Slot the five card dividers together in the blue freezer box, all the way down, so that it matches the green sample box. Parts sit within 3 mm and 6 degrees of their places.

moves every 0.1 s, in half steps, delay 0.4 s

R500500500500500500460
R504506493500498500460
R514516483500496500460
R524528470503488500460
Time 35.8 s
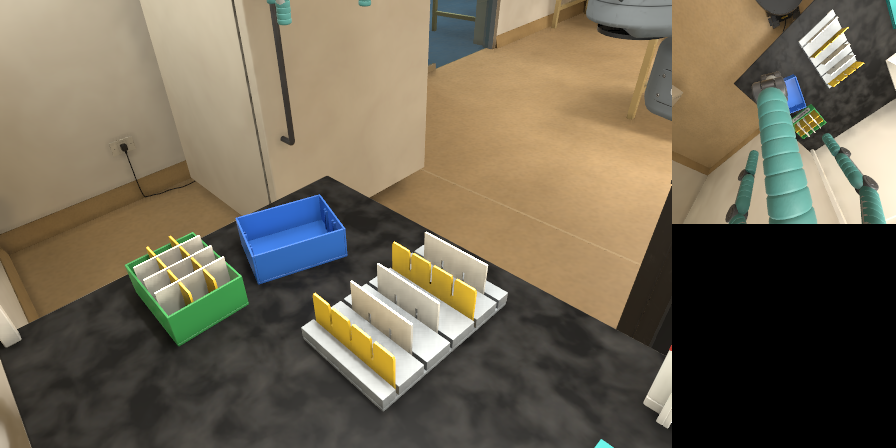C536 R490533409496600498567501426128e551459401

R533538459506478500460
R534540455508468500460
R531538458508464500460
R530536462509464497460
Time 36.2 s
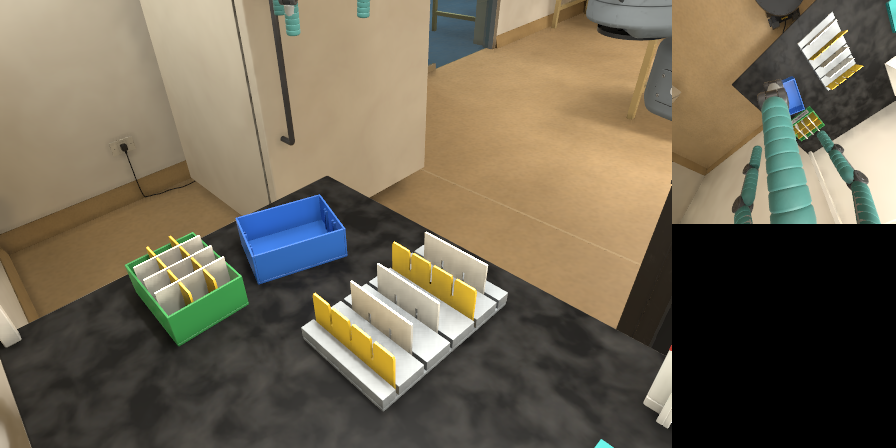C536 R494538405496600499572502431100e553457399

R530534465509464497460
R529534463507462499464
R529534463507462499500
R530536462507464499500
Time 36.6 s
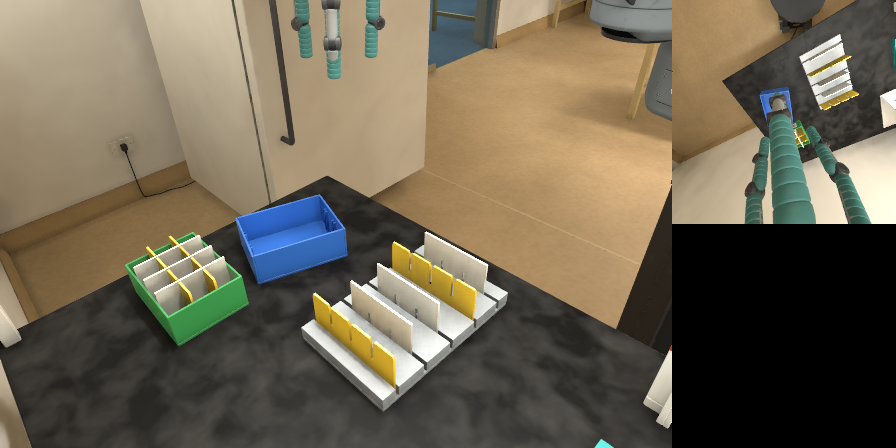C536 R500546397496600504586505449068e559455393

R529536463508464500500
R529536463510464499500
R530534462509464497500
R529534463507462499500
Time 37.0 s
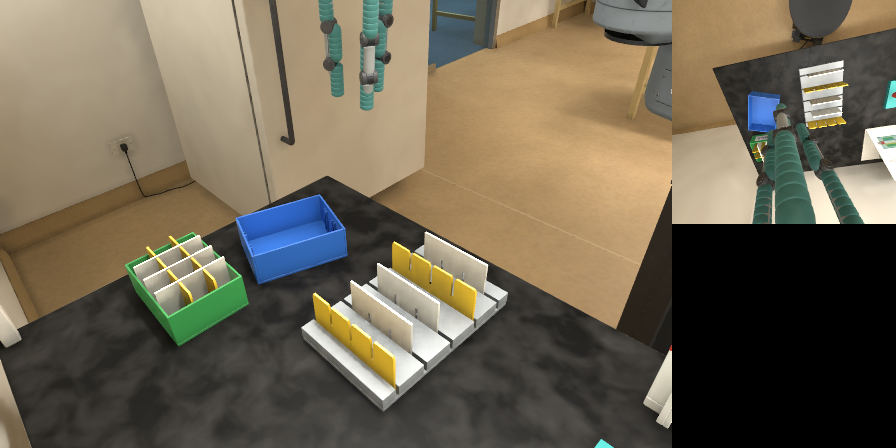C536 R506554389495600509597507476032e562454388

R529536463507462499500
R529536463507464499500
R529536463507464499500
R527538465508464500500
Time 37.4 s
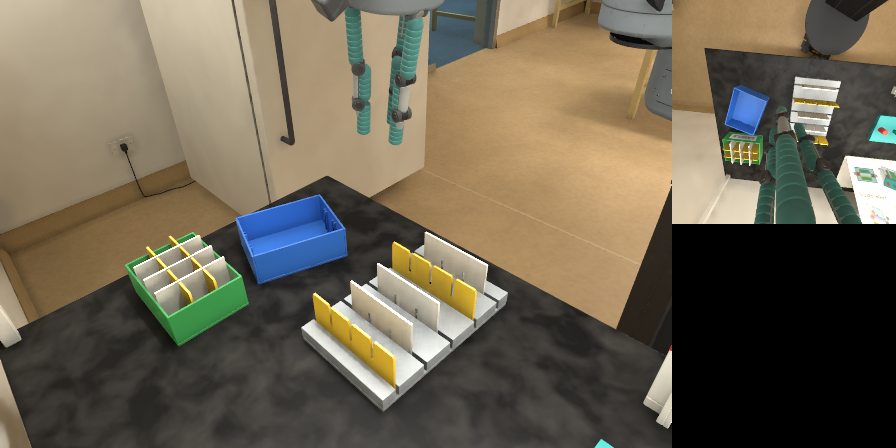C536 R513562381493599514600507505032e563454382

R527540465508464500500
R526542466507462499500
R524544468507462499500
R523550469507466499500
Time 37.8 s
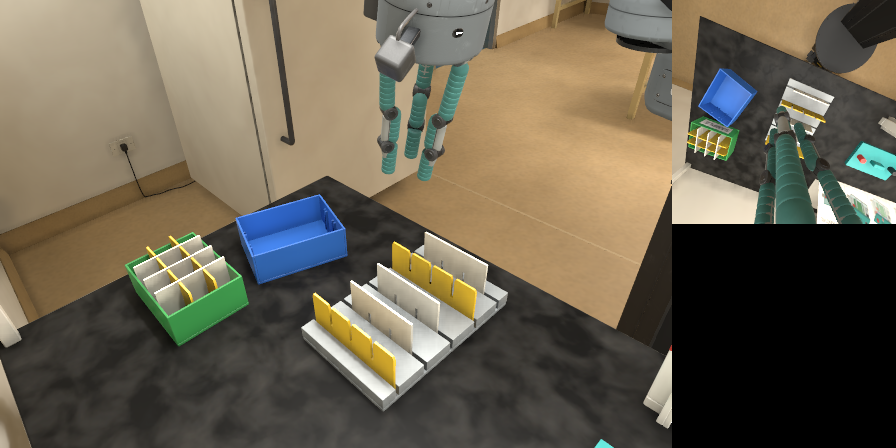C536 R519570373489598517594505533032e563454375

R523562469507470499500
R520564475504480499500
R511550486500492500500e466536477
R504532499
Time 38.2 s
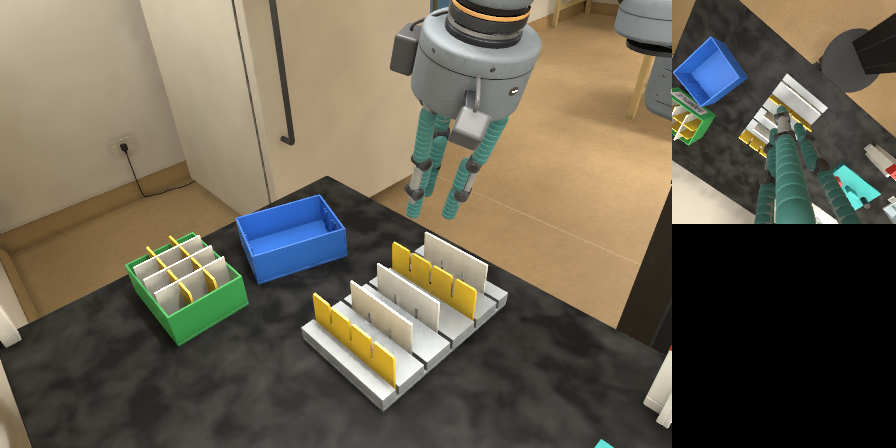C536 R524582365484597520580501560032e559457365

R501514504
hold
R500500497500500500500
hold
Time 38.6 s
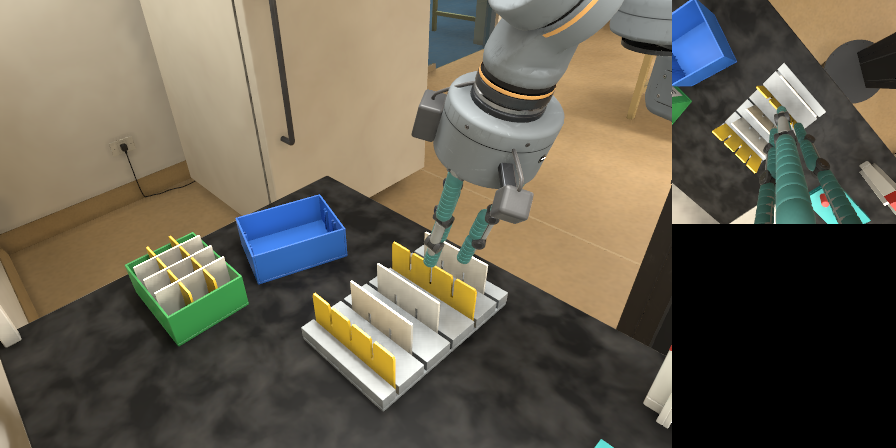C536 R526592363483596520576500565032e552464357

hold
hold
hold
R499510501
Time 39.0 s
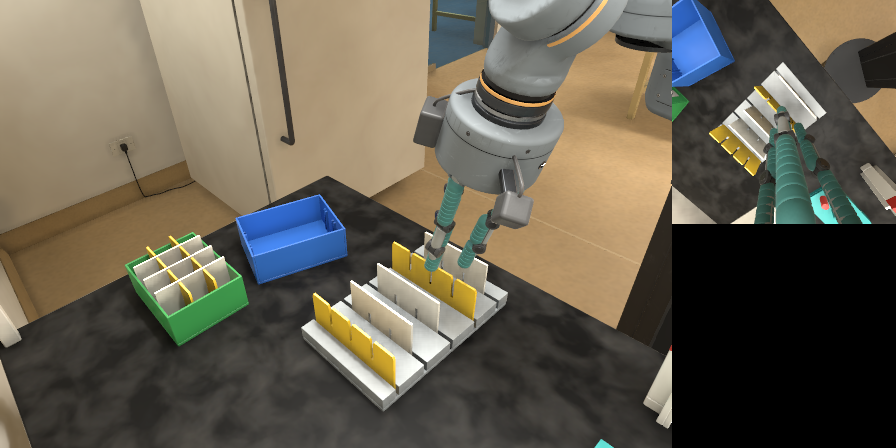C536 R527592362483596520576500565032e551464357

R499522504
R500532503e486530497
R500538500e489536500
R500534500e490534499
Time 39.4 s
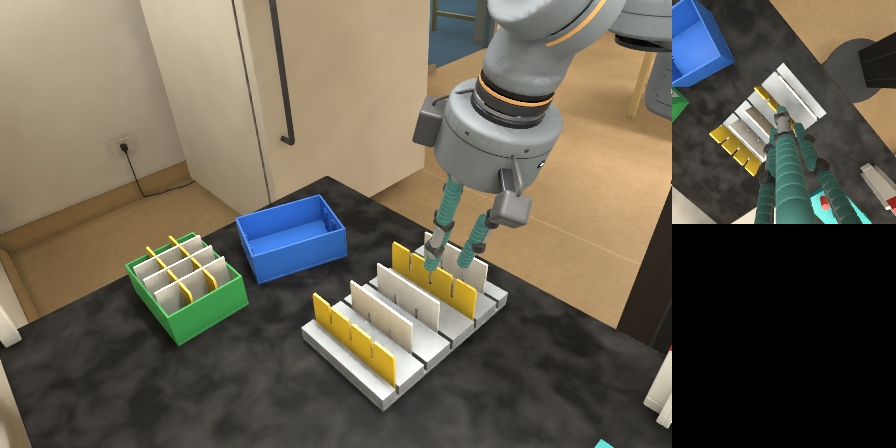C536 R526593362483596520576500565032e551465357

R500526500e496524504
Re499512504
hold
R500500500
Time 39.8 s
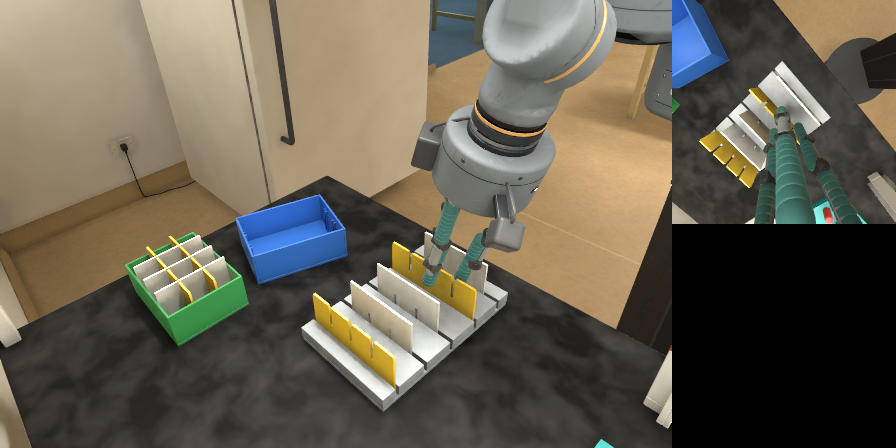C536 R526600363483596521576500565032e548472356

R500502500500500500468
R500500500
hold
hold
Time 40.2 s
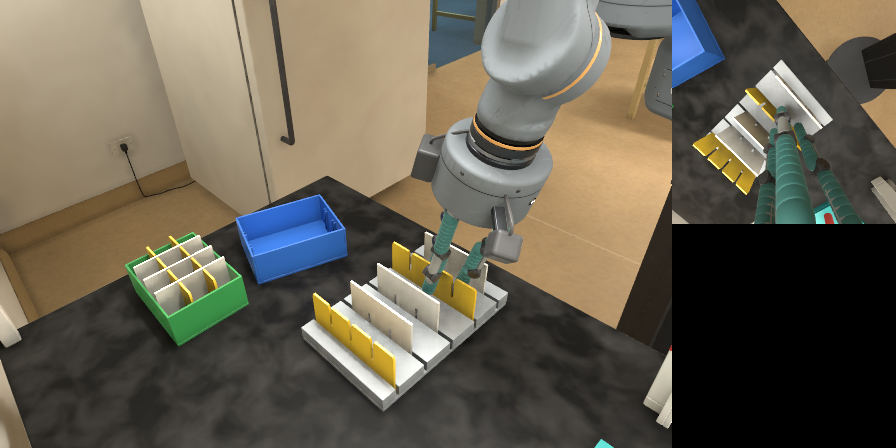C536 R526602363483596520576500565032e548473357

hold
hold
hold
hold
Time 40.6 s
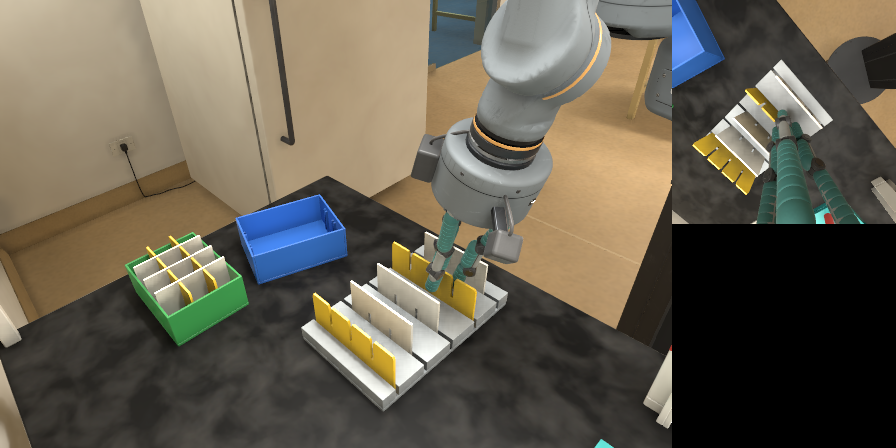C536 R526602363483596520576500565009e548473357

R500498500
R500482500
R500462500e515468513
R497436503e529448530
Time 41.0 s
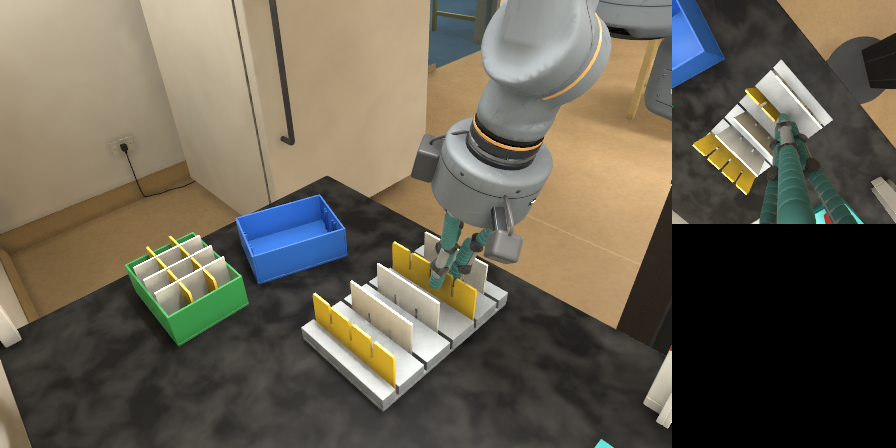C536 R526602363483596520576500565008e548473357

R491418508500498500500e542442551
R474426522501488499500e535454567
R456446538501476499500e516474568
R446470542501468499500
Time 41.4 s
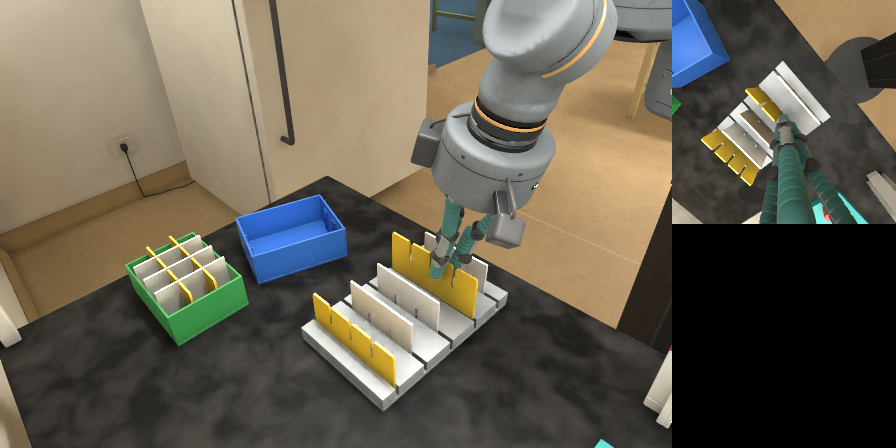C536 R526591363482596520576501565007e551466360

R447488541501462499500
R453496538500462500500
R453498538500462500500
R453500538500462500500
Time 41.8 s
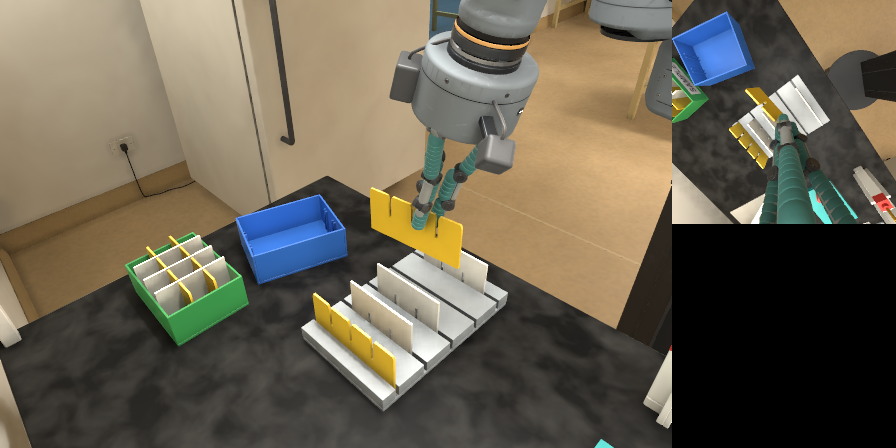C536 R518581370480597517564500576007e556459374

R453500538500462500500
R453498538499462501500
R453498538499462501500
R454500539500462500500
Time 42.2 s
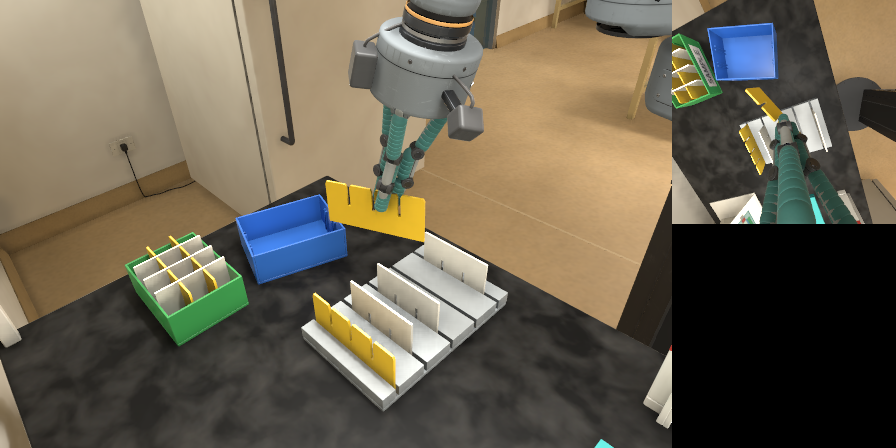C536 R508581378477597511540499592007e552460383

R453498538500460500500
R453500538500460500500
R453500538500460500500
R454500539500460500500
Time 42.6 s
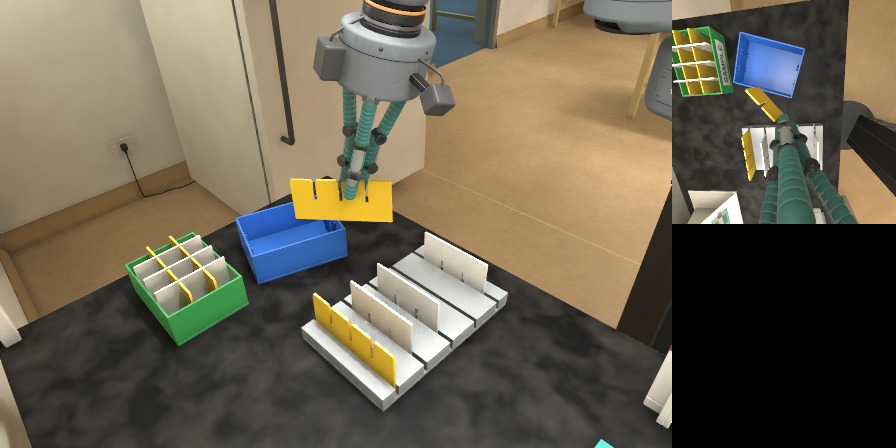C536 R498581386475597503512500599007e548461392

R454502539499460499500
R449510542497464500500
R447518543499470501500
R466528531
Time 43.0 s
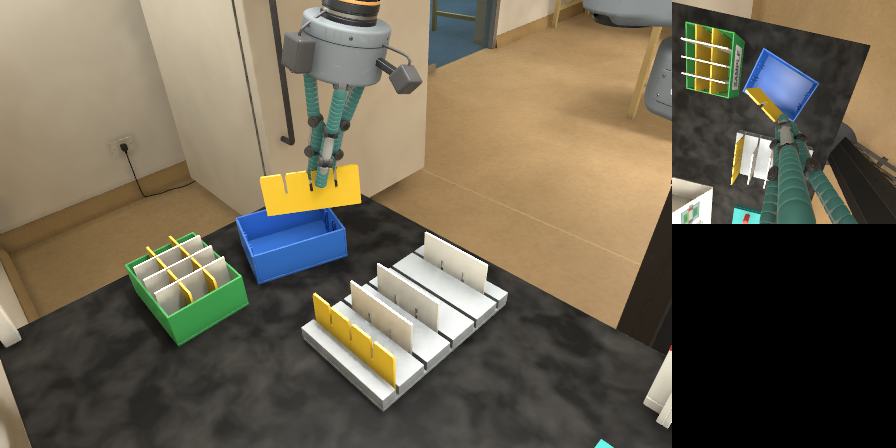C536 R488581395476597496483499599007e544466403

R486534514501494501500
R496524501
hold
R501502501
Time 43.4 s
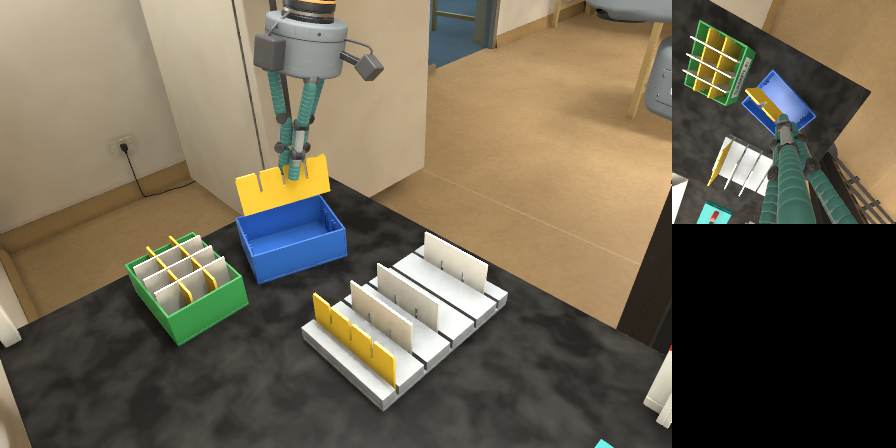C536 R477586403478597490463501593007e537474411

hold
hold
hold
hold
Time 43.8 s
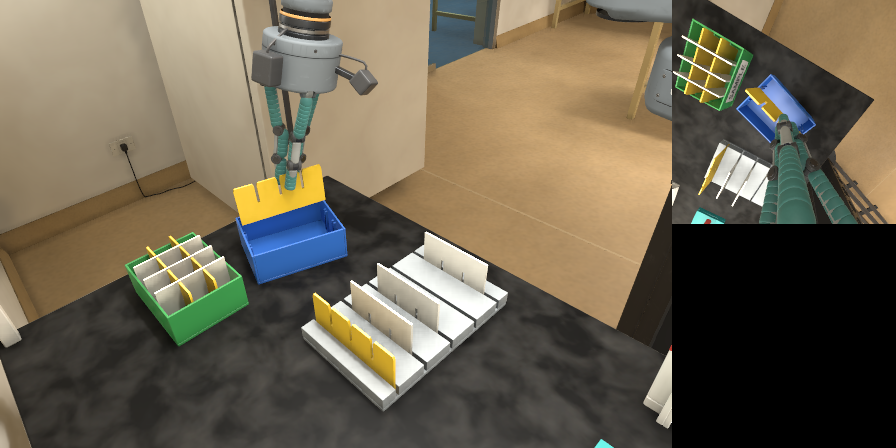C536 R477588403478597491462500593007e535475411

R500502497
R500506497
R501508499
R501508499
R499508499
R497506500499500501500
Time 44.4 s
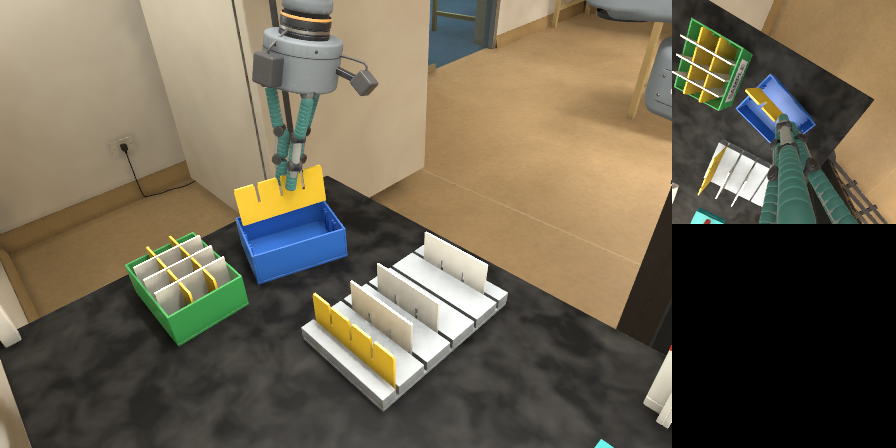C536 R477589403478597491462500593007e535476411

R500506500497500503500
R503508500499500504500
R503508503499500504500
R500506503
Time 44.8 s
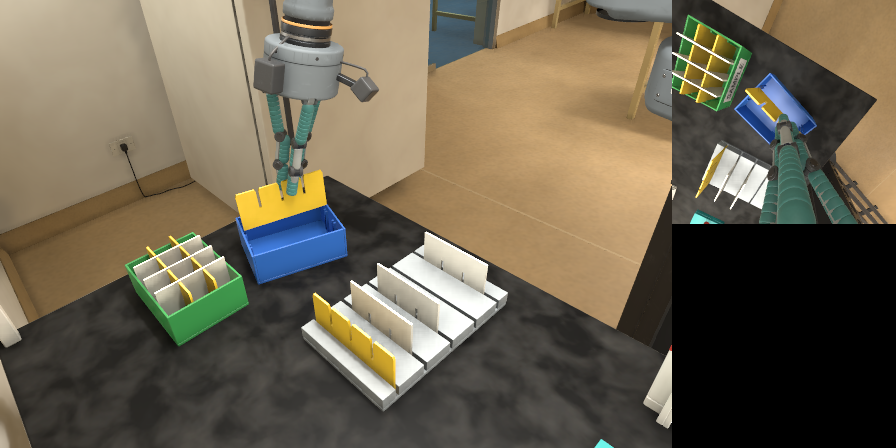C536 R477590403478597491462500593007e534477411

hold
R501502499
hold
R499500501
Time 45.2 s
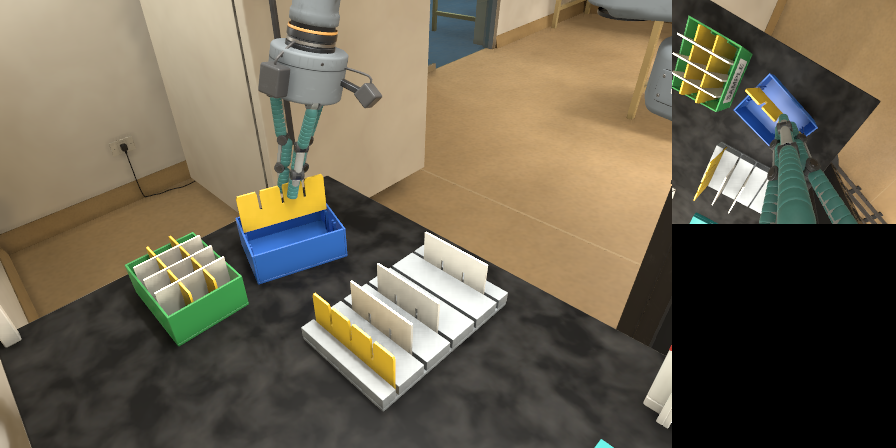C536 R477592403475596489462500593007e535477412

hold
R501502499
hold
R500502500
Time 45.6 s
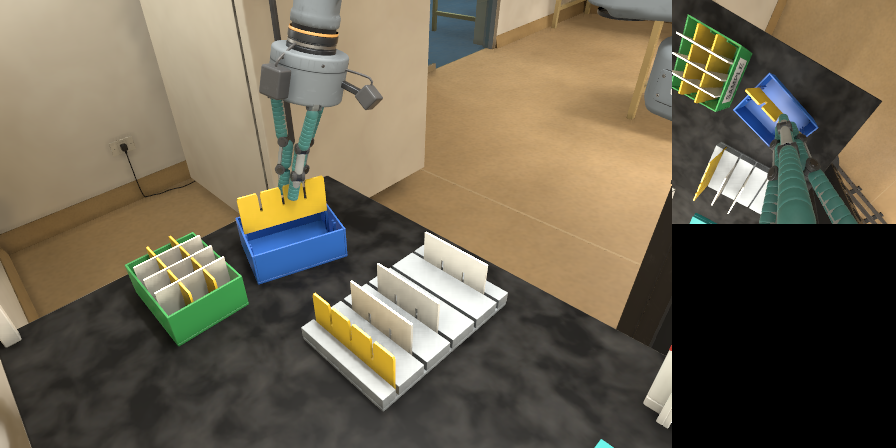C536 R477592403475596490462500593007e535478412

R499506501
R499510501
R500510500
R500510500
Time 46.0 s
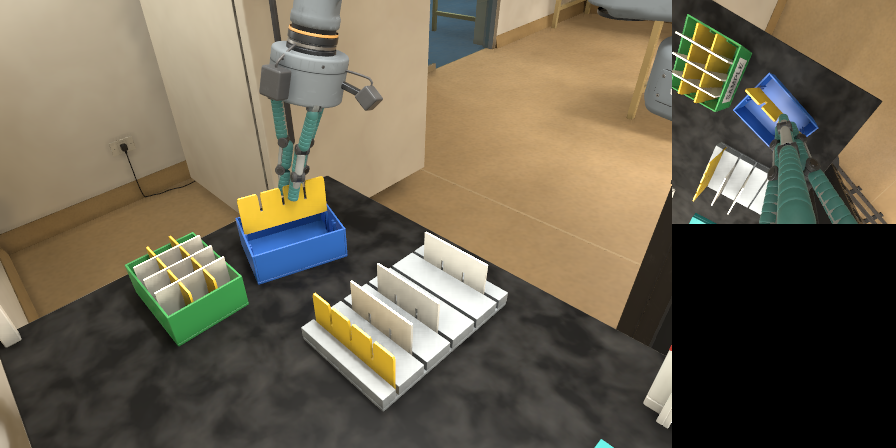C536 R478593403475596490462500593007e535478412

R500512500
R500512500
R500512500
R500510500
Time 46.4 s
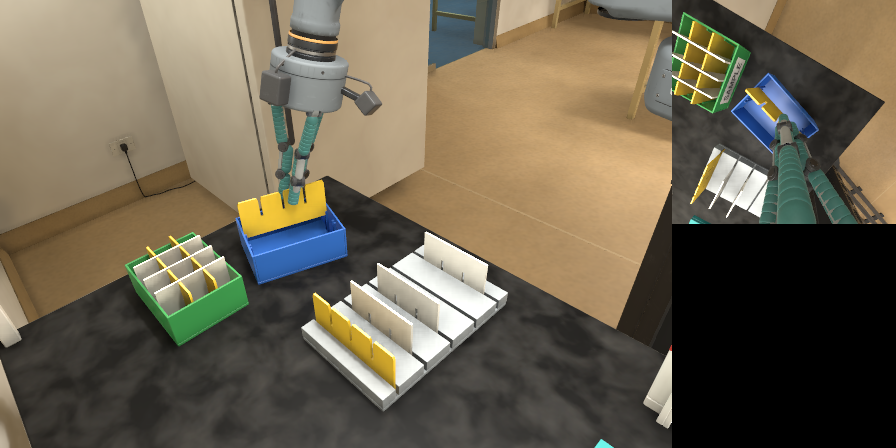C536 R477595403475596490462500593007e534479412

R500510500
R501512499
R501512499
R500510500
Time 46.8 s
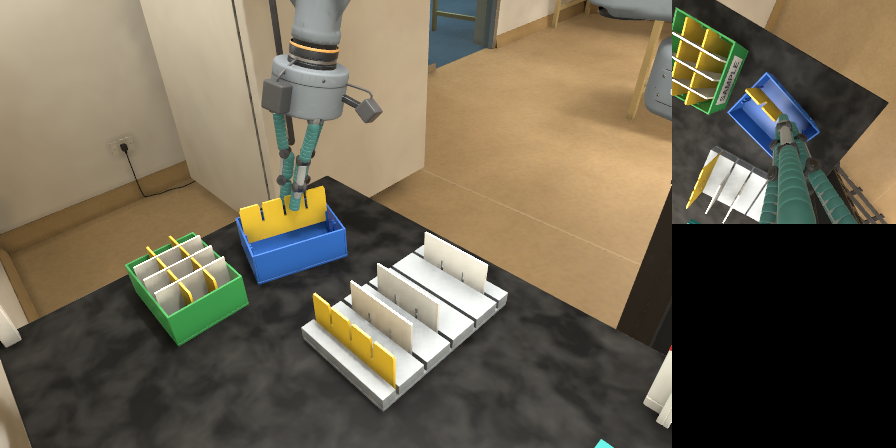C536 R477597403475596490462500593007e533481412

R499510501
R500512500
R500512500
R500508500
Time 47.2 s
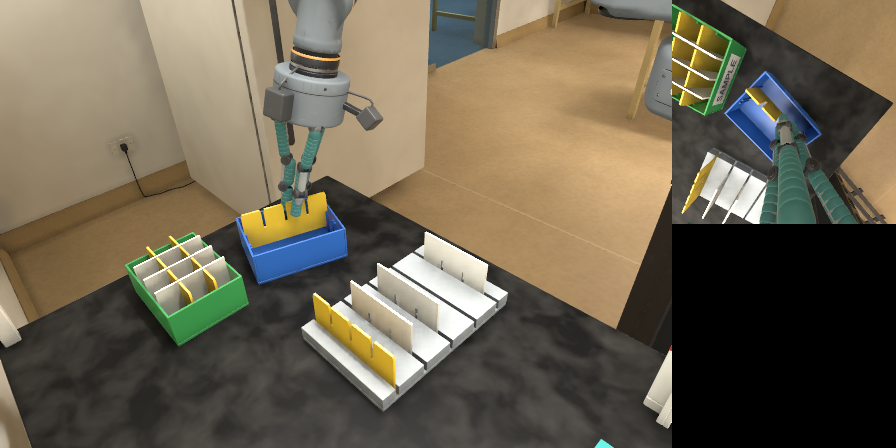C536 R478600403475596489462500593007e532483412

hold
hold
R500500500500500500513
hold
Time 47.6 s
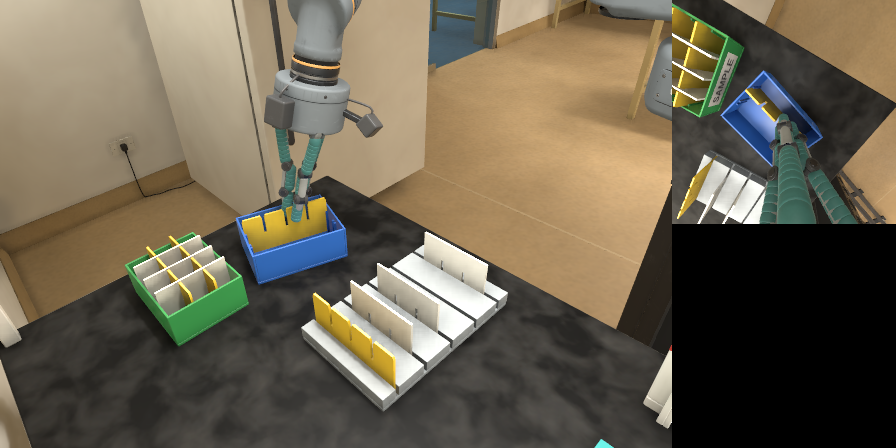C536 R477602403475596489462500593007e531484412

hold
hold
hold
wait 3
R500496500
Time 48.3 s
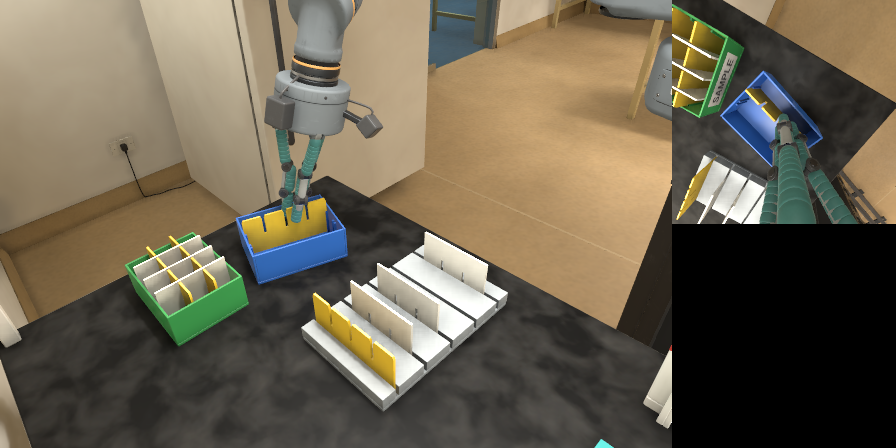C536 R477602403475596489462500593012e531484413

R500480500
R501460499500502500512
R503436492501502499500
R507426476504502499500
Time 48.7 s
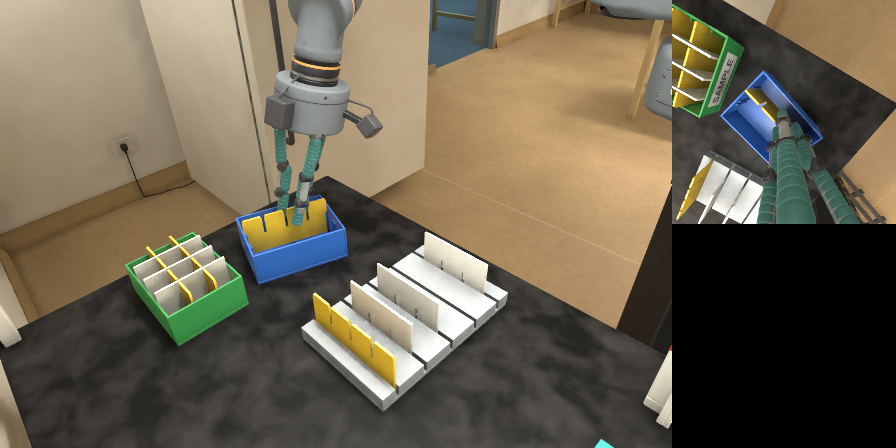C536 R477602403475596489462500593021e531484413

R519442445509506497500
R529466418511510497500
R533486403514510497500
R532496401514510497500
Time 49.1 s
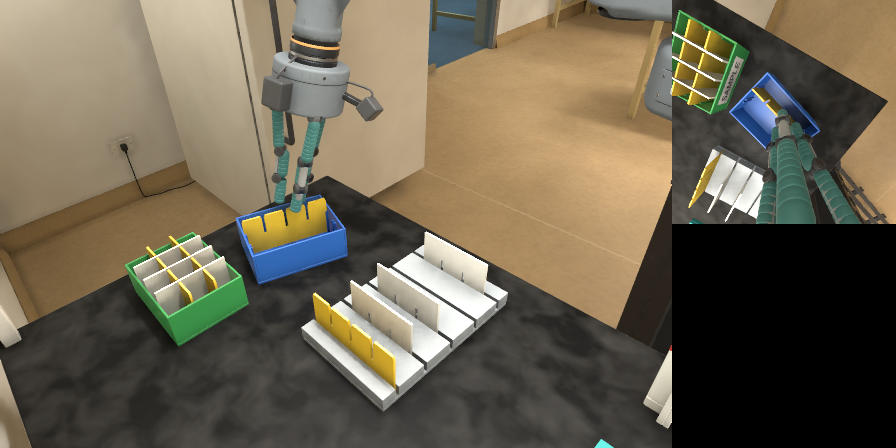C536 R478589401475596491463500593032e536475410

R533500403514512497500e509496407
R536500403514512497500
R536500403514510497500
R533500403514510497500
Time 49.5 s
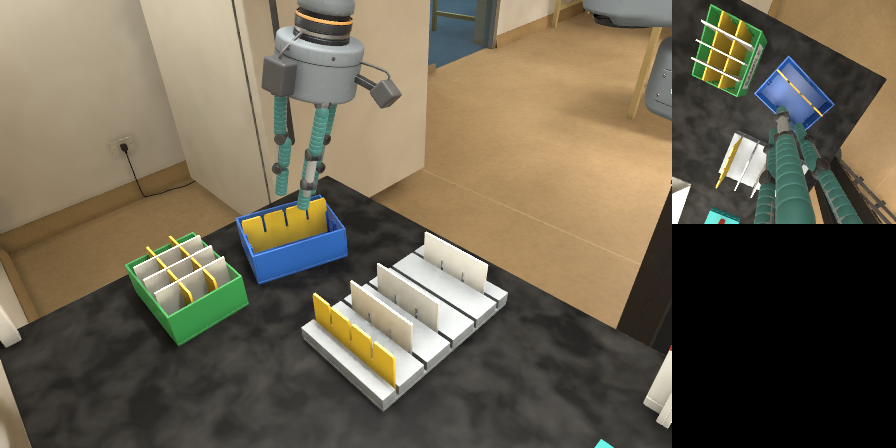C536 R484585384476597499469493595033e539468391

R535502401514512497500
R533504405511510497500
R532512413507508499500
R526522427506506500500
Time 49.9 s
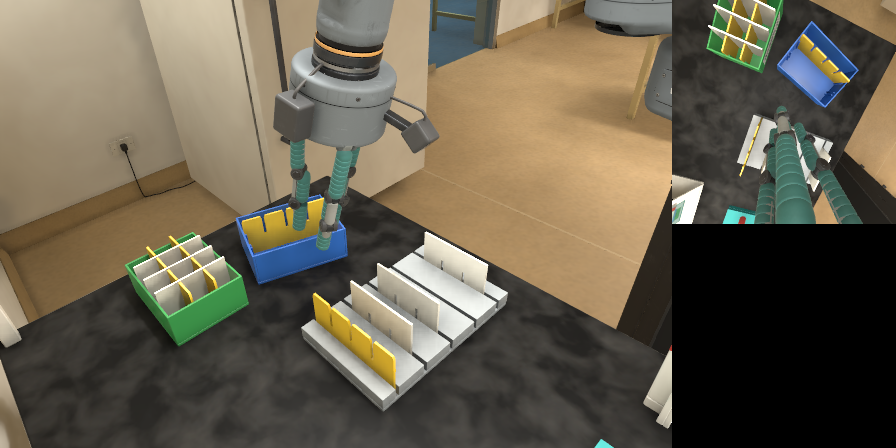C536 R492585361479597513478482596033e541469371

R516530456
R506530483
R501520499
R499508501
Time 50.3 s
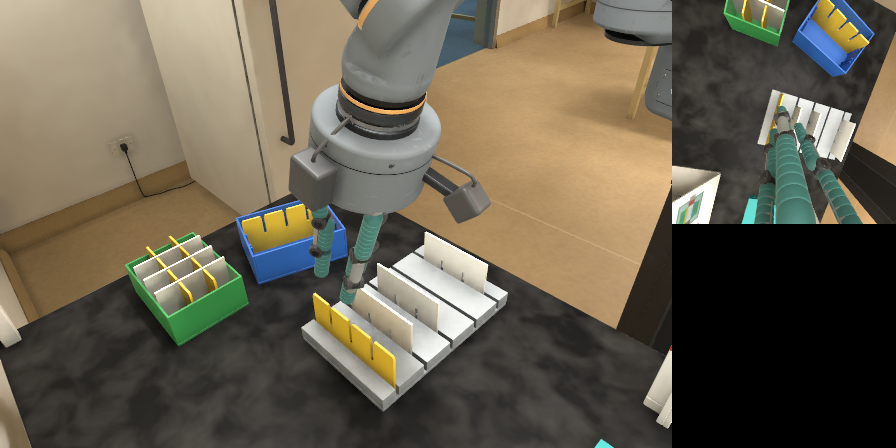C536 R499587342481596521484476596033e543474353

R500502500
hold
hold
hold
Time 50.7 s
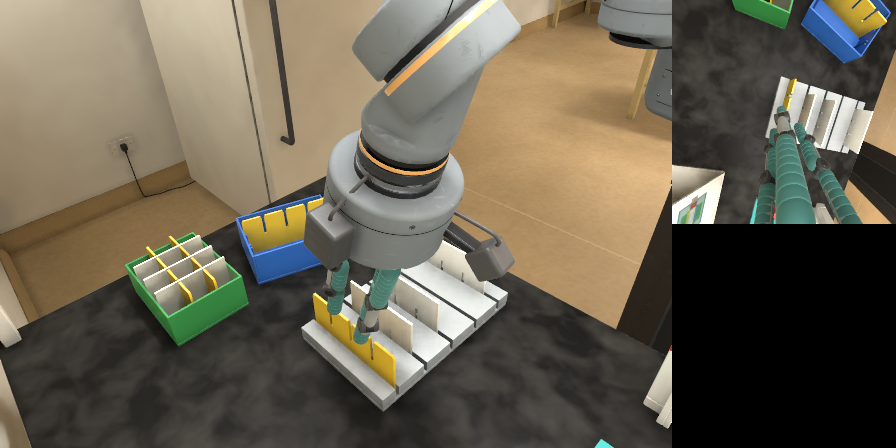C536 R500592340481596521484476596033e542477350

R501510501
R503520500
R501532499
R500538500
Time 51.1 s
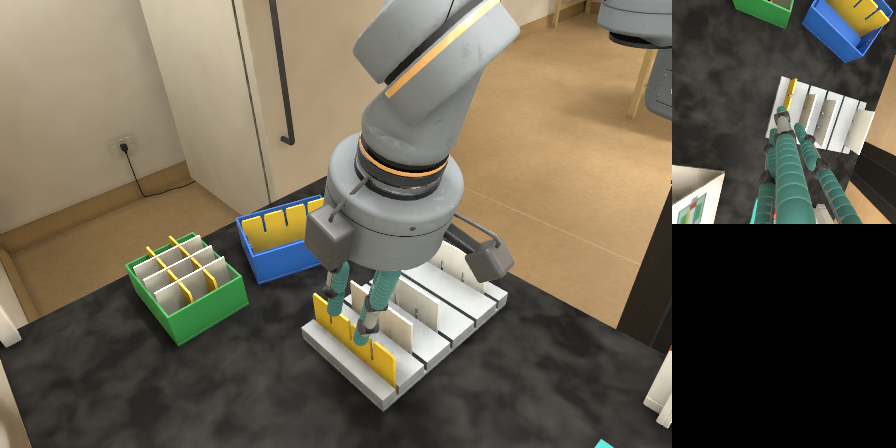C536 R500592339481596521484476596033e542477350

R500534500
R500524500
R500512500
hold
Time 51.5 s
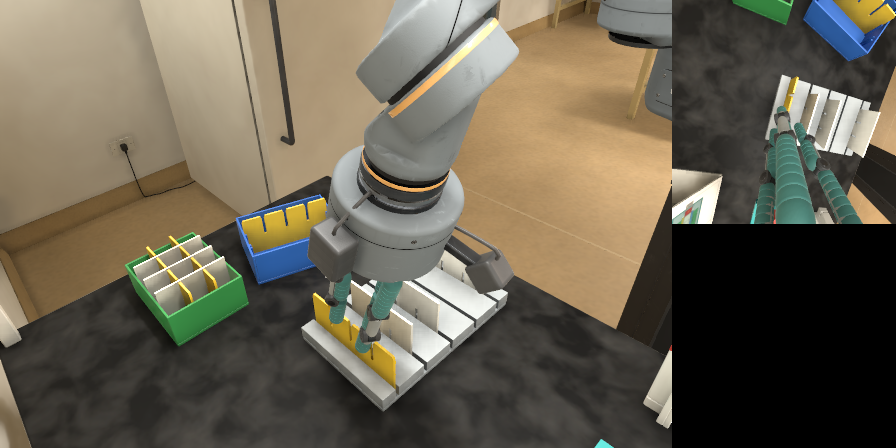C536 R500598339481596521484476596033e540481348

hold
R500500500500500500468
hold
hold
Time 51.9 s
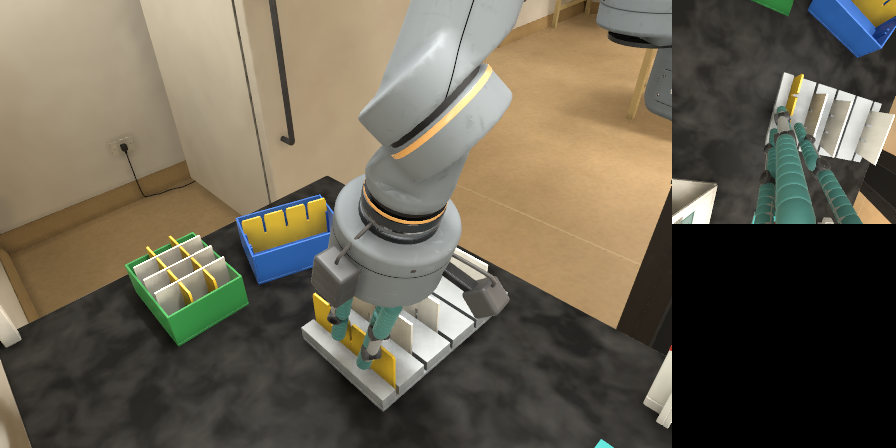C536 R500601339481596521484476596033e539483347

hold
hold
hold
hold
hold
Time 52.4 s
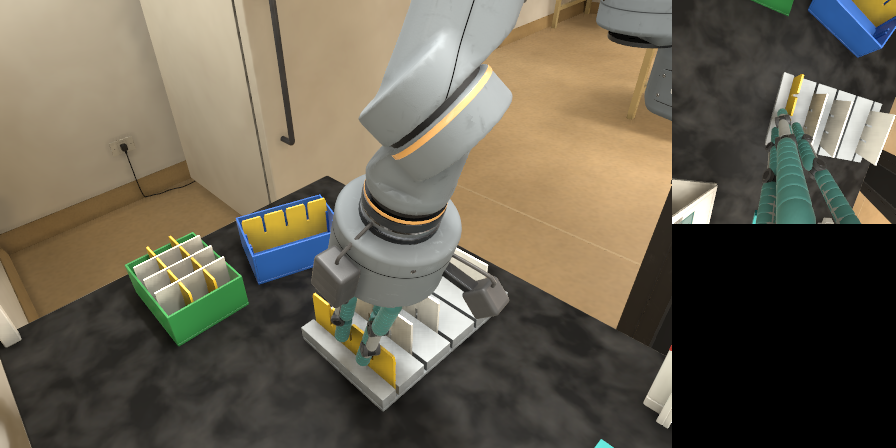C536 R500601339481596521484476596012e539483347

R500496500
R500482500
R500464500
R499436504
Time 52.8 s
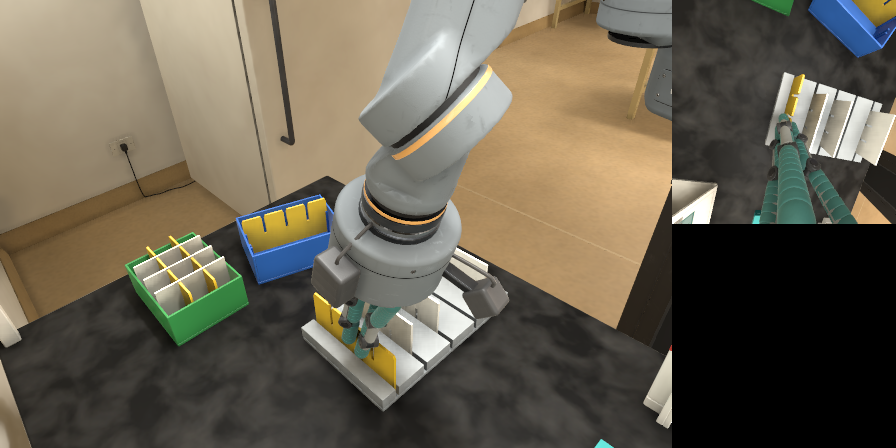C536 R500601339481596521484476596008e539483347

R496418510501498499500
R490426530501486499500
R483446551501474499500
R478468561501468499500
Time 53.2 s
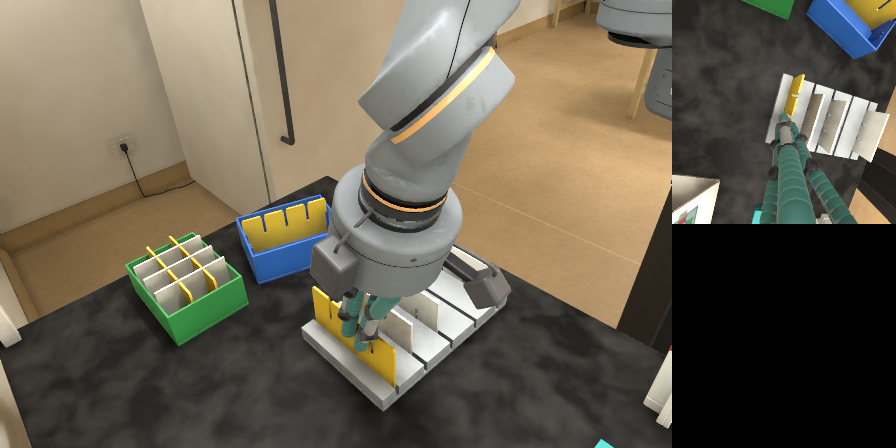C536 R500596339481596521484476596007e541478350

R480486556500464497500
R481496549500462500500
R483500548500462500500
R483500551501462499500
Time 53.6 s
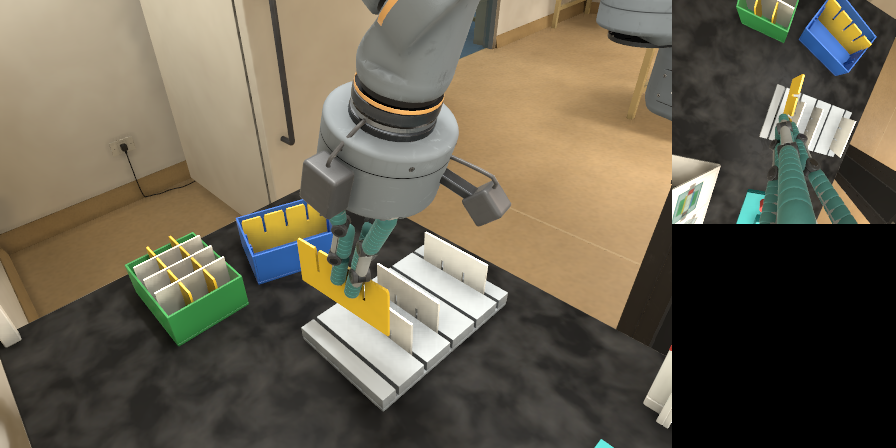C536 R497581347479596518471476593007e545469361

R481500552500464497500
R481500552499464499500
R481500549499464499500
R483500551500462500500
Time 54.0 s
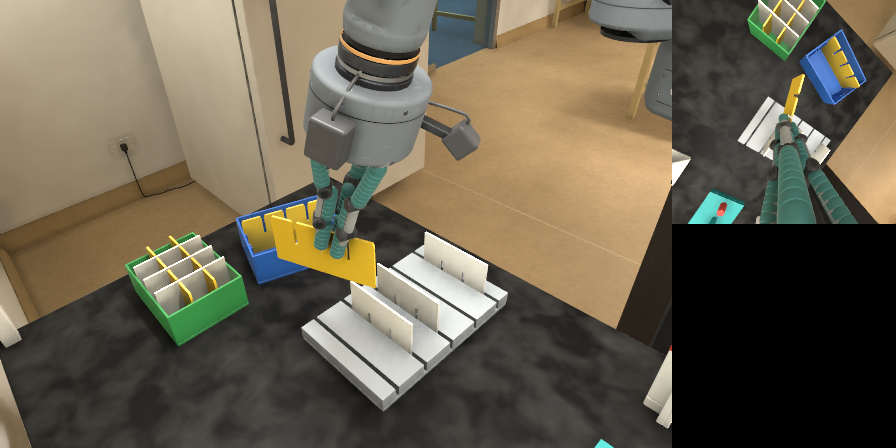C536 R493580358475596512446476580007e545466372

R481500552500462500500
R481500552499462499500
R483500551499462499500
R484500549500462500500
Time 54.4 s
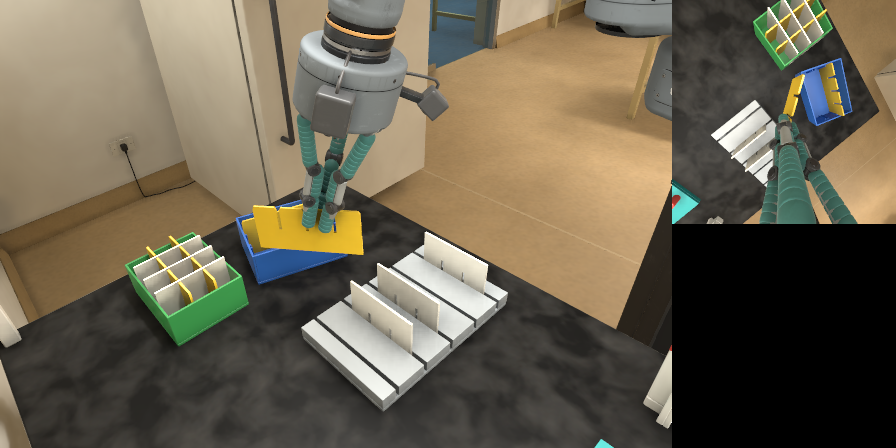C536 R489580371473596503423477559007e544465383

R483502551500462500500
R481510558500464500500
R480520559500470500500
R487530541500482500500
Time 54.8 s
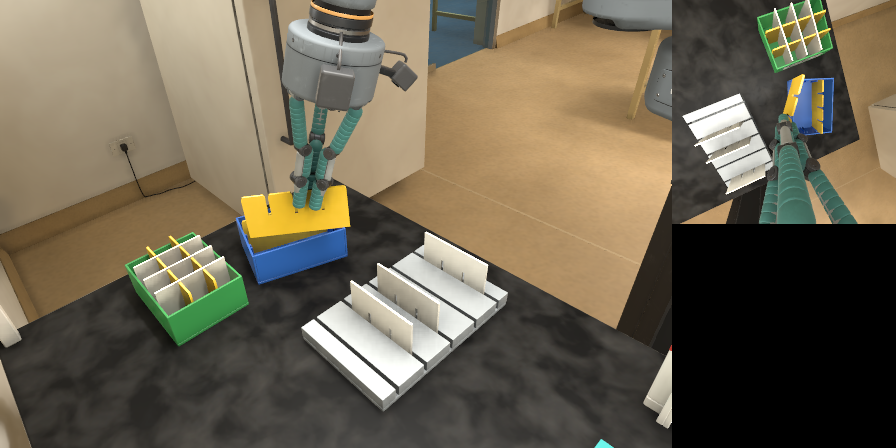C536 R485580381474597497411477539007e543466395

R494534517500492500500
R499524501
R501510499
hold
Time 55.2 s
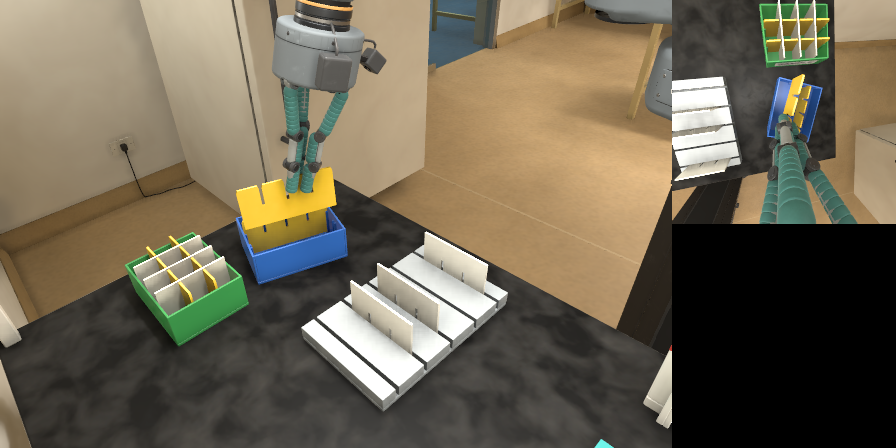C536 R482584393476597491404478517007e539471406

hold
hold
hold
R500502500
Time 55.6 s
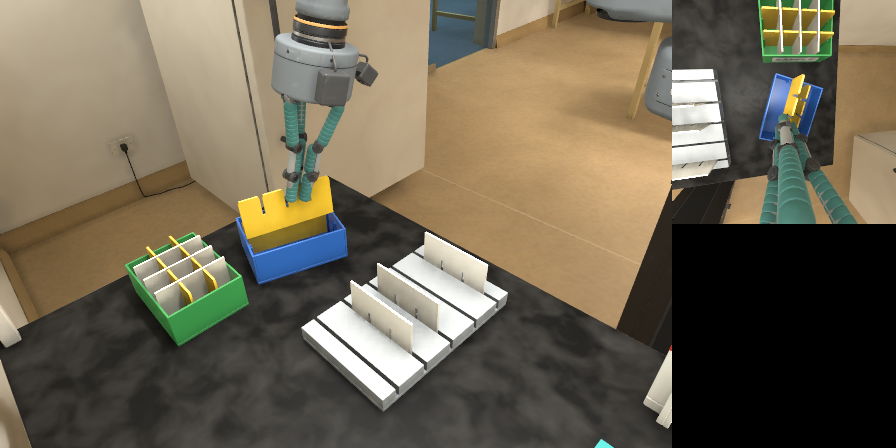C536 R481588394476597490404478515007e538473406

R501504501
R503506500501500501500
R501508499
R500508500
R499506501
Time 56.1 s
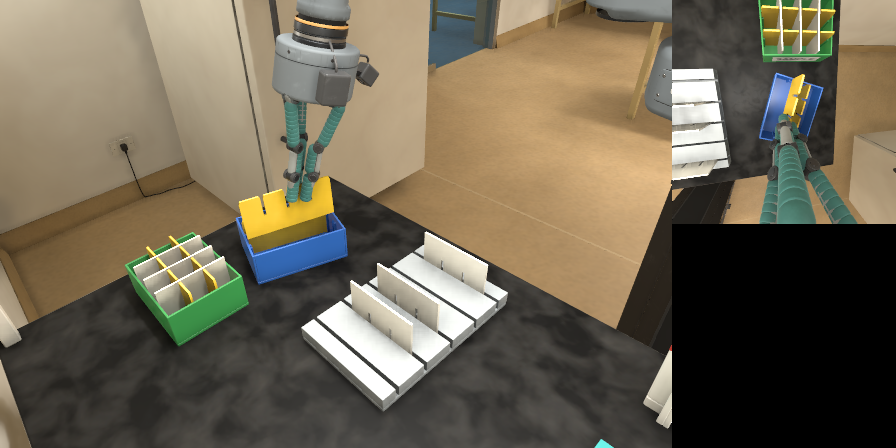C536 R481588394476597490404478515007e538473406

R500506500
R501508499499500504500
R503510500
R501508504
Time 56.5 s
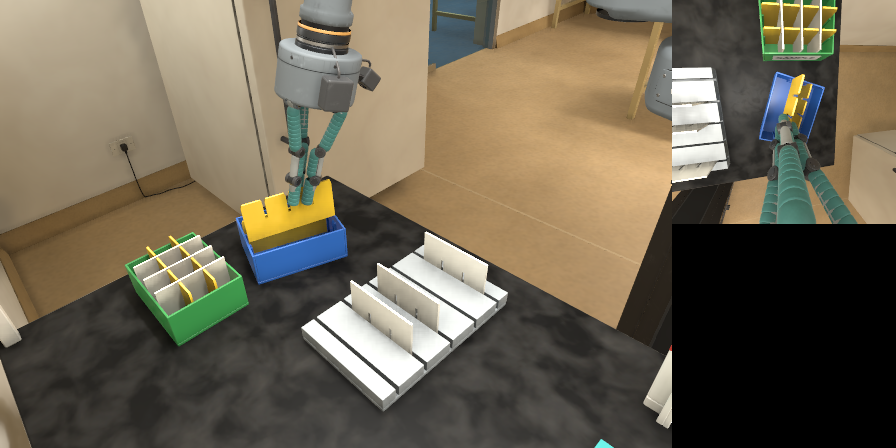C536 R482590394476597491404477515007e537474406

R499504504499500501500
R499502499
R501500496
R501500499
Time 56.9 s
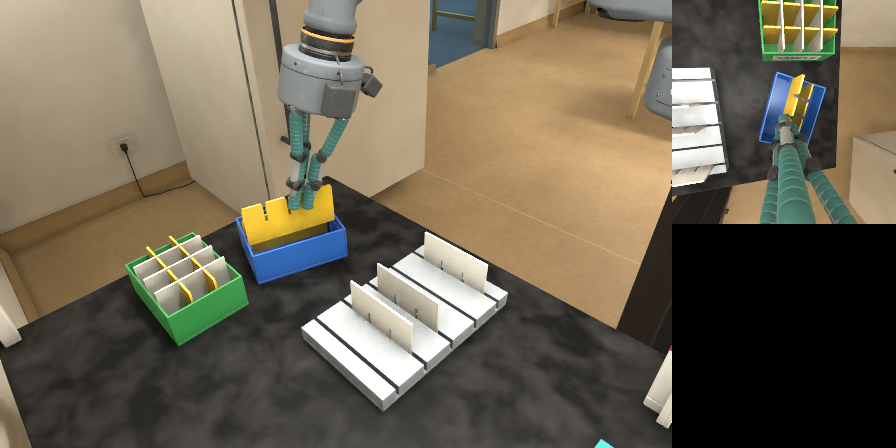C536 R482591394474596490404475515007e537475406

R500500503
R500502503
R501502499
R500504497
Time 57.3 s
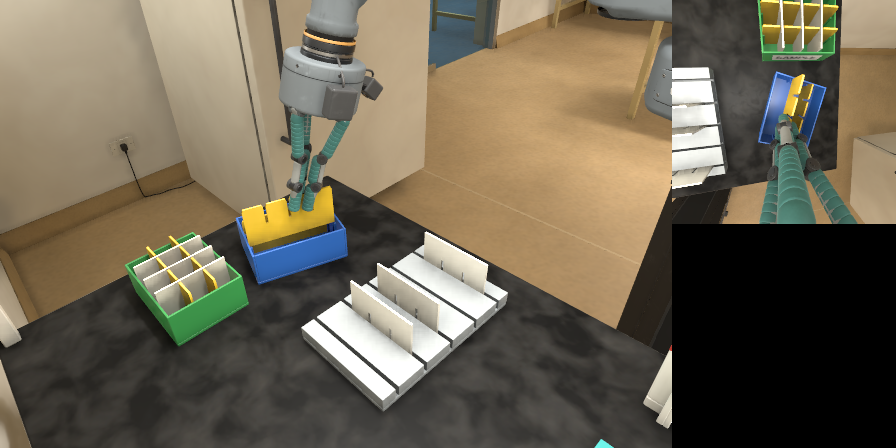C536 R482592394473596490404475515007e537475406

R500504500
R499506501
R500510500
R500512500
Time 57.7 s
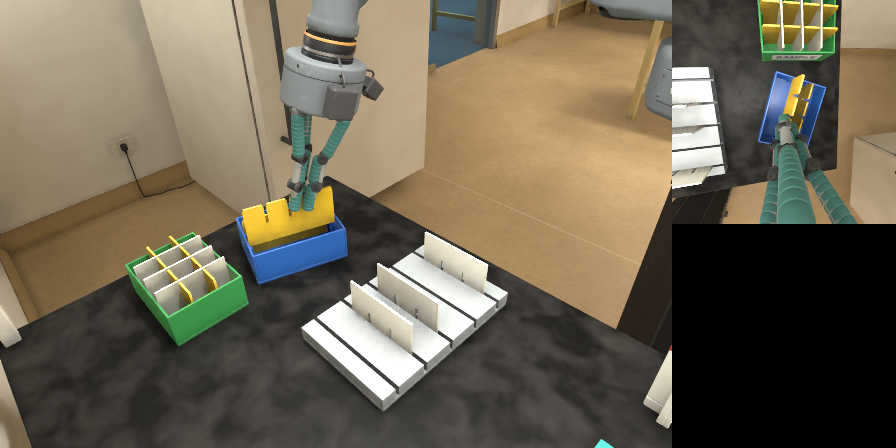C536 R482592394473596490404475515007e537475406

R500512500
R500510500
R501510501
R500512500
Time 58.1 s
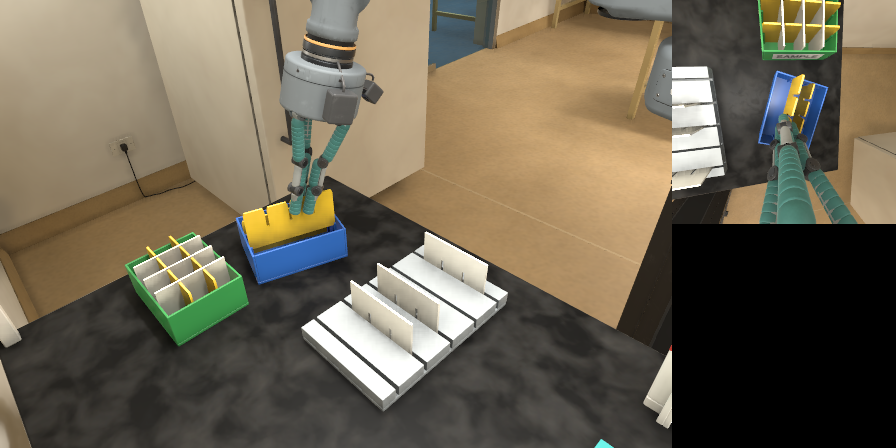C536 R482594394473596490404475515007e536477406

R500512500
R500512500
R500510500
R500510500
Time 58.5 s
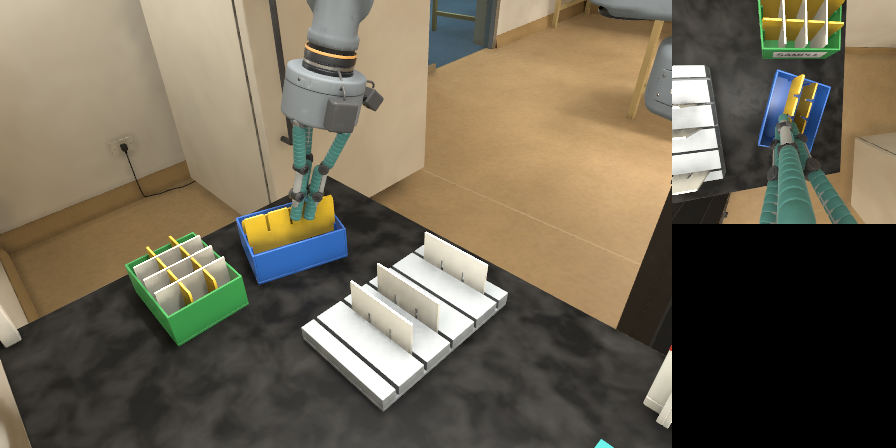C536 R482596394473596490404475515007e535479407

R500510500
R500512500
R500512500
R500510500
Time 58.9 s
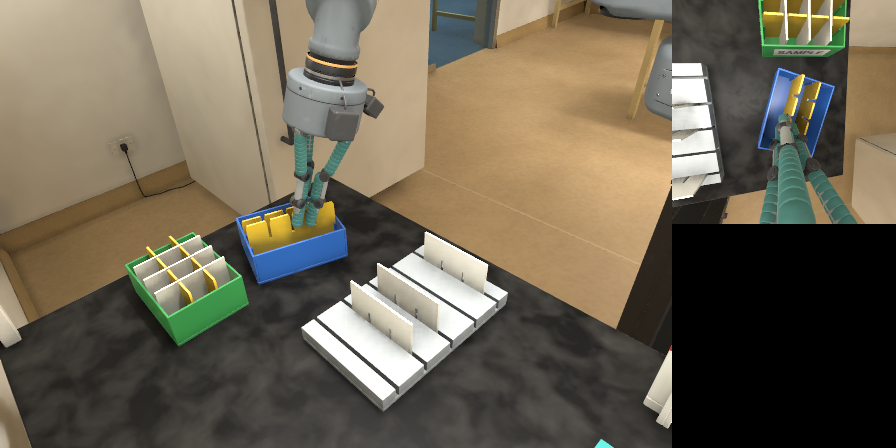C536 R482599394473596490404475515007e534480407

hold
hold
R500500500500500500513
hold
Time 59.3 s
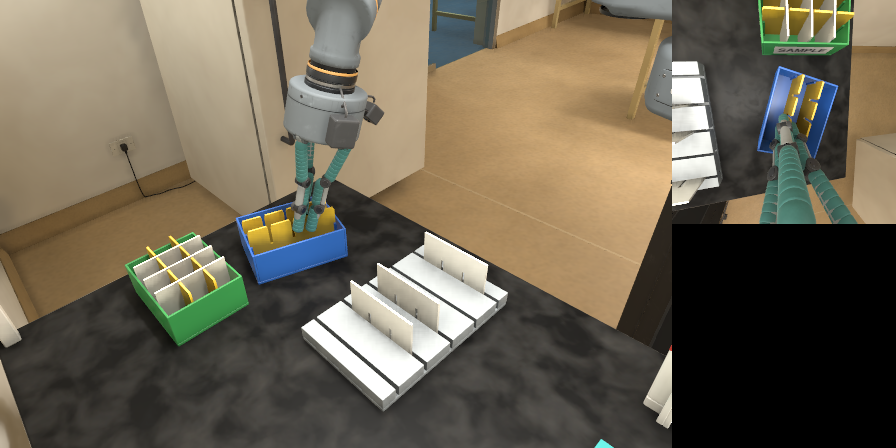C536 R482602394473596490404475515007e533482407

hold
hold
hold
R500490500
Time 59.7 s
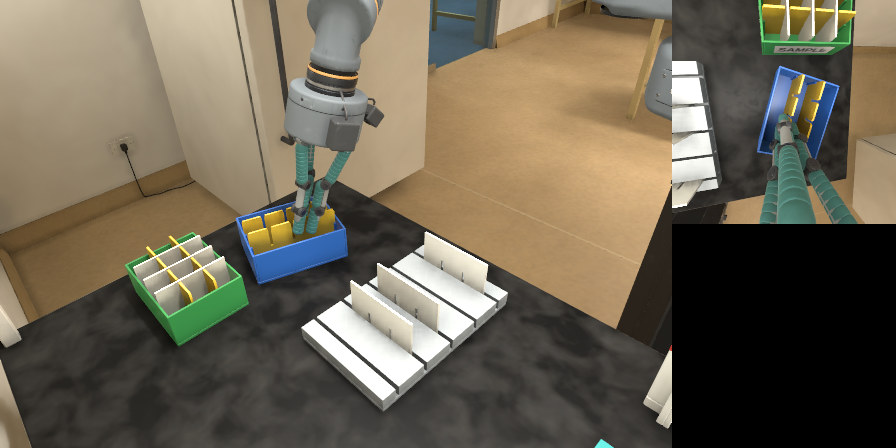C536 R482602394473596490404475515012e533482407

R500474500500500500512
R503452497503498500500
R506432492507496499500
R521434476516492496500
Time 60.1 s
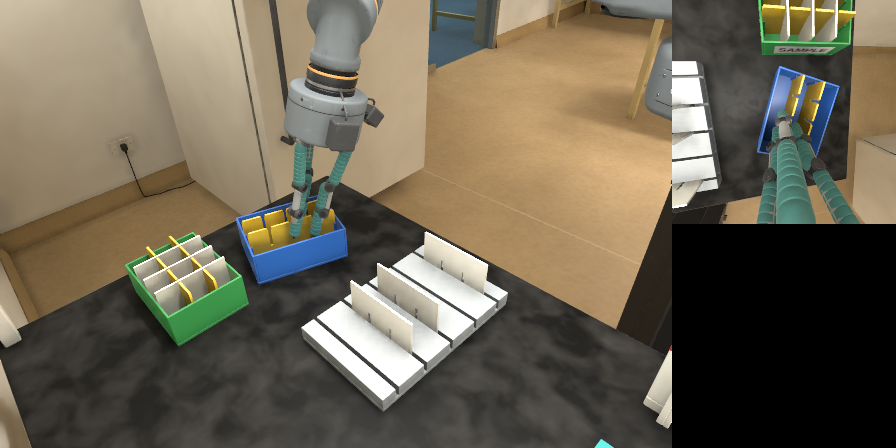C536 R482602394473596490404475515021e534482407

R541452456524486496500
R554474441530482496500
R558488434533482496500e525482408
R557496435533484496500
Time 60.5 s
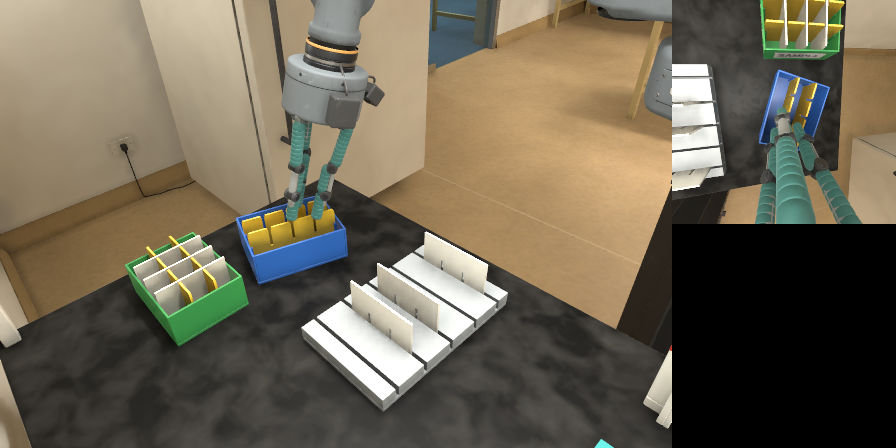C536 R483590393474596492404475512033e538471402

R557500438533484496500
R556508440530484496500
R551518441525486497500
R538528459516492499500
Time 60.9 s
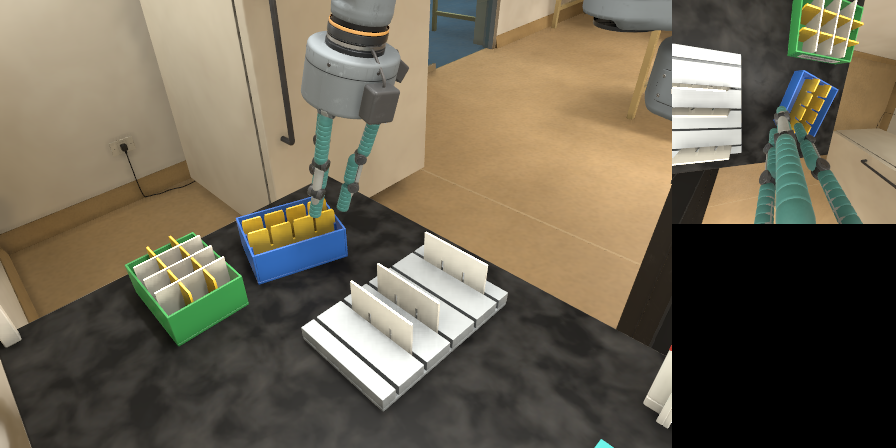C536 R496585379476596512403477492032e544466384

R519532482
R506524497
R499512501
hold
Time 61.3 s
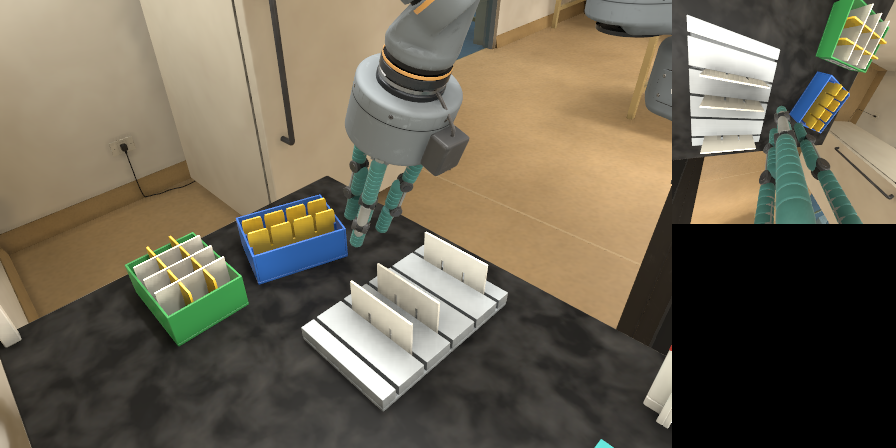C536 R506588367476593527404481479032e547469366

R501502499
hold
hold
R500506500
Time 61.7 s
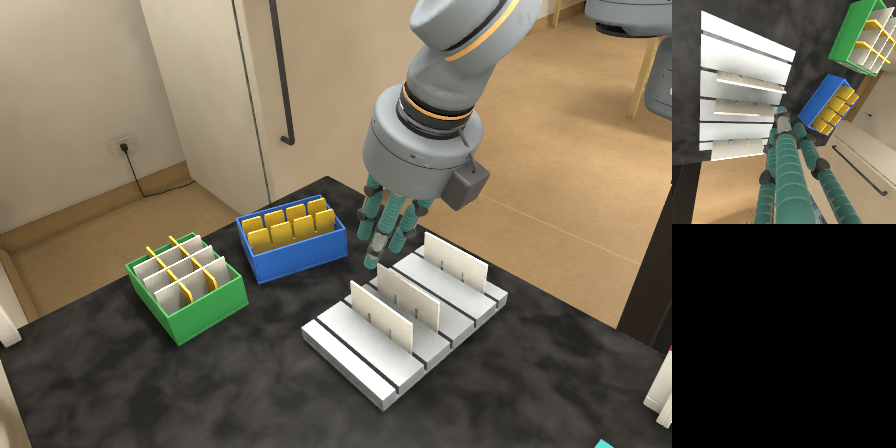C536 R507592367476593527404482479032e545471364

R500514500
R500524500
R501530501501500499500
R501526501
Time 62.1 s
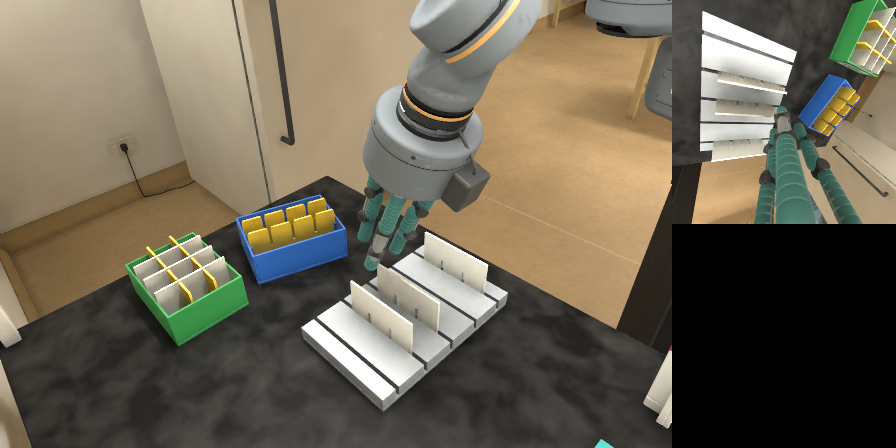C536 R507592367476593527404482479033e545471364

R501518499
R501510499
R500502500
hold
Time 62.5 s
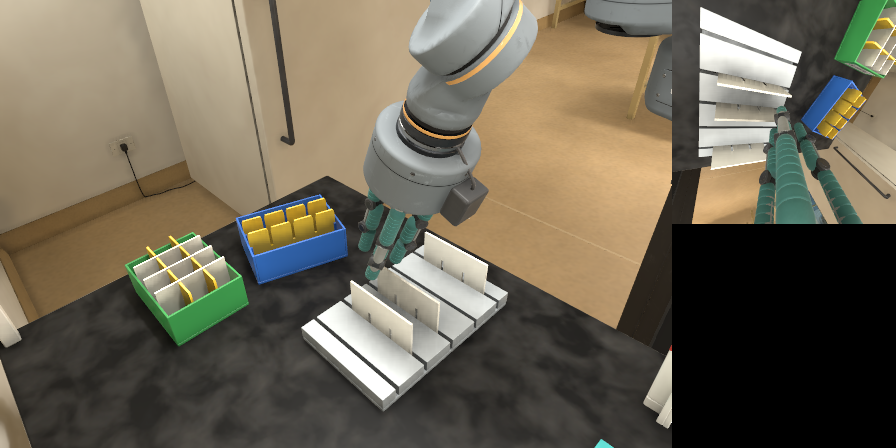C536 R507597367477593528404482479032e542476362

R500500500500500500468
R500500500
hold
hold
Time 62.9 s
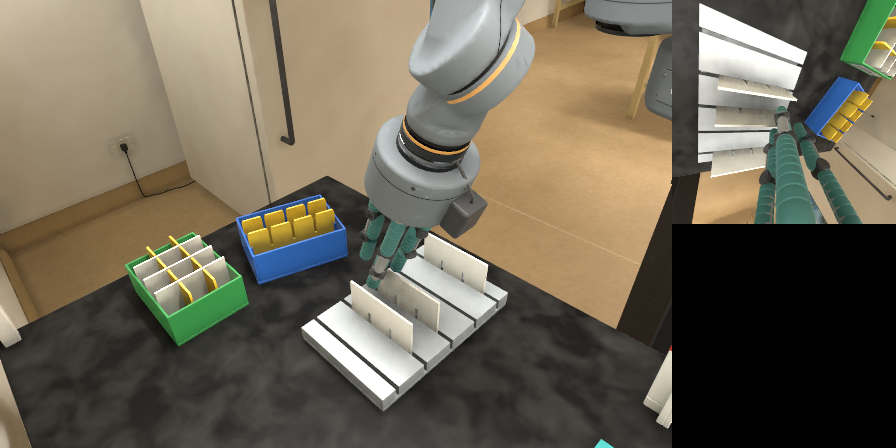C536 R507599367477593528404482479033e542477362

hold
hold
hold
hold
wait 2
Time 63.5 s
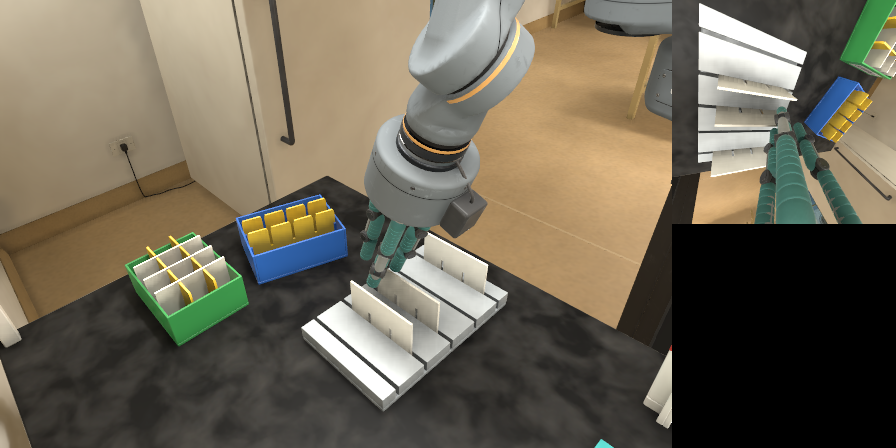C536 R507599367477593528404482479024e542477362

hold
hold
R500498500
R500484500
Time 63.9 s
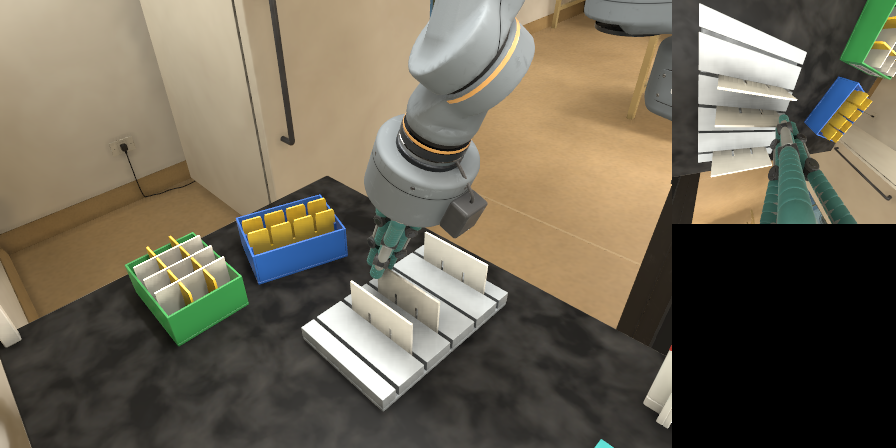C536 R507599367477593528404482479005e542477362

R500468500
R500444500
R497424503
R484418513500504500500
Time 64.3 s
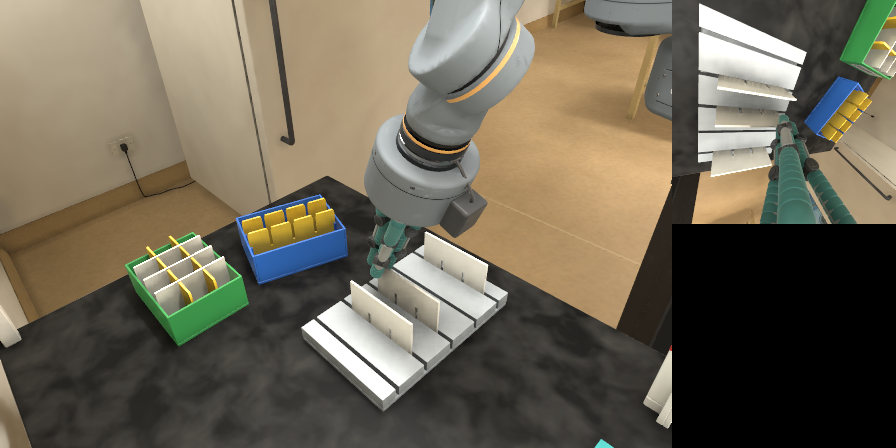C536 R507597367477593527404482479004e543476362

R469426528500508500500
R447450546501512499500
R430474560503516500500
R422492566501516501500
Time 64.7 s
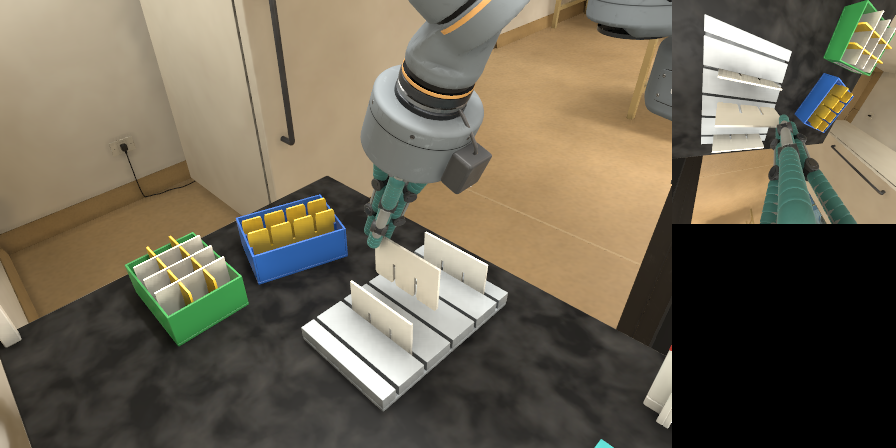C536 R505581368477593527404482481004e549465368

R422498566501516501500
R425500566500518503500
R425500566500518503500
R423502567501516501500
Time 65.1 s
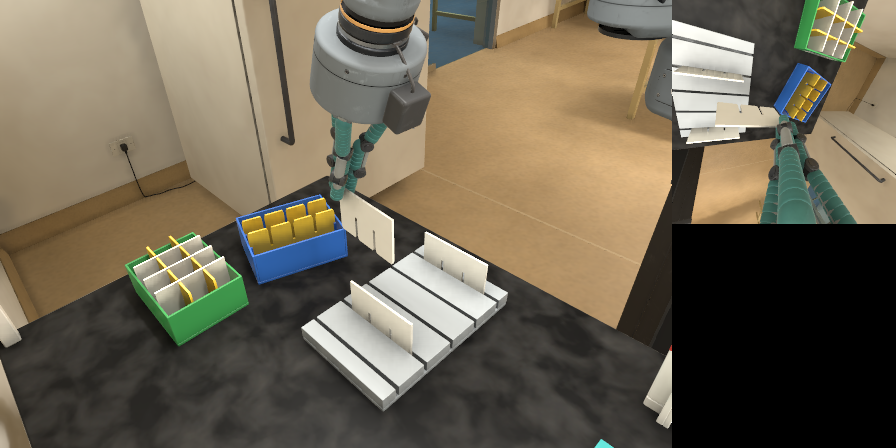C536 R493575379481594530402483490004e544465376

R425504566501516501500
R430512560501512504500
R442520552501508504500
R462528532
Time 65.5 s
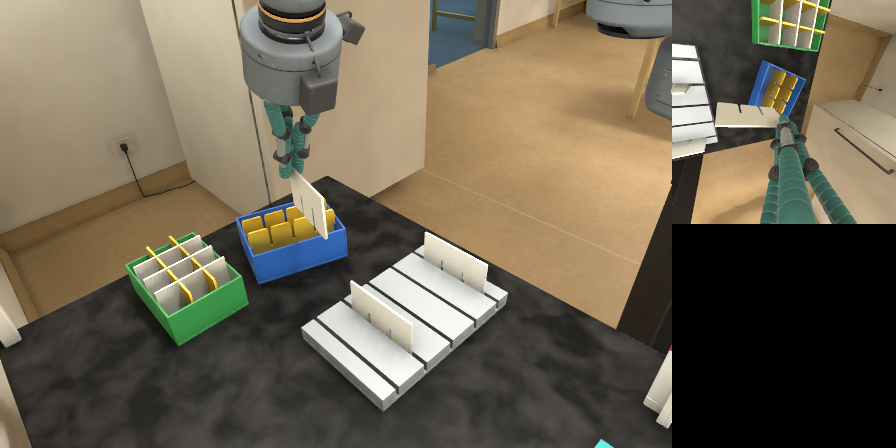C536 R476575394485594532401484503004e533473383

R483530511
R496520501501500501500
R501508499
hold
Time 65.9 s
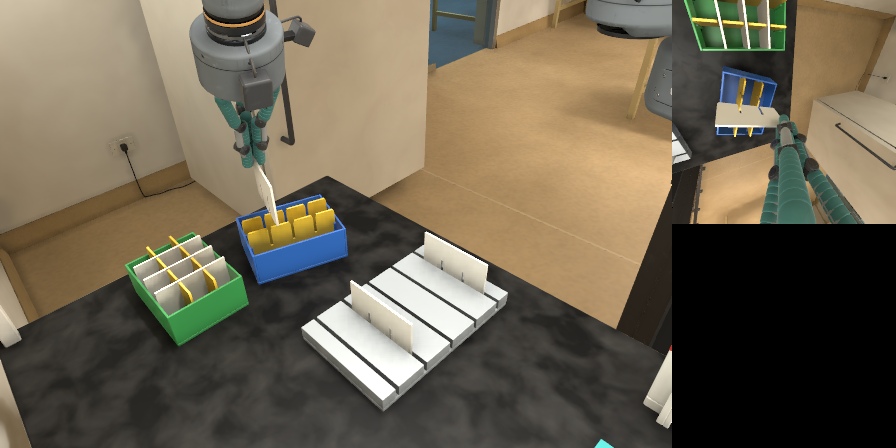C536 R464580405487594533402483510004e524482388

hold
hold
R500502497
R500506497
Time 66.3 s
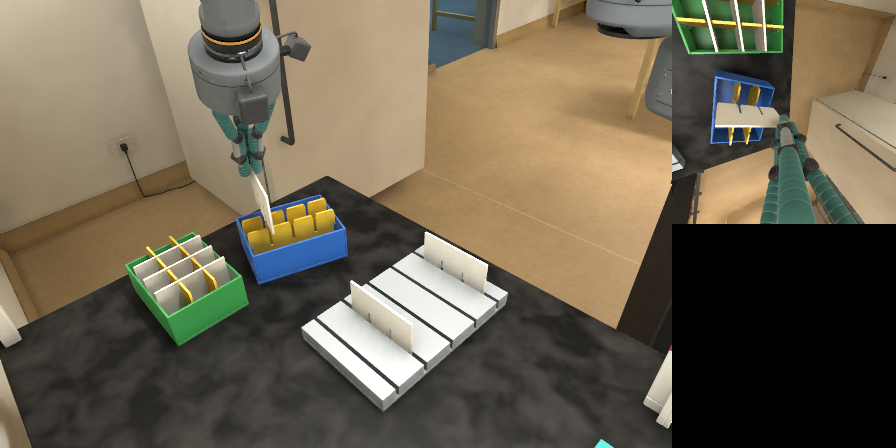C536 R464582405487593533402482510004e523483387

R500508497
R500510497
R500512500499498499500
R500512500
R500512500
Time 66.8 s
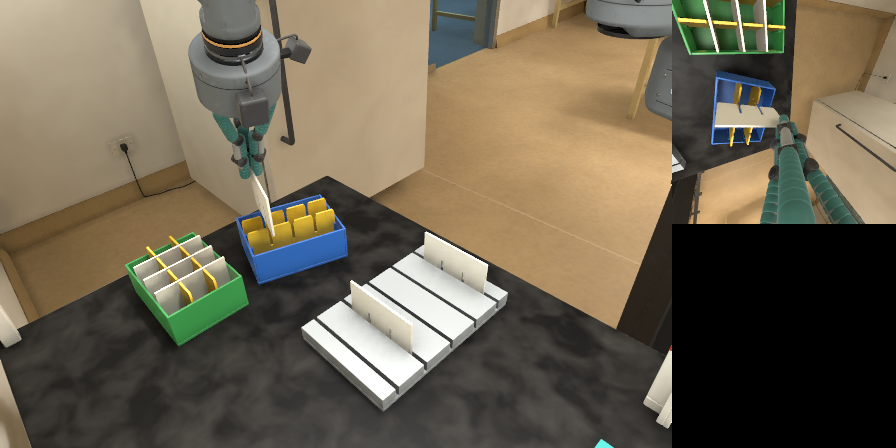C536 R464584404487593533402482511004e523484387

R500512500
R500510500
R500510500
R500512500
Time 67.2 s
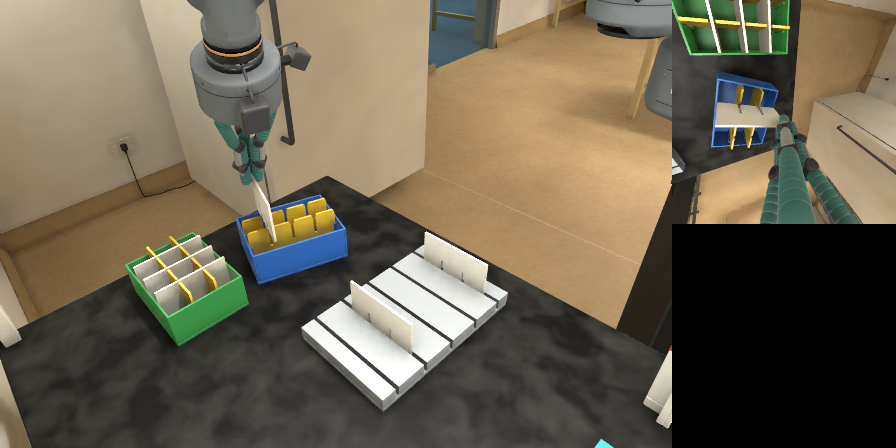C536 R464586404487594533402483510004e522485387

R500512500
R500510500
R500510500
R500512500
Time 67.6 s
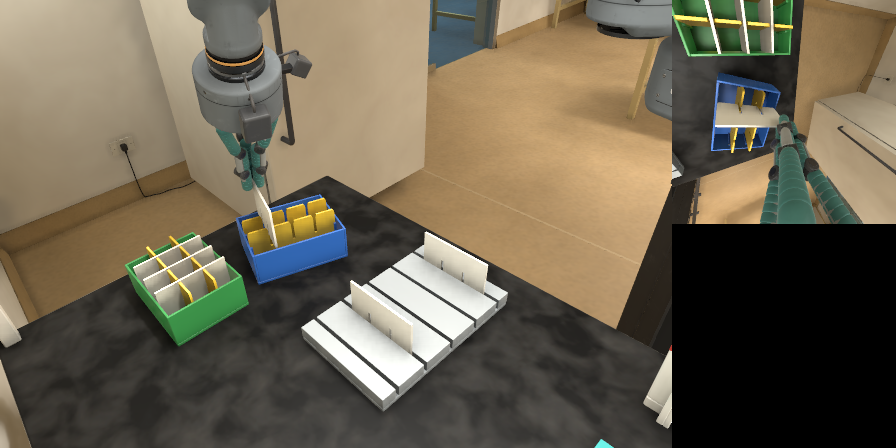C536 R464588404487594533402483510004e521487387

R500512500
R500510500
R500510500
R500512500
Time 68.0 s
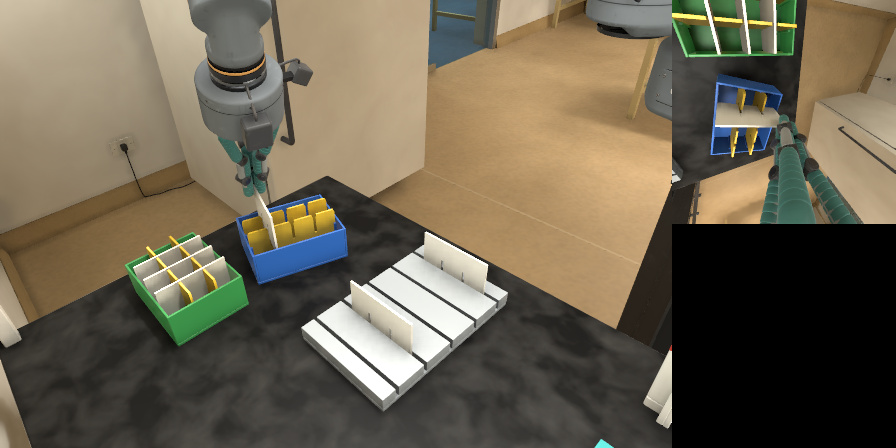C536 R464591404487594533402483510004e520488387

R500512500
R500510500
R500510500
R500512500
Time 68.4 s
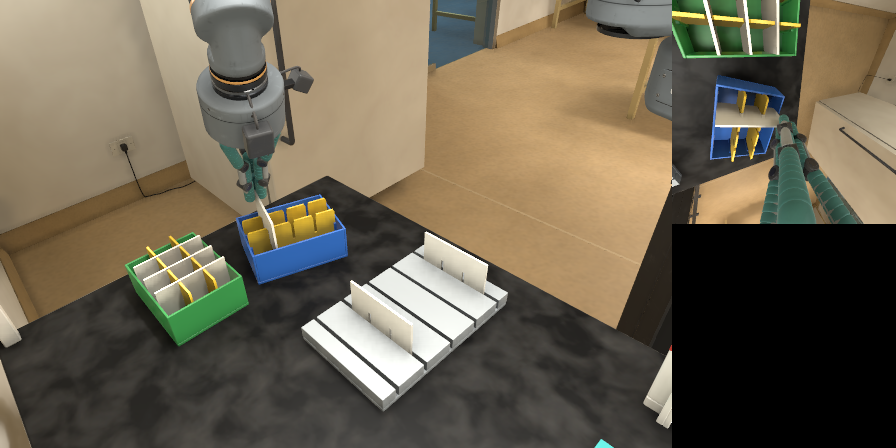C536 R464594404487594533402483510004e520490387

R500512500
R500512500
R500510500
R500510500
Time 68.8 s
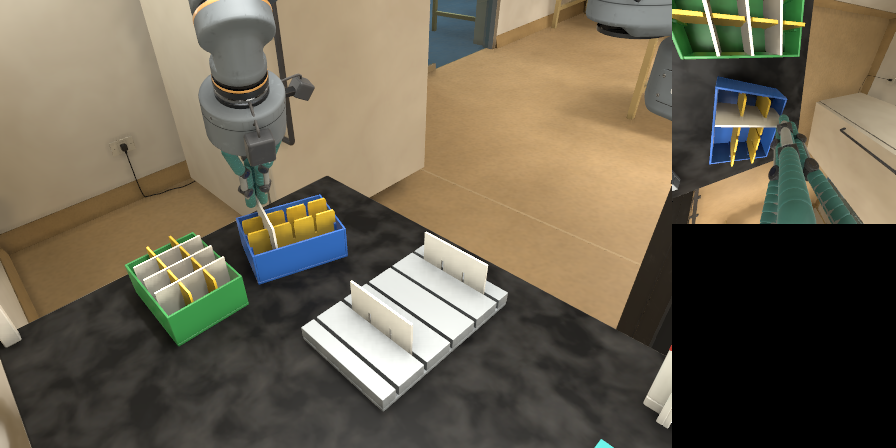C536 R464596404487594533402483510004e519491387

R500512500
R500510500
hold
hold
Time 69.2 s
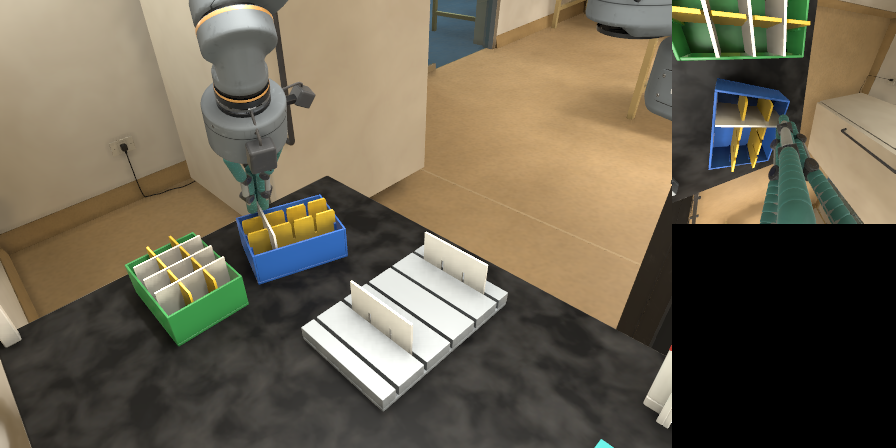C536 R464598404487594533402483510004e518492387

R501500501500500500514
hold
R500500500
hold
hold
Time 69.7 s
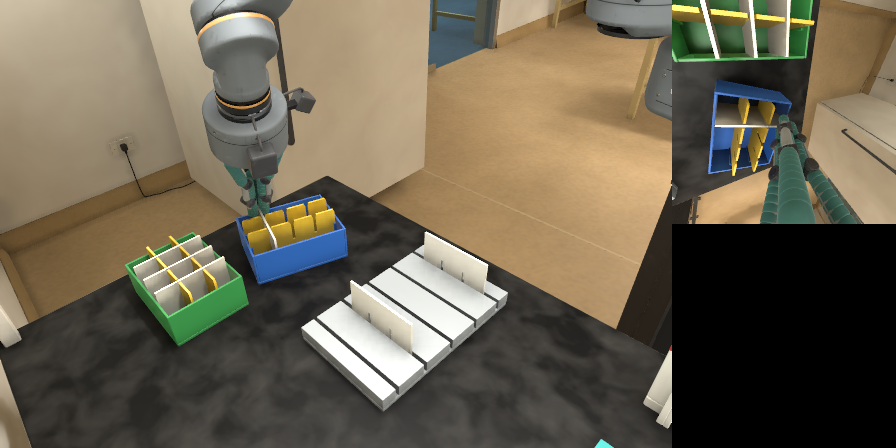C536 R464599404487594533402483510005e518493387

hold
R500498500
R500484500
R501468499500500500512
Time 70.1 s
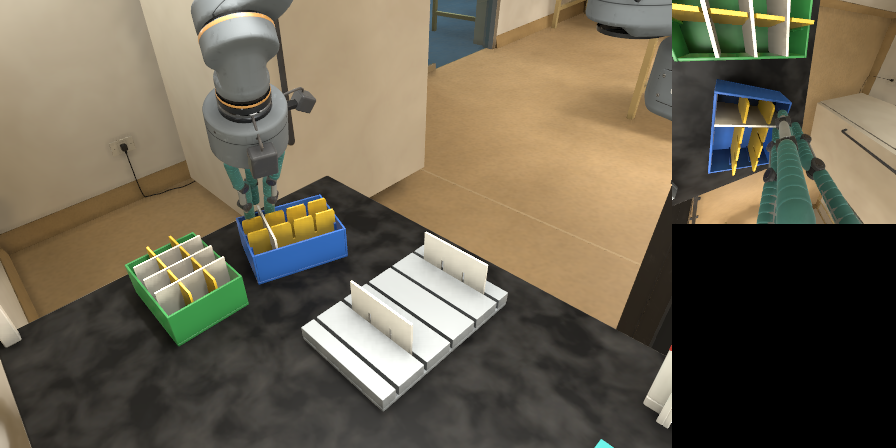C536 R464599404487594533402483510020e518493387

R509446489
R519434476500496500500
R537446452500490500500
R551470433500486500500
R560488421501484501500
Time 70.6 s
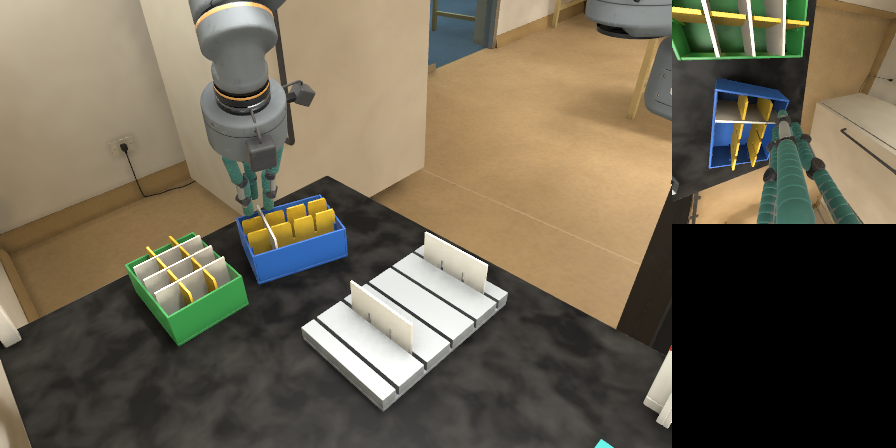C536 R464595404487594533402483510025e520488386

R561496420501484499500e540472461
R564500420501484499500
R563502424501482499500
R561502420499482499500
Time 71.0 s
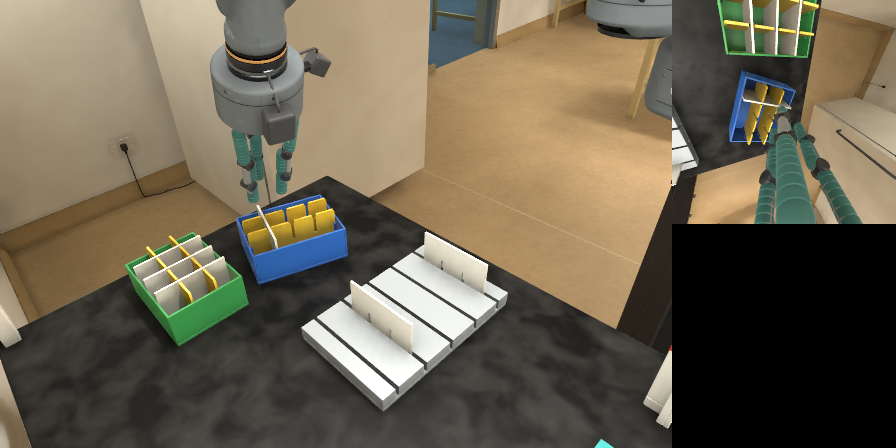C536 R473585393483593531402482502032e529477379

R561502420499484499500
R559510425501486499500
R550520437501490499500
R531530461
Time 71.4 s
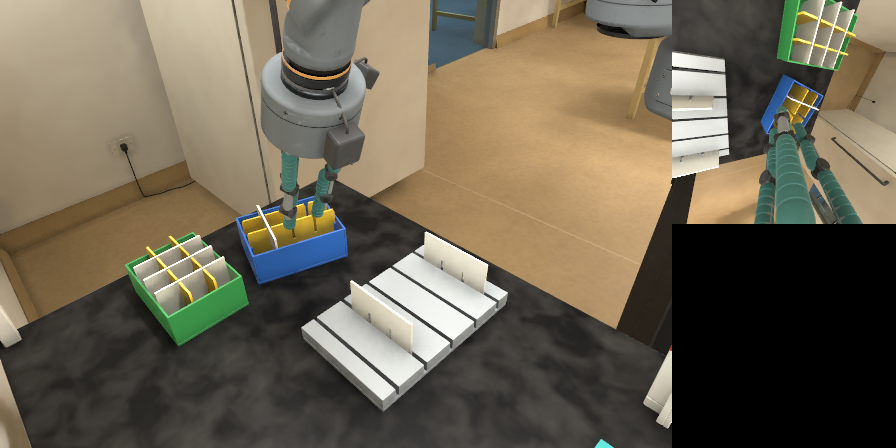C536 R486585375478593530403481488032e538472370

R513532485499498499500
R504524499
R501510501
R500502500
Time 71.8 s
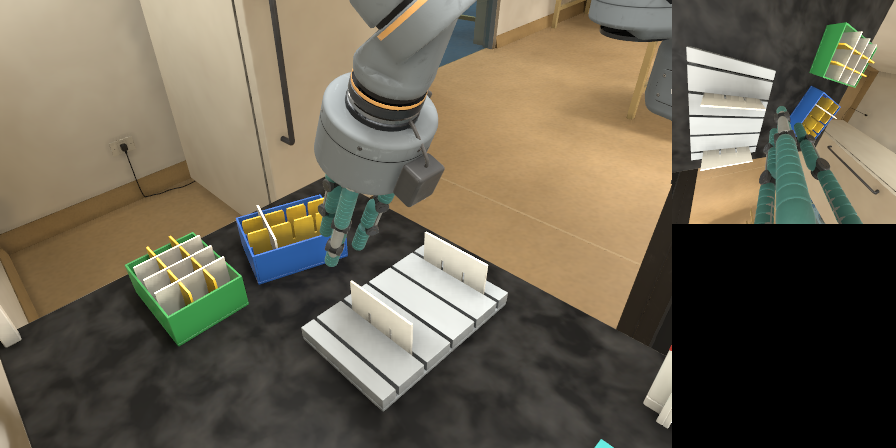C536 R498587360476593528404481479032e543473360

hold
hold
R500508500
R500516500
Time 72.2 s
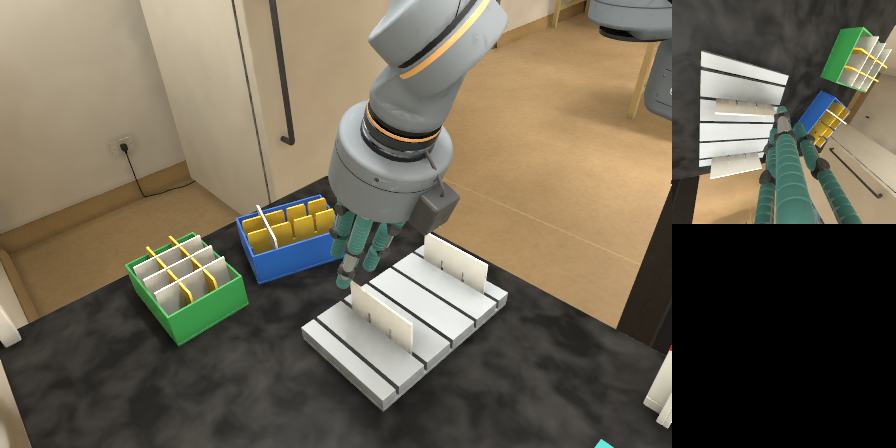C536 R499592359476593528404481479032e542474359

R500524500
R500528500
R500526500
R500518500
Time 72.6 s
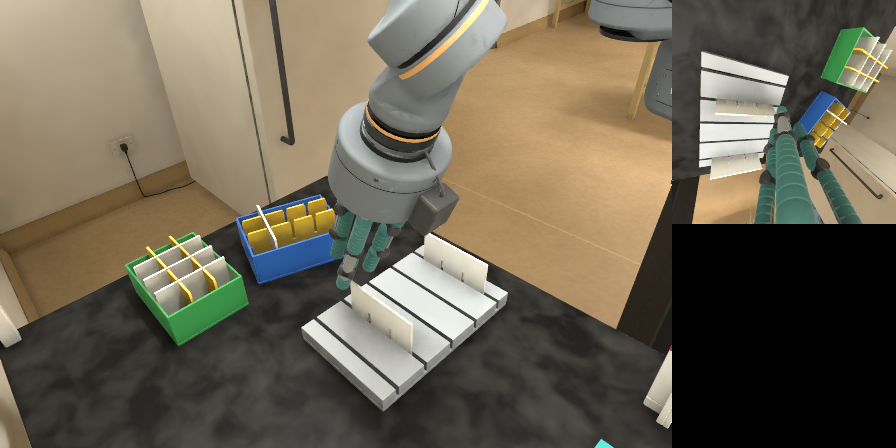C536 R499593359476593528404482479032e541476359

R500510500
hold
hold
R501500499499500501468
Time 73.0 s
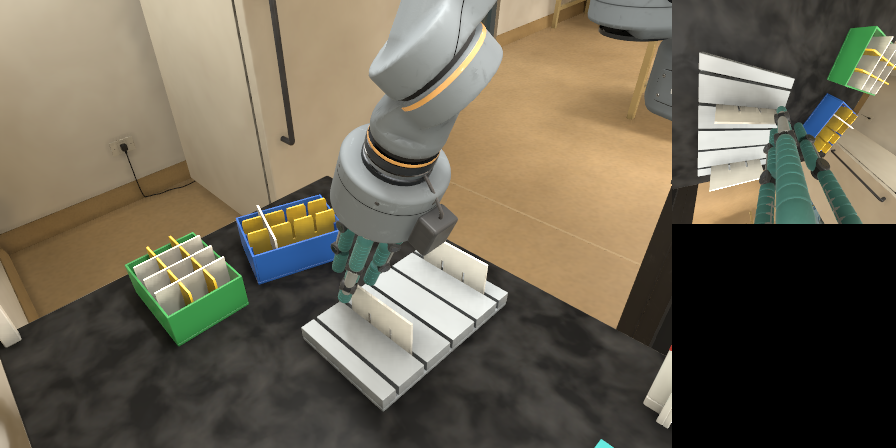C536 R499598359476593528404482479032e539479357

hold
R500498500
hold
hold
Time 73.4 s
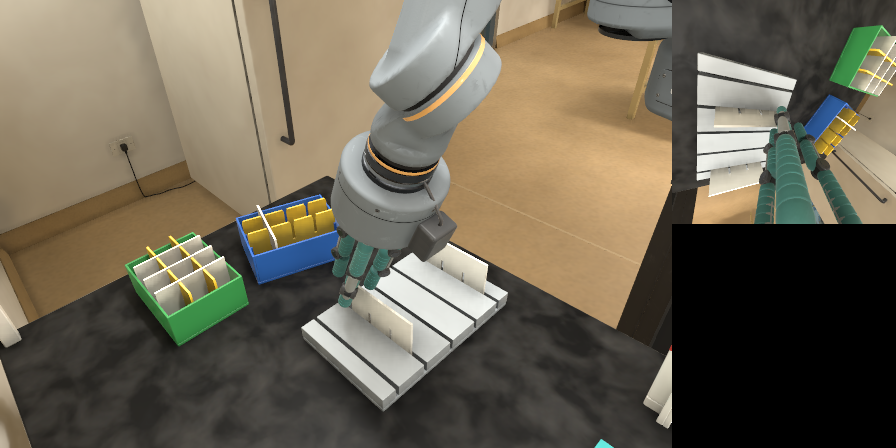C536 R499599359476593527404481479031e539480357

hold
hold
hold
R500498500
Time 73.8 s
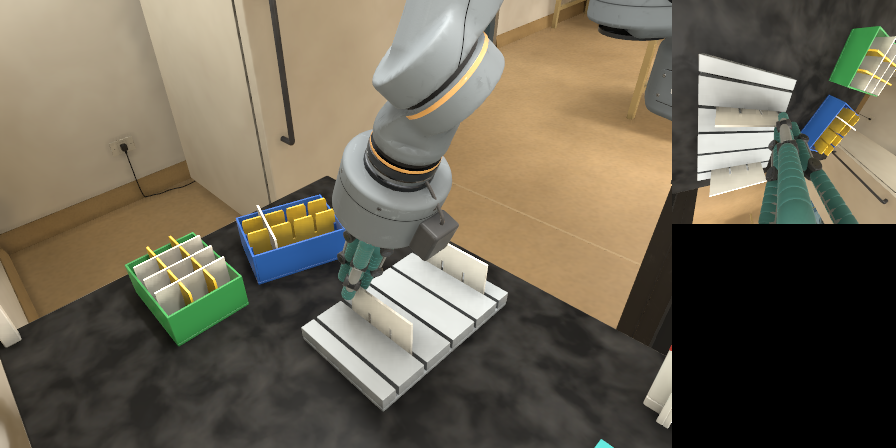C536 R499599359475593527404481479005e539479357

R500486500
R500470500
R500446500
R497426503
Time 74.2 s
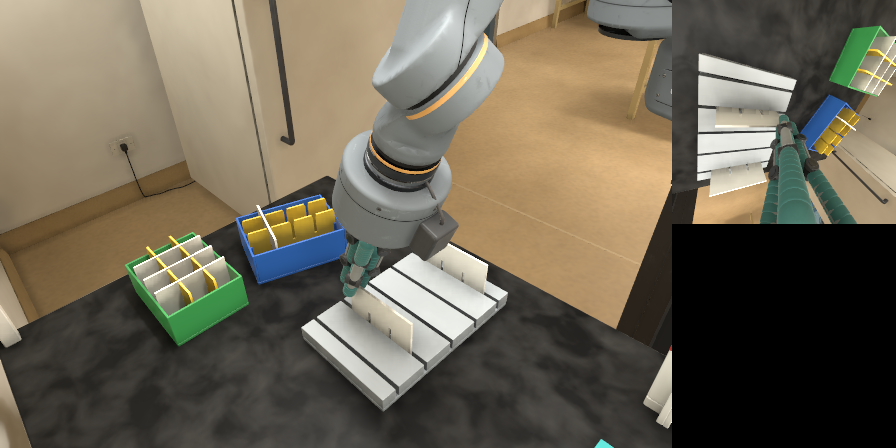C536 R499599359475593527404481479004e539479358

R491420517501504499500
R481424532501506499500
R466446556501512499500
R456470577501516499500
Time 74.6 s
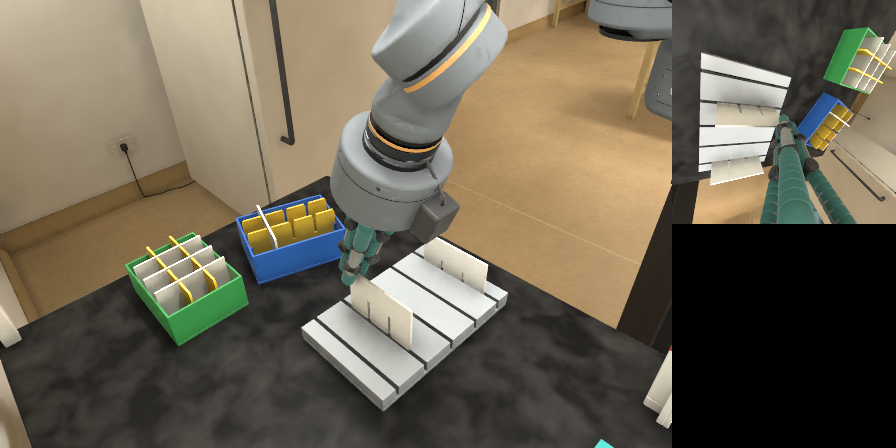C536 R498588359475593527404480479004e543472361

R451490587500518500500
R451498584501518501500
R453500586501518501500
R451500584501518501500
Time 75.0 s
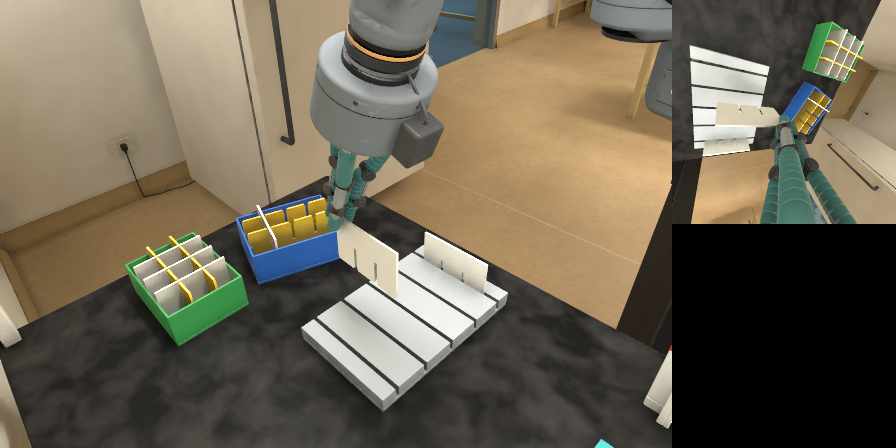C536 R494576368478593529403482485004e544466371

R450500586501518501500
R454504585501516501500
R457512579501512501500
R463520565501508501500
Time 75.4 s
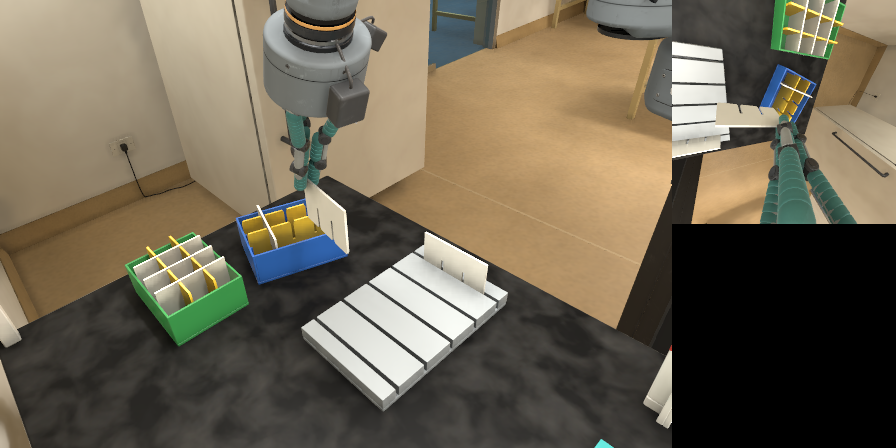C536 R483575387483593531402482498004e537470380

R477528539
R491530514
R497518500500500503500
R500508497
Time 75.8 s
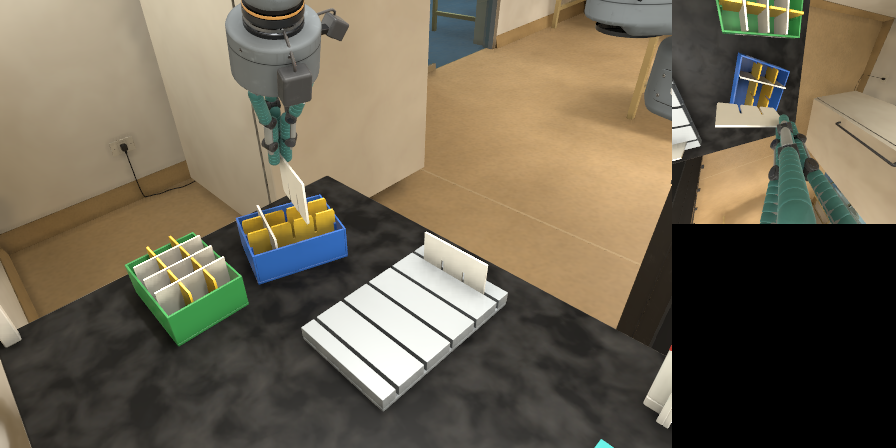C536 R473578406487593534402483510004e530476389

hold
hold
hold
hold
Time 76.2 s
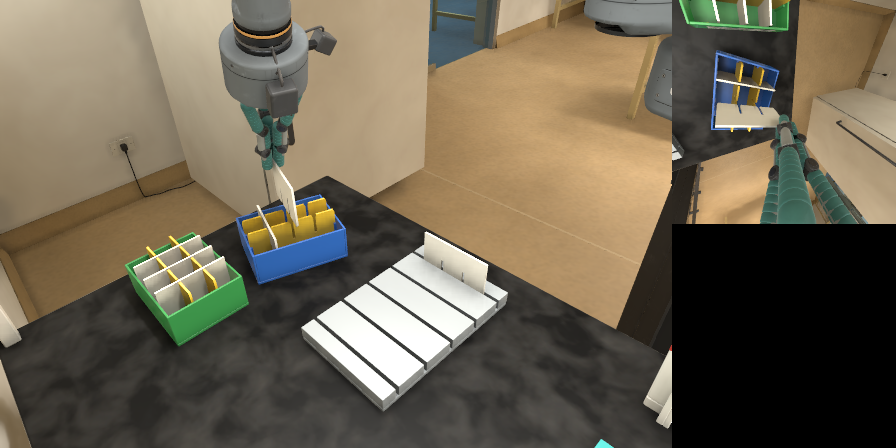C536 R471582408486593534402481510004e528478390

hold
R500504497
R500508497
R500512497
R500512500
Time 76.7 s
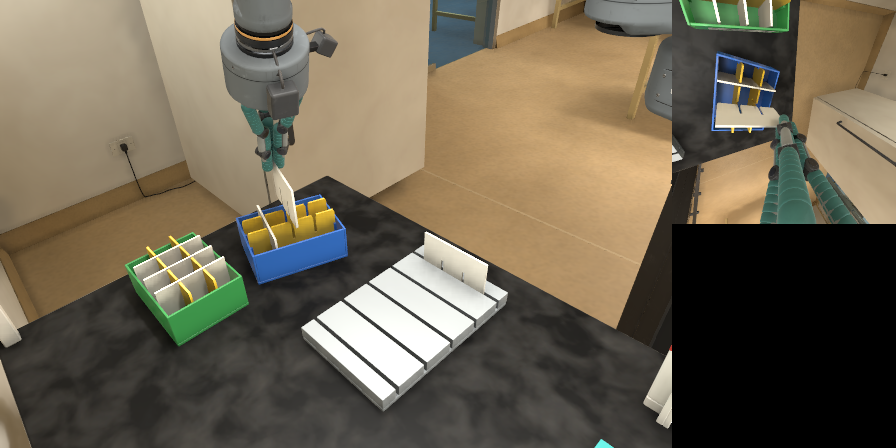C536 R472582408486593534402481511004e528478390

R500512500
R500510500
R500510500
R500512500
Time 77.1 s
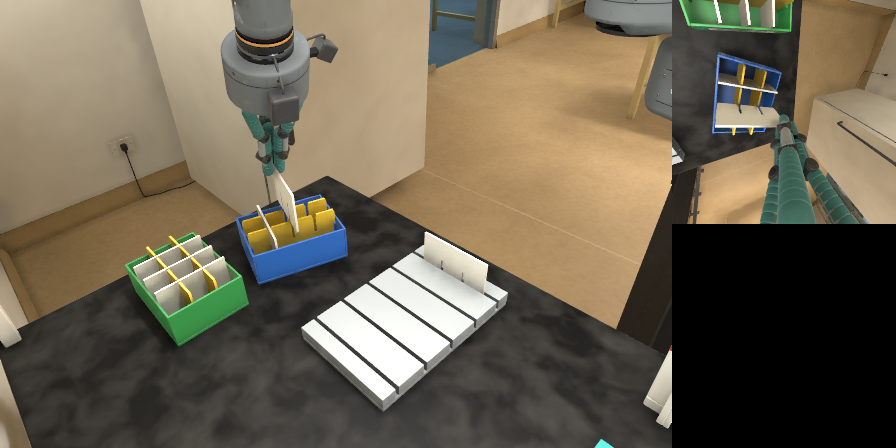C536 R471585408486593534402481510004e527479389

R500512500
R500510500
R500510500
R500512500
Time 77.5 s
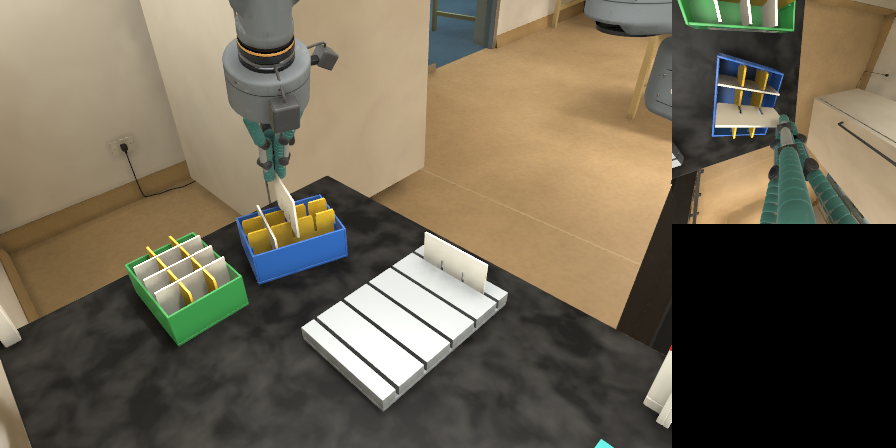C536 R472587408486593534402482511004e526480389

R500512500
R500510500
R500510500
R500512500
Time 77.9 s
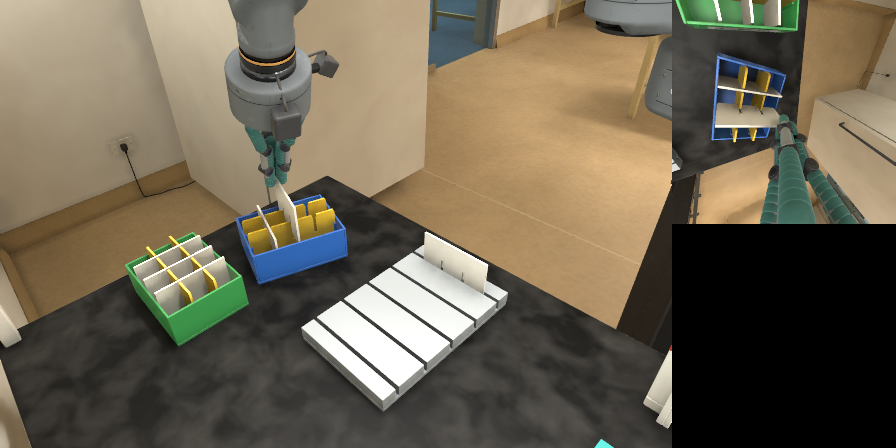C536 R472590408486593534402482511004e525482389

R500512500
R500512500
R500510500
R500510500
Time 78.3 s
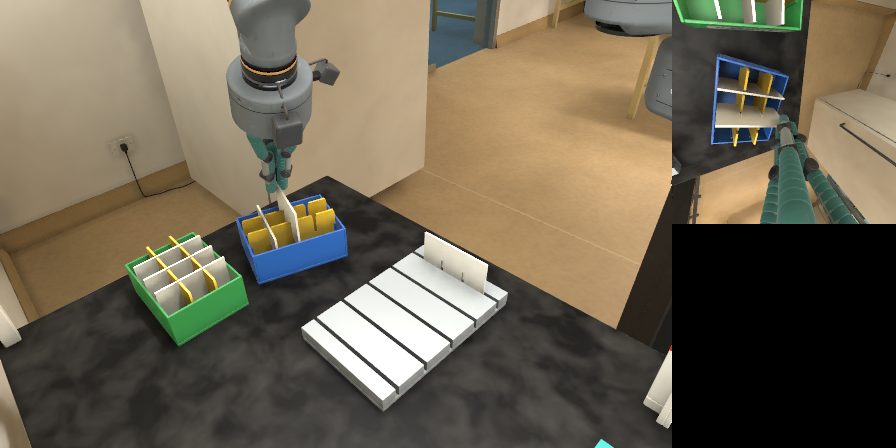C536 R472592408486593534402482510004e524483389

R500512500
R500512500
R500510500
R500510500
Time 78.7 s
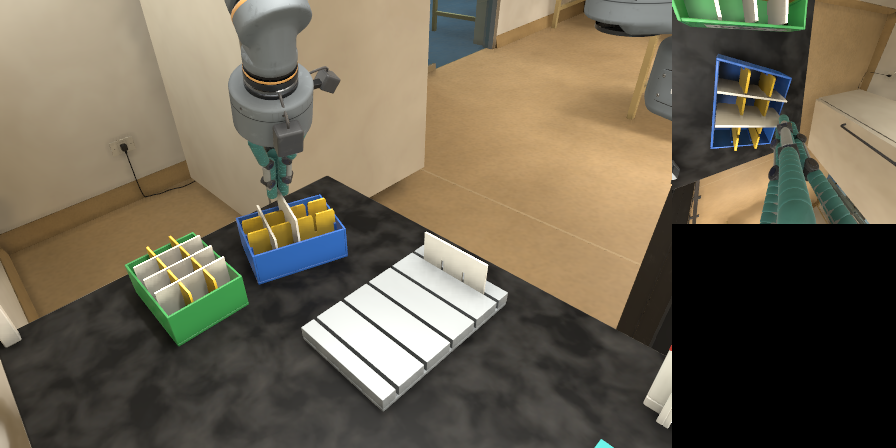C536 R472595408486593534402481511004e523485389

R500512500
R500512500
R500512500
R501508499
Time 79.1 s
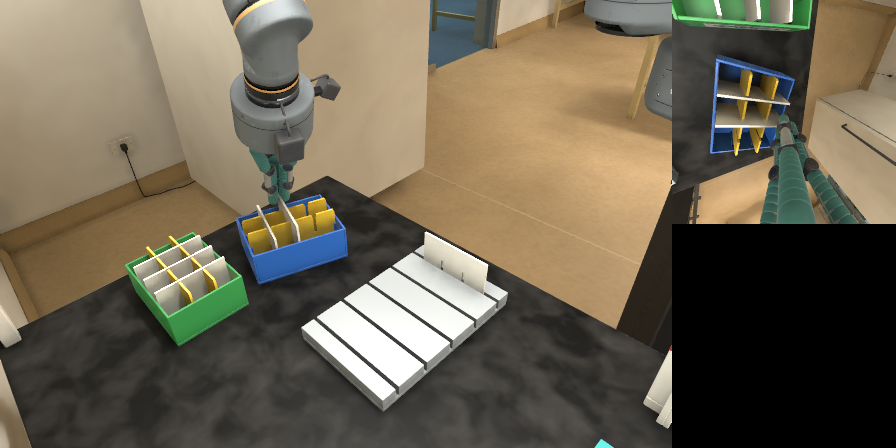C536 R472597408486593534402482511004e522486389

hold
hold
hold
R500500500499500499514
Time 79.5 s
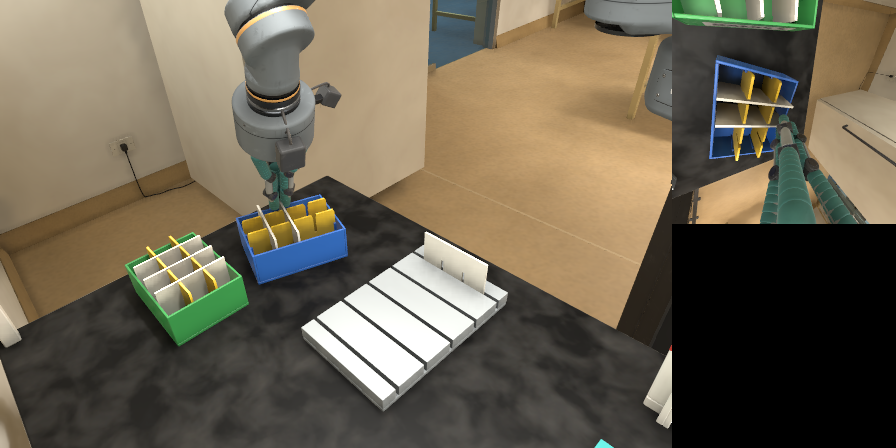C536 R471599408486593534402481511004e521488389

hold
R499500501500500500500
hold
R500498500
R500484500
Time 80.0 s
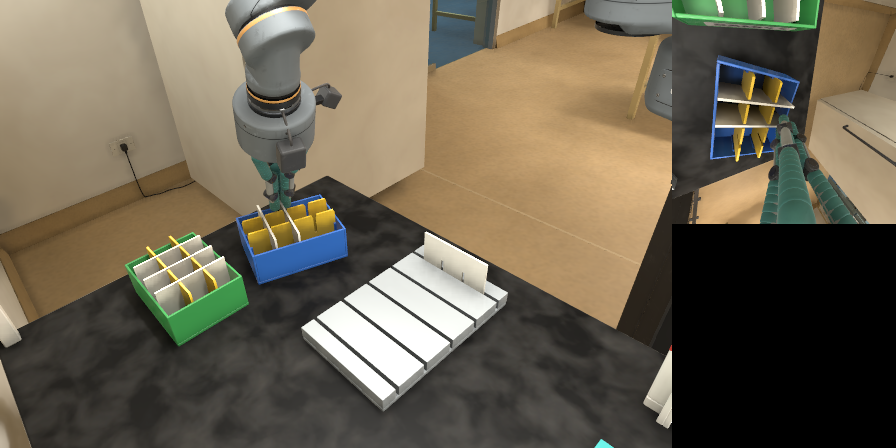C536 R472599407486593533402482511008e521488389

R503466500500500500512
R514446494500498500500
R530434485500496500500
R555446471500490500500
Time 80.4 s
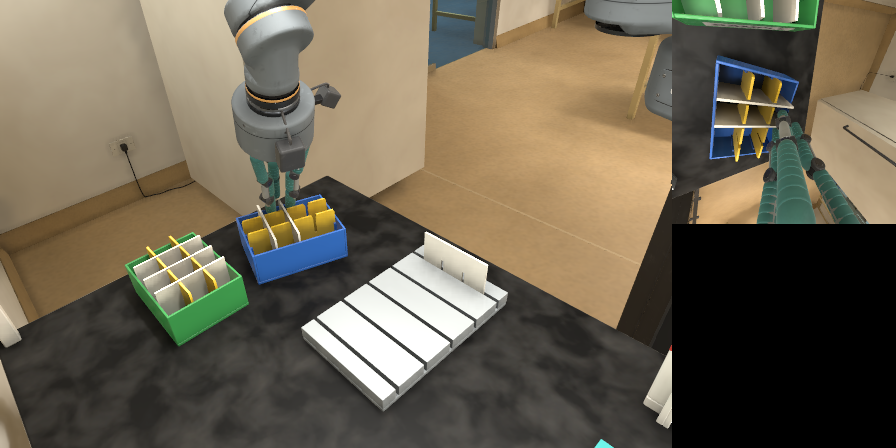C536 R471598408486593533402482511020e522487389

R579470461500486497500
R591488455500484497500e557458486
R591498455499484499500
R592502457499482499500
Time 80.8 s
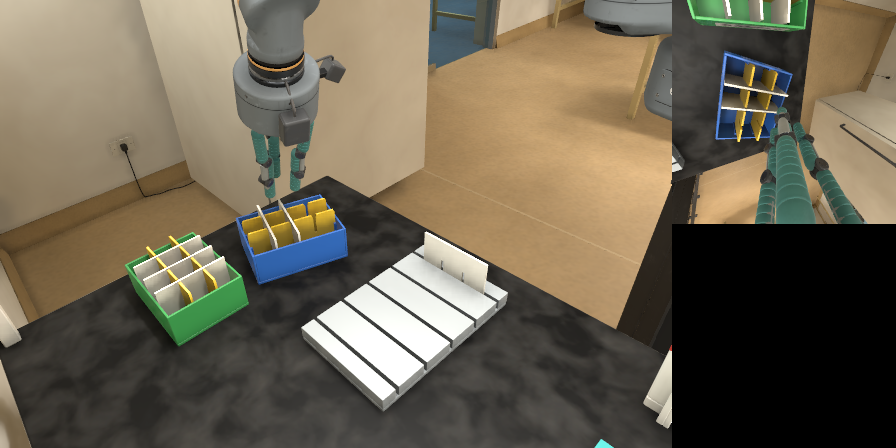C536 R476587405485593533402481508032e530475388

R595502454499482496500
R595504451499484496500
R592506454500484497500
R587512460500486497500
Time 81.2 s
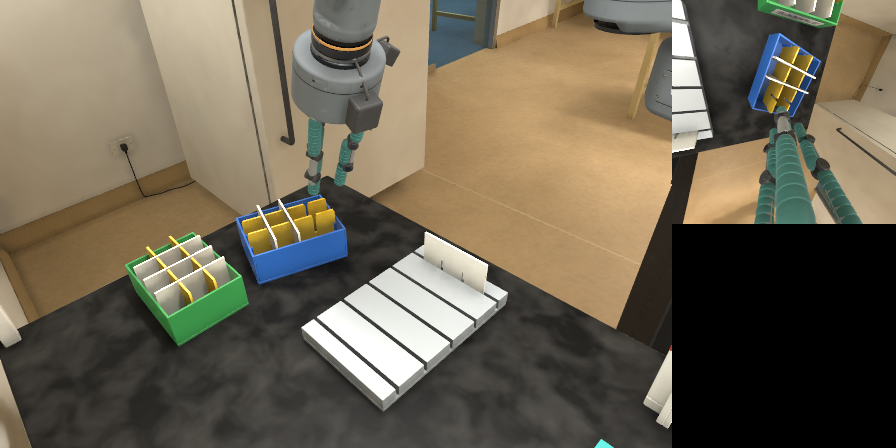C536 R498584394480593530402481493032e543467384

R578522465499490496500e535504482
R550532476e518520490
R521536490497498497500e497526489
R506526497e490518493
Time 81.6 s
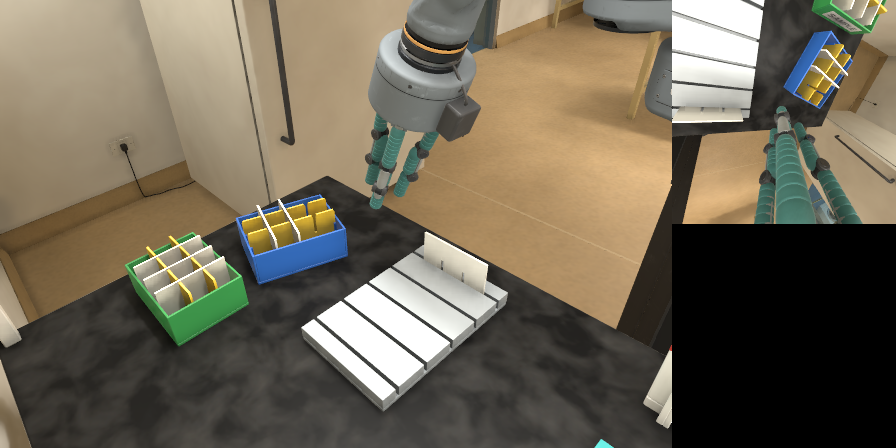C536 R515585385477593528403481482032e553463378

R501512499
hold
R500500500500500500500
hold
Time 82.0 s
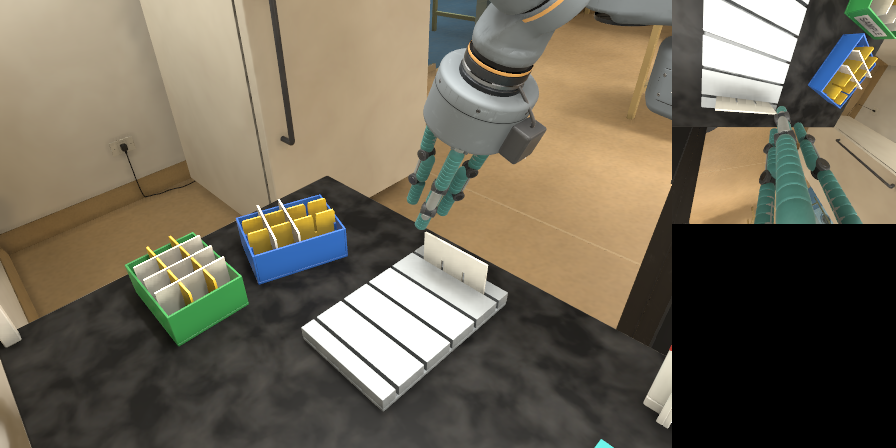C536 R524591381477594526404482479032e555467376

hold
hold
R500508500
R499518501
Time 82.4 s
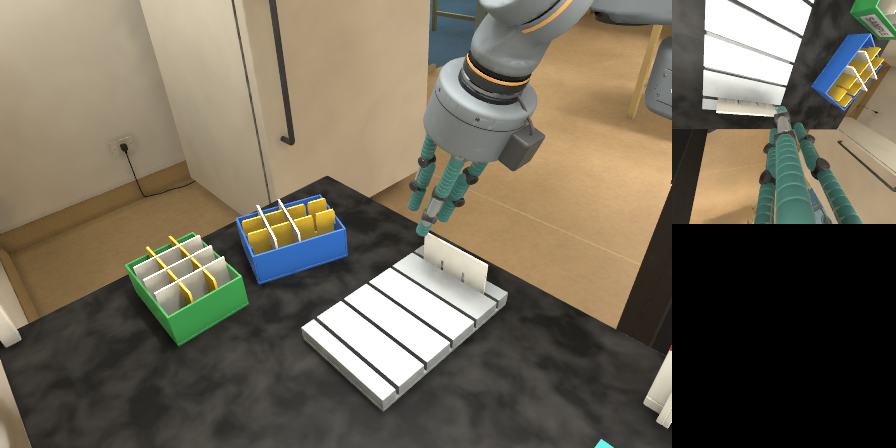C536 R524591381477594526404482479032e555467376

R499526501
R500530500
R500526500
R500518500
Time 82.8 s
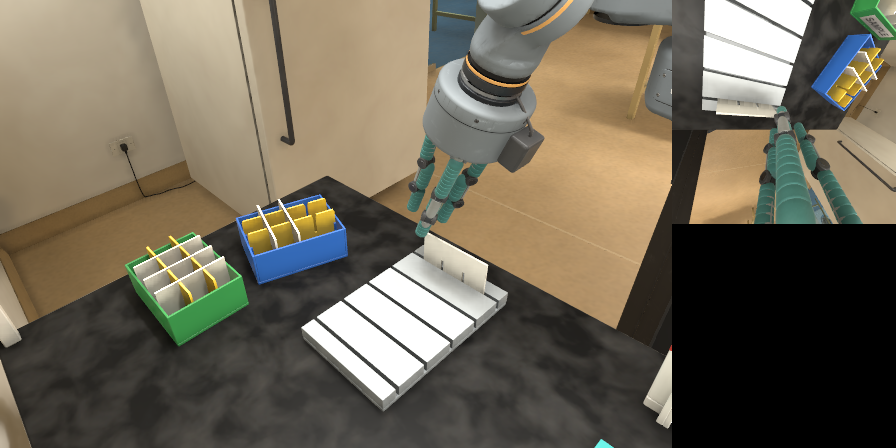C536 R524593381477594526404482479032e554469375

R500510500
hold
hold
R500500500500500500468
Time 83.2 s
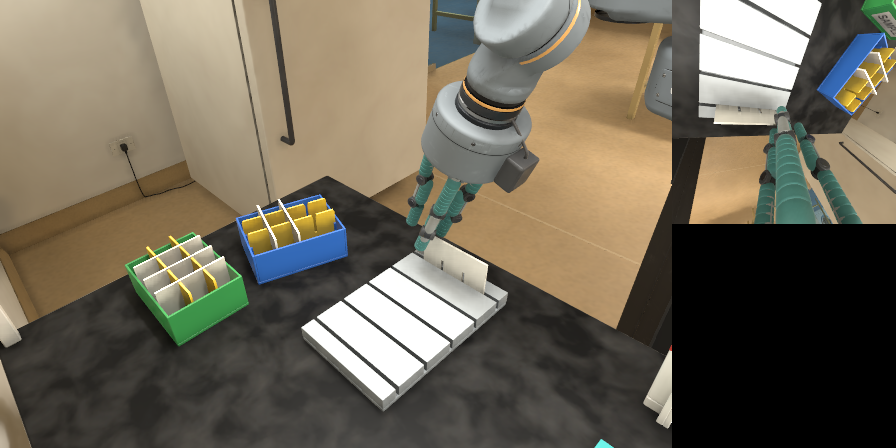C536 R524599381477594526404483479032e552474374

hold
hold
hold
hold
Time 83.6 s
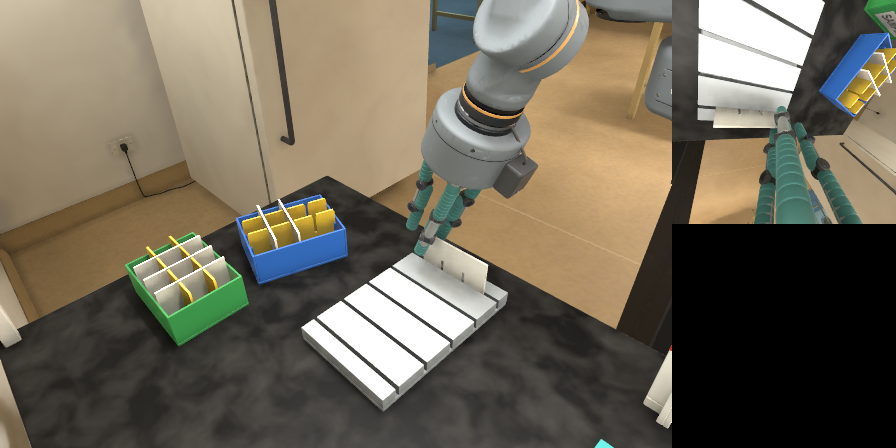C536 R524599381477594526404482479032e552474374

hold
hold
hold
R500496500
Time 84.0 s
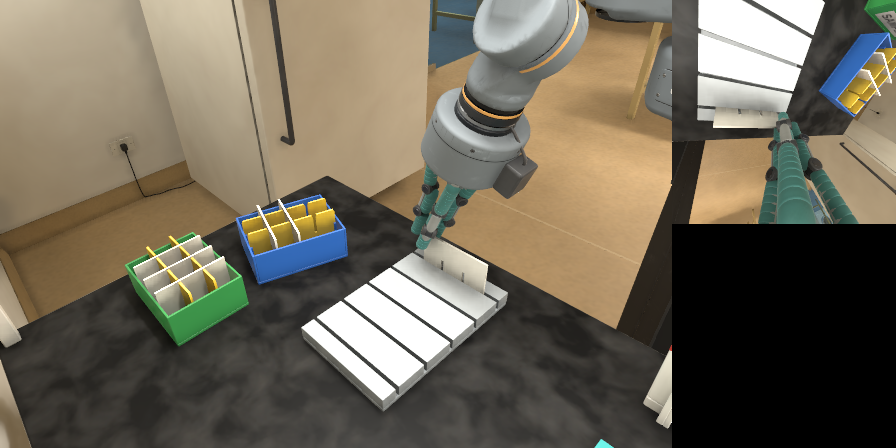C536 R524599381477594526404482479005e552474374

R500482500
R500464500
R499436499
R494414503e535436536
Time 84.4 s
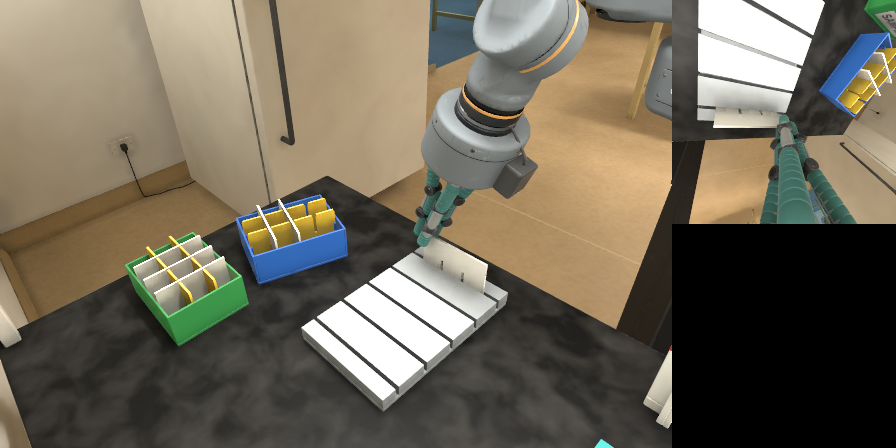C536 R524599381477594526404482479004e552474374

R477414517501506499500e532450553
R454428534501512499500e514468551
R429456548500516500500
R412482556501520501500
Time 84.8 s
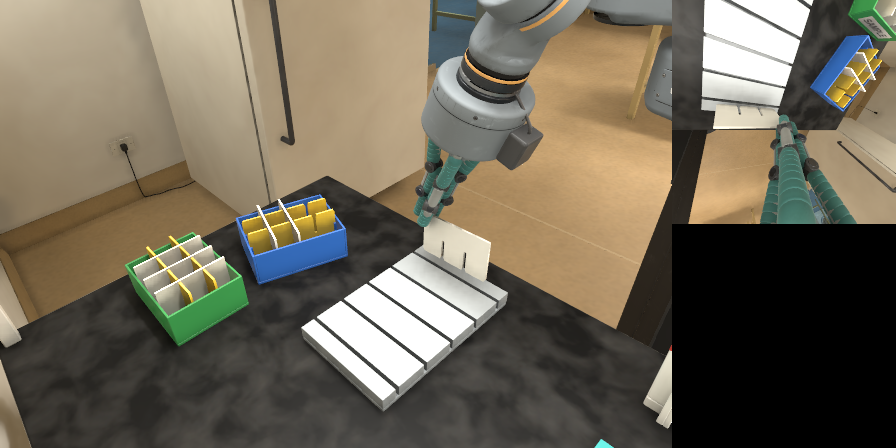C536 R523584382477594526404482479004e557463379

R408496560503520500500
R409498562501520501500
R409500564503520503500
R410502563503520503500
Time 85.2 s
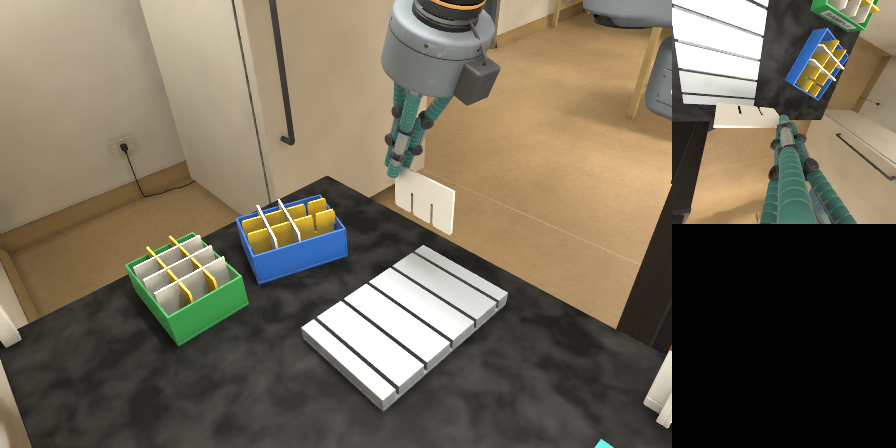C536 R510576391481594527402483490004e555460388

R413510557501516504500
R422520552501512504500
R450528535
R477532514501502501500
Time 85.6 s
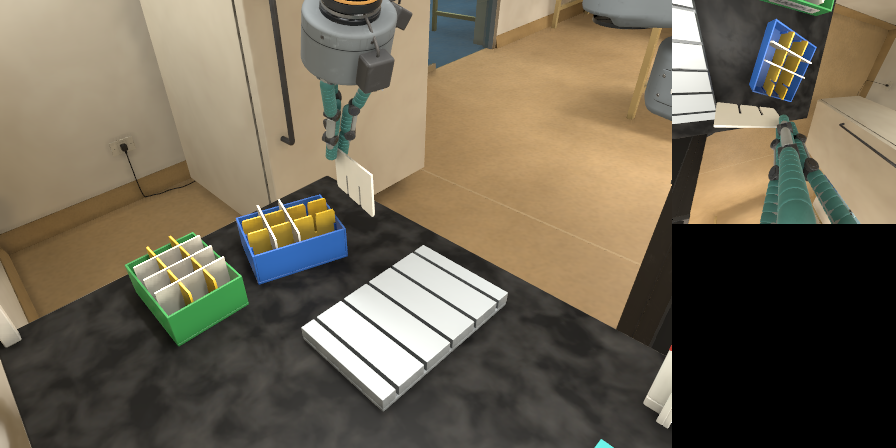C536 R491575404486594531401484505004e542467393

R493522504
R500510500
R500504500
hold
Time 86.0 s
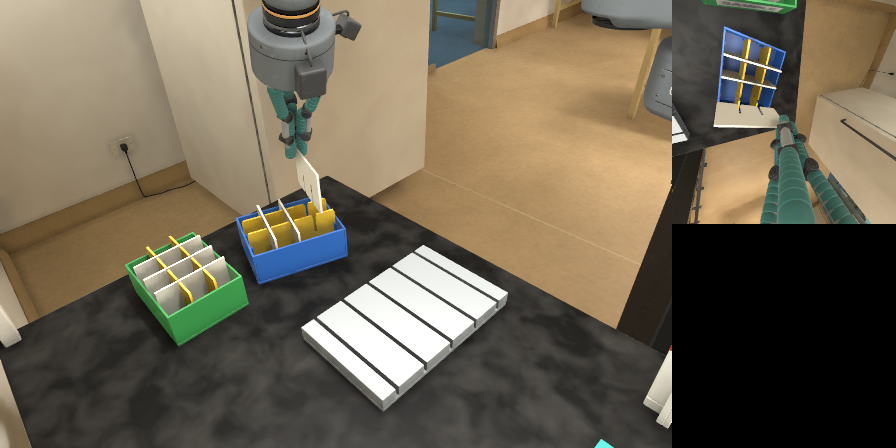C536 R479582411488594532402484511004e533474396

R500500500
hold
hold
R500504500
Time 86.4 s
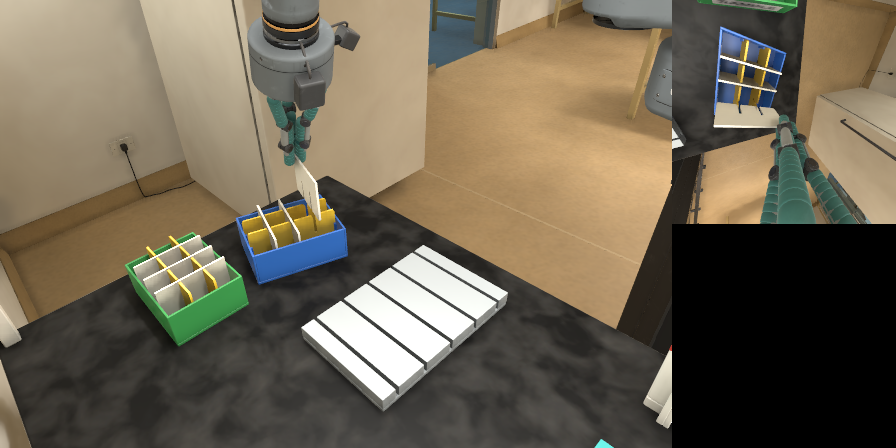C536 R479582411487594532402483511004e532475395

R500510500
R500512500
R500512500
R500512500
R500512500
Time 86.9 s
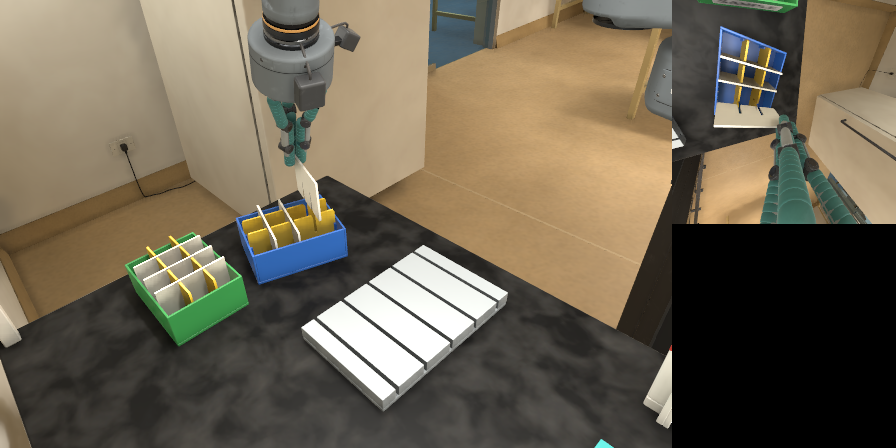C536 R479583411487594532402483511004e532476395

R500510500
R500510500
R500512500
R500512500
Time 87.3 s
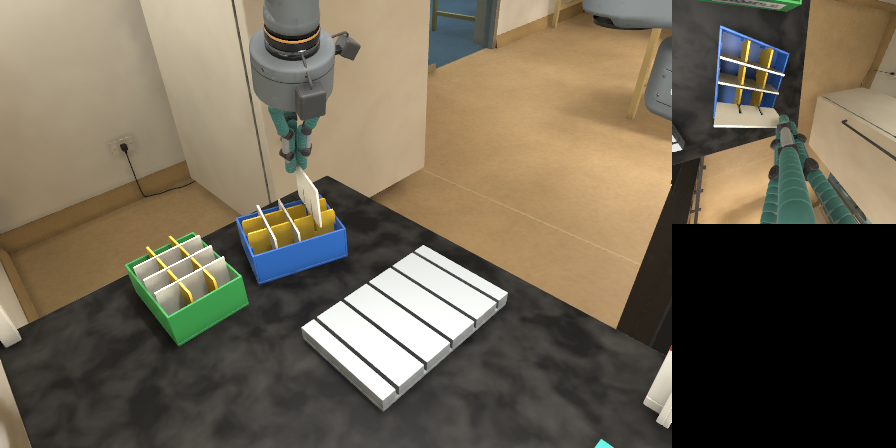C536 R479586411487594532402483511004e531477395

R500510500
R500510500
R500512500
R499512499
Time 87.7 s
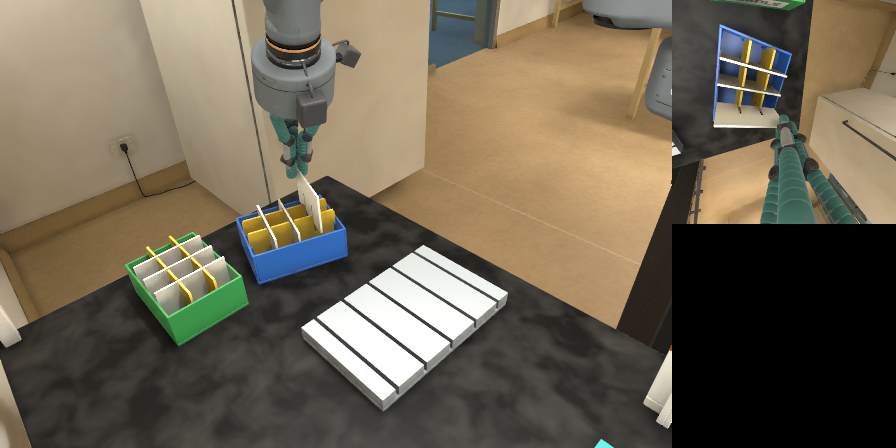C536 R479589411487594532402483511004e530478395

R500512500
R501510499
R501510499
R500510500
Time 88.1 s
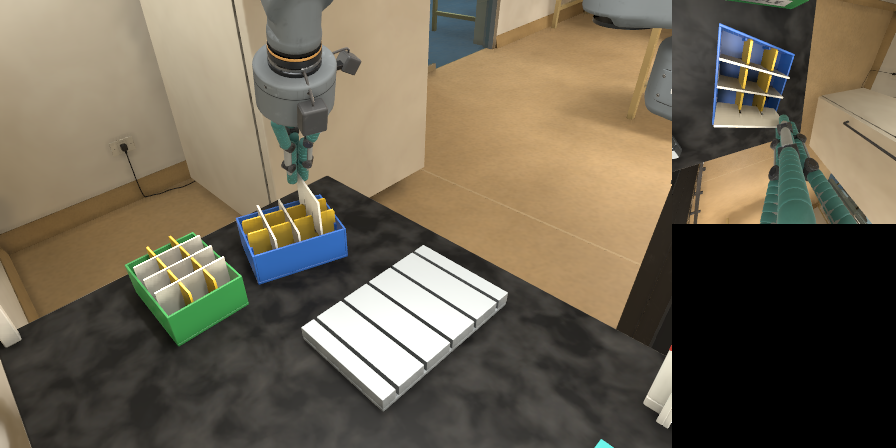C536 R479591411487594532402483511004e529480395

R500512500
R500512500
R500512500
R500510500
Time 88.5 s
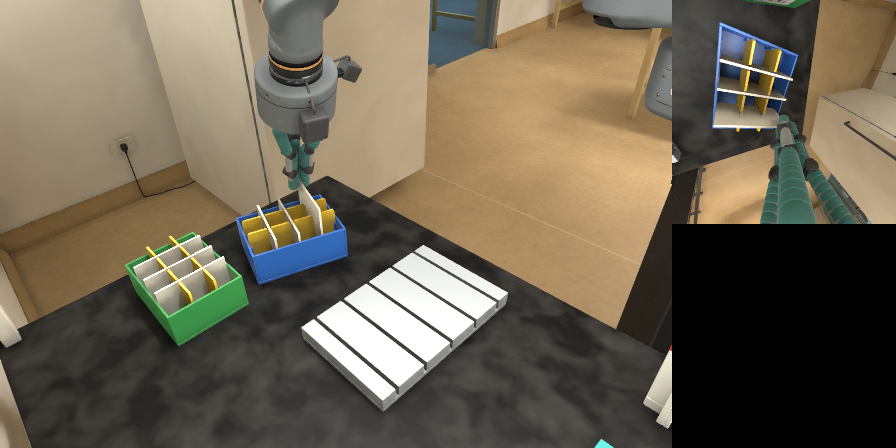C536 R479593411487594532402483511004e528481395

R500510500
R500512500
R500512500
R500510500
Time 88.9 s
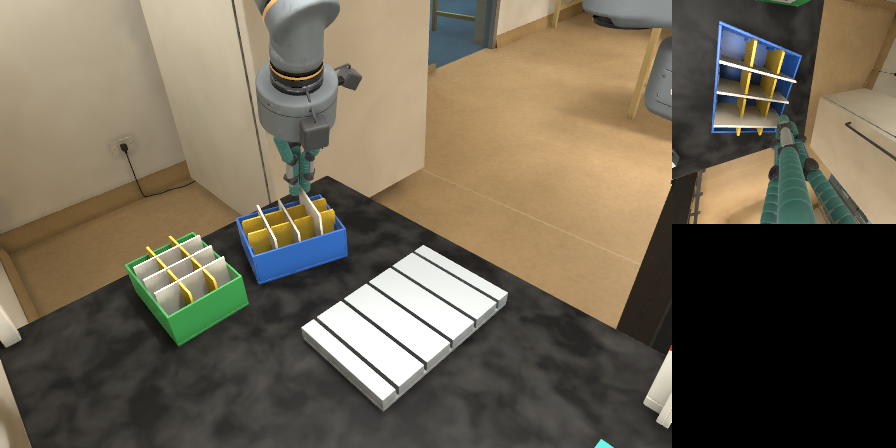C536 R479596411487594532402483511004e527483394

R500510500
R500512500
hold
hold
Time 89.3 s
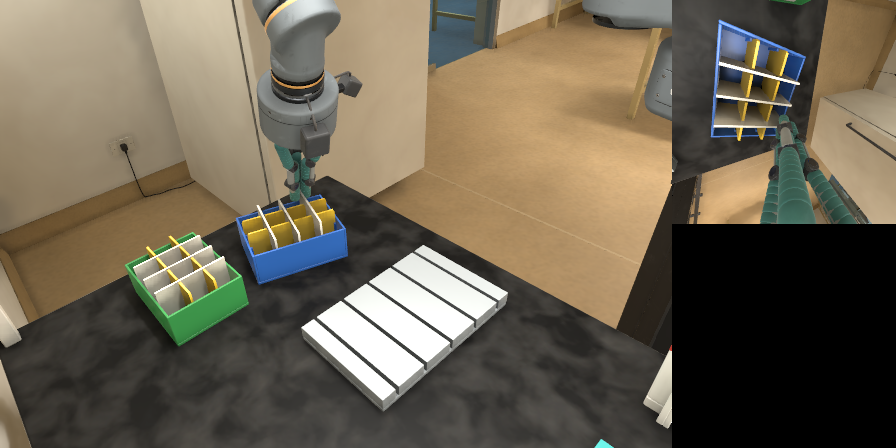C536 R479599411487594532402483511004e526484394

R501500501500500500514
hold
R500500500
hold
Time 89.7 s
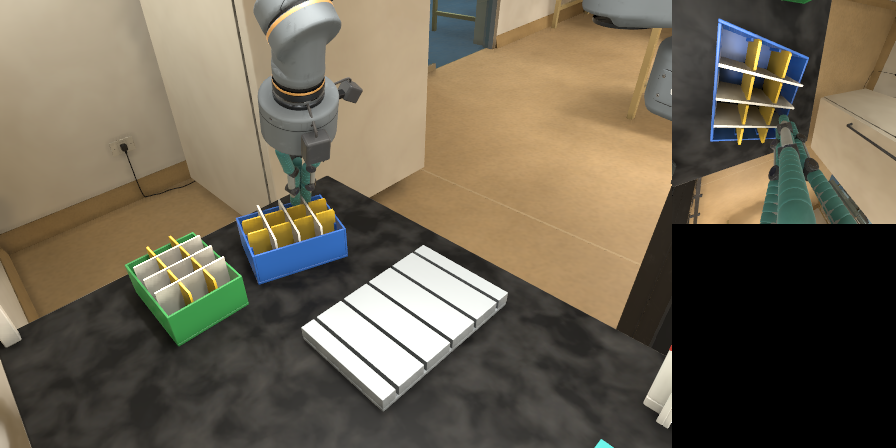C536 R479600411487594532402483511004e525486394

hold
R500488500
R500472500
R500448500
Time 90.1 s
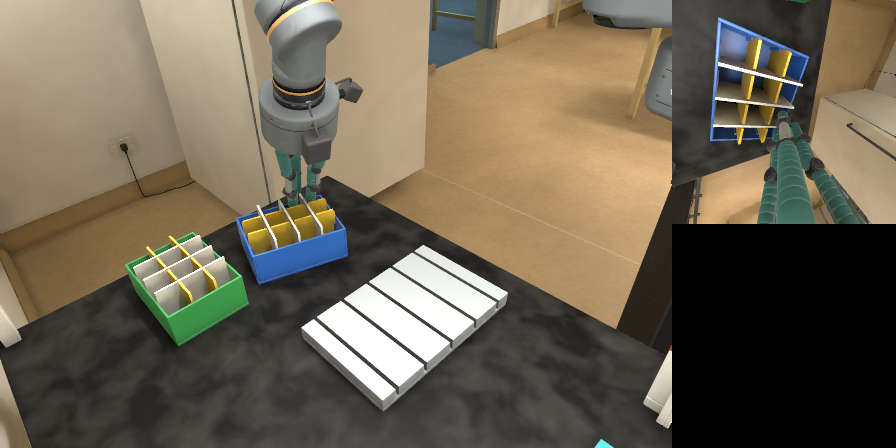C536 R479600411487594532402483511020e525486394

R500424500501500501540
R506408500500500500540
R511404500500500500540
R517408500500500500540
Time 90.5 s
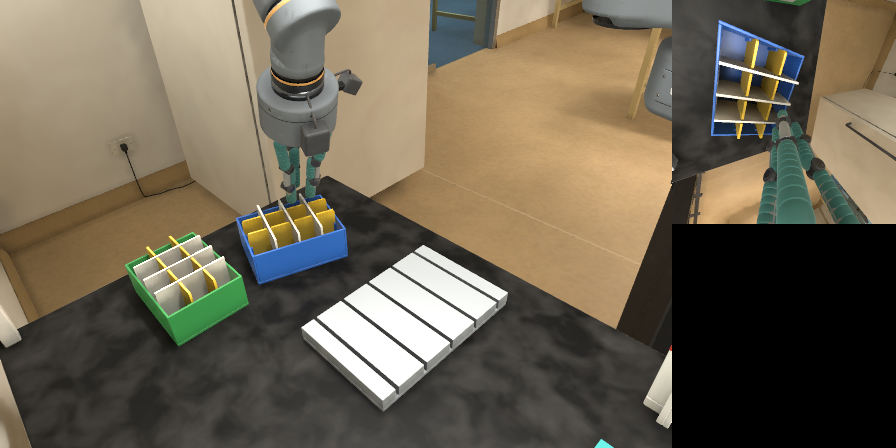C536 R479591411487594532402483511020e528481395

R518414499501500499540
R517434500501500499540
R511454500501500499540
R506476500500500497540
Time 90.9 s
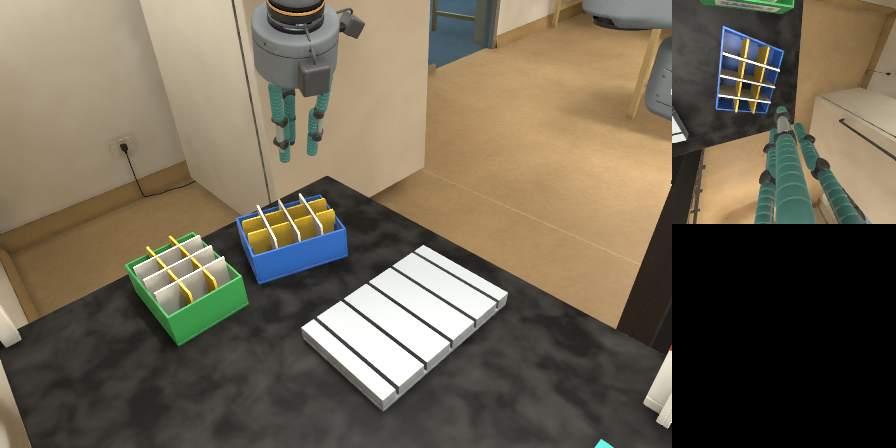C536 R482571411486594532402482510045e538469396

R500492500500500497540
R500500500501502499540
R500502500500502500540
R500500500500500500534
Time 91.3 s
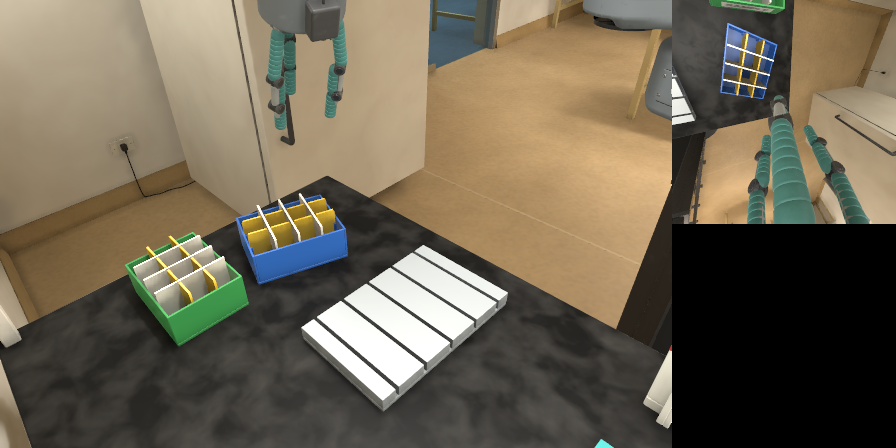C536 R484562411486594532402483510081e544464397

hold
hold
hold
hold
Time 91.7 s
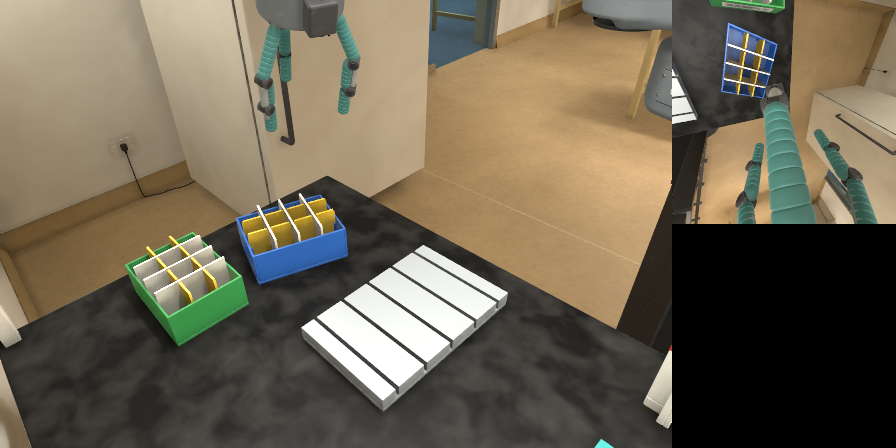C536 R484562411487594532402483510112e544464396

hold
hold
hold
hold
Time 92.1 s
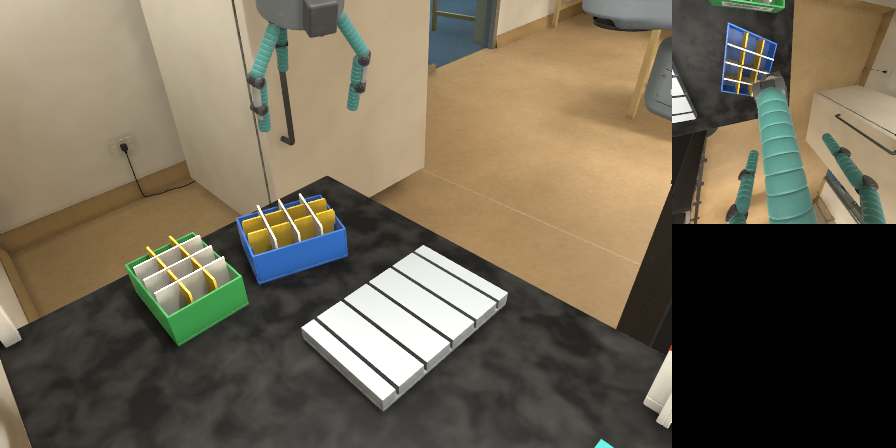C536 R484562411487594532402483510128e544464396

hold
hold
hold
hold
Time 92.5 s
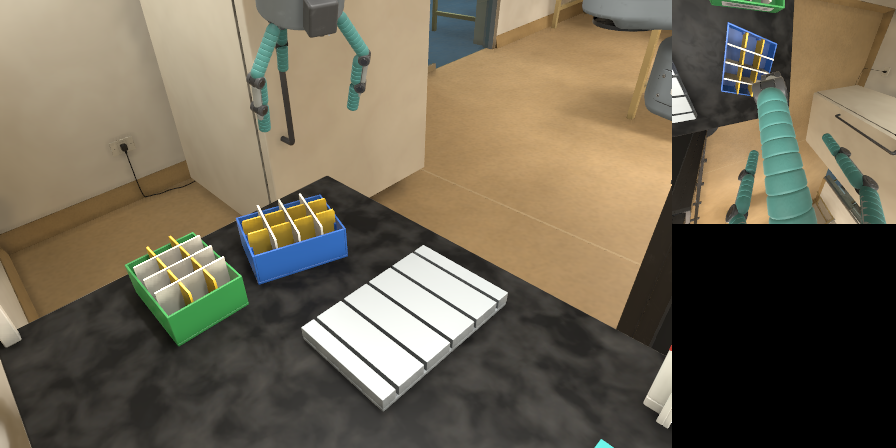C536 R484562411487594532402483510128e544464396

hold
hold
hold
hold
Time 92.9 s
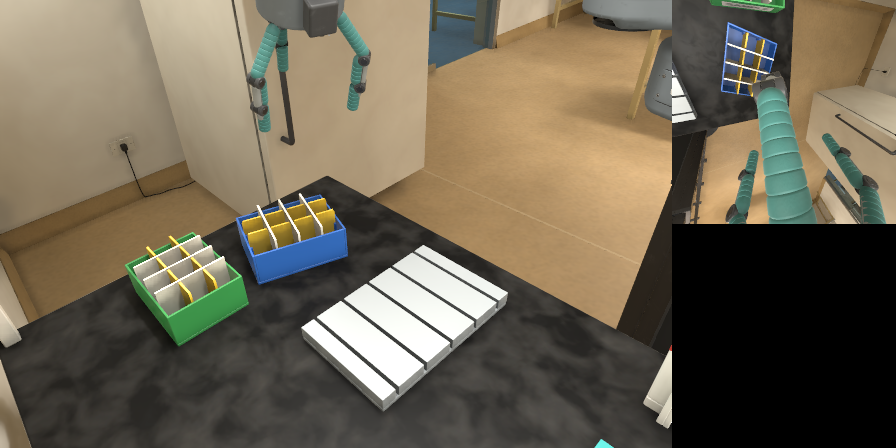C536 R484562411487594532402483510128e544464396

done
